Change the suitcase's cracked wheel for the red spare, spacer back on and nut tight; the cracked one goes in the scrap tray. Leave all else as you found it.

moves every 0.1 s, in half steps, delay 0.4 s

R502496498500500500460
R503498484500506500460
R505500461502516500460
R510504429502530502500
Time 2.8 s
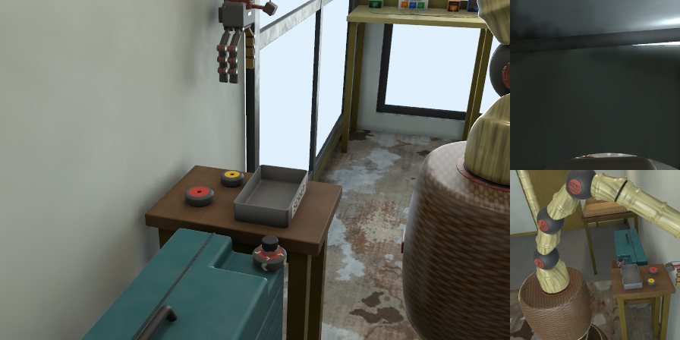C525 R487593580500600499534500594132e560476520

R513504402500542502460
R516506386500550500460
R513506382500552500460
R513510382498552500460
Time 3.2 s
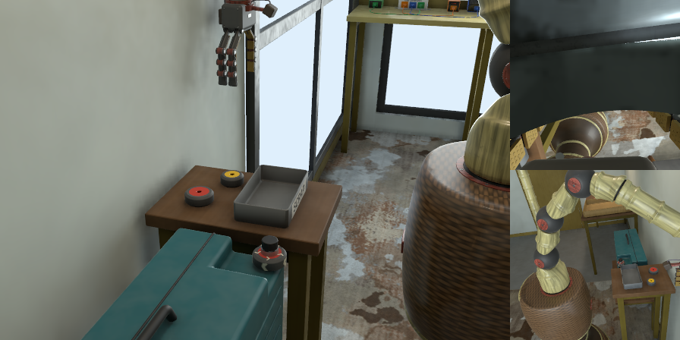C525 R487593575500600500541500591124e560475518

R514510384498552500460
R516508384498554500460
R516508384498554500466
R516508384498552500500
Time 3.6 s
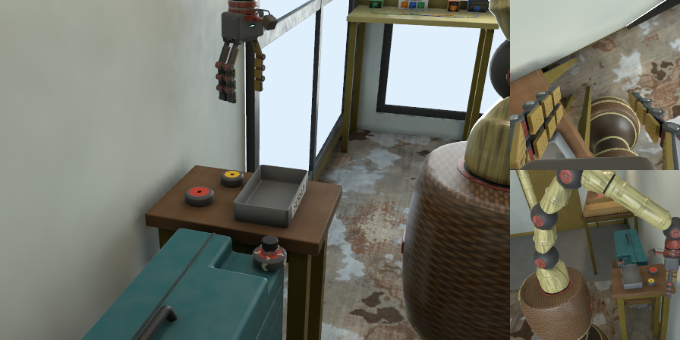C525 R490595553500600501569499572089e564469507

R516508384498552500500
R514508384498552502500
R516510384496554502500
R516512384496554500500
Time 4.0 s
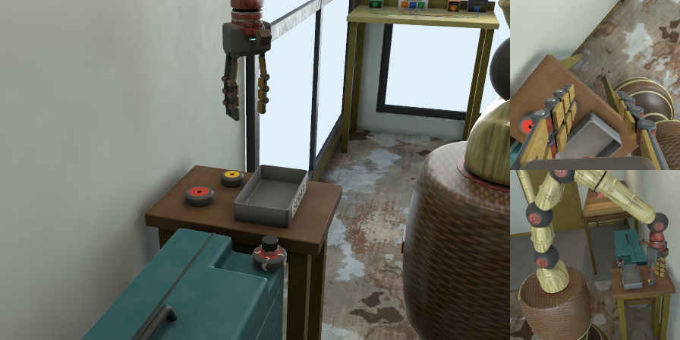C525 R492598530500600501591499542053e569464496

R514512386496554500500
R514514386498552500500
R516516386498552500500
R516518386498554500500
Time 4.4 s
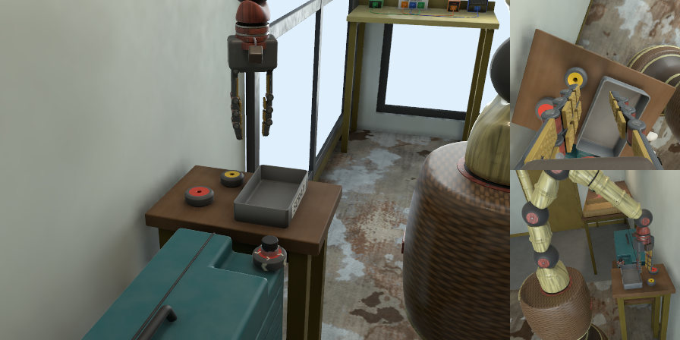C525 R495600506500600501600500507041e572462487

R514520386496554500500
R514522386496554502500
R516526386496554500500
R516526388498552500500
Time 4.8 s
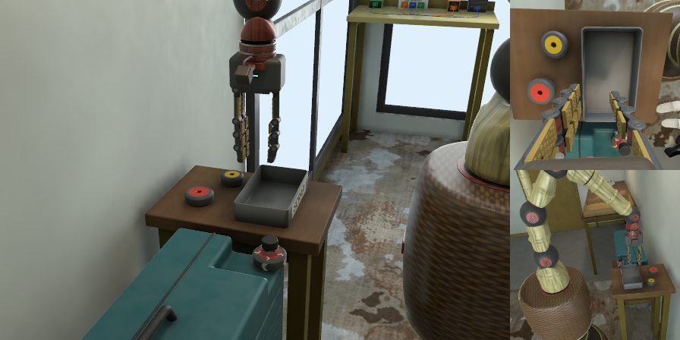C525 R498604483500600501596500470041e574461479

R512528390498552500500
R511526403498546502500
R509522423496538500500
R508512451496524500500
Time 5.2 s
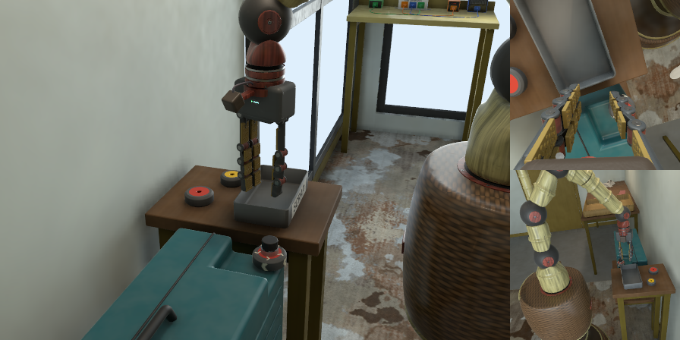C525 R501609460500600501578501437041e572462471

hold
R502498498
hold
hold
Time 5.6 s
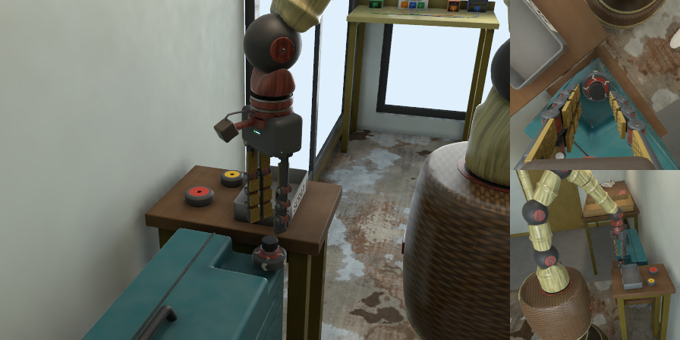C525 R503614442500600501557501418041e569465463

hold
hold
R502494502
hold
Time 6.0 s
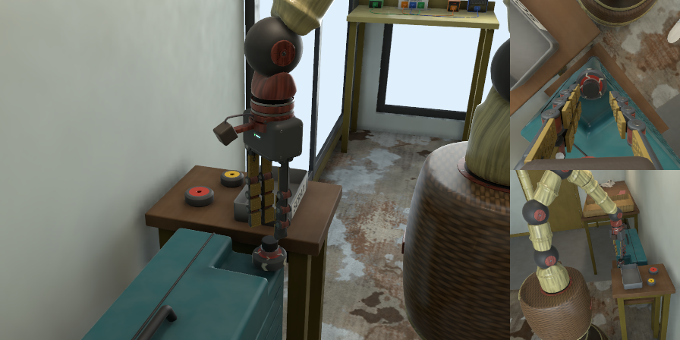C525 R503615441500600500555500416041e569466462

R502494502
hold
hold
R503506508
R503518514
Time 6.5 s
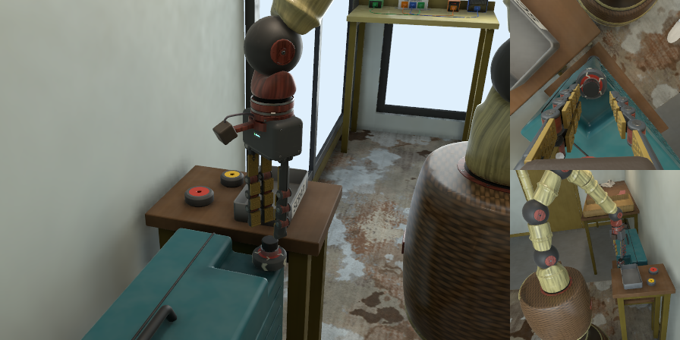C525 R503614441500600500555500416041e569466462

R503530512
R501536506500500500474
R502532500
R502520500
R504506502
hold
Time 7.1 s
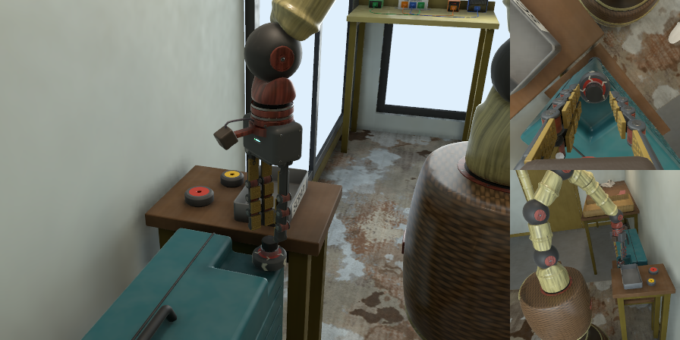C525 R503618443500600500555500416041e567467462

hold
hold
hold
hold
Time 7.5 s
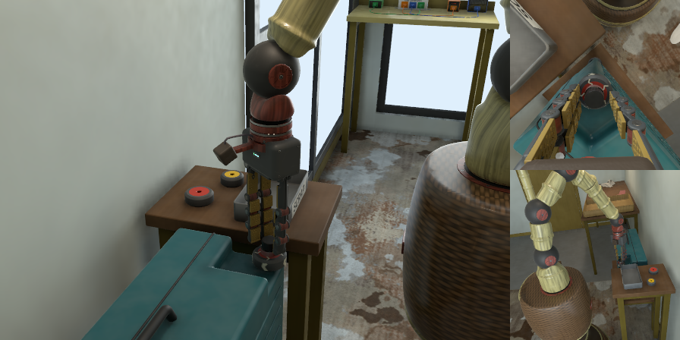C525 R503623443500600500555500416041e563469461

hold
R502498500500456500500
R502498500500410500500
R502498500500382500500
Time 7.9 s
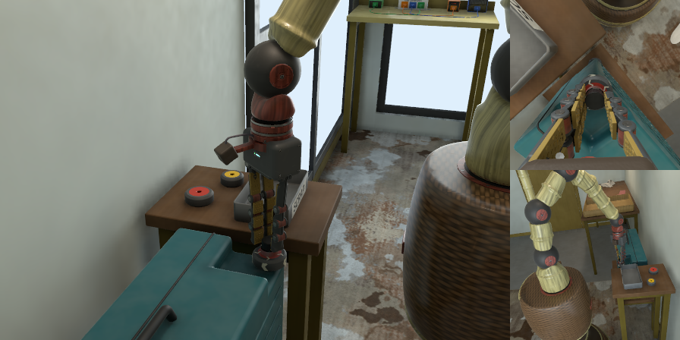C525 R503623443500600500555500416025e563469461

R502498500500378500500
R502498500500378500500
R502498498500380500500
R502496498500380500500
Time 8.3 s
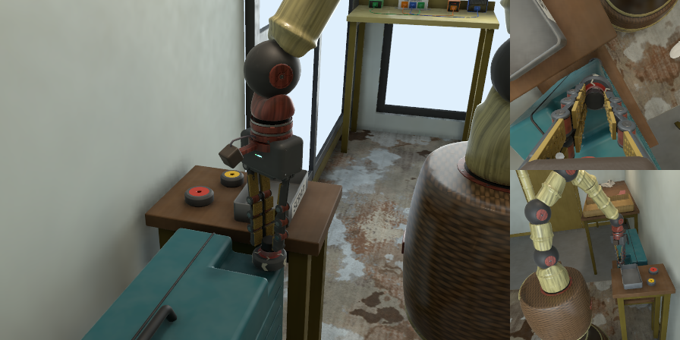C525 R503623443500600500575500434025e563469461

R502496498500380500500
R502496498500380500500
R502496498500380500500
R504496498500380500500
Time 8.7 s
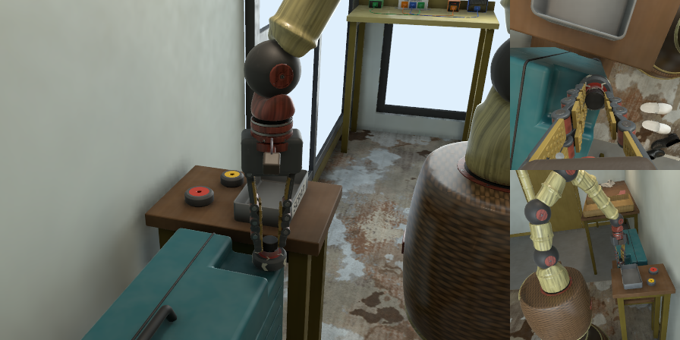C525 R503623443500600501599500511025e563469461

R504496498500382500500
R504496500500382500500
R504496500500380500500
R504496500500380500500
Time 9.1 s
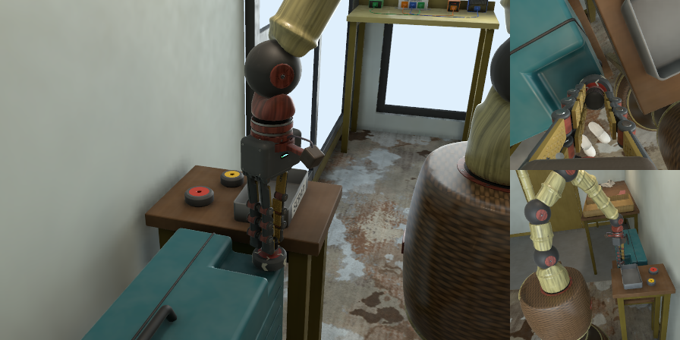C525 R503623443500600500559500581025e563469461

R504496500502380500500
R504496500502380500500
R504496500502380500500
R504496500502380500500
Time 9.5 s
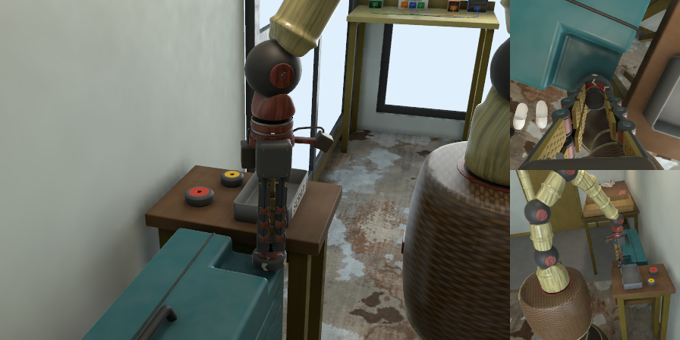C525 R502623443500600500482500598025e564469461

R504496500502380500500
R504496500500380500500
R504496500500382500500
R504496500500382500500
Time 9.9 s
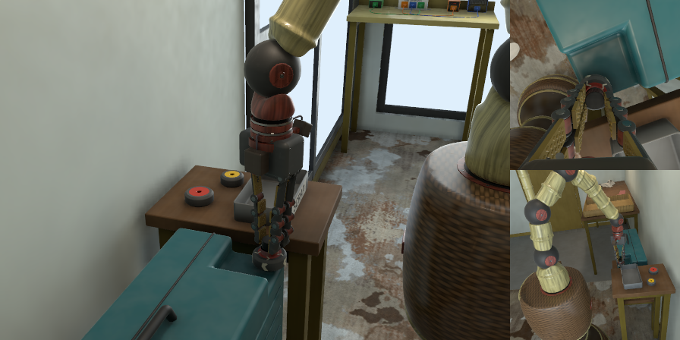C525 R502623443500600500415500553025e564469461

R504496500500380500500
R502496500500380500500
R502496500500380500500
R502496500500382500500
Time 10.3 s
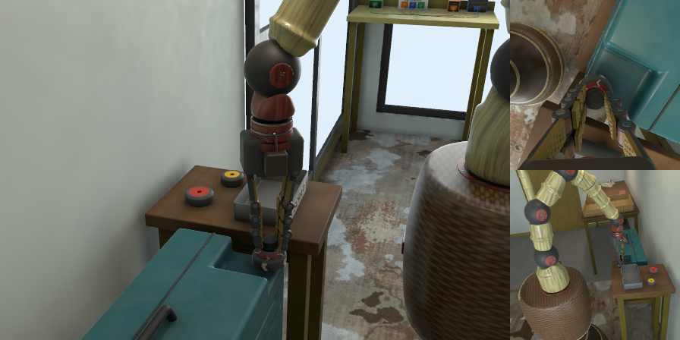C525 R503623443500600500403500474025e564469461

R502496500500388500510
R502496500500426500500
hold
hold
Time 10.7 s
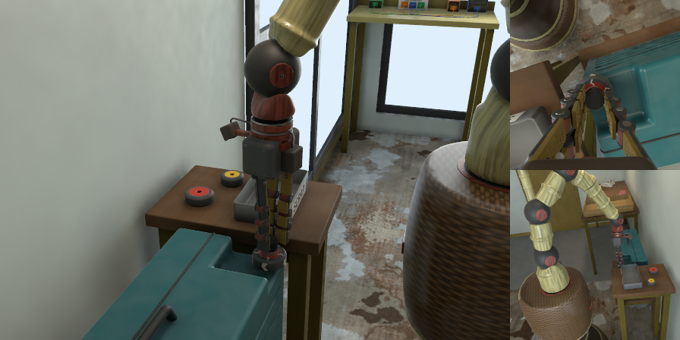C525 R503623443500600500453500412025e564469461

hold
hold
R502496502500508500500
R502496502500546500500
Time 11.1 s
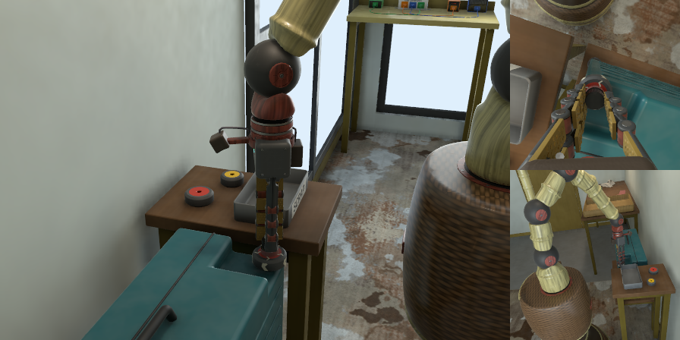C525 R503623443500600500504500400025e564469461

R502498502500590502500
R502498502500616502500
R504496502500620500500
R502496502500620500500
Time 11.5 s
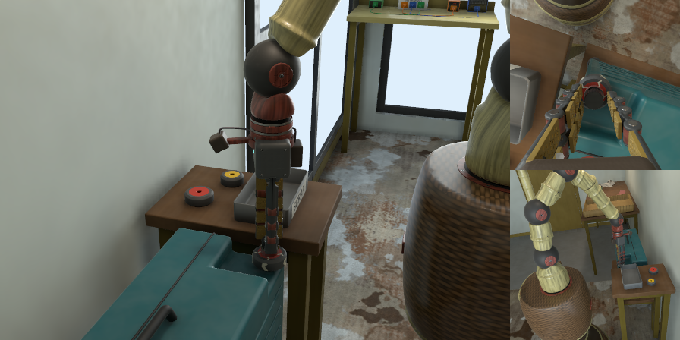C525 R503623443500600500503500400035e564469461

R502496502500620500500
R502498500500622500500e490500497
R502496500498622500500
R502496500498620502500
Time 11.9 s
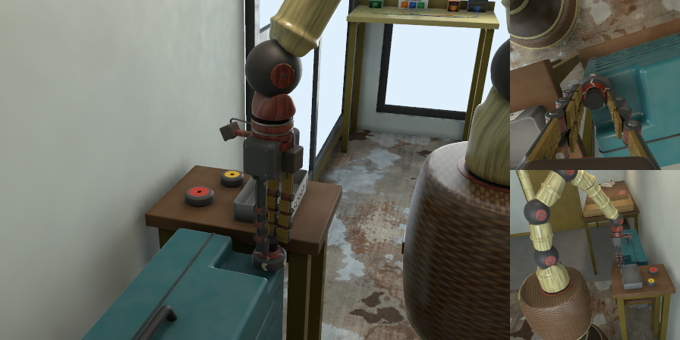C525 R503623443500600500438500422035e564469461

R502498502500620500500
R502496502500620500500
R502496502500622500500
R502496502500622500500
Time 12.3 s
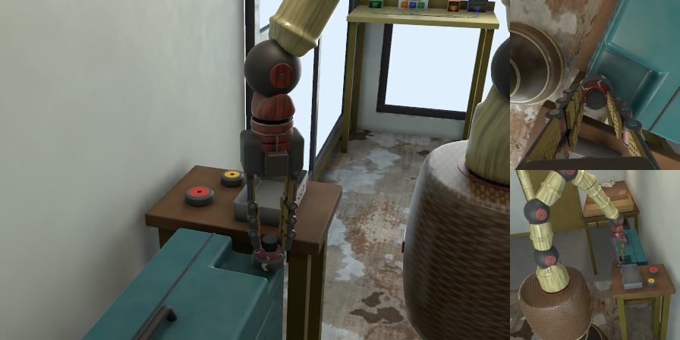C525 R503623443500600500400500494035e563469461

R502496500498622500500
R500496500498620502500
R502496502500620502500
R502496502500620500500
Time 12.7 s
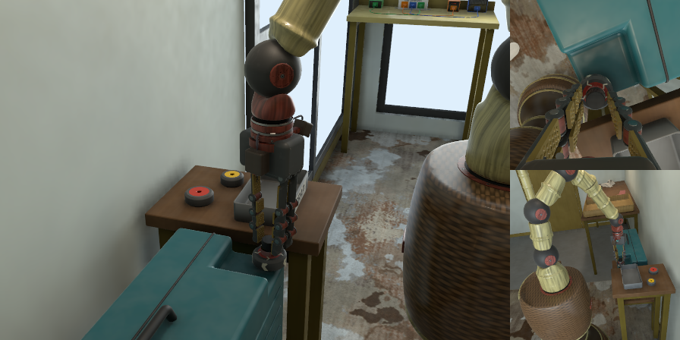C525 R503623443500600500428500570035e563469461

R502496500498622500500
R502498500498622500500
R502498502500622500500
R502496502500620500500
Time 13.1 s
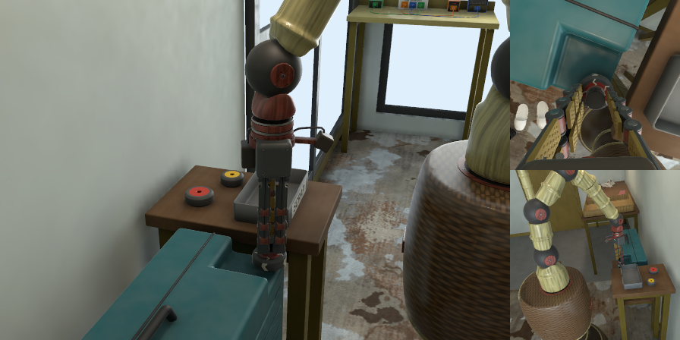C525 R503623443500600500504500600035e564469461

R502496500500620500481
R502496500498620500500
R502496502498614502500
R502496502500576502500
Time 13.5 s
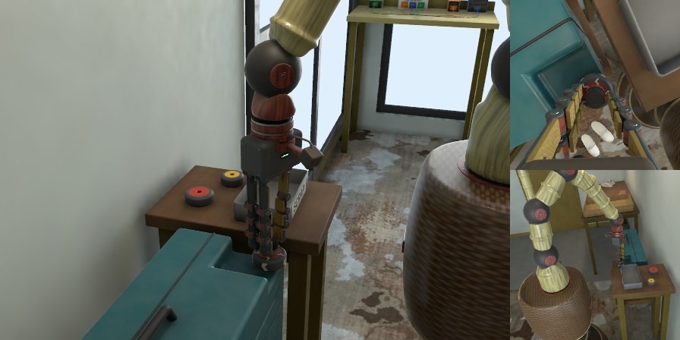C525 R503623443500600500577500564035e564469461

hold
hold
hold
hold
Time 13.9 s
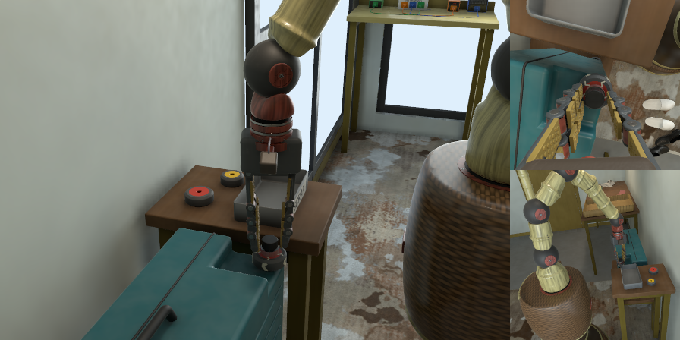C525 R503623443500600500599500487032e564469461

hold
R502498500500454500500
R502498500500408500500
R502498500500380500500
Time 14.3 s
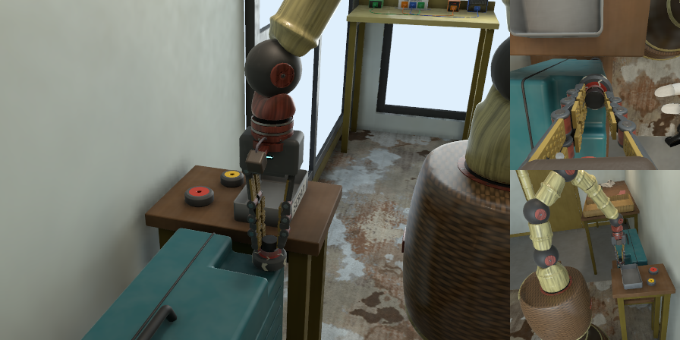C525 R503623443500600500596500474025e564469461

R502498500500378500500
R502498500500376500500
R502498500500376500500
R502498500500376500500
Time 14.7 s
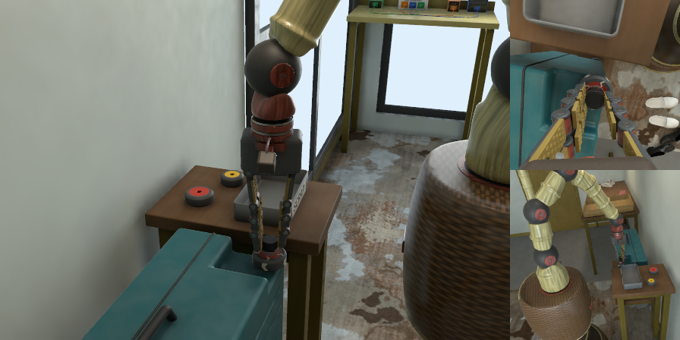C525 R503623443500600500600500502025e564469461

R502498500500378500500
R502498500502378500500
R502498500502378500500
R502498498500376500500
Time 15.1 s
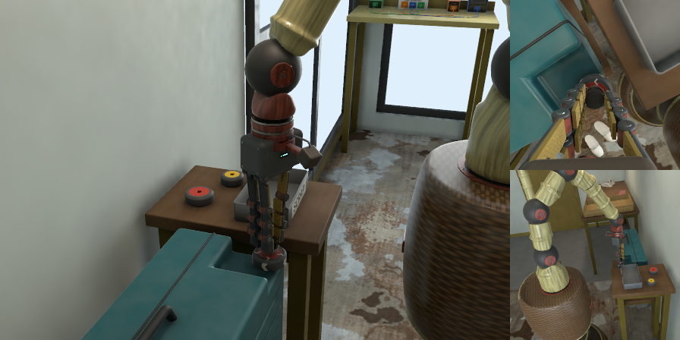C525 R503623443500600500565500576025e564469461

R502498498500376500500
R502498498500376500500
R502498498500378500500
R504498500502378500500
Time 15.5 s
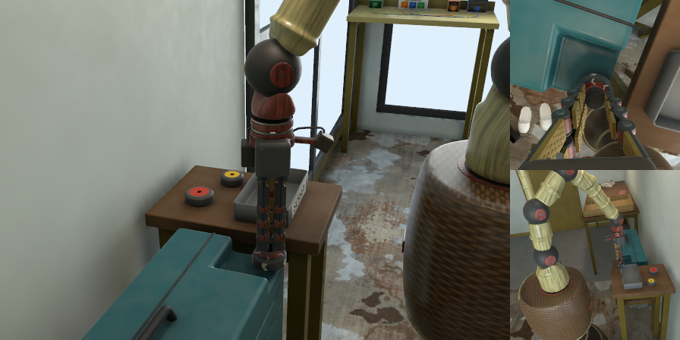C525 R503622443500600500488500599025e564469461

R504498500502378500500
R504498500500376500500
R504498500500376500500
R504498500500378500500
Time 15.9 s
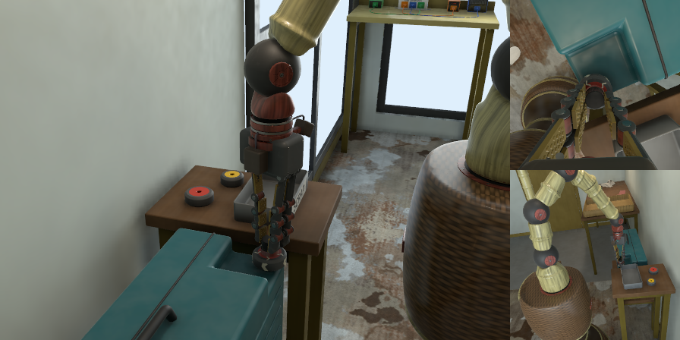C525 R503622443500600500418500557025e564469461

R504498500500378500500
R504498500500378500500
R504498500500376500500
R504498500500378500500
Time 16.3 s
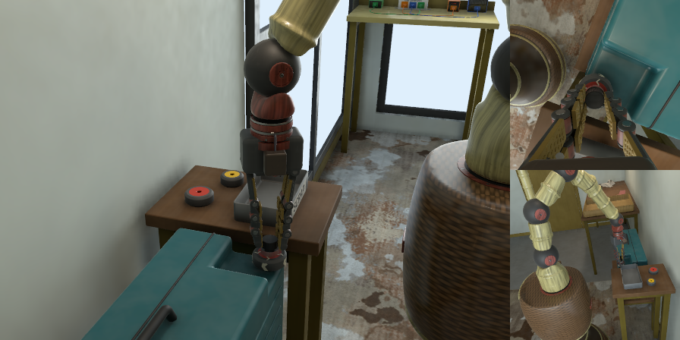C525 R503622443500600500403500477025e564469461

R504498500500386500510
R504498500500424500500
R504498500500466500500
hold
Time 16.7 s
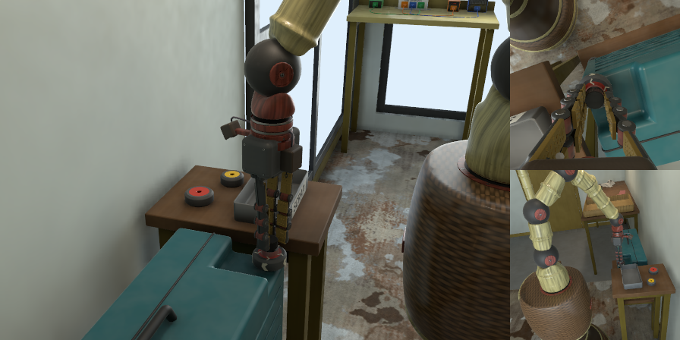C525 R503622443500600500452500412025e564469461

hold
hold
R502498502
hold
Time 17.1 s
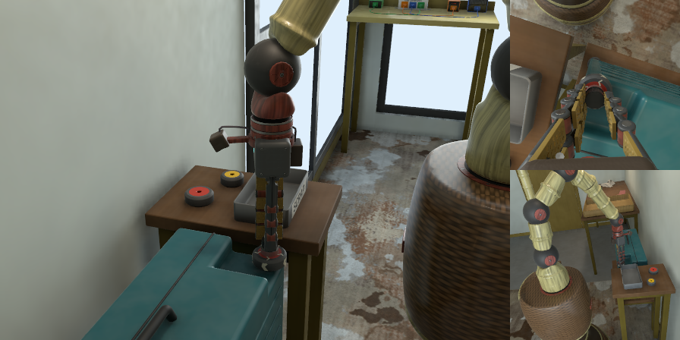C525 R503622443500600500504500400025e564469461

R502498502500508500500
R502496502500546500500
R502496502500590500500
R502496500500616500500
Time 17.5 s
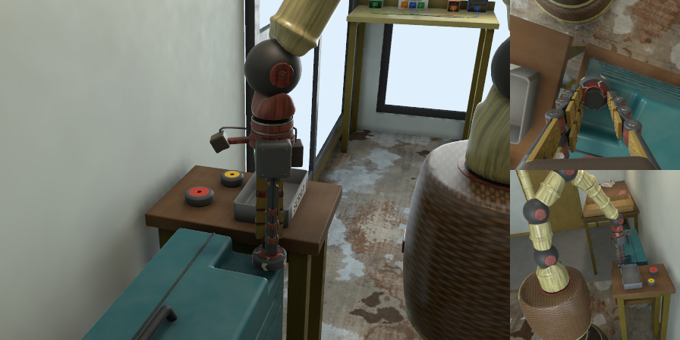C525 R503623443500600500504500400035e564469461

R502498500500620500500
R502498500500620500500
R502496502500620502500
R502496502500622502500
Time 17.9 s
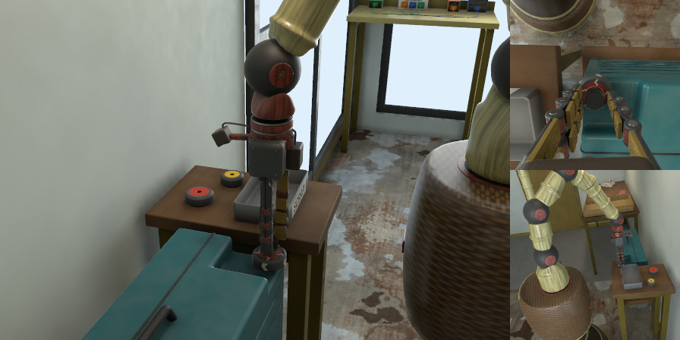C525 R503623443500600500465500406035e564469461

R502496502500622500500
R502498502498620500500
R502496502498620500500
R504496502500622500500
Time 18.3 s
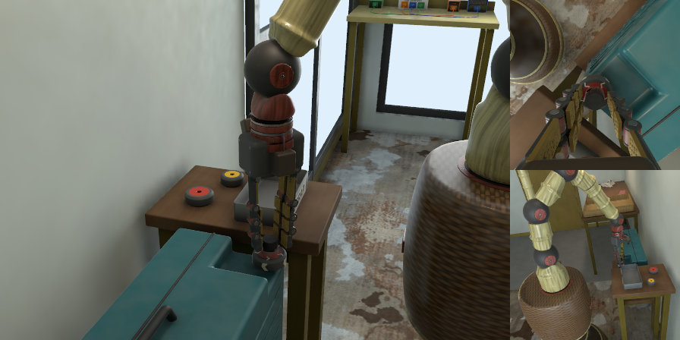C525 R503623443500600500407500463035e564469461

R502496500500622500500
R502498500500620500500
R502498502500620500500
R502496502498622500500
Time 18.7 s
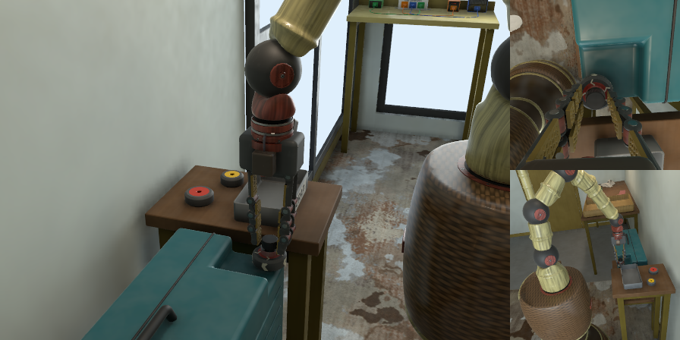C525 R503623443500600500410500544035e564469461

R502496502498622500500
R502496502500620500500
R502496500500620500500
R502496500500620502500
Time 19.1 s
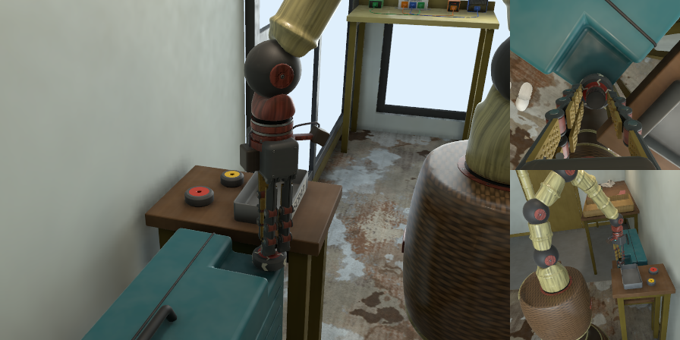C525 R503623443500600500473500596035e564470461

R502496500500622502500
R502498502500622500500
R502498502498622500481
R502498502498620500500
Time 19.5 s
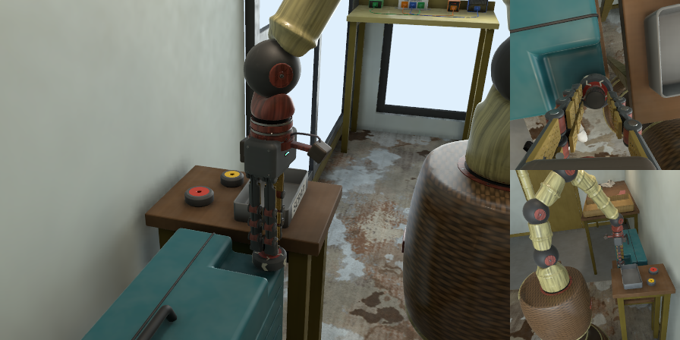C525 R503623443500600500553500585035e564470461

R502496500498612502500
R502496500500574500500
R502496500500532500500
R502496502
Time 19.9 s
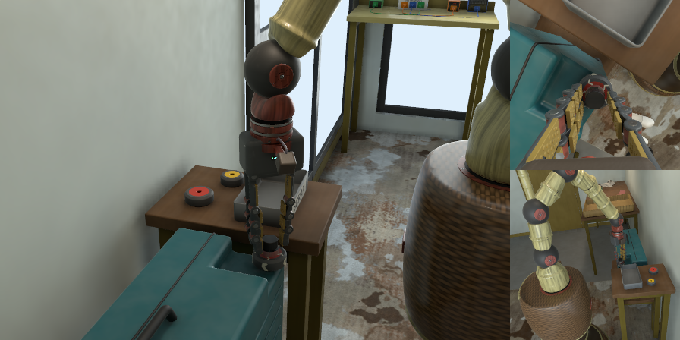C525 R503623443500600500599500517035e564470461

hold
hold
hold
hold
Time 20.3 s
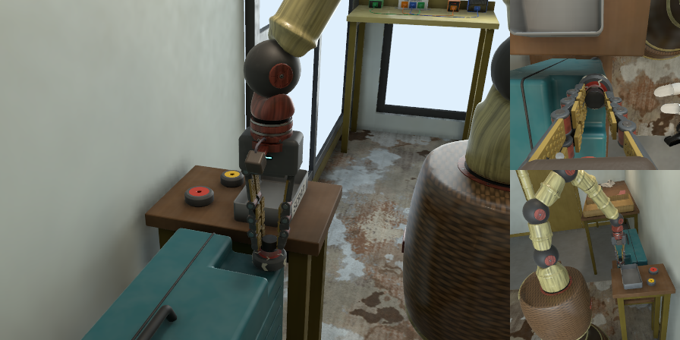C525 R503623443500600500596500473025e564470461

R502496502500454500500
R502496502500406500500
R502496502500380500500
R502496502500380500500
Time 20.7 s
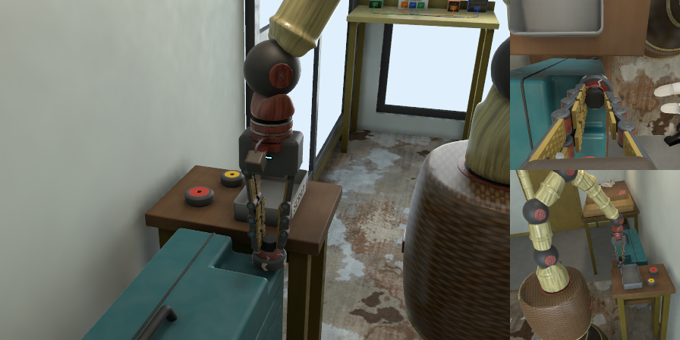C525 R503623443500600500596500474025e564470461

R502496502500380500500
R502496500500378500500
R502496500500378500500
R502496500500378500500
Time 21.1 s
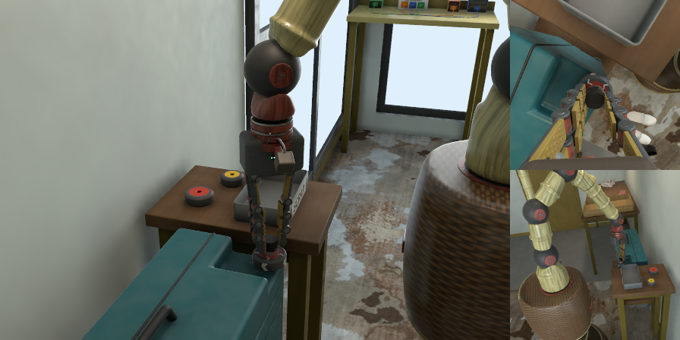C525 R503623443500600500594500534025e564470461

R502496500500380500500
R502496500500380500500
R502496500500380500500
R502496498500378502500
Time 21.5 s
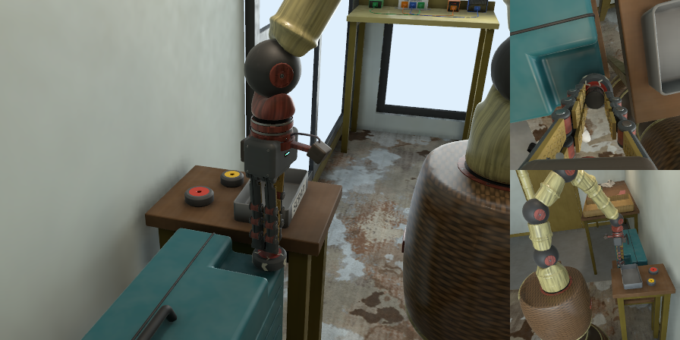C525 R503623443500600500538500592025e564470461

R502496498500378502500
R502496498502378500500
R502496498502378500500
R502496498500378502500
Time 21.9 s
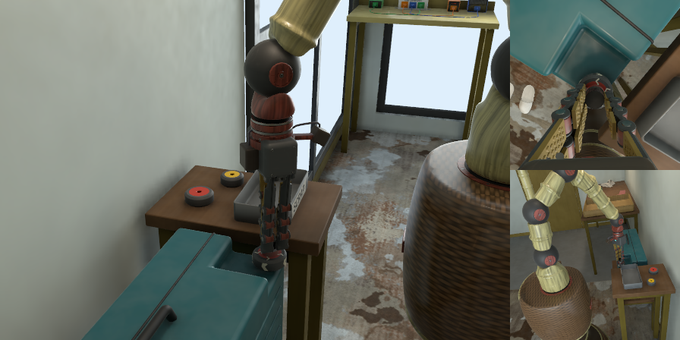C525 R503623443500600500457500590025e564470461

R502496498500380502500
R504496498500380500500
R504496498500378500500
R504496498500378500500
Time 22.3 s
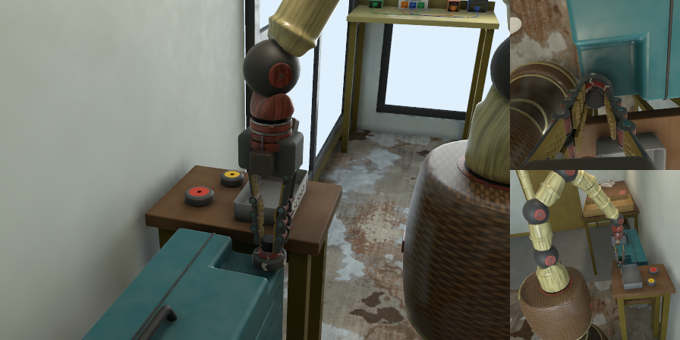C525 R503623443501600501404500528025e564470461

R504496498500378500500
R504496498500380500500
R504496500500380500500
R504496500500386500510
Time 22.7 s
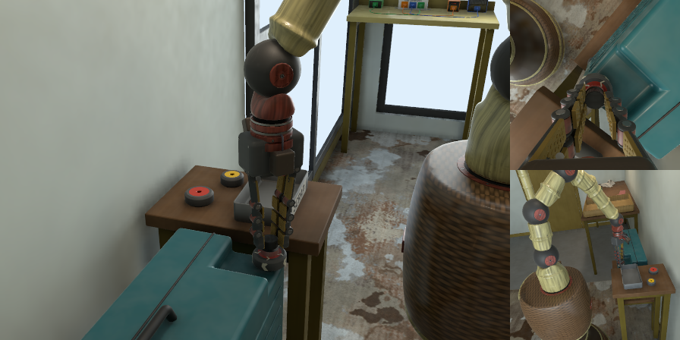C525 R502623443500600501415500448025e564470461

R504496500500424498500
R504496500500468500500
hold
hold
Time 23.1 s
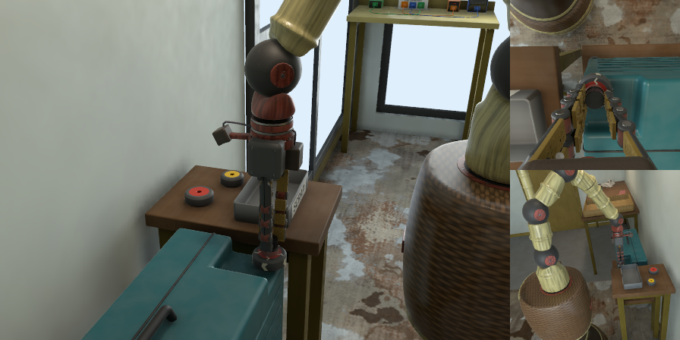C525 R502623443499600500481500402025e564470461

R502496502
R502496502500508500500
R502496502500546500500
R502496502500590500500
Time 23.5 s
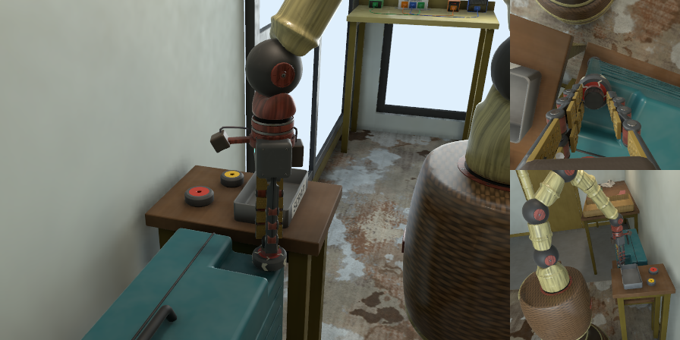C525 R503622443499600500505500400035e565470461

R502496502500616500500
R502498500498620500500
R502498500498620500500
R502496502500622500500
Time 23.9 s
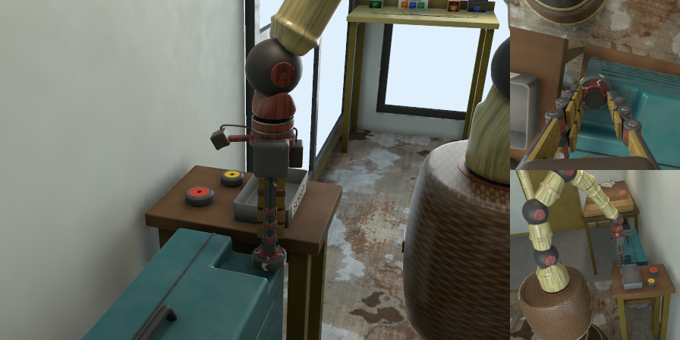C525 R503622443500600500485500401035e565469461

R502496502500622500500
R502496500500620500500
R502498500500620500500
R502496502500622500500
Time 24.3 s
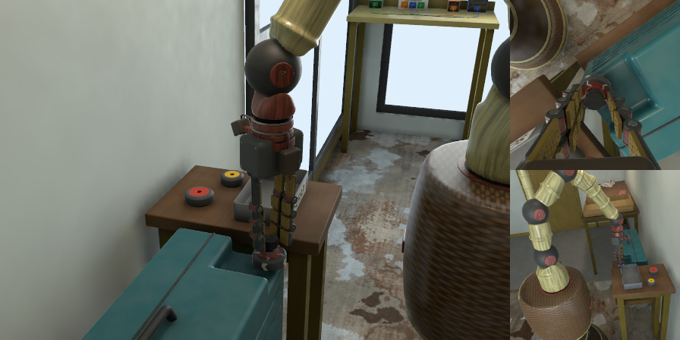C525 R503622443500600500417500444035e564470461

R502496502498622500500
R502496502498620502500
R502498502500620500500
R504498500500622500500
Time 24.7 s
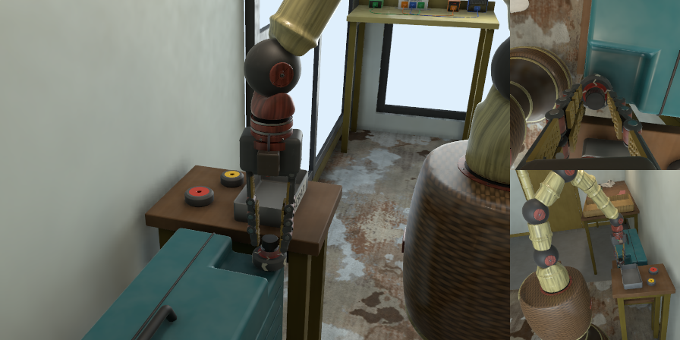C525 R503622443500600500403500525035e564470461

R502496500500622500500
R502496502500620500500
R502496502498620500500
R502496502498622500500
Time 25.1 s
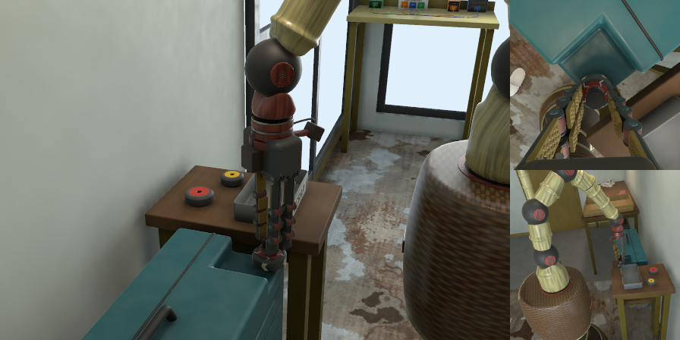C525 R503622443500600500453500588035e565470461

R502496502500622500500
R502496500500620500500
R502498500500620502500
R502496500500622502481
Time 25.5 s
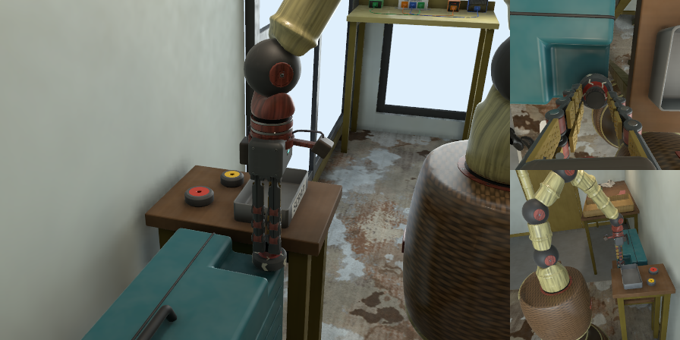C525 R503622443500600500535500594035e564470461

R502496502500622500500
R502496502498612500500
R502498502498574500500
hold
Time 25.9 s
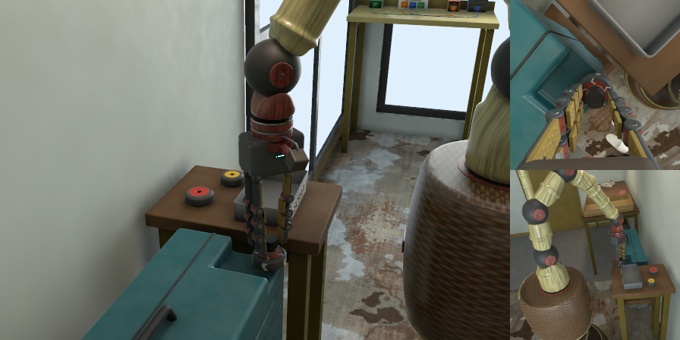C525 R503622443500600500593500537035e565470461

R502496500500506500500
hold
hold
hold
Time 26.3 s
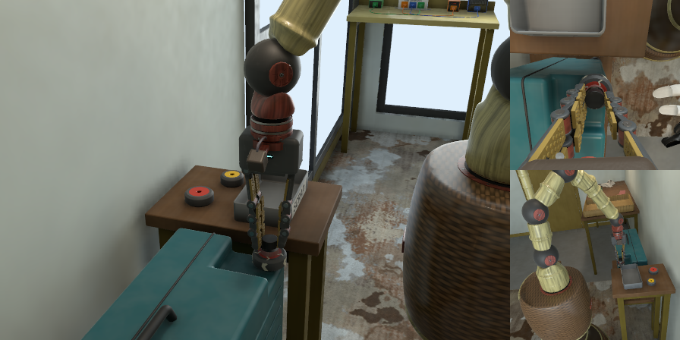C525 R503622443500600500597500474026e565470461

hold
R502496500500454502500
R502496500500406502500
R502496500500380500500
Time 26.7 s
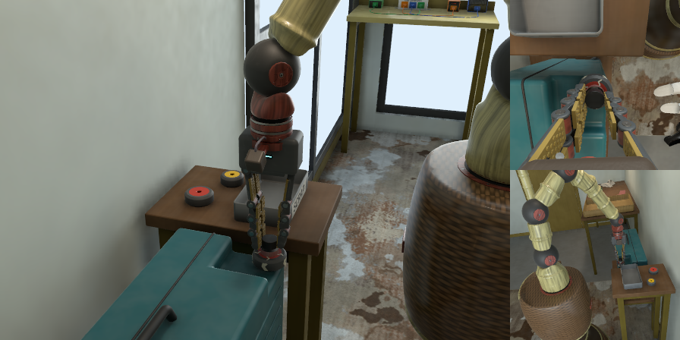C525 R503622443500600500596500473025e564470461

R502496500500378500500
R502496500500378502500
R502496500500378500500
R502496500500378500500
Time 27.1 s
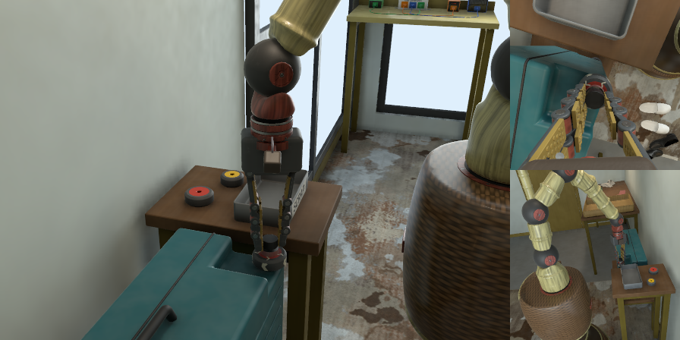C525 R503622443500600500599500513025e565470461

R502496500500378500500
R502496500500378500500
R502496500500378500500
R502496500500378500500
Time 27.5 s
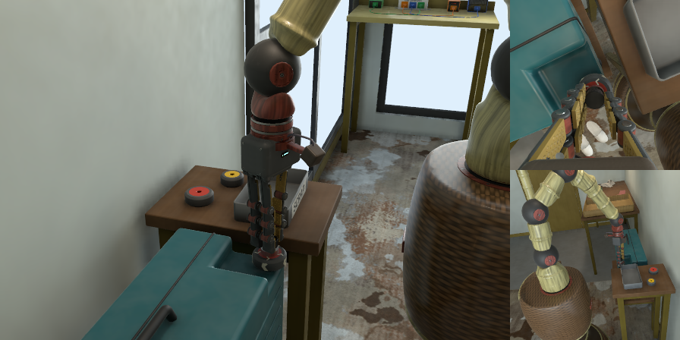C525 R503622443500600500557500582025e565470461

R502498498500378500500
R502498498500378500500
R502498498500378500500
R502498498500378500500
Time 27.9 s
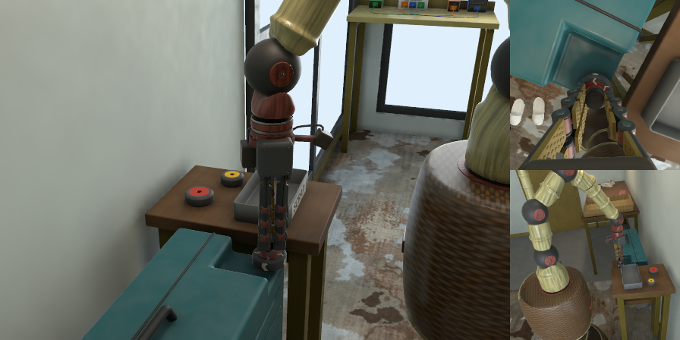C525 R503622443500600500477500597025e565470461

R504498498500378500500
R504498498500378500500
R504498498500378500500
R504498500500378500500
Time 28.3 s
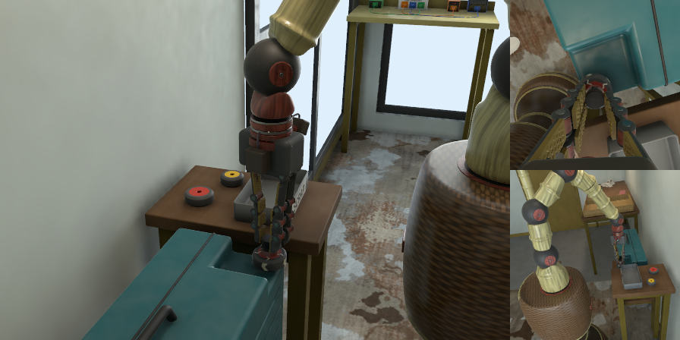C525 R503622443500600500412500548025e564470461

R504498500500378500500
R504498500500378500500
R504498500500378500500
R504498500500378500500
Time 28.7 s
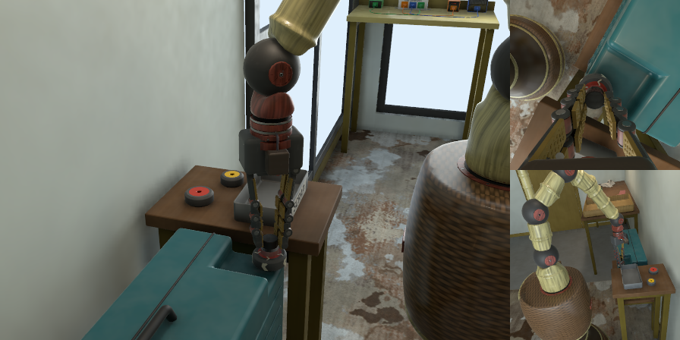C525 R502622443500600500406500467025e565470461

R504498500500386500510
R504498500500426500500
R504498500500468500500
hold
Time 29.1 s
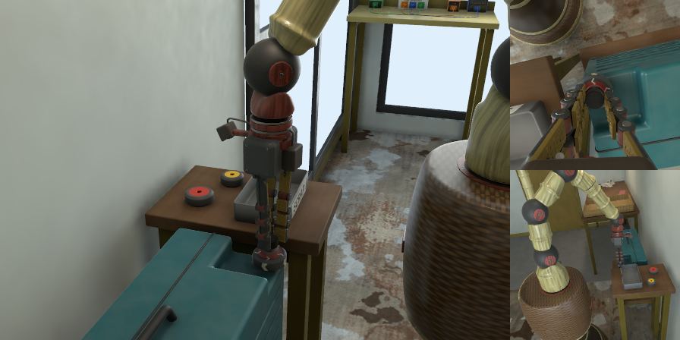C525 R502622443500600500461500408025e565470461

hold
hold
R502496502500508500500
R502496502500546502500
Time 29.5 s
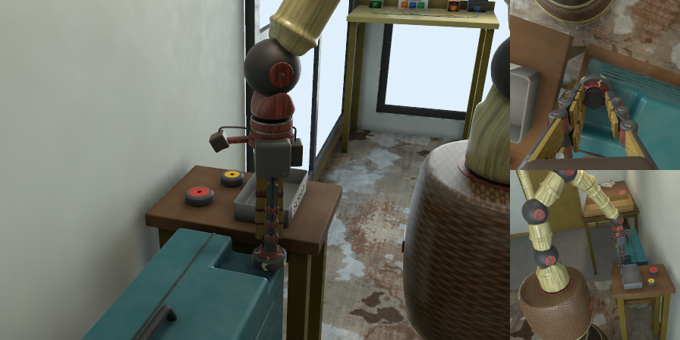C525 R503622443500600500505500400032e565470461

R502496502500590502500
R502498502498616500500
R502496500498620500500
R502496500500620500500
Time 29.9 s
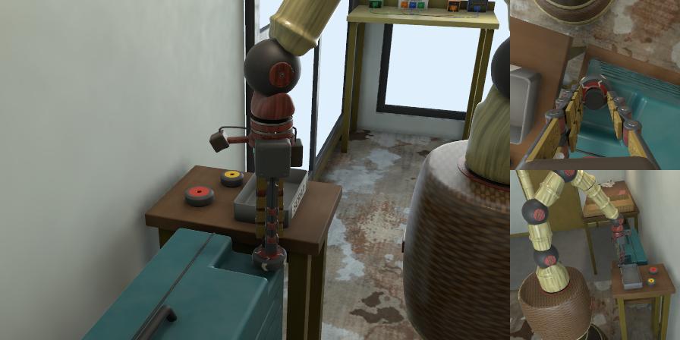C525 R503622443500600500500500400035e565470461

R502496500500620500500
R502498502500622500500
R502498502500622500500
R502496502500622500500
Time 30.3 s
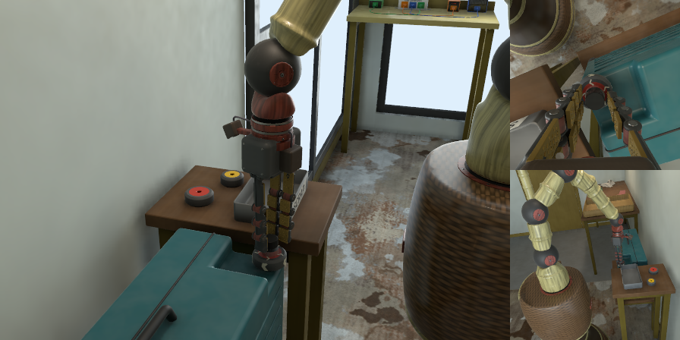C525 R503622443500600500430500428035e565470461

R502496502500620502500
R502496502500620502500
R502496500498620500500
R502496500498622500500
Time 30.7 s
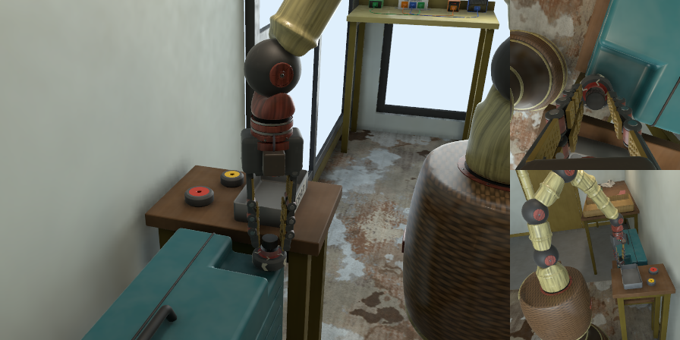C525 R503622443500600500400500504035e565470461

R502498502498622500500
R502498502500622500500
R502496502500620500500
R502496500500620500500
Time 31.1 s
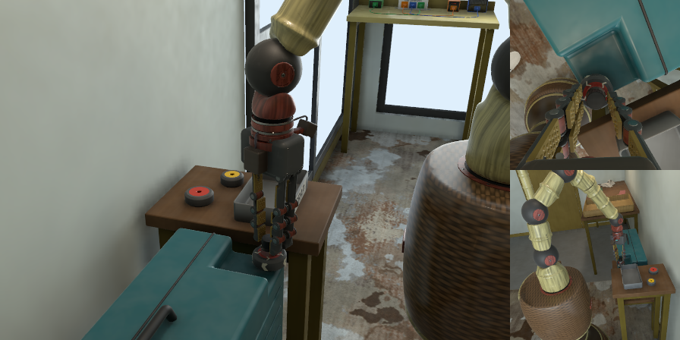C525 R503622443500600500436500577035e565470461

R502496500498620500500
R502496502498622500500
R502496502500622500500
R502496502500622500500
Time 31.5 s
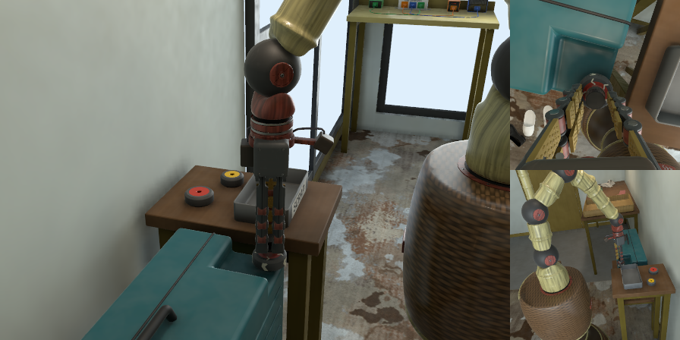C525 R503622443500600500514500599035e565470461

R502498500500620502481
R502498500500620502500
R504496500500612500500
R502496502498574500500
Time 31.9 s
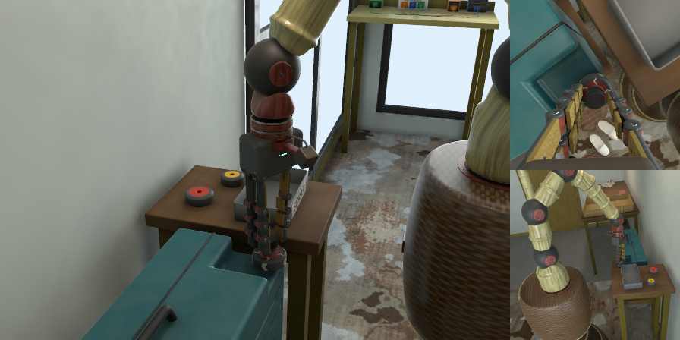C525 R503622443500600500583500555035e565470461

R502496502498532500500
hold
hold
hold
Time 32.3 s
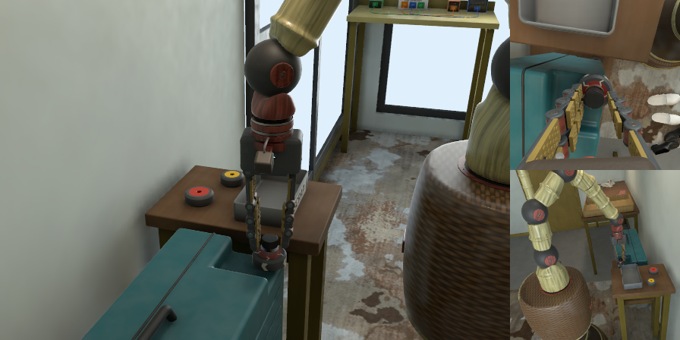C525 R503622443500600500598500480034e565470461

hold
R502496500500454500500
R502496500502408500500
R502496500500380500500
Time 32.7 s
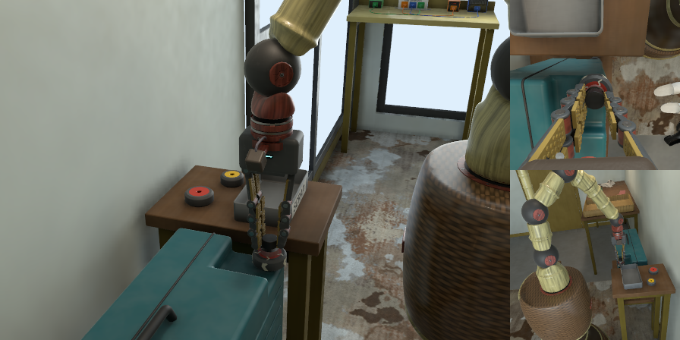C525 R503622443500600500596500474025e565470461

R502494500500378500500
R502494500500378500500
R502494500500380500500
R502494500500380500500
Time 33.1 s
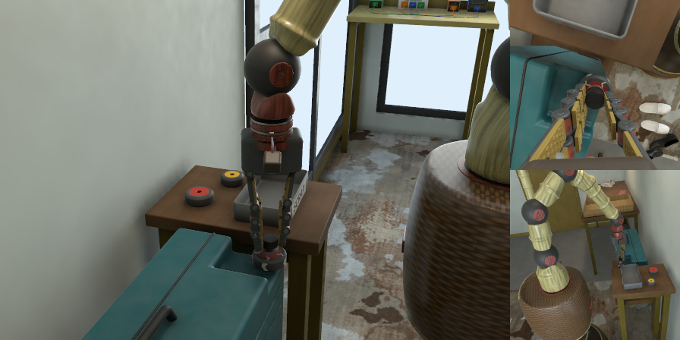C525 R503622443500600500599500513025e565470461

R502494500500378500500
R502494500500378500500
R502494500500380500500
R502494500500380500500
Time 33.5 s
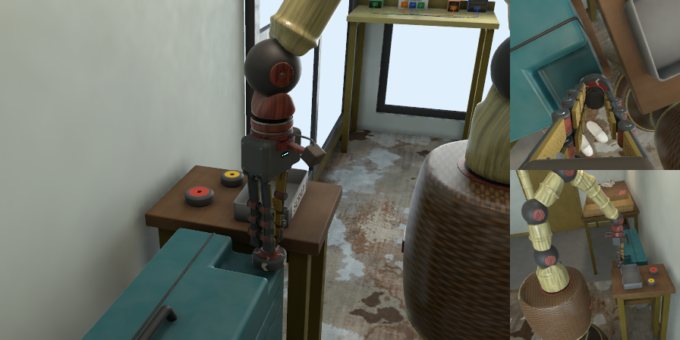C525 R503622443500600500557500582025e565470461

R502494500500380500500
R502492498500378500500
R502492498500378500500
R502492498500378500500
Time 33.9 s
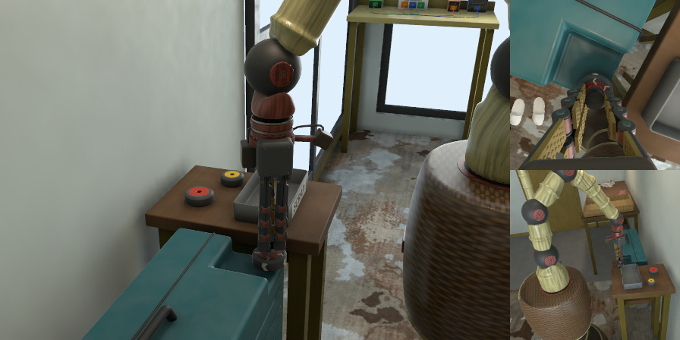C525 R503622443500600500477500597025e565470461

R504492498500380500500
R504492498500380502500
R504492498500380502500
R504492500500378500500
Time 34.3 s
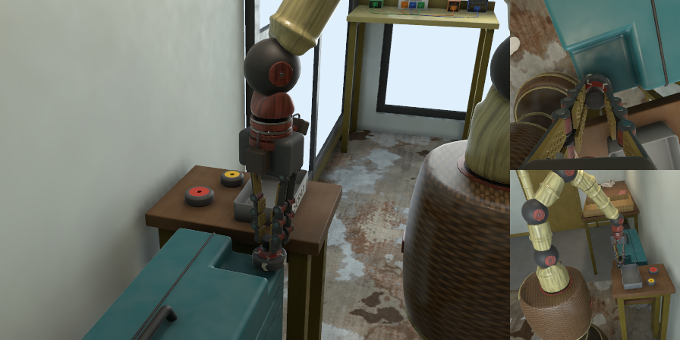C525 R503622443500600500412500548025e565470462

R504492500500378500500
R504492500500378500500
R504490500500380500500
R504490500500380500500
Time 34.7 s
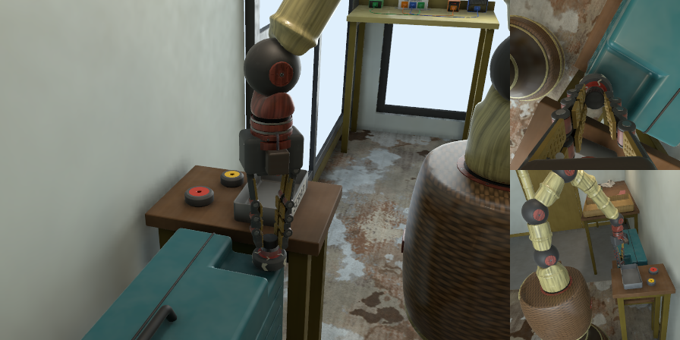C525 R503622443500600500405500467025e565470461

R504490500500386500500
R504494500500424500500
hold
hold
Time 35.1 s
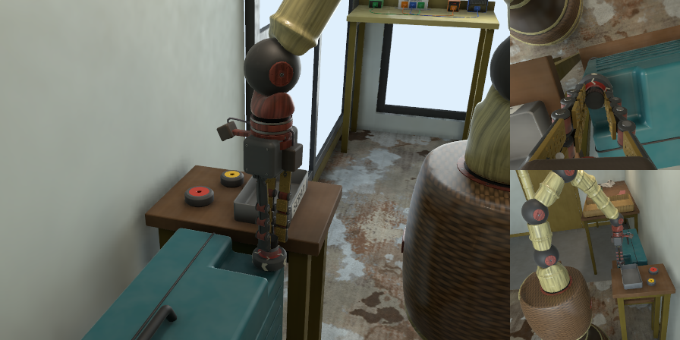C525 R503622443500600500461500408025e565470461

hold
R502498502
hold
hold
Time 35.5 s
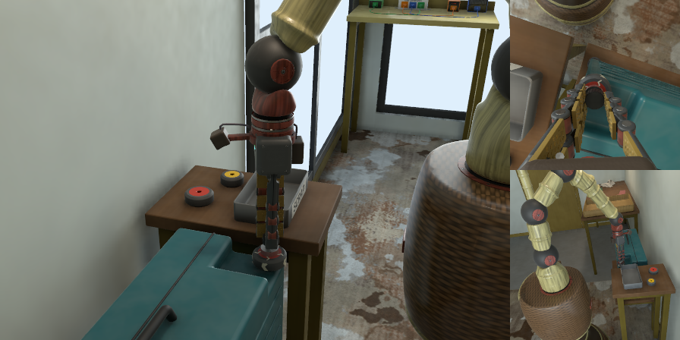C525 R503621443500600500504500400025e566469462

hold
R504498502
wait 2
R502490502
R502482500500504500500
R493472487500532500500
R485472469500564500500
R471480444500592500500
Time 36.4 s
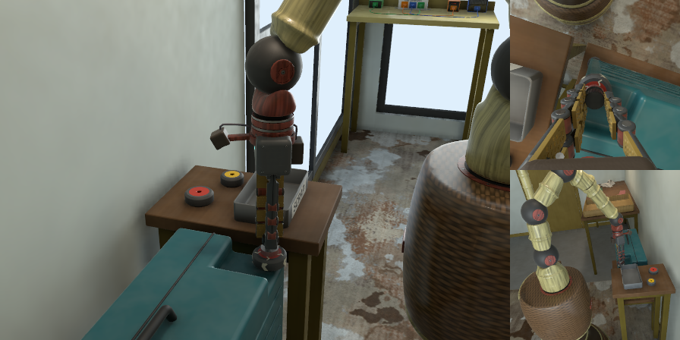C525 R503621443500600500504500400025e566469462

R463492425500608500500
R456498416500616500500
R458504419498616502500
R470518440498606502500
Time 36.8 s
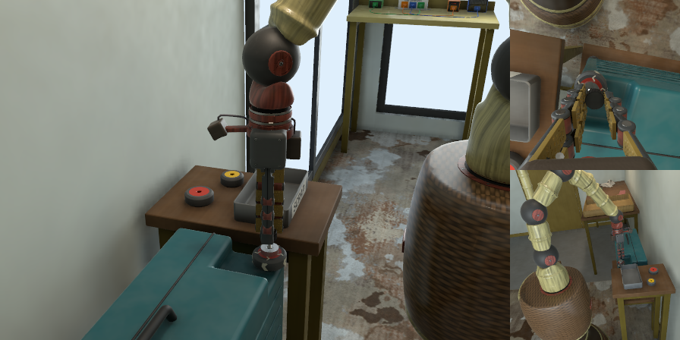C525 R501617440500600500483500402025e567468461

R483530463498588502500
R495532486498554502500
R500522498
R502510502
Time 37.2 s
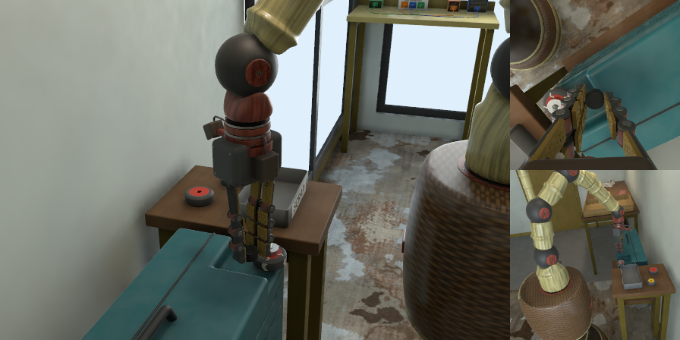C525 R493618424501600501419501441025e560473453

R502504502498500500517
hold
R502500502500500500500
hold
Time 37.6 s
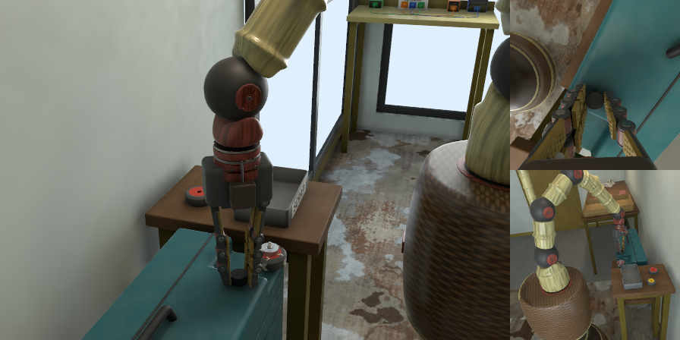C525 R490624419500600501402500479025e556477449

hold
hold
hold
hold
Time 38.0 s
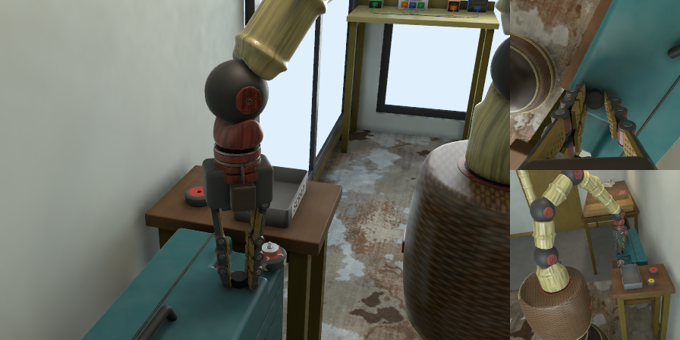C525 R490625420500600500402500479028e555477449

R502482500
R502468502500504500500
R505460508500524500500
R512468517500552500503
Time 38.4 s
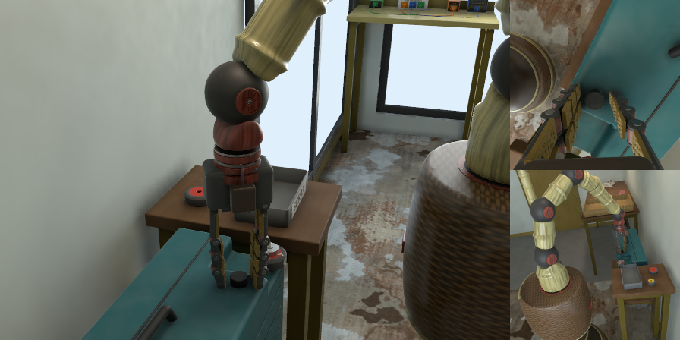C525 R490625420500600500402500479042e555477449

R517478531500584500503
R522484542500604500503
R529490552500616500503
R531494555500618500503
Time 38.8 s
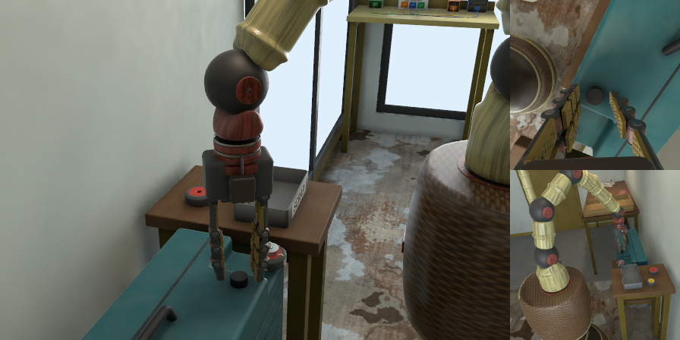C525 R491620420500600500401500485042e558475450

R533498557500620500500
R531498555500618500500
R529500552500618500500
R526502546500616500500
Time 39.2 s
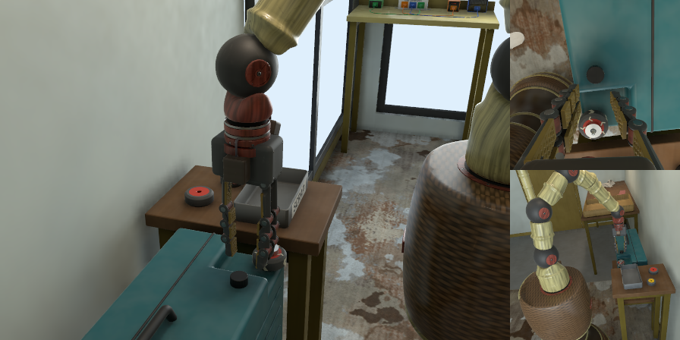C525 R494617427500600500413500549045e562472455

R519506532500600500500
R512510521500576500500
R507508509502542500500
hold
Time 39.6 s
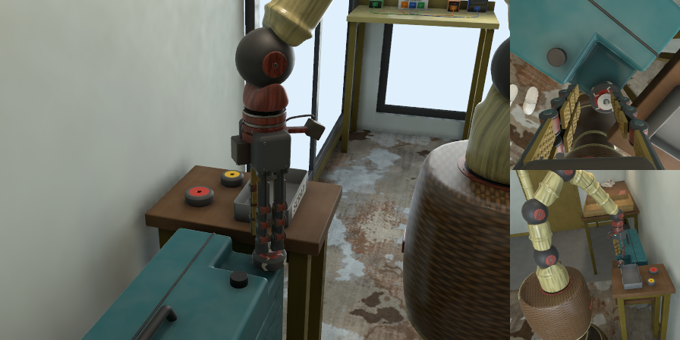C525 R500618438500600500476500597045e566469460

R502496500500502500500
hold
hold
hold
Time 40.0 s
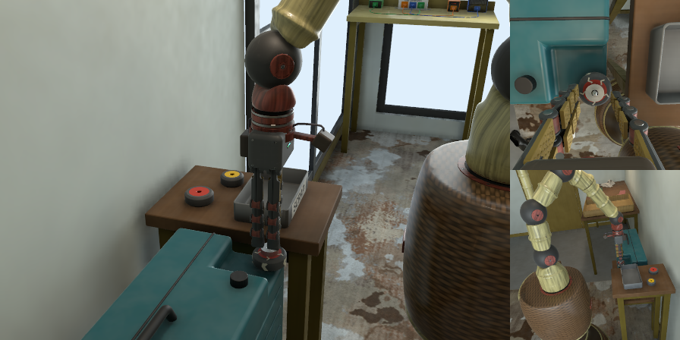C525 R503620443500600500531500595045e567469462

R500512502
R500526502500500500474
R502530502
R502518500
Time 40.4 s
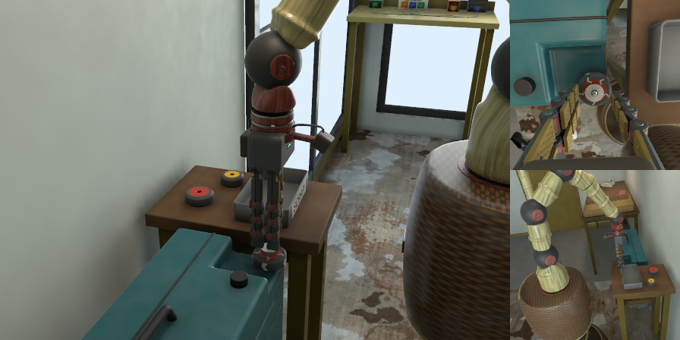C525 R503620443500600500532500595045e567469462

R504506500
R504500502
hold
hold
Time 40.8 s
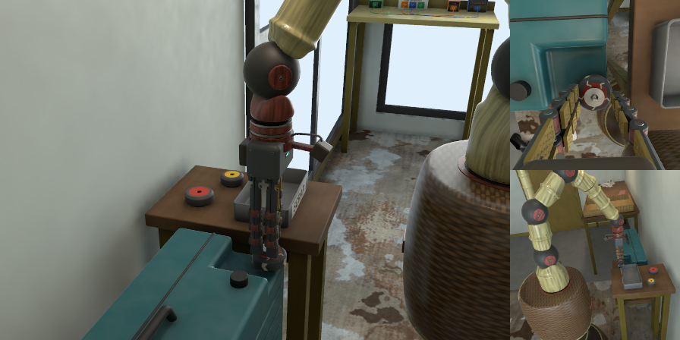C525 R503624443501600500532500595045e564471461

hold
hold
hold
R502490502
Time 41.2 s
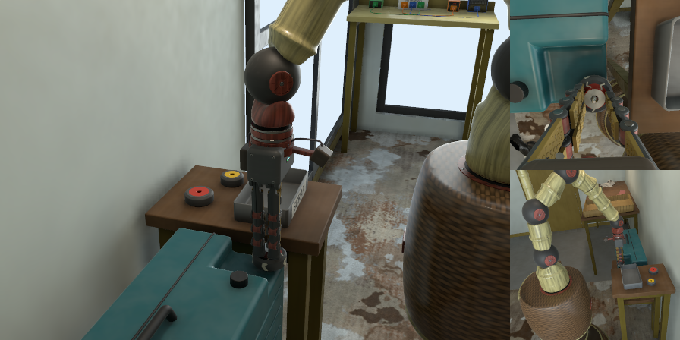C525 R503625443500600500532500595028e563472461

R502480502
R502468502
R500462498
R481462486
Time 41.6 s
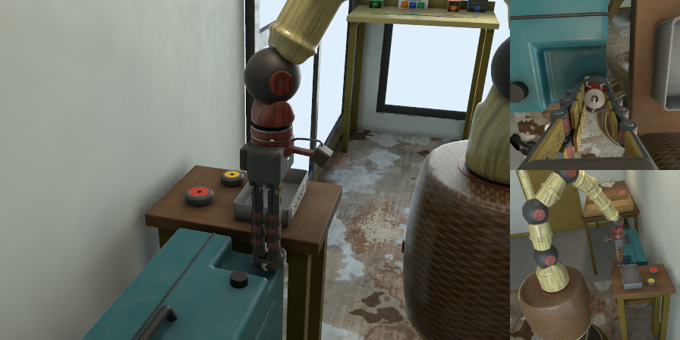C525 R503625443500600500532500595027e563472461

R457466470
R433478452
R418490441
R412496436
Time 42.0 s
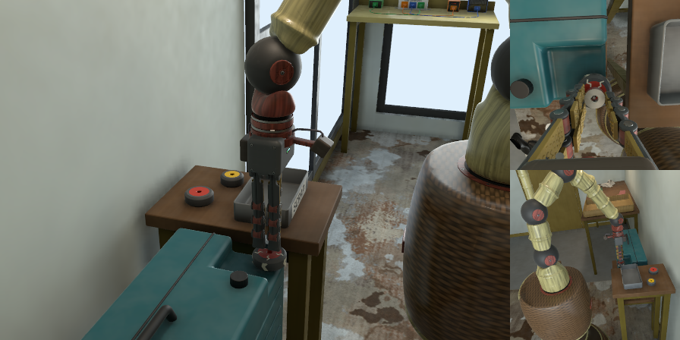C525 R503621443500600500532500595027e566469462

R414500438
R433514452
R457530468
R481532486
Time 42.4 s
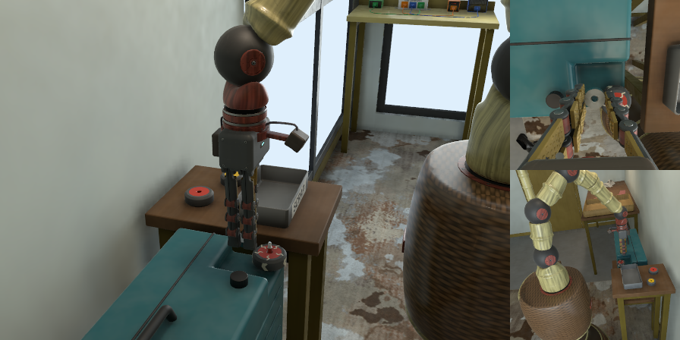C525 R491617435501600501532499595027e560472458

R494522497
R502510502
R504504502500500502516
R502500502
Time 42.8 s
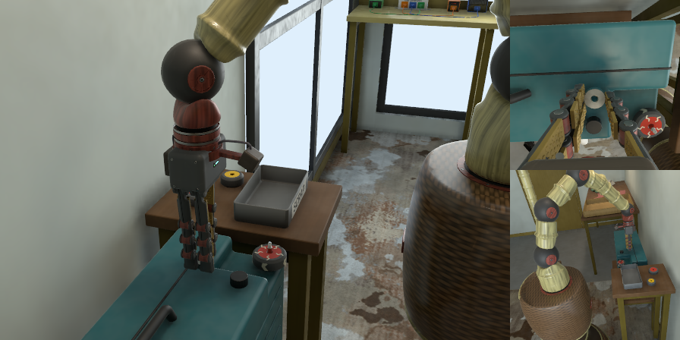C525 R476620424501600501531499595027e549480452

hold
R502498502
hold
hold
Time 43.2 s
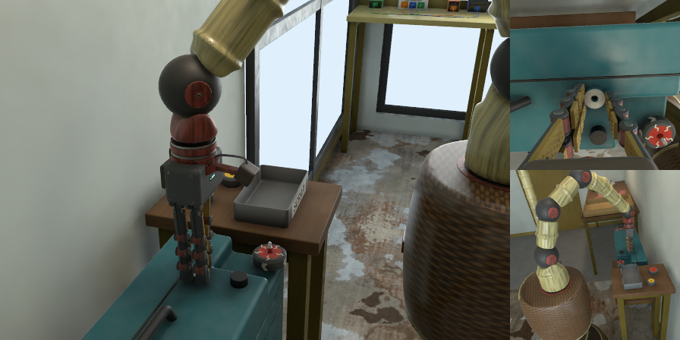C525 R475624424500600500532500595027e547482451

hold
hold
R502482502
R504470504500500500532
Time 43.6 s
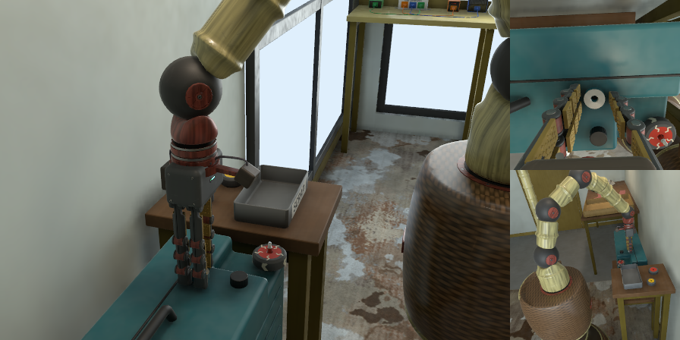C525 R475624424500600501532500595044e547482451

R521460514
R543464530
R569474548
R584488559
R592498564
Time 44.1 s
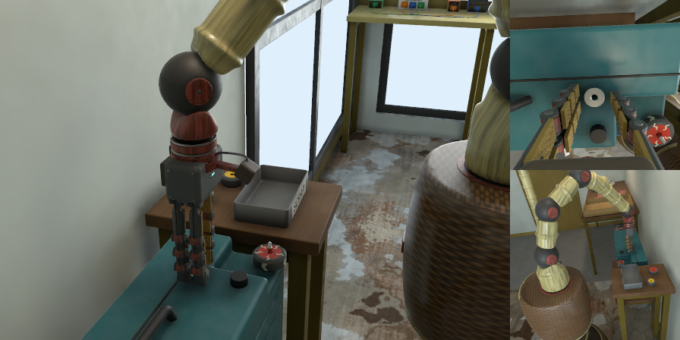C525 R475622424500600500531500595044e548481451

R588500562
R573506552
R554512537500498498500
R528510520
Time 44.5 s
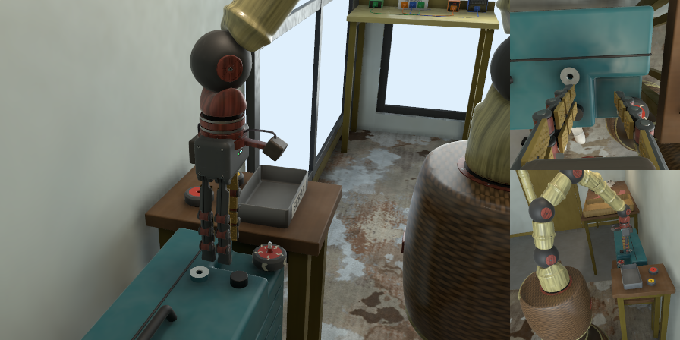C525 R487617432499600500532500595059e558473457

R511504509
hold
hold
hold
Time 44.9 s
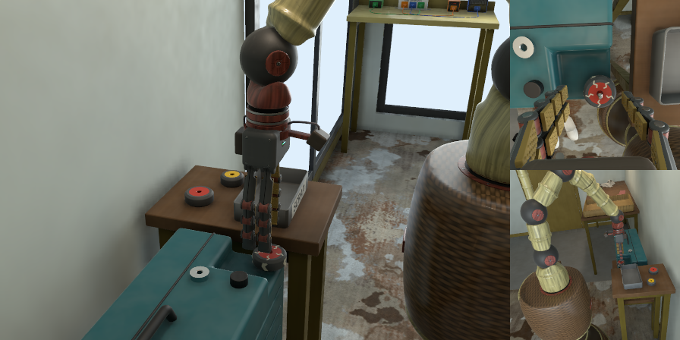C525 R502619442499600500531500595076e567469462

hold
R502516500
R502536500
R502546500
R502538500500500502470
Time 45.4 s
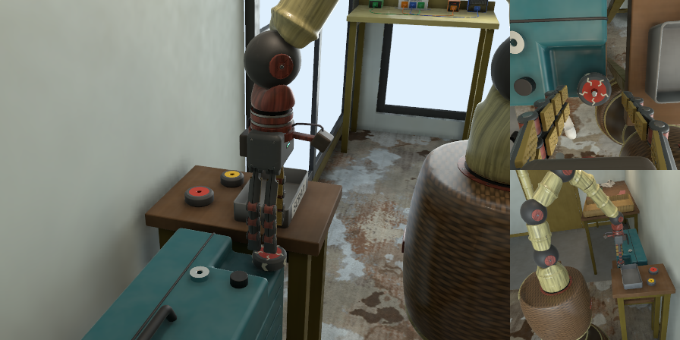C525 R503620443500600500531500595076e567469462

R502526500
R504516502
R500506502
hold
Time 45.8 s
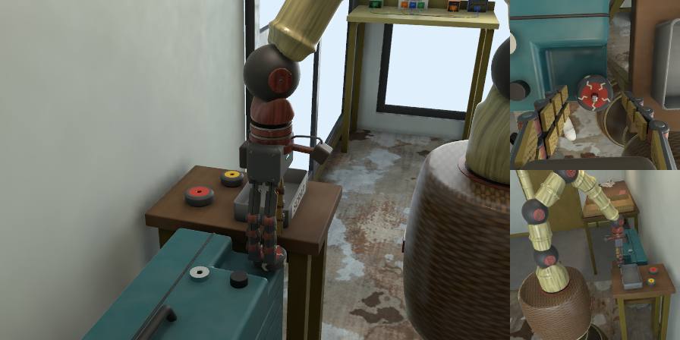C525 R503626443501600500531500595076e563472461

hold
hold
hold
hold
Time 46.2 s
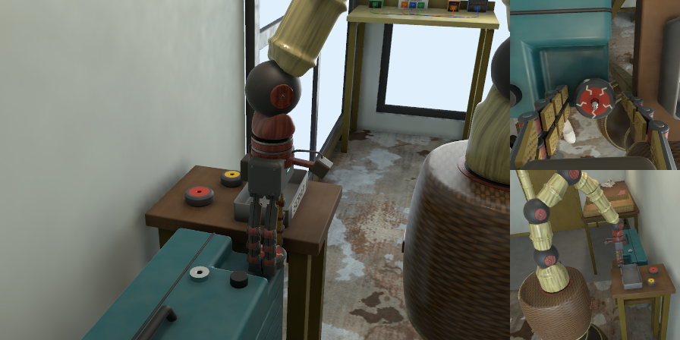C525 R503630443500600500531500595073e560474460

hold
R504488500
R504478500
R502464502
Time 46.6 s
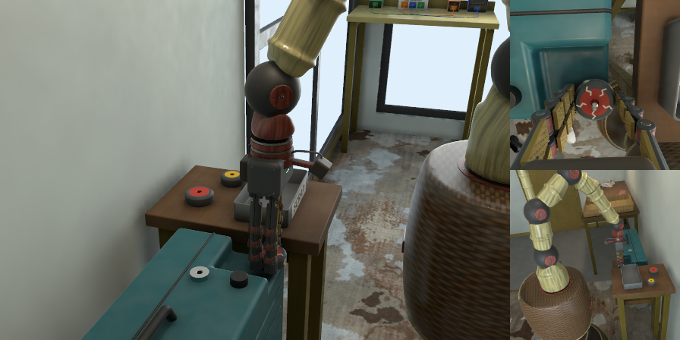C525 R503630443500600500531500595056e560474460

R502456502
R502450500
R502448502
R503442516
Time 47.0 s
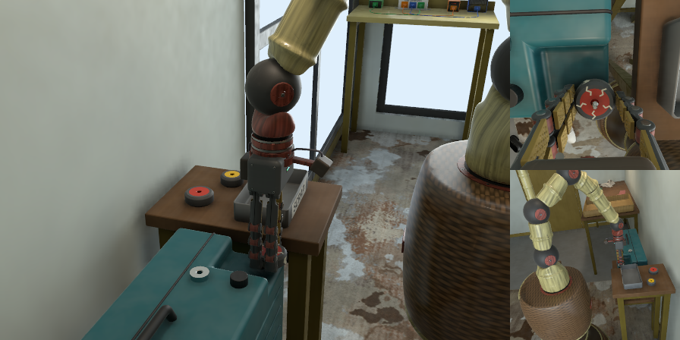C525 R503629443500600500531500595056e561473460

R503438534
R504452566
R507478594
R506496610
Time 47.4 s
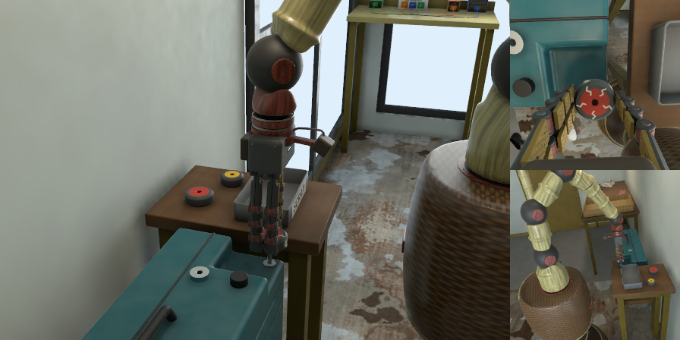C525 R503620443499600500531500595055e567469462

R504498614502498500500
R506498612
R508500606
R506506584
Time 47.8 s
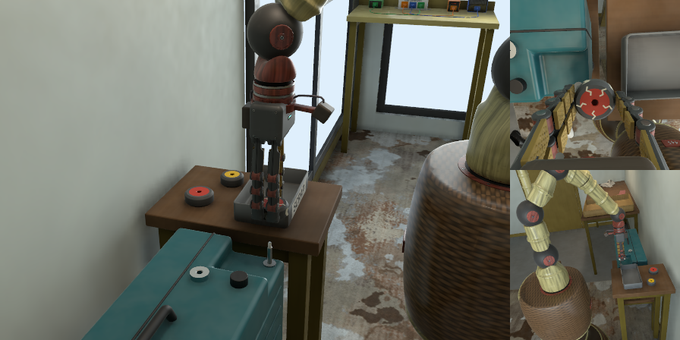C525 R503611454500600499531501595055e573464468

R505514560
R503512530
hold
hold
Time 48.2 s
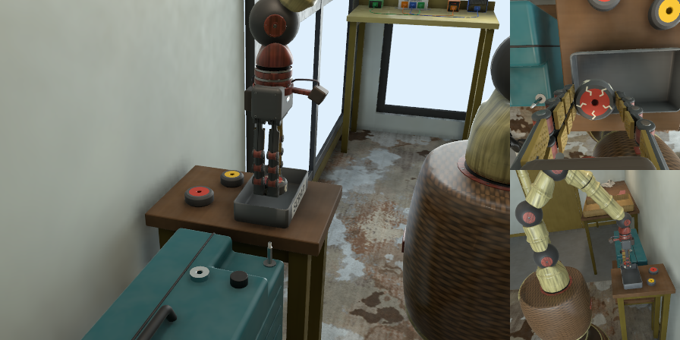C525 R504612474500600499530501595055e574464476

hold
hold
R502512502
R502526502
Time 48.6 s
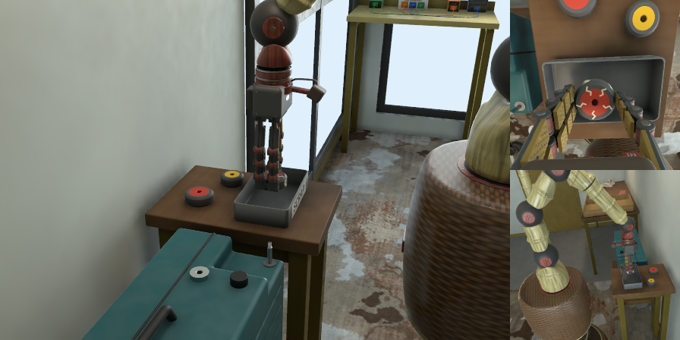C525 R504614484500600500530500595055e573465479

R502540502
R500538502
R502532502
R504522500
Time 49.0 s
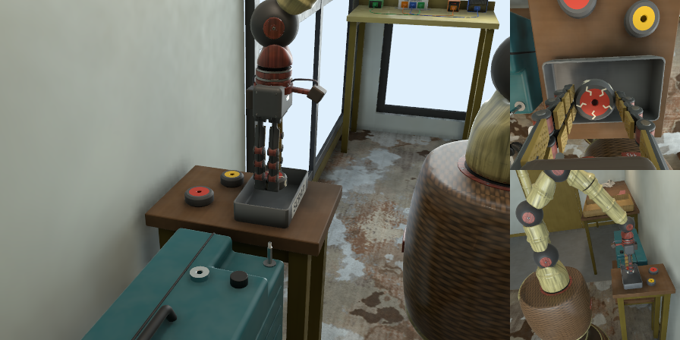C525 R504615484500600500530500595055e572465479

R502512500
R502506500500500500516
hold
R502500502
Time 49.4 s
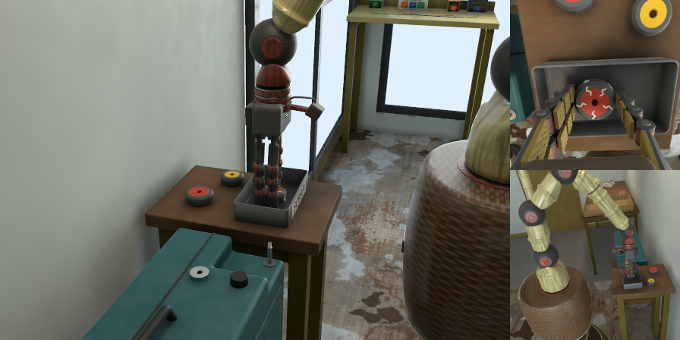C525 R504623484500600500530500595055e567469479

hold
hold
hold
hold
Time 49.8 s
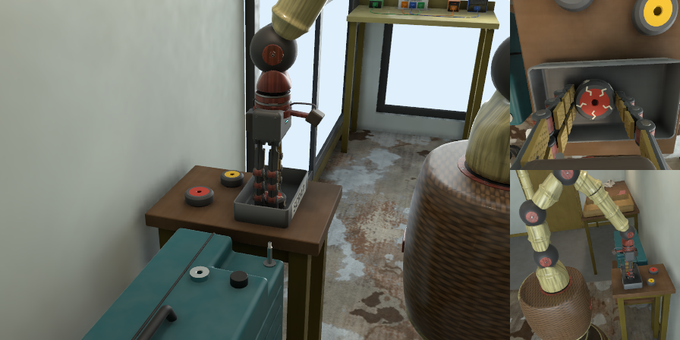C525 R504625484500600500530500595055e565470479

hold
hold
hold
R502484502
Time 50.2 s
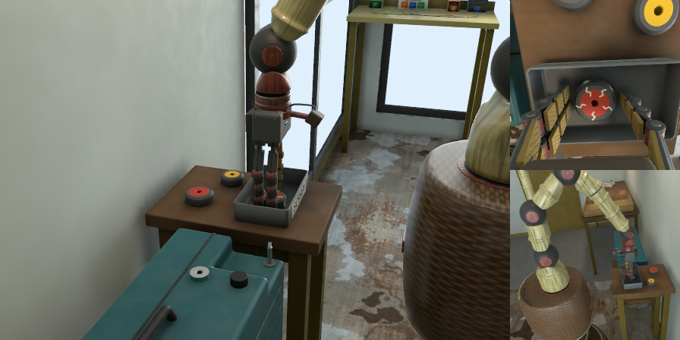C525 R504625484500600500530500595072e565470479

R502466502500500500504
R496444502
R486436503
R453448508
R421472513
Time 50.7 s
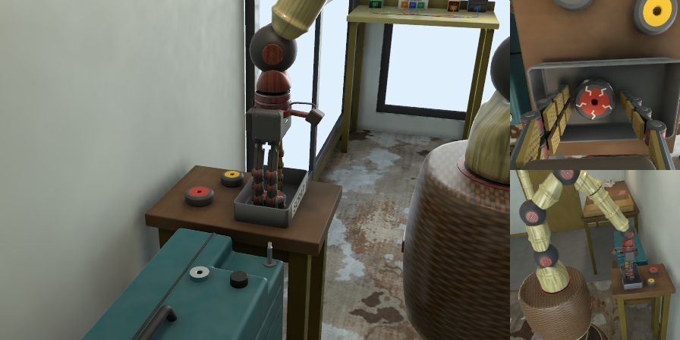C525 R504624484500600500530500595072e565470479

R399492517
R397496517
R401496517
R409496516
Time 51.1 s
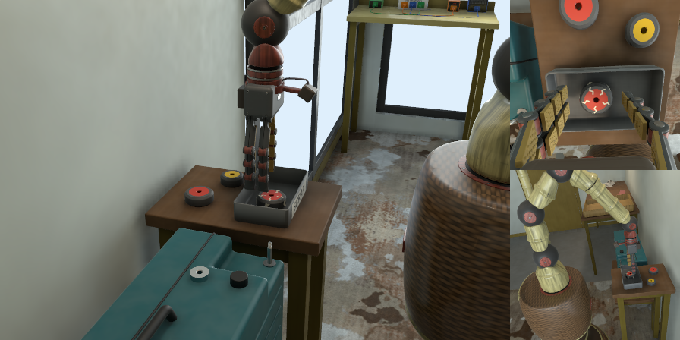C525 R498613485500600500530500595076e570466479

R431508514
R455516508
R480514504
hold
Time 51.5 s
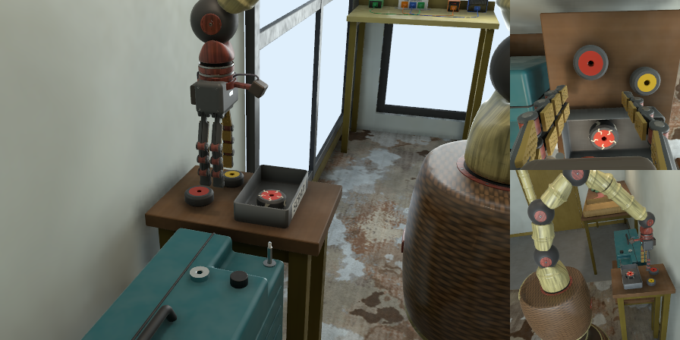C525 R477613488501600500530500595076e556472481

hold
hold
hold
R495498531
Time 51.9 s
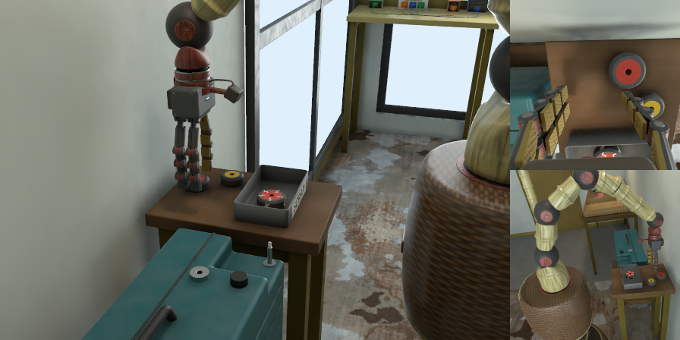C525 R469616490501600500530500595076e548477482

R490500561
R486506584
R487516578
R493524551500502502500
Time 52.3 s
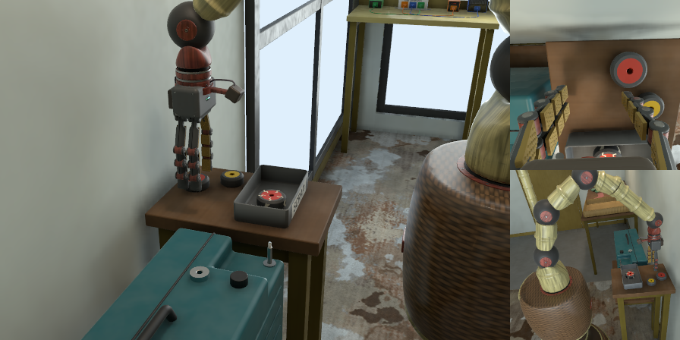C525 R469616490500600500530500595076e548477482

R500526520
R502524500
R504520498500500500470
R502518500
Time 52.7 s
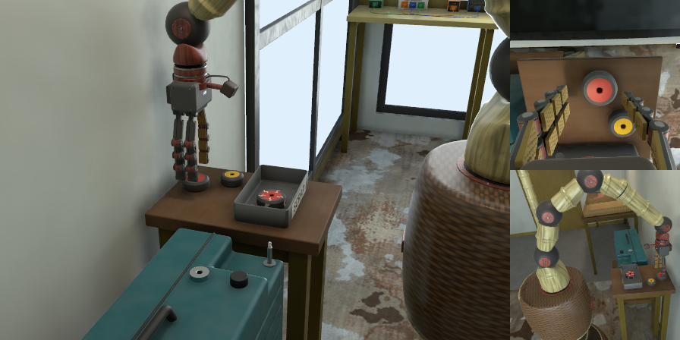C525 R466619505500600500530500595076e545480489

R502516502
hold
hold
hold
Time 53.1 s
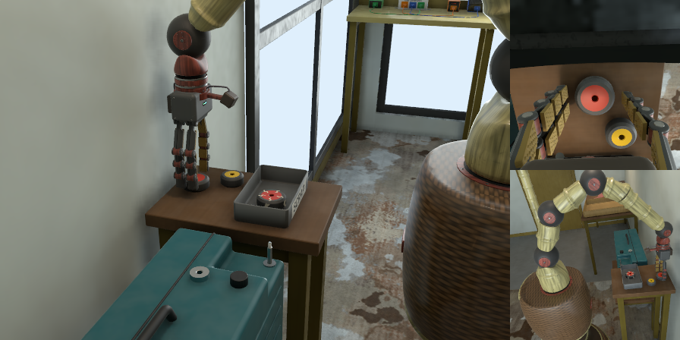C525 R466624505500600500531500595076e542483490

R502496502
hold
hold
hold
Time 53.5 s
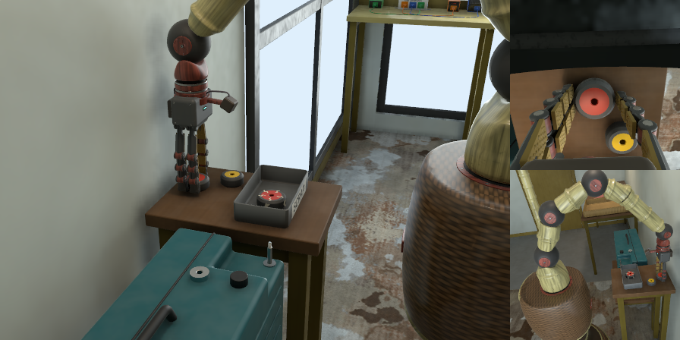C525 R466626505500600500531500595056e541484490

R502472500
R506446495
R518426472
R537430444
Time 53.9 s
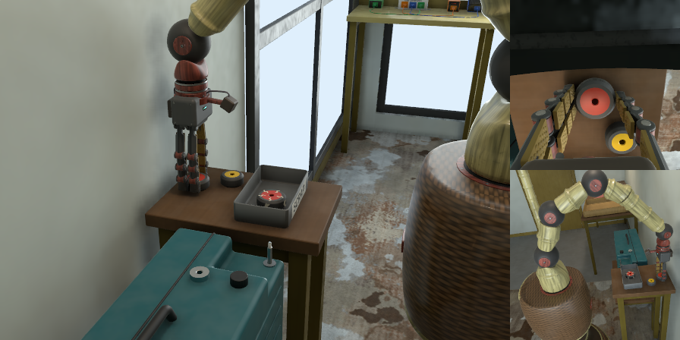C525 R465626506500600500531500595056e541484490

R553454417
R560480404
R565500396
R563500396
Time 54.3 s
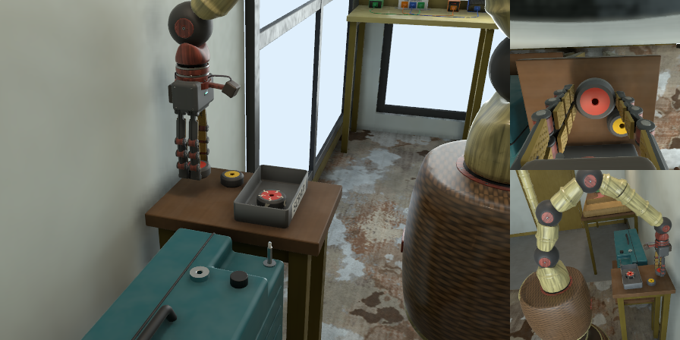C525 R467616502500600500531501595056e546480489

R565498396
R567496395
R565496396
R565496396
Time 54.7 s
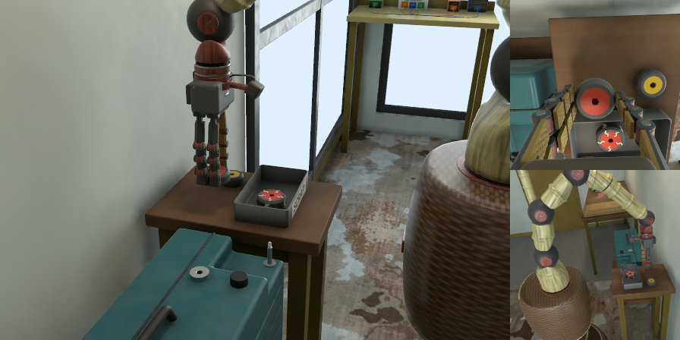C525 R479613483500600500531500595056e556472480

R563502396498502500500
R561508400
R545522426
R528534455
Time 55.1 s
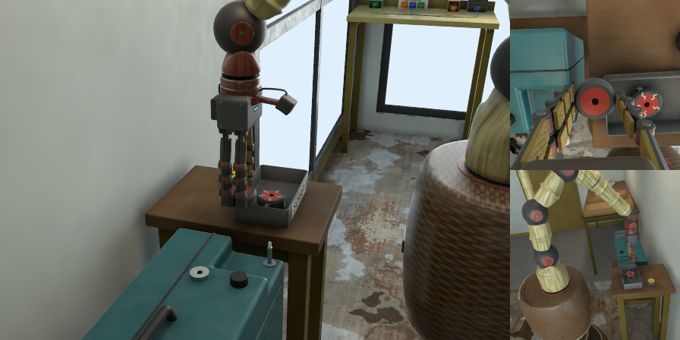C525 R492612462500600501531500595056e564468471

R512528483
hold
R502496500
hold
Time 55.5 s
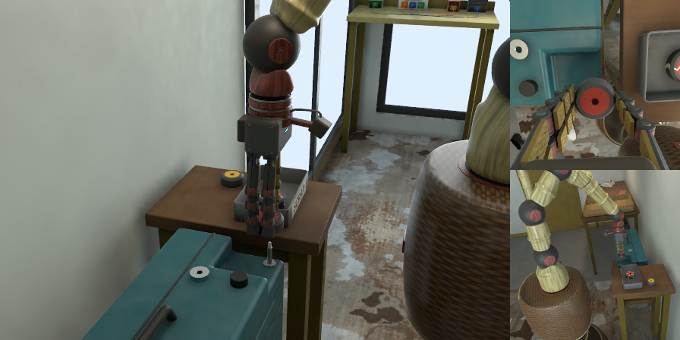C525 R502615444499600501531499595056e570467464

hold
hold
hold
R500496500
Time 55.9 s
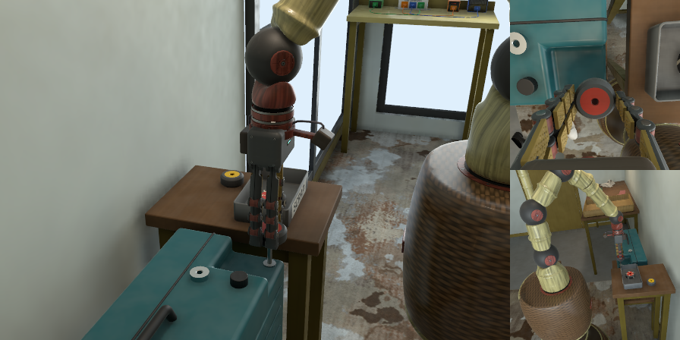C525 R503618443500600500532500595056e568468462

hold
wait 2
R504502502
R504508504
R504514502
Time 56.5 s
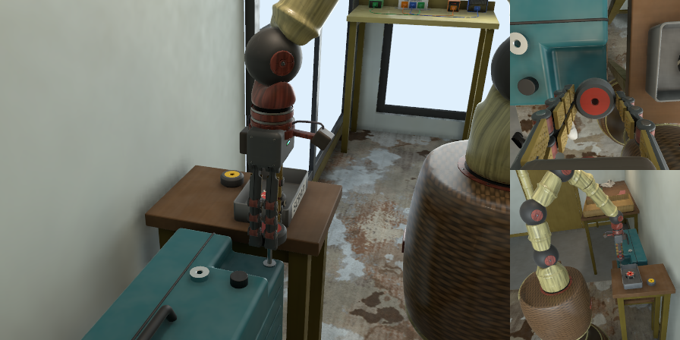C525 R502618443500600500532500595056e568468462

R502516502
R502520500
R502524502
R502528502
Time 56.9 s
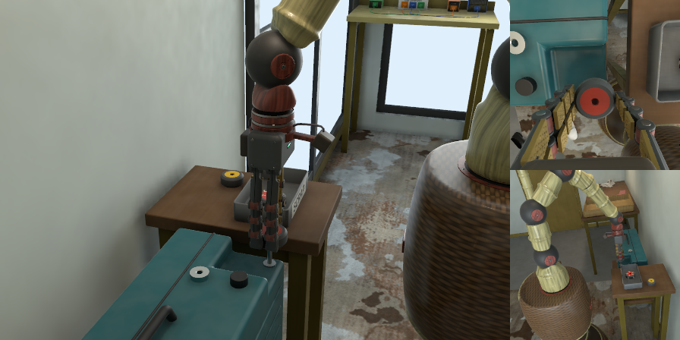C525 R503620443500600500532500595056e567469462

R502528502
R502522500
R502514500
R502510500
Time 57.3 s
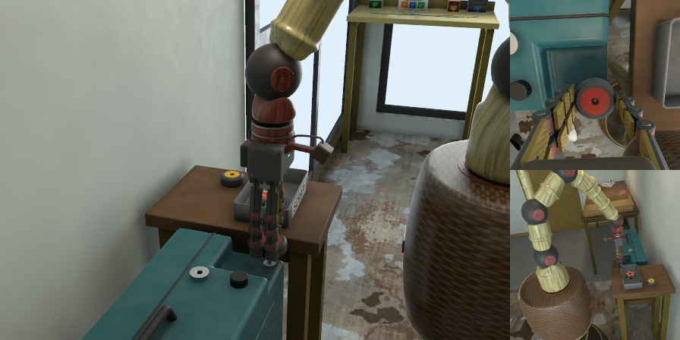C525 R503625443500600500532500595056e564471461

R502506502
hold
hold
R502500502500500500513
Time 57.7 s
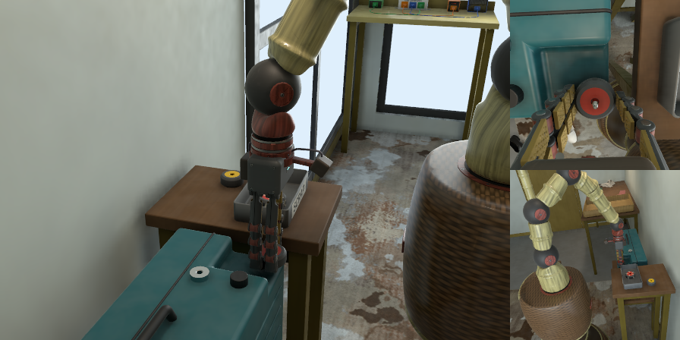C525 R503630443500600500532500595056e561474460

hold
hold
hold
hold
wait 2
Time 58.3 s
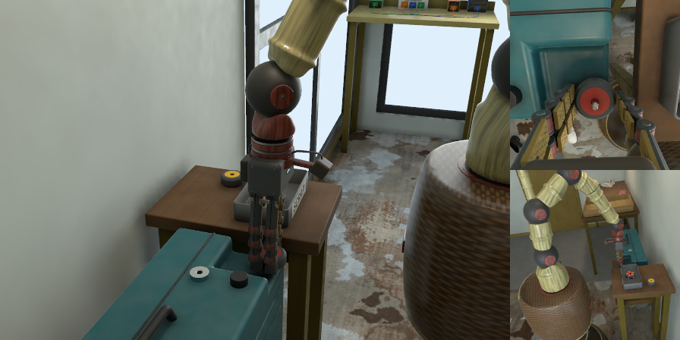C525 R503630443500600500532500595056e560474460

hold
R502486500
R502472500
R502454500
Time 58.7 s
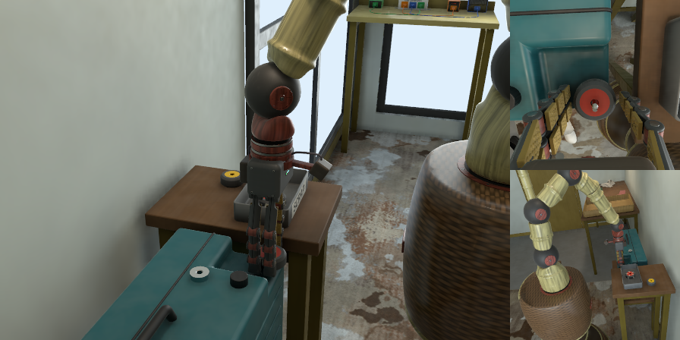C525 R503631443500600500532500595069e560474460

R504444502
R489444493500500500475
R468454477
R442472459
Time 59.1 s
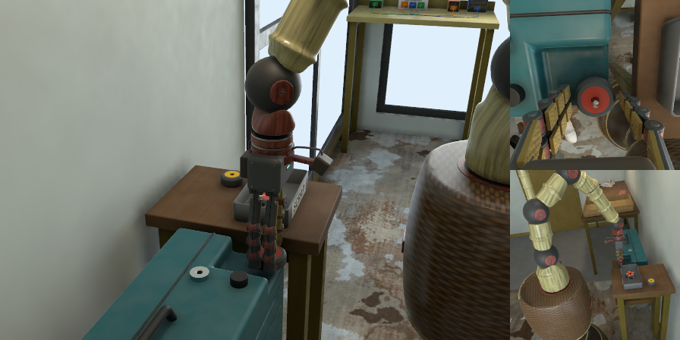C525 R503628443500600500532500595069e561473460

R423486447
R416496441
R416496439
R429498448
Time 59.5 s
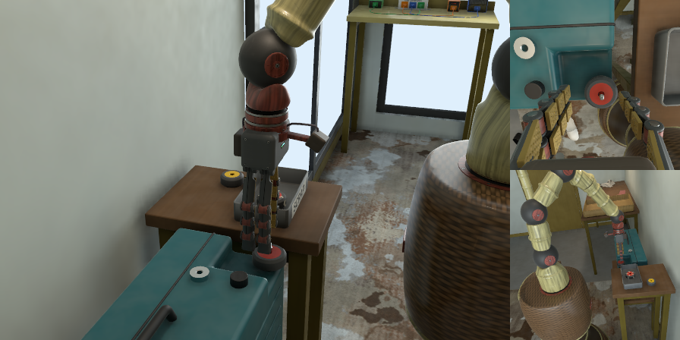C525 R499618440499600500531500595067e566469461

R444502459
R468506477
R487502491
hold
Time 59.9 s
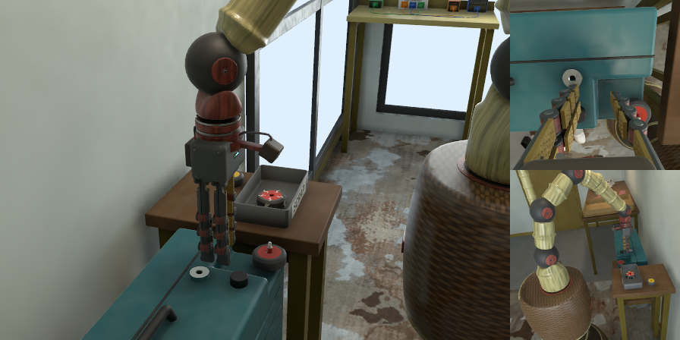C525 R481618428500600500532499595044e555475455

R504496502
hold
R500500500
R500510500
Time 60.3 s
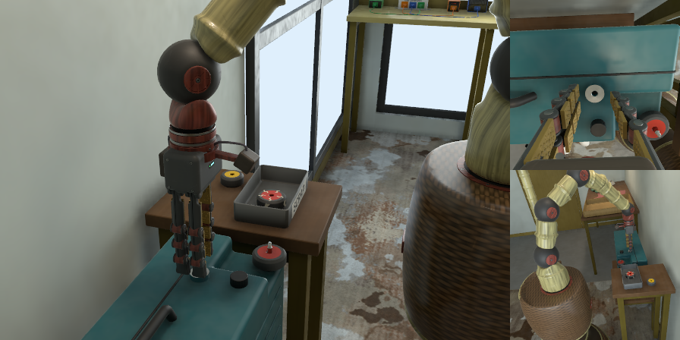C525 R475619424500600500531500595044e550480452

R502522502500500500475
R502524502
R500518502
hold
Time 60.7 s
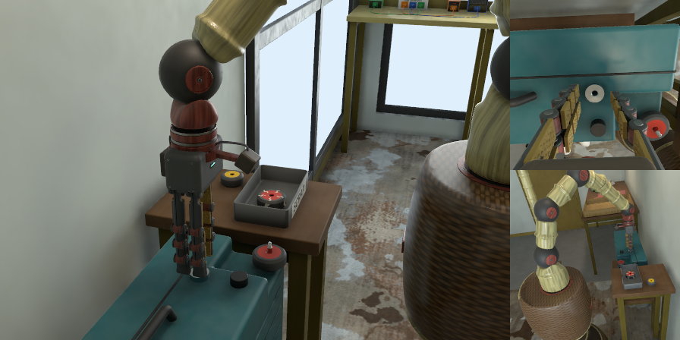C525 R475619424500600500531500595044e550480452

R504500502
hold
hold
hold
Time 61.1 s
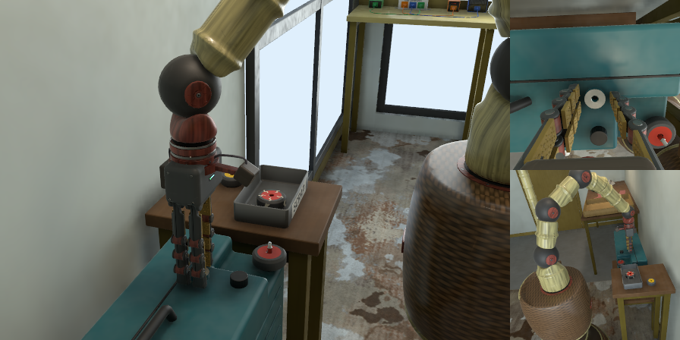C525 R475624424500600500531500595040e547482451

hold
hold
R504478502
R511462507
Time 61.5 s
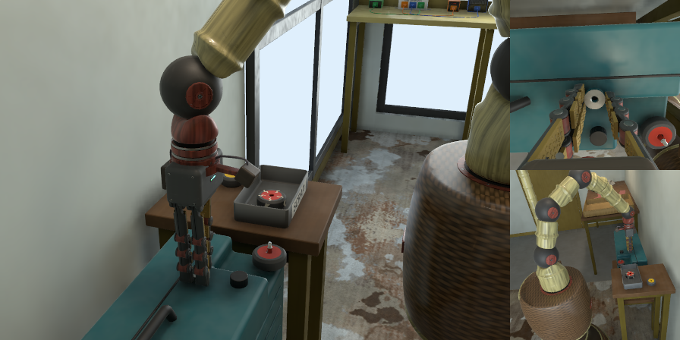C525 R475624424500600500531500595028e547482451

R532454523
R560466543
R577480555
R584492559
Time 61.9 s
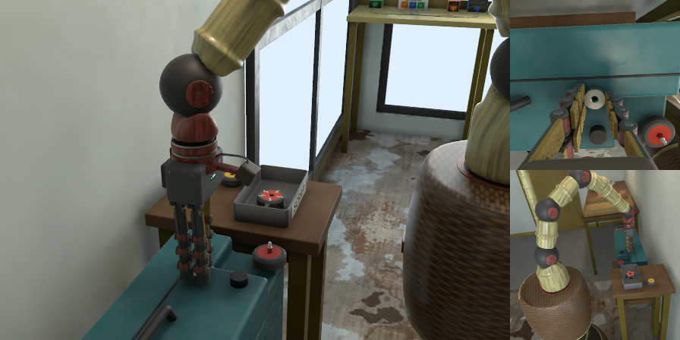C525 R475622424500600500531500595027e548482451

R584498559
R579500555
R562508543
R543514530
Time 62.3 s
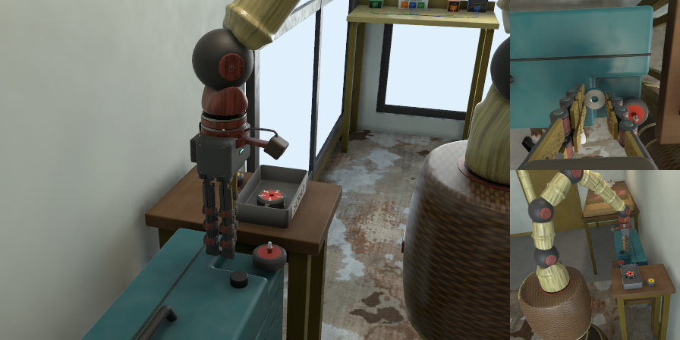C525 R487617432499600500531501595027e557474456

R522512516
hold
hold
R502496500
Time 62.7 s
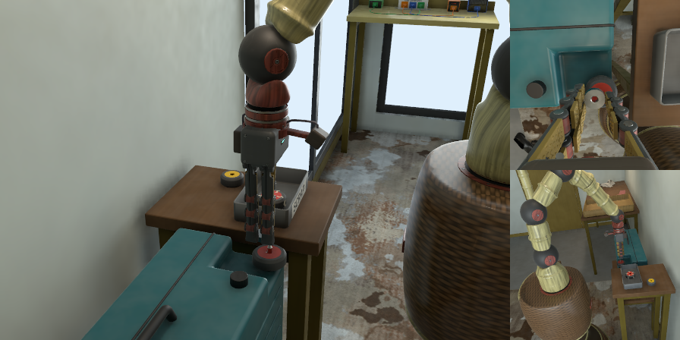C525 R501618442499600500532501595027e567469462

hold
R502500500
R502504502
R502508502
R502512502
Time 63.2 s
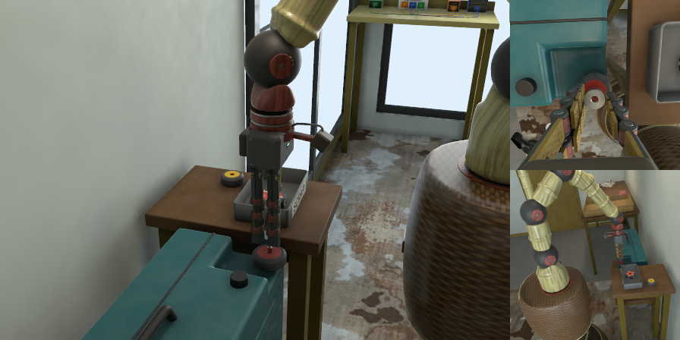C525 R502619443500600500531500595027e567469462

R502516502
R504518502
R502514502
R502512500
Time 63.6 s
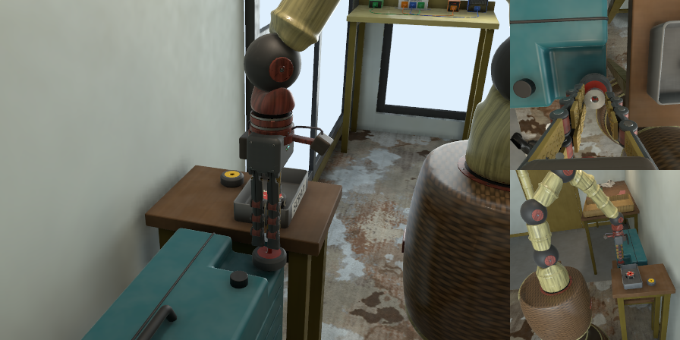C525 R502621443500600500531500595027e566469462

R502506500
hold
R502498502
hold
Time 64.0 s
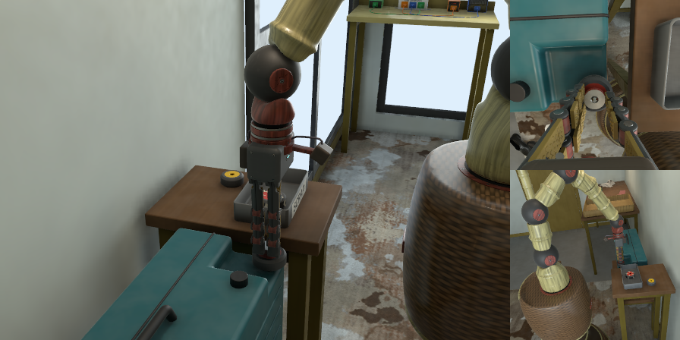C525 R503625443500600500532500595027e564471461

hold
R502498502500500500513
hold
hold
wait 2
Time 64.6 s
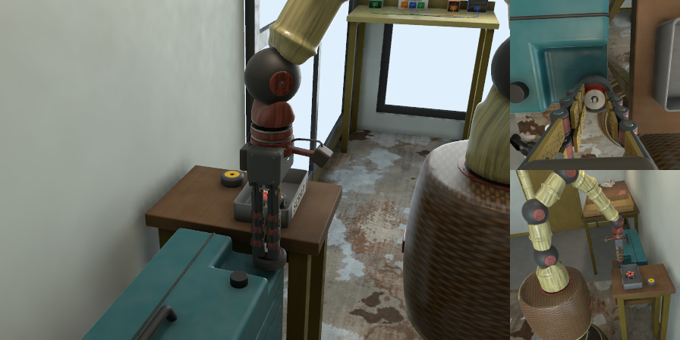C525 R503626443500600500531500595027e563472461

R502496500
R502486500
R502470500
R497458494500484500500
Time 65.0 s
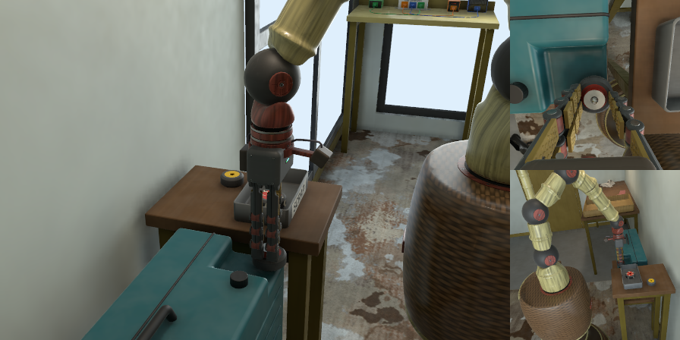C525 R503626443500600500532500595041e563472461

R495458484500458500500
R487468469500428500500
R477480450500404500500
R470490438500388500500
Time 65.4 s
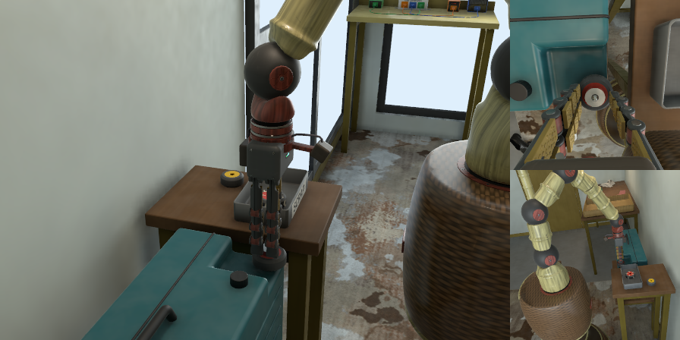C525 R502622443500600500531500595041e564471461

R468498435500382500500
R468498437500380500500
R473496442500380500500
R480498452500390500500
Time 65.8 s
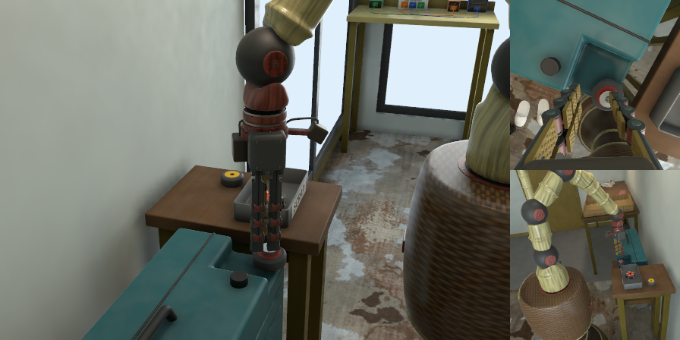C525 R499617435500600500478500598041e566469460

R485504467498408502500
R492506483498438502500
R497502494498470500500
hold
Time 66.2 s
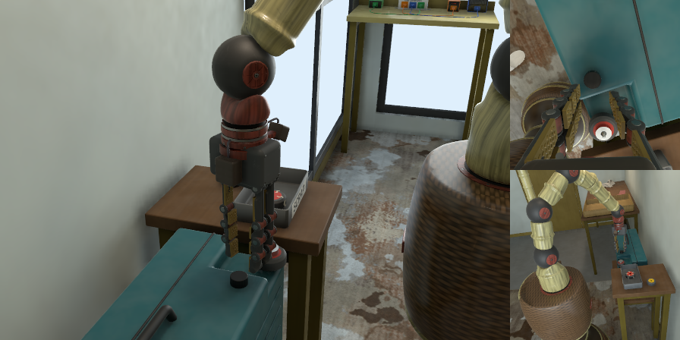C525 R492618423501600501413500550041e561473453

hold
hold
hold
hold
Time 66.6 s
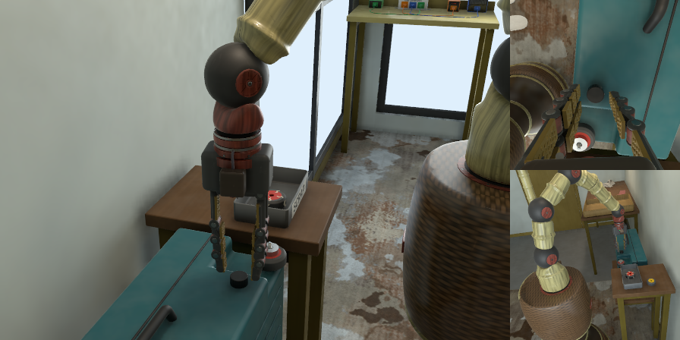C525 R490619419500600500401500515041e558475451

R504496502
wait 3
R502510502
R502524502500500502475
R502528502
R502518502
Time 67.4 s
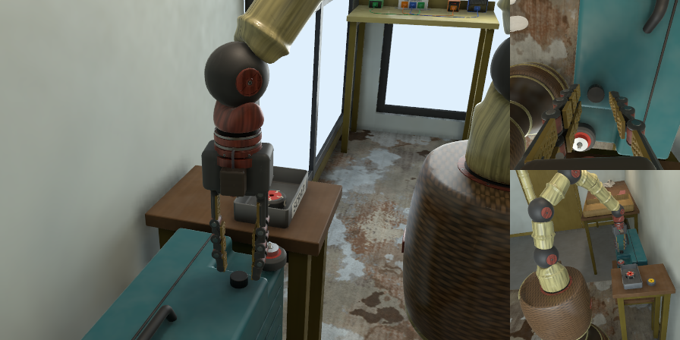C525 R491619419500600500401500516041e558475451

R502506502500500500500
R502500502
hold
hold
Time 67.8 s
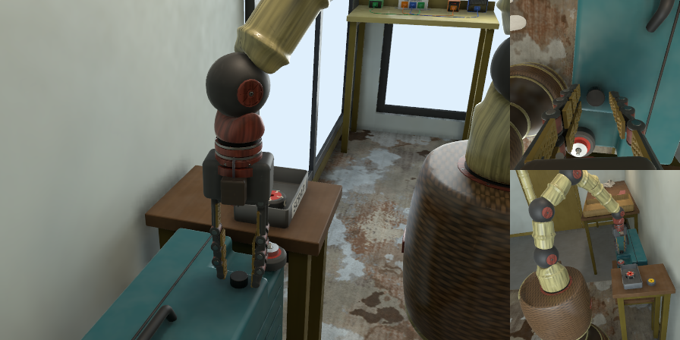C525 R491623420500600500401500516040e557477450

hold
hold
R502482502500472500500
R505468506500442500500
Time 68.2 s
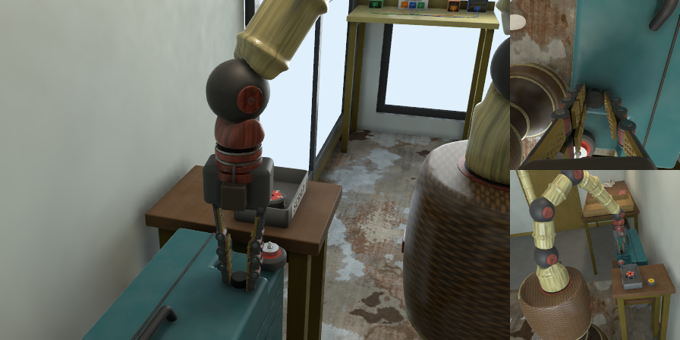C525 R491624420500600500401500516025e556477450

R514458525500412500500
R528462548502394500500
R536474567500384500500
R541488575502380500500
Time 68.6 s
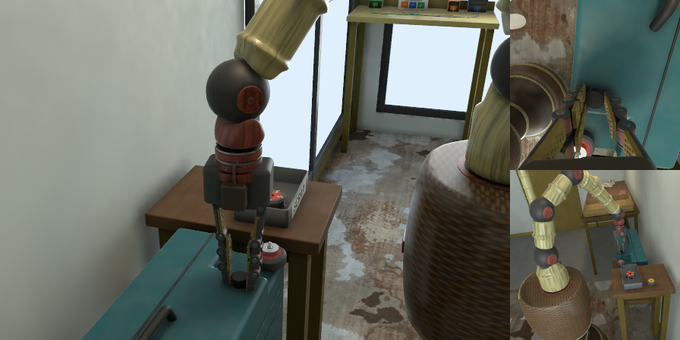C525 R491624420500600500400500510025e556477450

R541500577502380500500
R537500571502384500500
R529508554502400500500
R519514534502420500500
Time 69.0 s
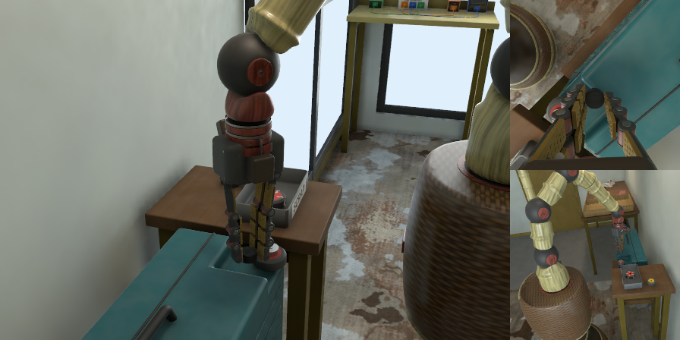C525 R495617427500600500417499445025e563471455

R509510515502452500500
R505502506
hold
hold
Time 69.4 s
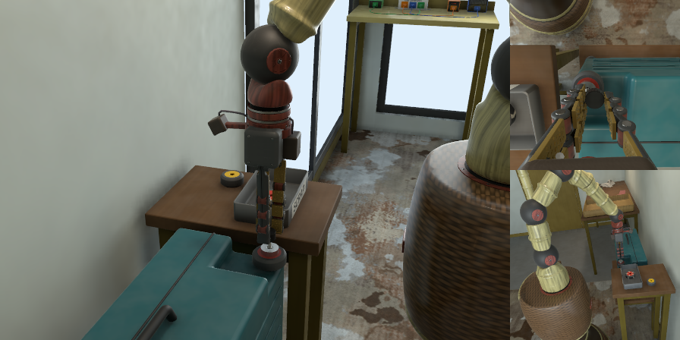C525 R502618441500600499480499402025e568468462

R502500500
R500506500
R500510500
R500510502
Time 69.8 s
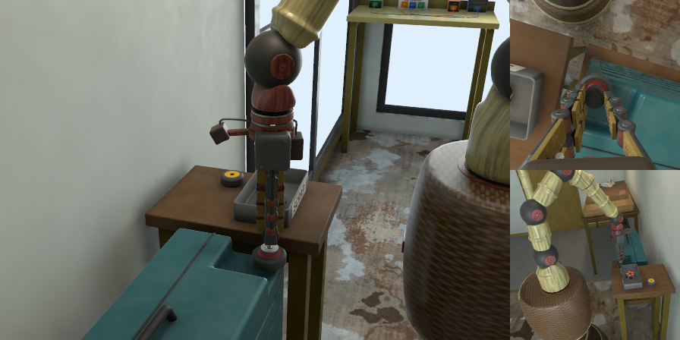C525 R503619443500600500501500400025e567469462

R502506502
R504504502500508500500
R504502502500546500500
R502502502500586500500
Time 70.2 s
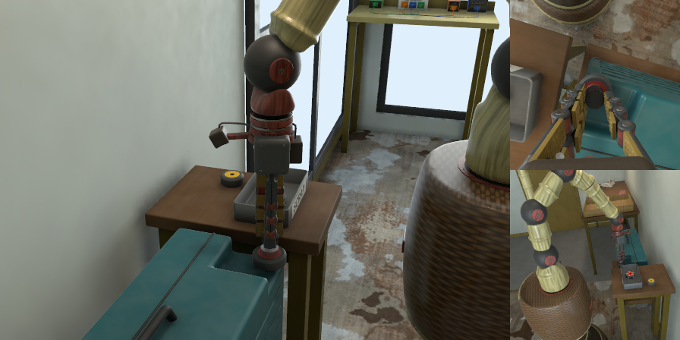C525 R502621443500600500500500400025e566470462

R502502502500612500500
R504502502500620500500
R504502502498620500500
R504502502498620500500
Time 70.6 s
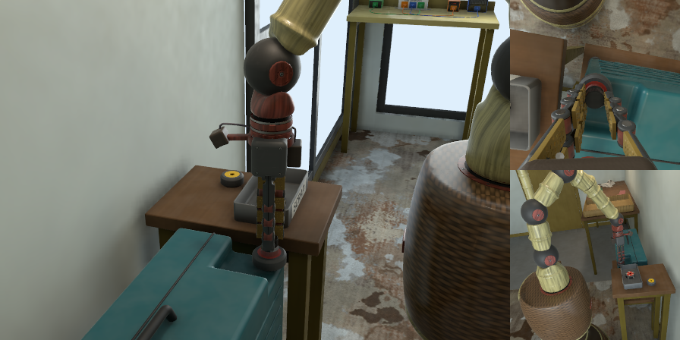C525 R502622443500600500481500402025e565470462

R504502502500620500500
R504502502500620500500
R504502502500620502500
R504502502500620502500
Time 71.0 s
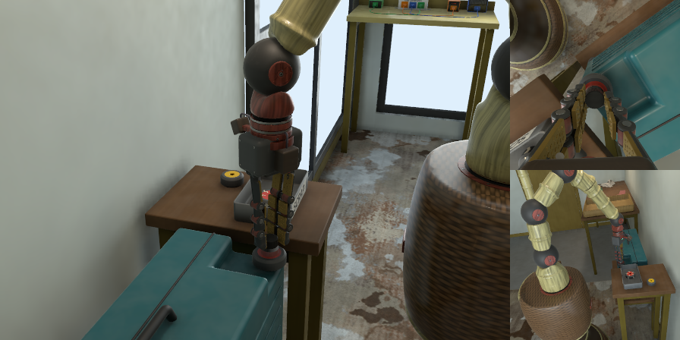C525 R502622443500600500416500445025e565470462

R504502502498620500500
R504502502498620500500
R504502502498620500500
R504502502500620500500
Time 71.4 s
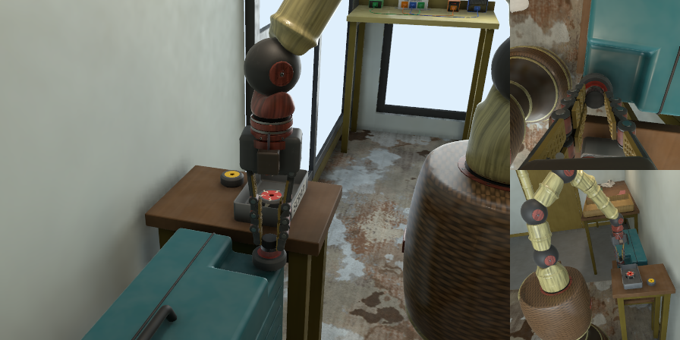C525 R503622443500600500403500524025e565470462

R504502502500620500500
R504502502498620500500
R504502502498620500500
R504502502498620500500
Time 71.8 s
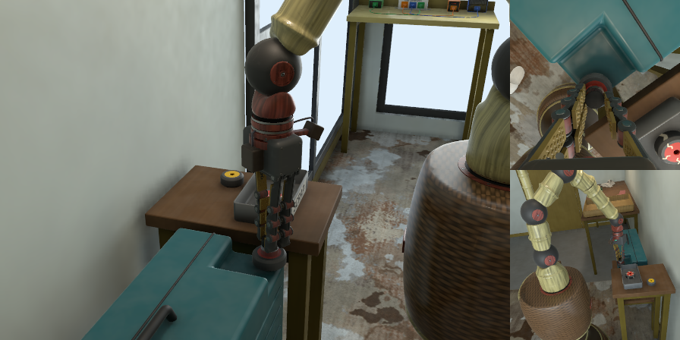C525 R503622443500600500451500587025e565470462

R504502502498620500500
R504502502498620502500
R504502502498620502500
R502500502498620502500
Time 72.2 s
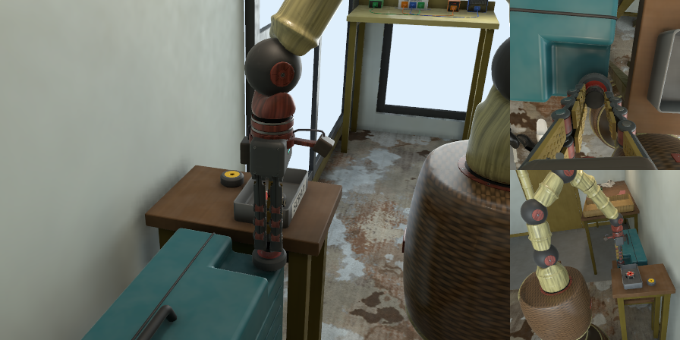C525 R503622443500600500531500595025e565470462

R502500502498620502500
R502500502500620502500
R502500502500620502500
R502500502500620502500
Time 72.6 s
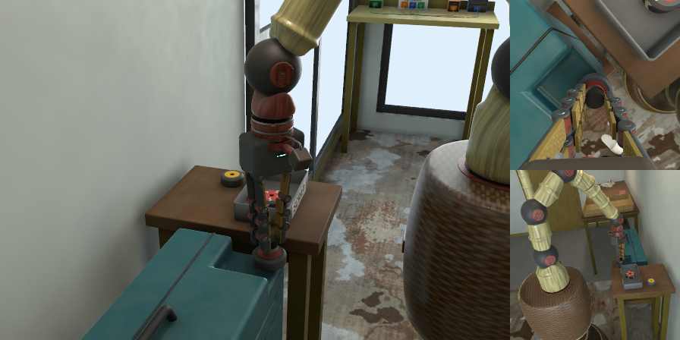C525 R503622443500600500590500543025e565470461

R502498502500620502500
R502498502500614502500
R502498502500576502500
hold
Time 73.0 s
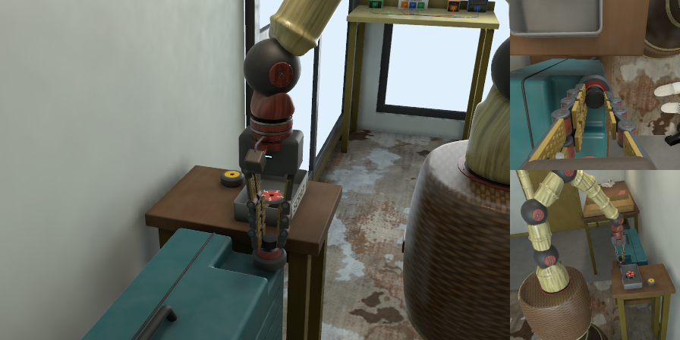C525 R503622443500600500593500463025e565470461

hold
hold
R504498502500500500510
hold
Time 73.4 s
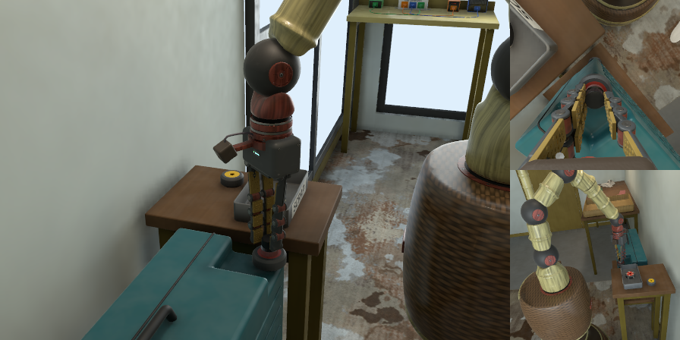C525 R502622443500600500553500415025e565470461

hold
hold
hold
hold
hold
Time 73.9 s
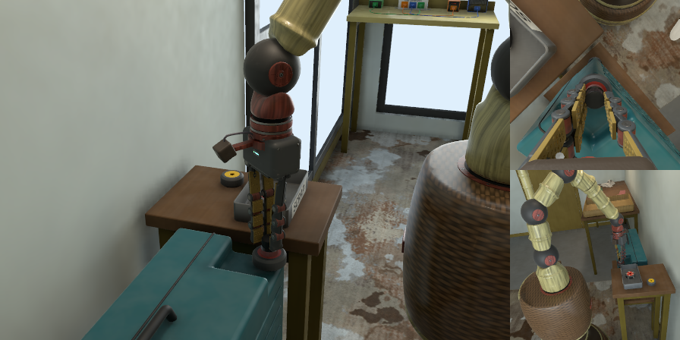C525 R502622443500600500552500415025e565470462

hold
R500496500500476500500
R502496500500430500500
R502496502500394500500
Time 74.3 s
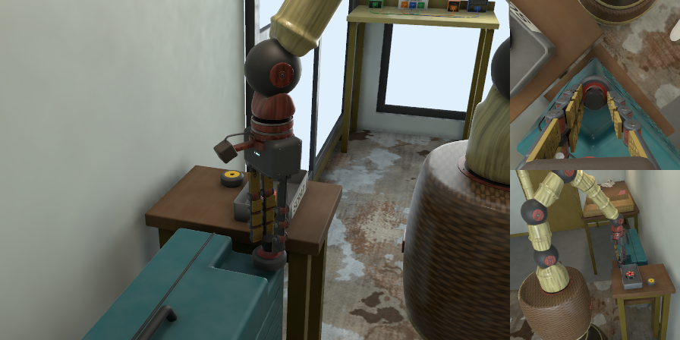C525 R503623443500600500552500415035e565470462

R502498502500380500500
R502496502500380500500
R502496502500380500500
R502496502500380500500
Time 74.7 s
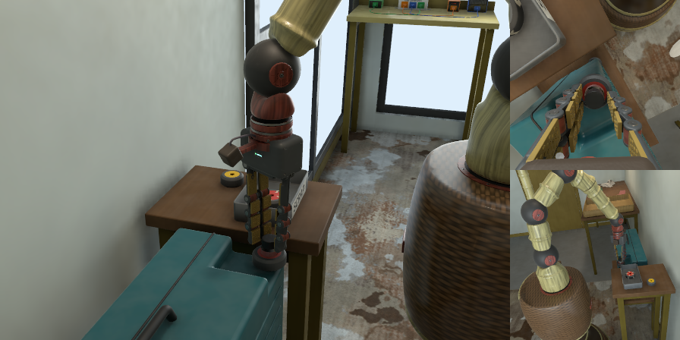C525 R503622443500600500575500434035e565470461

R502498502500378500500
R502498502500378500500
R502496502500378500500
R502496502500380500500
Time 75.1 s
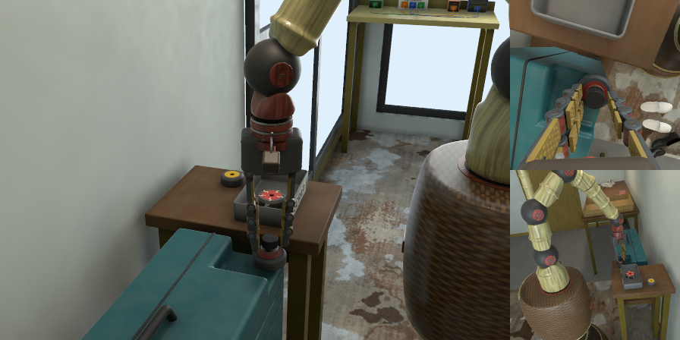C525 R503622443500600500599500511035e565470461

R502496500500380500500
R502496500500380500500
R502496500500378500500
R502496502500378500500
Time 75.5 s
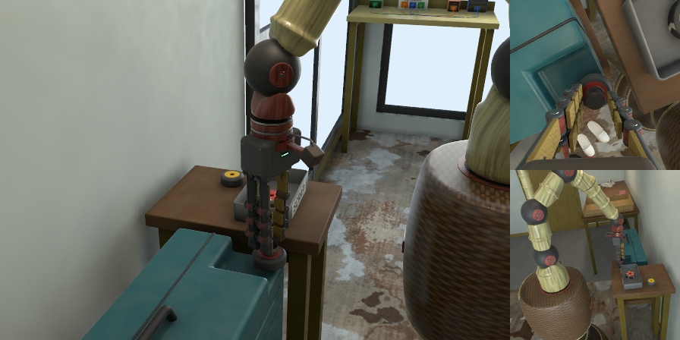C525 R503622443500600500558500581035e565470462

R502496502500380500500
R502496502500380502500
R502498502500378502500
R504498502502378500500
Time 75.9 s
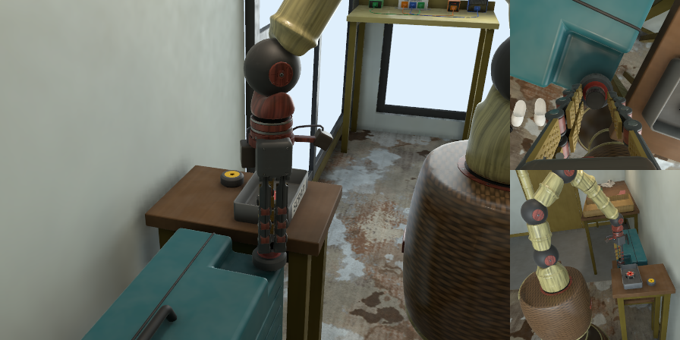C525 R503622443500600500479500598035e565470462

R504496502502380500500
R502496500500380500500
R502496502500378500500
R502496502500378500481
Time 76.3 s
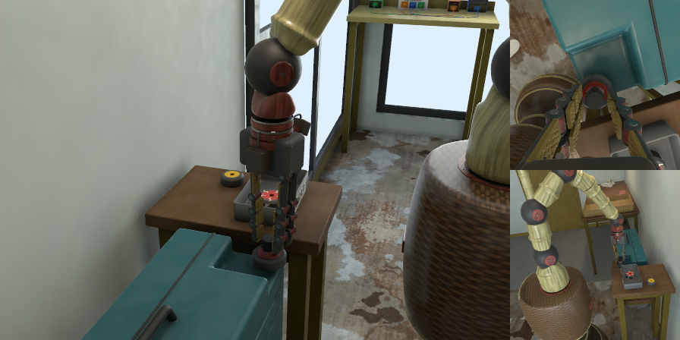C525 R503622443500600500413500549035e565470462

R502496502500380500500
R502496502500404500500
R502498500500448500500
hold
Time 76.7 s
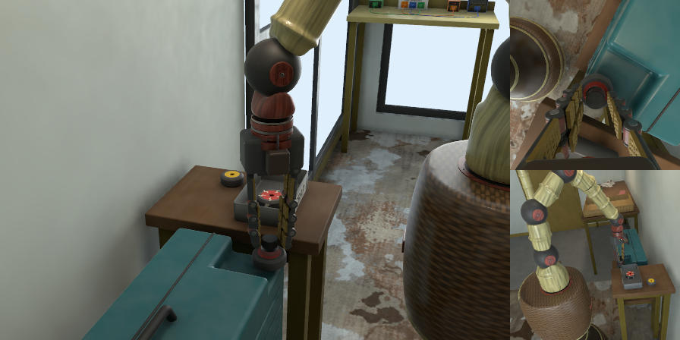C525 R503622443500600500405500468035e565470462

hold
hold
hold
hold
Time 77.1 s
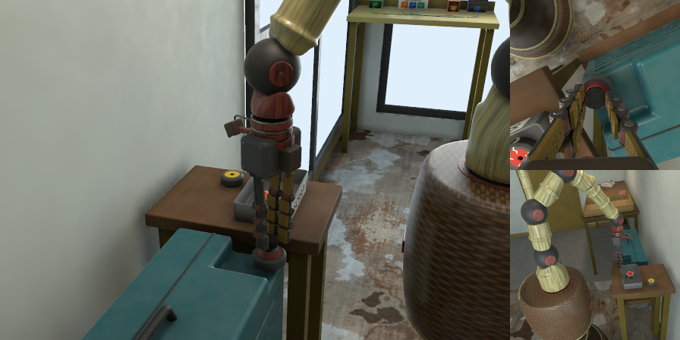C525 R503622443500600500435500424026e565470462

R504496502500546500500
R504496502500594500500
R504496502500620500500
R504498502500622500500
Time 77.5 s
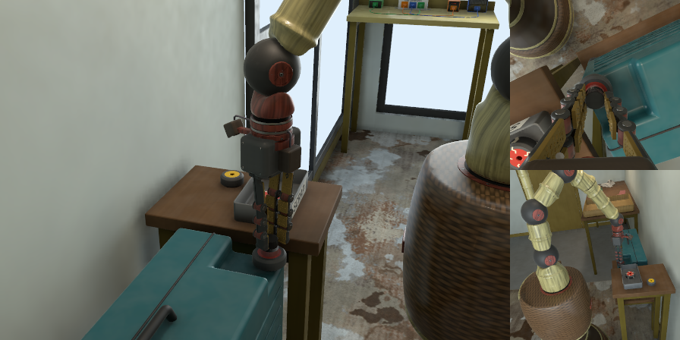C525 R503622443500600500435500424025e565470462

R504498502500622500500
R504498502500622500500
R504498502500622500500
R504498502500624502500
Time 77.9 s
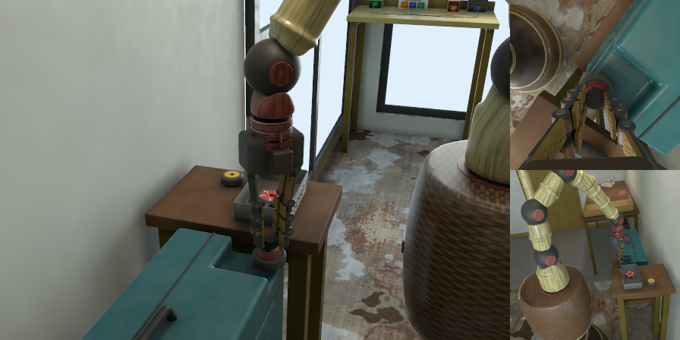C525 R503622443500600500403500475025e565470462

R504498502500624502500
R504498502500622500500
R504498502500622500500
R504498502500622500500
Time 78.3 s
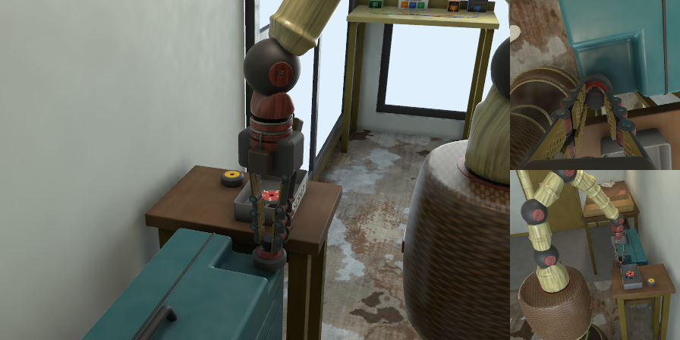C525 R503622443500600500416500555025e565470462

R504498502500622500500
R504498502500622500500
R504498502500622500500
R502498502500622500500
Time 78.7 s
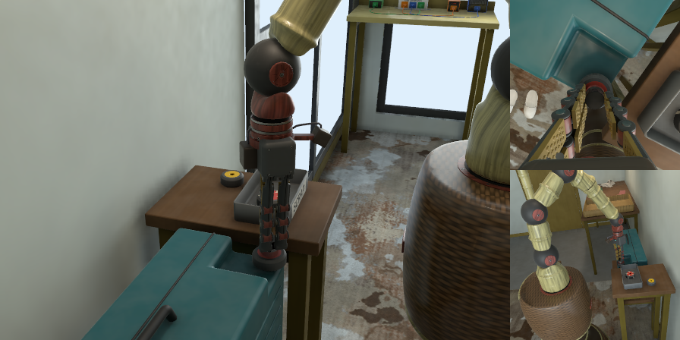C525 R503622443500600500485500599025e565470462

R502498502500622502500
R502498502500622502500
R502498502500622500500
R502498502498622500500
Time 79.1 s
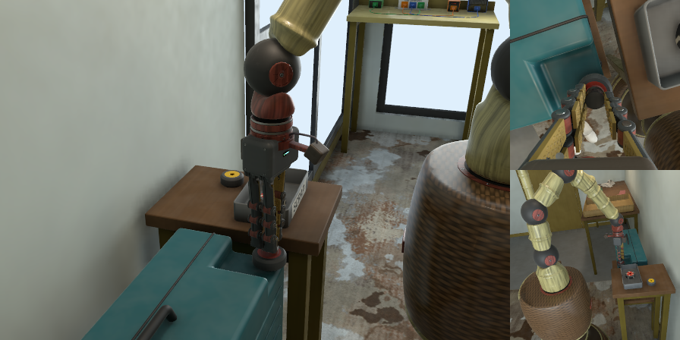C525 R503622443500600500563500578025e565470462

R502498502498622502500
R502498502500622502500
R502498502500620500500
R502498502500612500510
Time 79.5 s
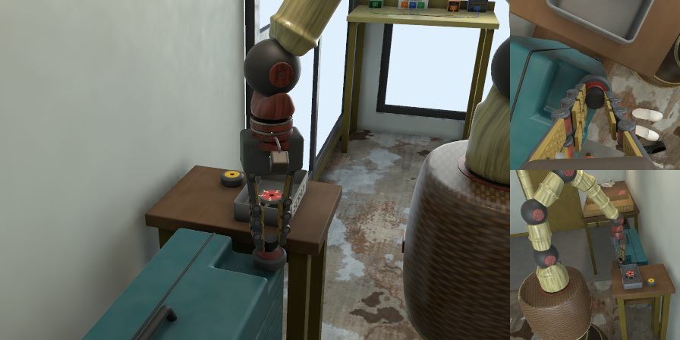C525 R503622443500600500600500504025e565470462

R502498502500574500500
R504498502500532500500
hold
hold
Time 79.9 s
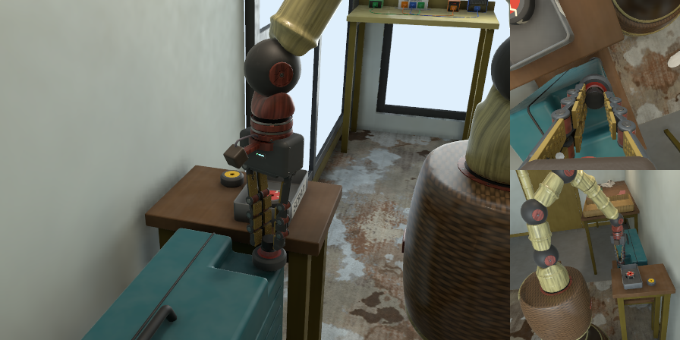C525 R503622443500600500570500429025e565470462

hold
R500496500500492502500
R500496502500454502500
R502496502500410500500
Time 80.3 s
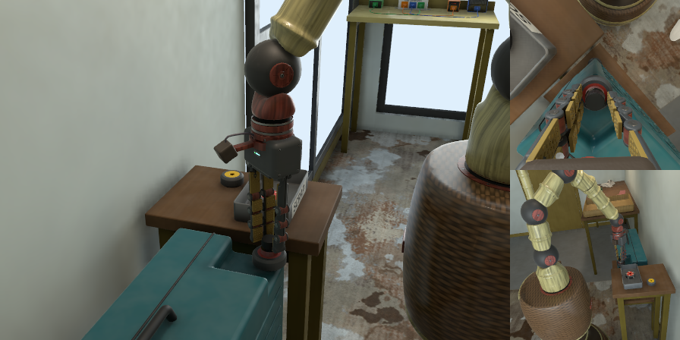C525 R503623443500600500552500415035e565470462

R502496502500384500500
R502496500500380500500
R502496502500380500500
R502496502502378500500
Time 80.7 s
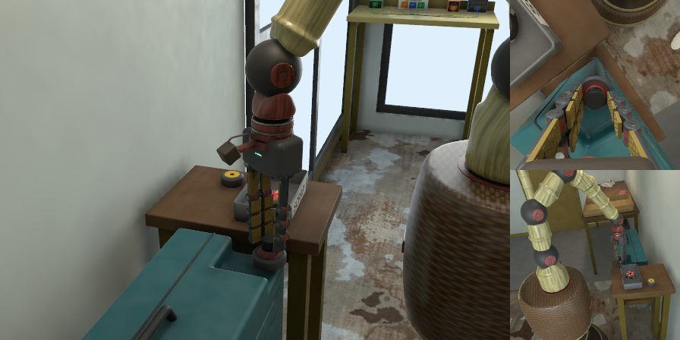C525 R503623443500600500568500427035e565470462

R502498502502378500500
R502498500500380500500
R502496500500380500500
R502496502500380500500
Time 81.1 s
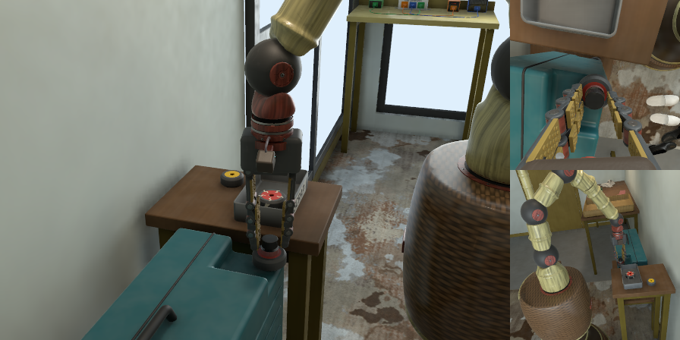C525 R503622443500600500600500500035e565470462

R502496502500378500500
R502498502500378500500
R502496502500378500500
R504498502500380500500
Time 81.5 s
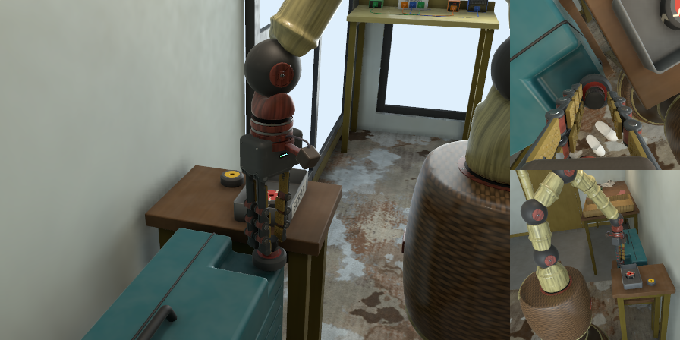C525 R503622443500600500567500575035e565470462

R502496500500380500500
R502496500502380500500
R502496500502378502500
R502498502500378500500
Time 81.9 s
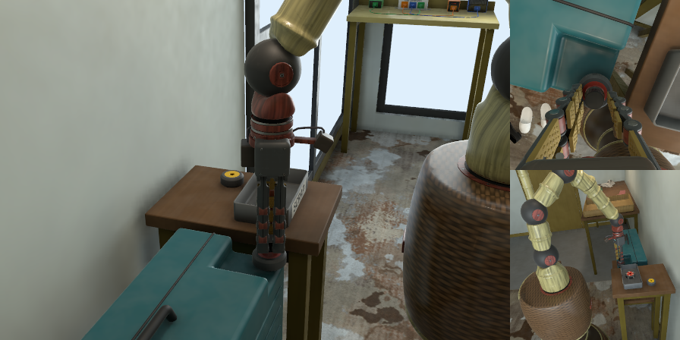C525 R503623443500600500489500599035e565470462

R502498502500378500500
R502496502500380500500
R502496500500380500500
R502496500500380500481
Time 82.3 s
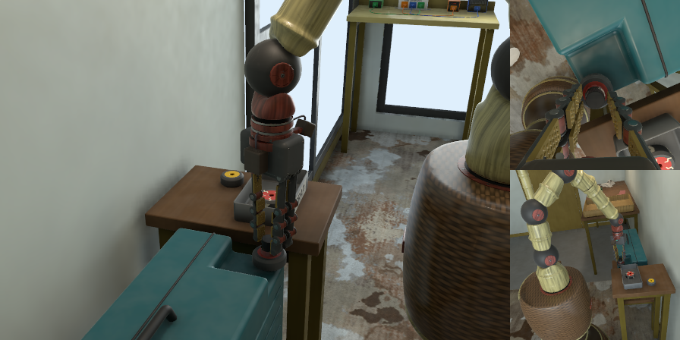C525 R503623443500600500419500558035e565470461

R502498502500378500500
R502498502500386502500
R502496502500426502500
R502496500500468500500
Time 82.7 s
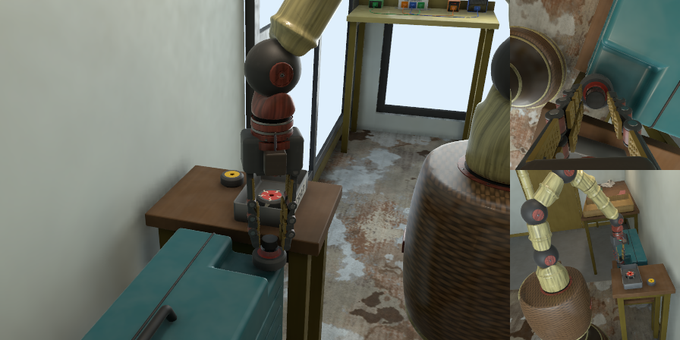C525 R503622443500600500402500479035e565470462

R504496502
hold
hold
hold
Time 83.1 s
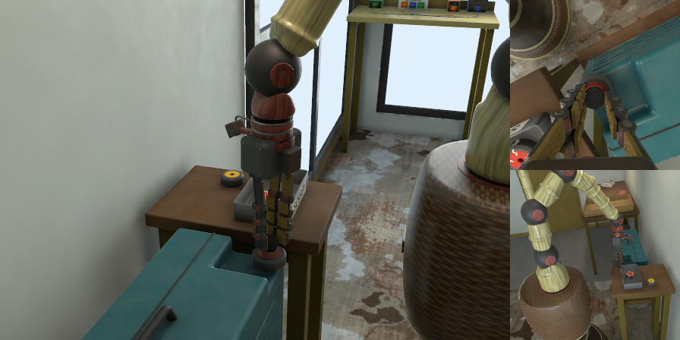C525 R502623443499600500434500425026e565470462

hold
R504496502500548500500
R504496502500594500500
R504496502500620500500
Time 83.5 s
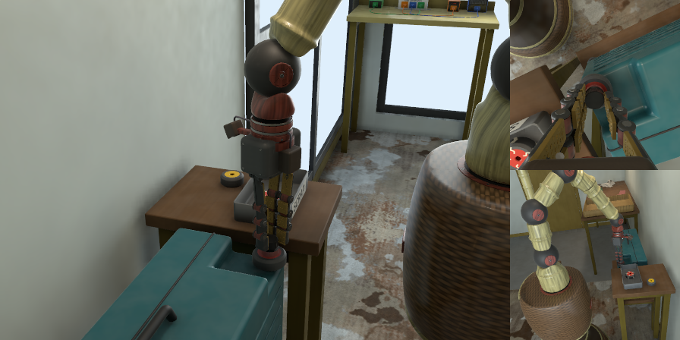C525 R502623443500600500435500424025e565470462

R504496502500622500500
R504496502498624500500
R504496500498624500500
R504496500498624500500
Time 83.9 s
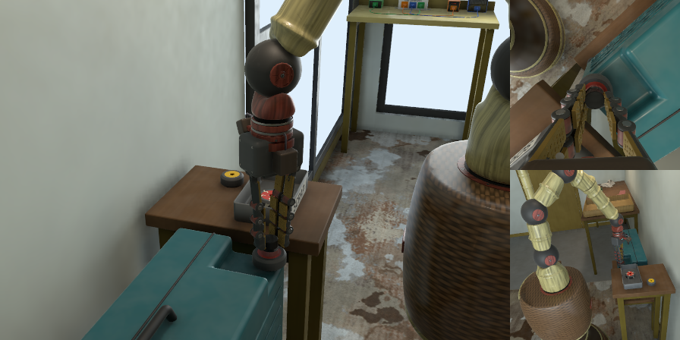C525 R502623443500600500411500455025e565470462

R504496500500622500500
R504496500498622500500
R502496500498622500500
R502496500498622500500
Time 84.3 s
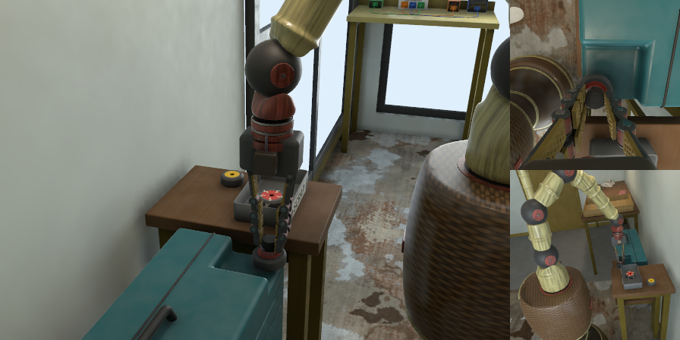C525 R503623443500600500407500536025e565470462

R502496500498622500500
R502496502498622500500
R502494502498622500500
R502494502498622500500
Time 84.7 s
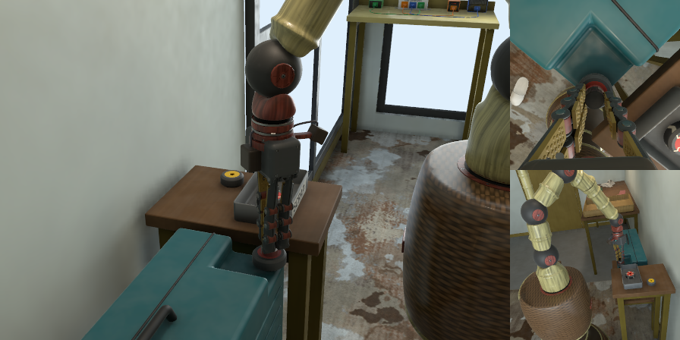C525 R503623443500600501465499594025e565470461

R502494502498622502500
R502494502498620502500
R502494502498620502500
R502494502498622502500
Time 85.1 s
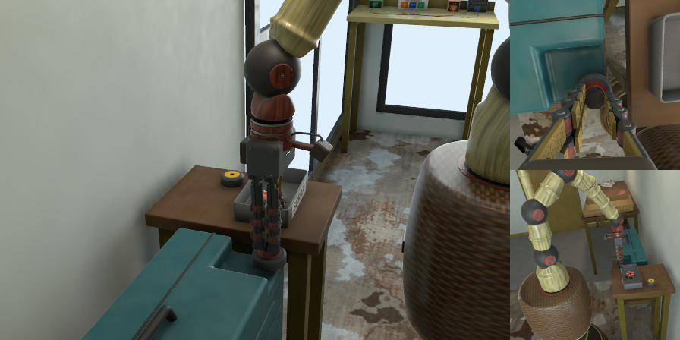C525 R503623443500600501546499589025e565470461

R502494502498622502500
R502494504500622502500
R502494504500622502500
R502494504500620502500
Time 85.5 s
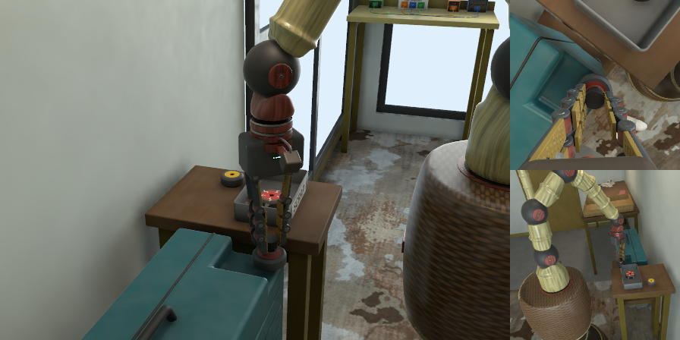C525 R503623443501600500597499525025e565471461

R504494504500612502510
R504494504502574500500
R504494504502532500500
hold
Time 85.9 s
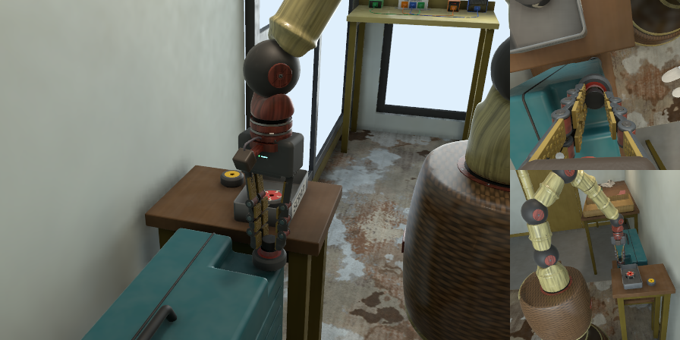C525 R503623443500600499583499445025e565470462

R502496500500500502500
hold
R502498500500492500500
R502496502500454500500
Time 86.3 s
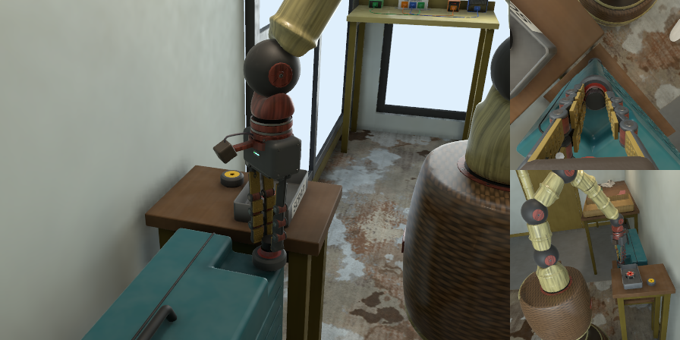C525 R503623443500600500552500415032e565470462

R502496502500410500500
R502496502500384500500
R502498500500380500500
R502496500500380500500
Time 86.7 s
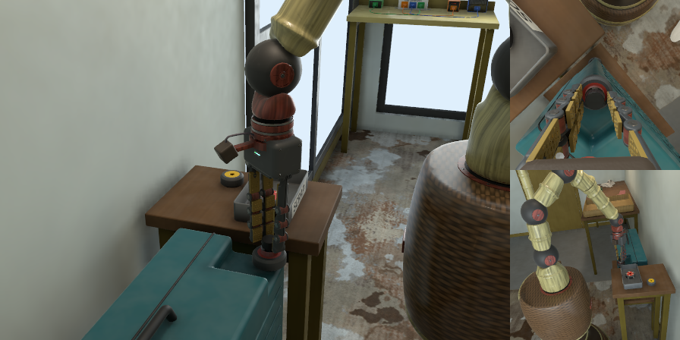C525 R503623443500600500556500417035e565470462

R502496502500378500500
R502496502500378500500
R502498502500380500500
R502498500500380500500
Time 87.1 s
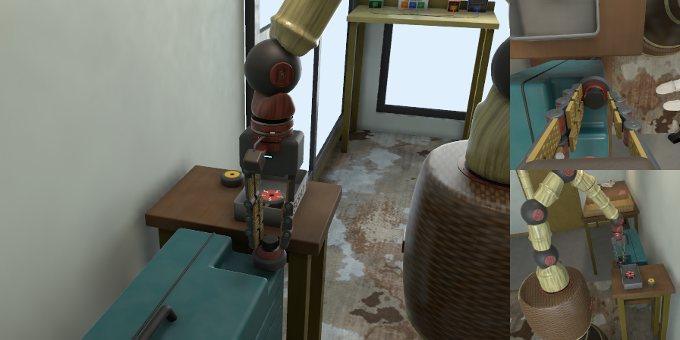C525 R503623443500600500598500480035e565470462

R502496502500378500500
R502496502500378500500
R502496502500380502500
R502498500500380502500
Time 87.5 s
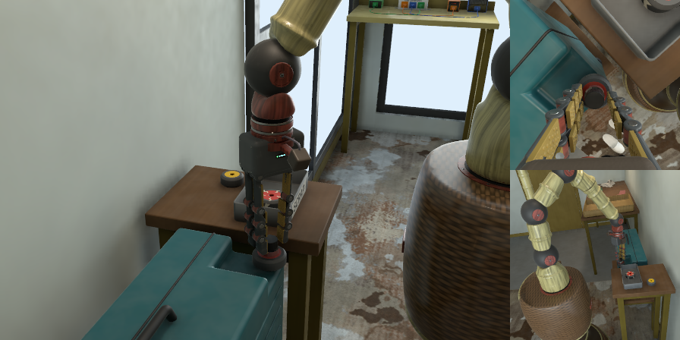C525 R503623443500600500581500559035e565470462

R502496500502378500500
R502496502502378500500
R502496502500380500500
R502498502500380500500
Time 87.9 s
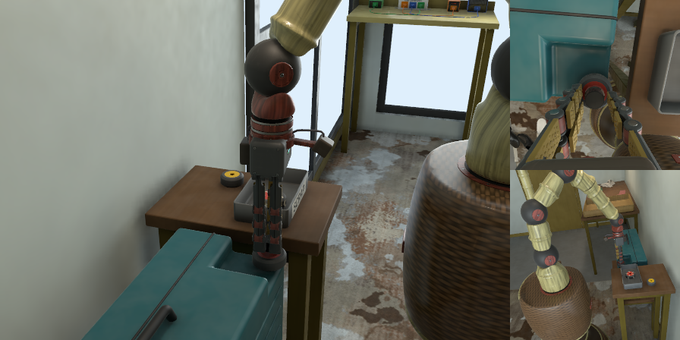C525 R503623443500600500510500599035e565470462

R502496502500380500500
R502496500500378500500
R502496500500378500500
R502498500500378500500
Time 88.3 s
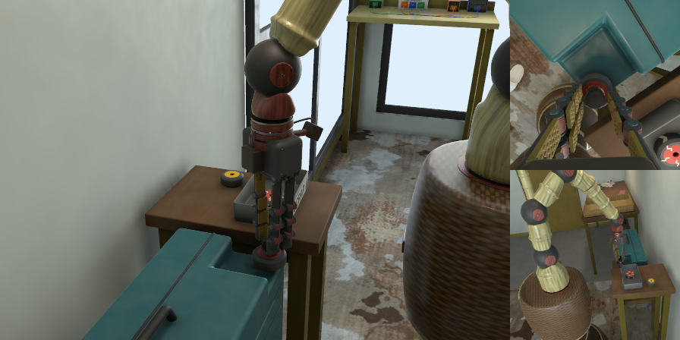C525 R503623443500600500433500574035e565470462

R502498502500380502481
R502496502500380502500
R502496502500386500500
R502496500500426500500
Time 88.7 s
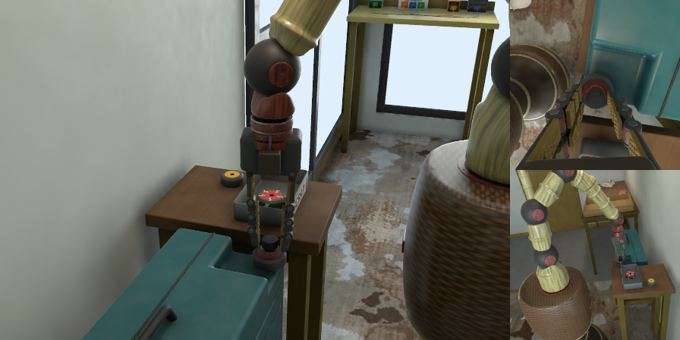C525 R503622443500600500400500499035e565470462

R502498502500468500500
hold
hold
R504496502
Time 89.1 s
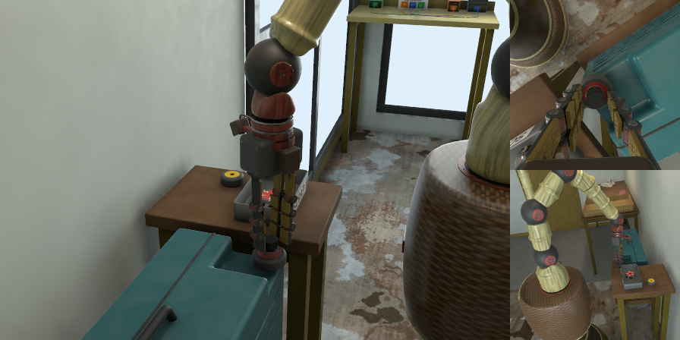C525 R503622443500600500431500428035e565470462

hold
hold
R504496502500548500500
R504496502500594500500
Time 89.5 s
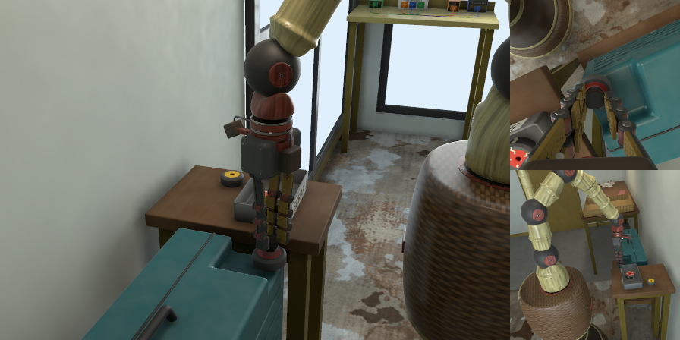C525 R503623443500600500435500424025e565470462

R504496502500620500500
R504496502500622500500
R504496502500624500500
R504496502500624500500
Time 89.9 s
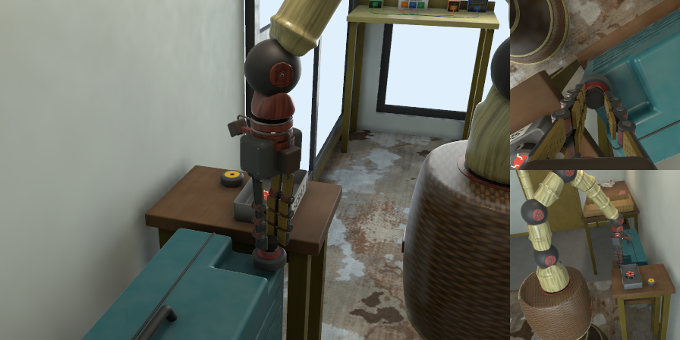C525 R503623443500600500422500438025e565470462

R504496502498622500500
R504496502498622500500
R504496502500622500500
R504496502500624500500
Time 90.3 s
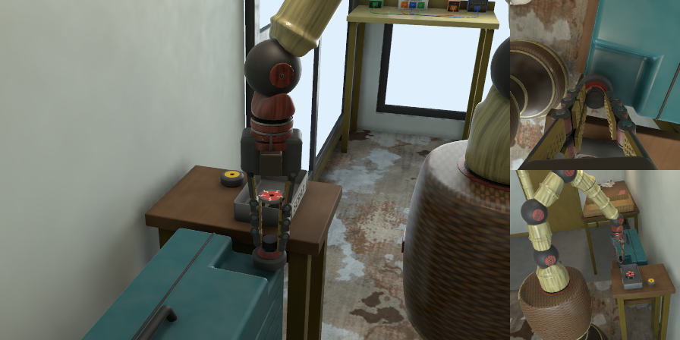C525 R503623443500600500401500516025e565470462

R502496502498624500500
R502496502498624500500
R502496502500622500500
R502496502500622500500
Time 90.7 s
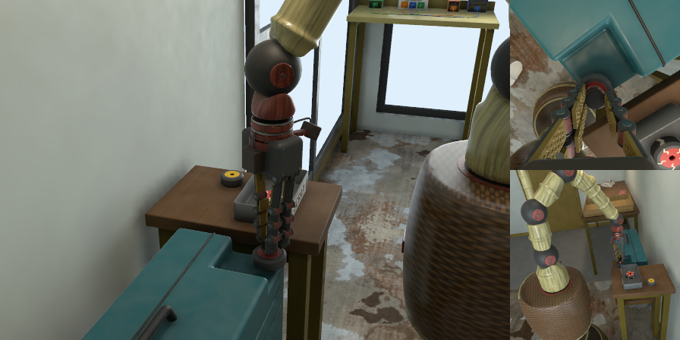C525 R503623443500600500445500584025e565470462

R502496502498622500500
R502496502498622500500
R502498502500622500500
R502498502500620502500
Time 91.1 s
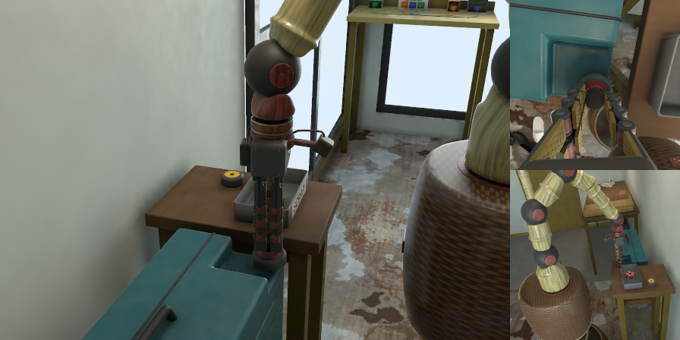C525 R503623443500600500526500596025e565470461

R502498502500620502500
R502498502500622502500
R502498502500622502500
R502498502500620502500
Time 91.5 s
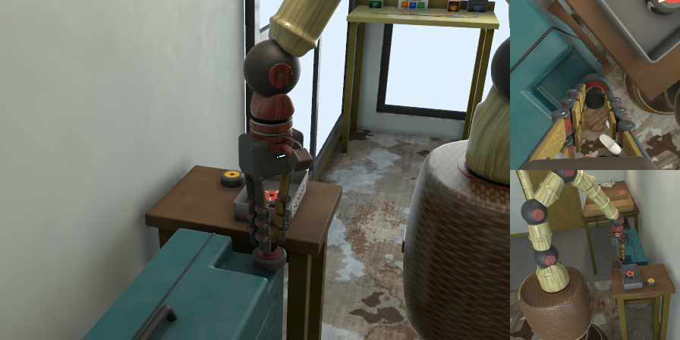C525 R503623443501600500590499544025e565470462

R502498502500620502500
R504498502500614502510
R504498502500576502500
hold
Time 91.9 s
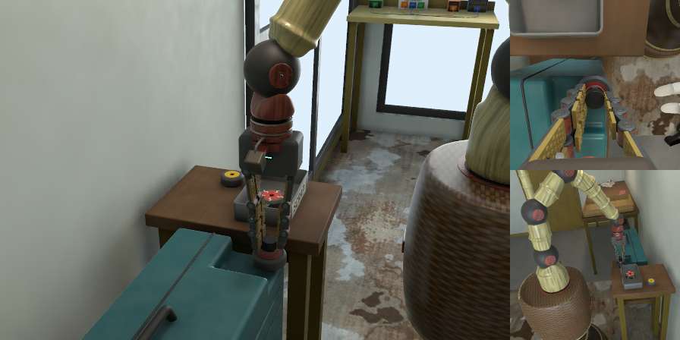C525 R503623443500600500593500463025e565471461

hold
R502496502500500500500
hold
R500496502500492500500
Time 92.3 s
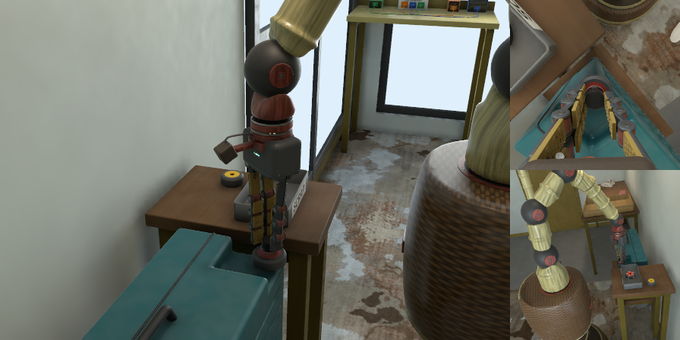C525 R503623443500600500552500415025e565471462

R502496500500452500500
R502496500500410500500
R502496500500386500500
R502498502500380500500
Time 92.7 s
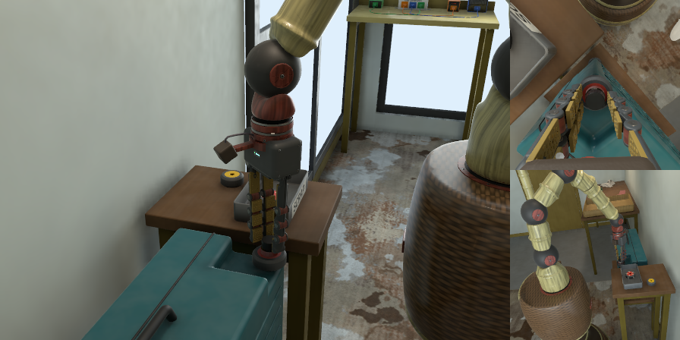C525 R503623443500600500552500415035e565471462

R502496502500378500500
R502496502500378500500
R502496502500380500500
R502498502500380500500
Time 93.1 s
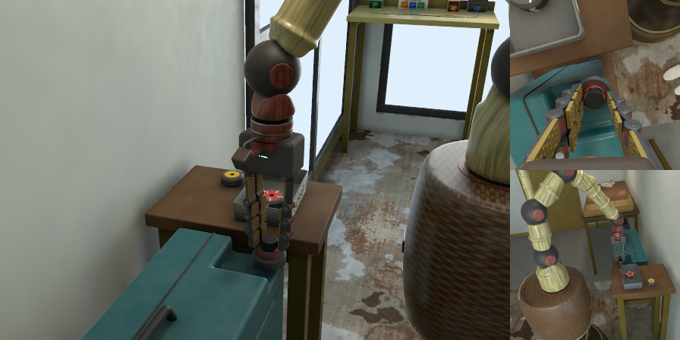C525 R503623443500600500591500460035e565471461

R502498502500380500500
R502496500500378500500
R502496500500378500500
R502496500500378500500
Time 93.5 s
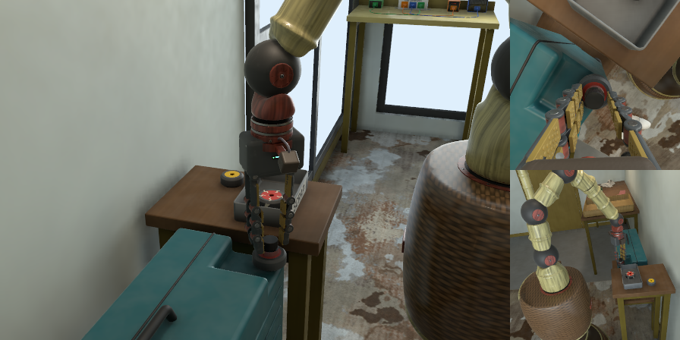C525 R503623443500600500591500541035e565471462

R502498502500380500500
R502498502500380500500
R502496502500380500500
R502496502500378500500
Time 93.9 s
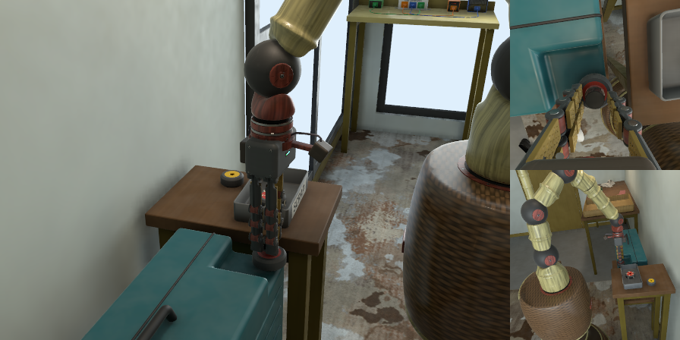C525 R503623443500600500530500595035e565470461

R502496502500378502500
R502498500500380502500
R502496500500380500500
R502496500502380500500
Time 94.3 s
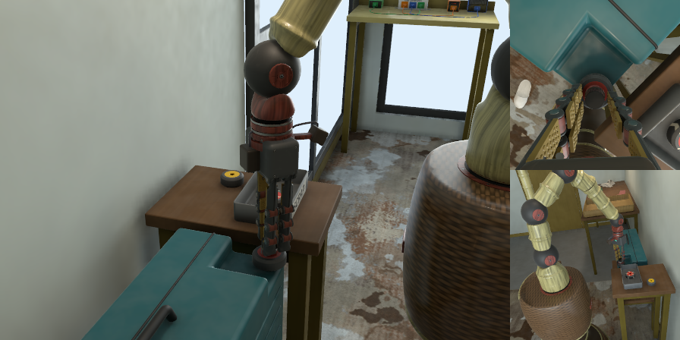C525 R503623443500600500450500587035e565471462

R502496502502378500500
R504498502500378500500
R502496502500378500500
R502496502500380500481
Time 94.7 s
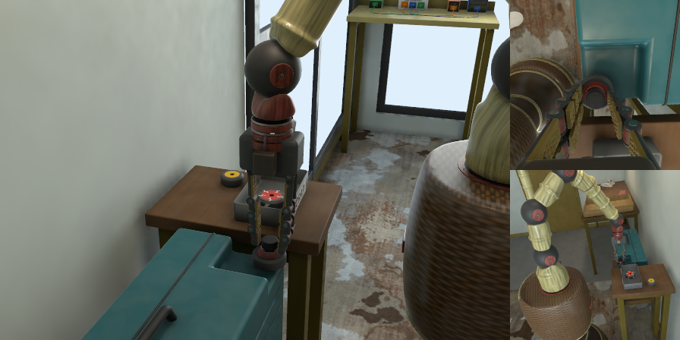C525 R503623443500600500402500521035e565471462

R502496500500380500500
R502498500500388500500
R502498500500426502500
R502496502500468502500
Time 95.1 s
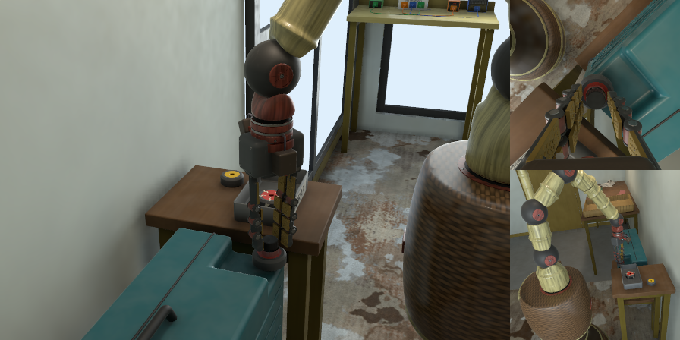C525 R503623443500600500419500441035e565471462

hold
hold
hold
hold
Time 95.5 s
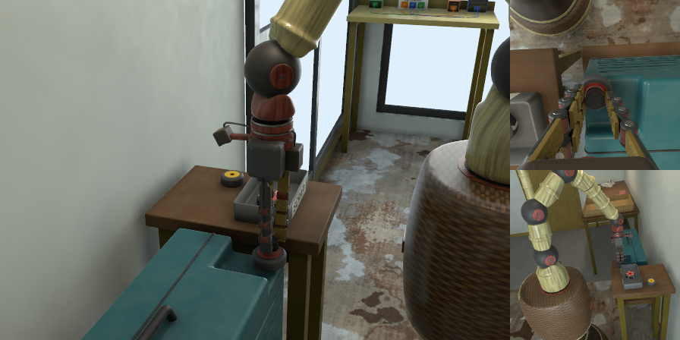C525 R503623443500600500470500405026e565471461

R502496502500546500500
R502496502500594500500
R502496502500620500500
R504496502498620500500
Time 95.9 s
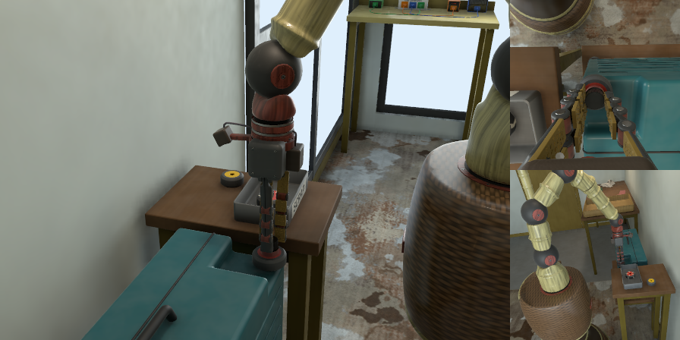C525 R503623443500600500471500404025e565470461

R504496504498620500500
R504496504498620500500
R504496502498620500500
R504496502500622500500
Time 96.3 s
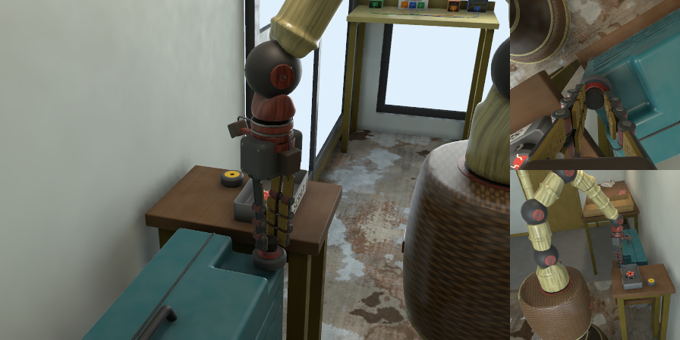C525 R503623443500600500422500438025e565471461

R504496502500622500500
R504496502498620500500
R504496502498620500500
R504496502498620500500
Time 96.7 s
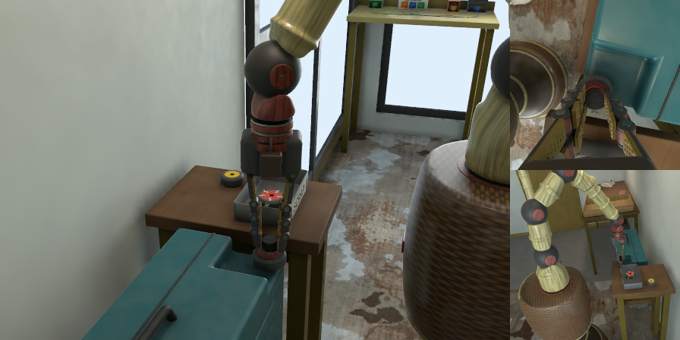C525 R503623443500600500401500516025e565470462

R504494502500620500500
R504494502498620500500
R504494502498622500500
R504494502498622500500
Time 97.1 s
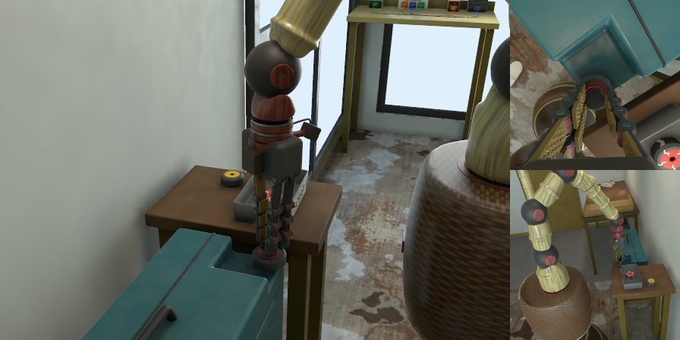C525 R503623443500600500445500584025e565471462

R504494502498620500500
R504494502498620500500
R504494502498620500500
R502494502498620500500
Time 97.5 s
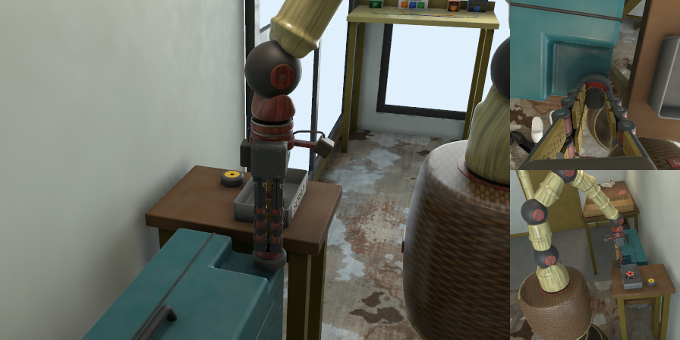C525 R503623443500600500525500597025e565471461

R502494502498620502500
R502494502498622502500
R502494502498622502500
R502494502500616502500
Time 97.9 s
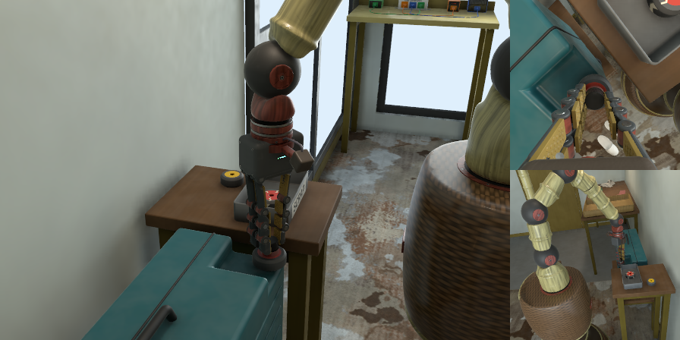C525 R503623443500600501588499547025e565471461

R502494502500578500500
hold
hold
hold
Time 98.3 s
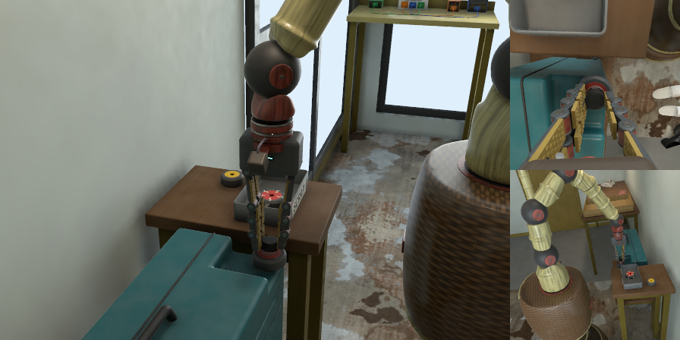C525 R503623443500600500595500467025e565471462

R502494502500502502515
hold
hold
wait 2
R502498500
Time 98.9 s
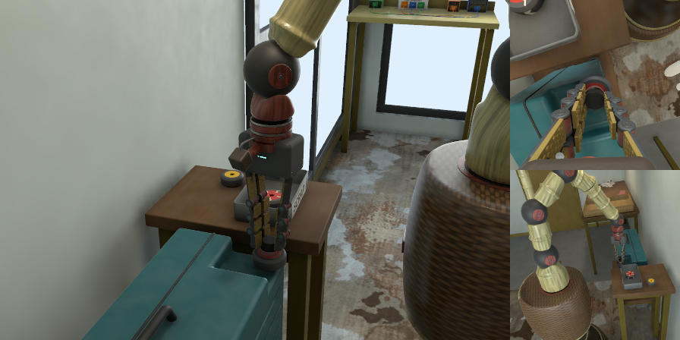C525 R503623443500600500584499446025e565471462

hold
hold
R502486502500500500540
R502468502500500500540
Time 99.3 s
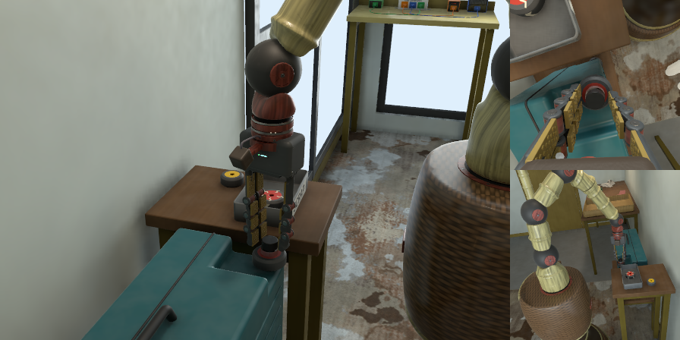C525 R503623443500600500584500445038e565470462

R502444502500500500540
R504426502500500500540
R502416500500500500540
R502412500500500500540
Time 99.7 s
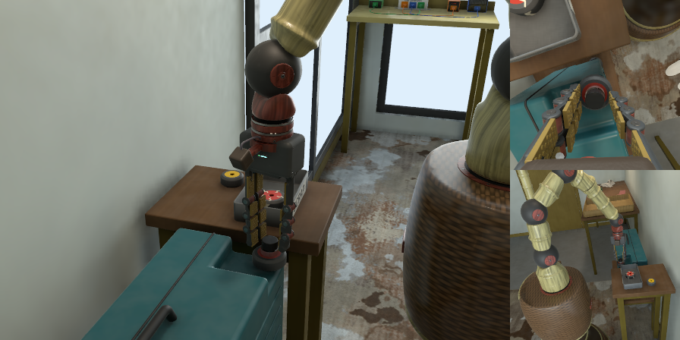C525 R503622443500600500584500445040e565470462

R502420500500500500540
R502434502500500500540
R502456502500500498539
R502478502
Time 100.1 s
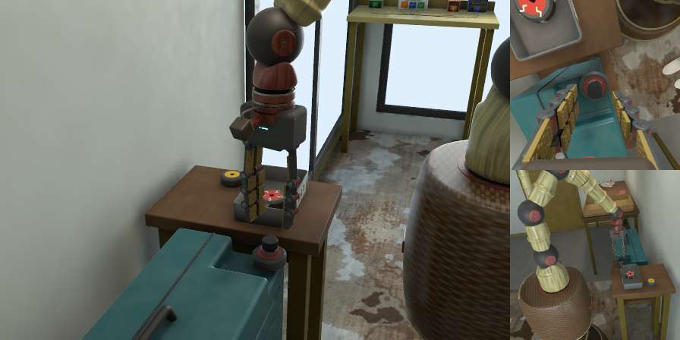C525 R503610443500600500584500445053e574465464

hold
hold
hold
hold
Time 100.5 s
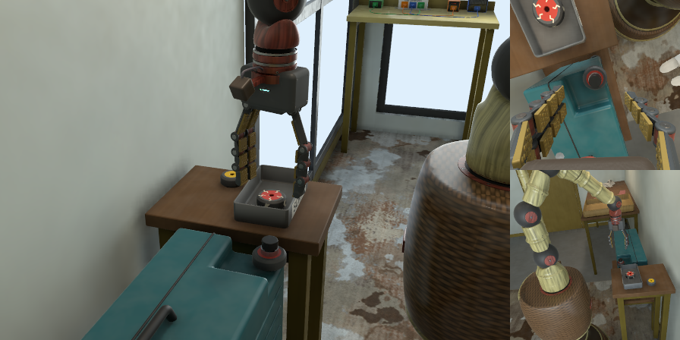C525 R503597443500600500584500445089e581460466

hold
hold
hold
hold
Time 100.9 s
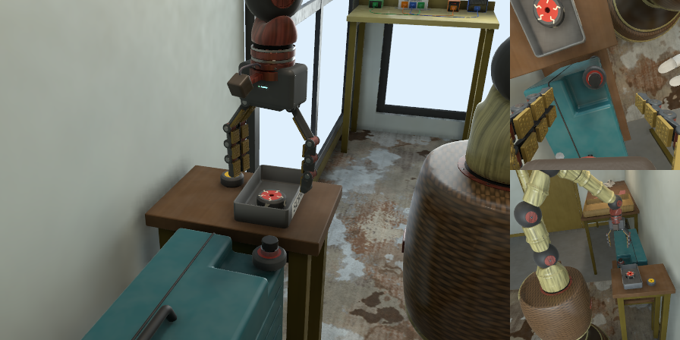C525 R503596443500600500584500445110e581460466

hold
hold
hold
hold
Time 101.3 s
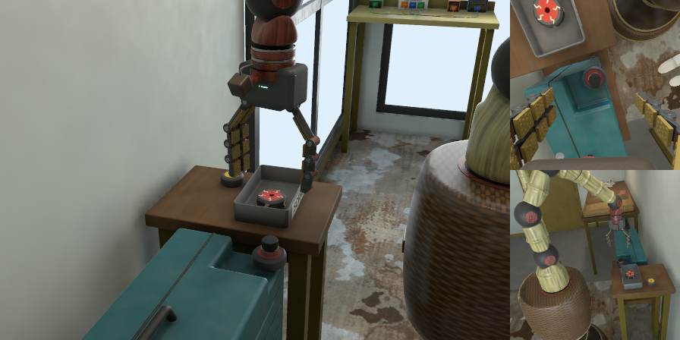C525 R503596443500600500584500445110e581460466

hold
hold
hold
hold
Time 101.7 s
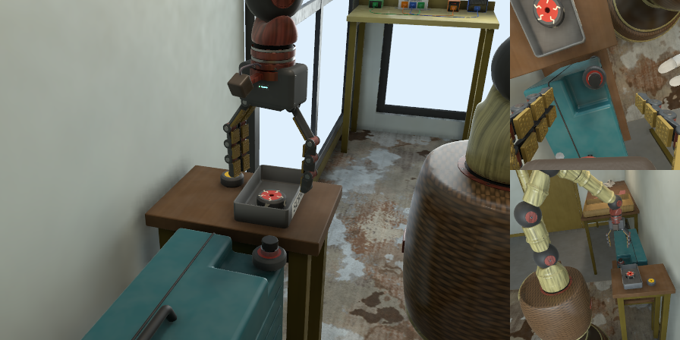C525 R503596443500600500584500445110e581460466

done
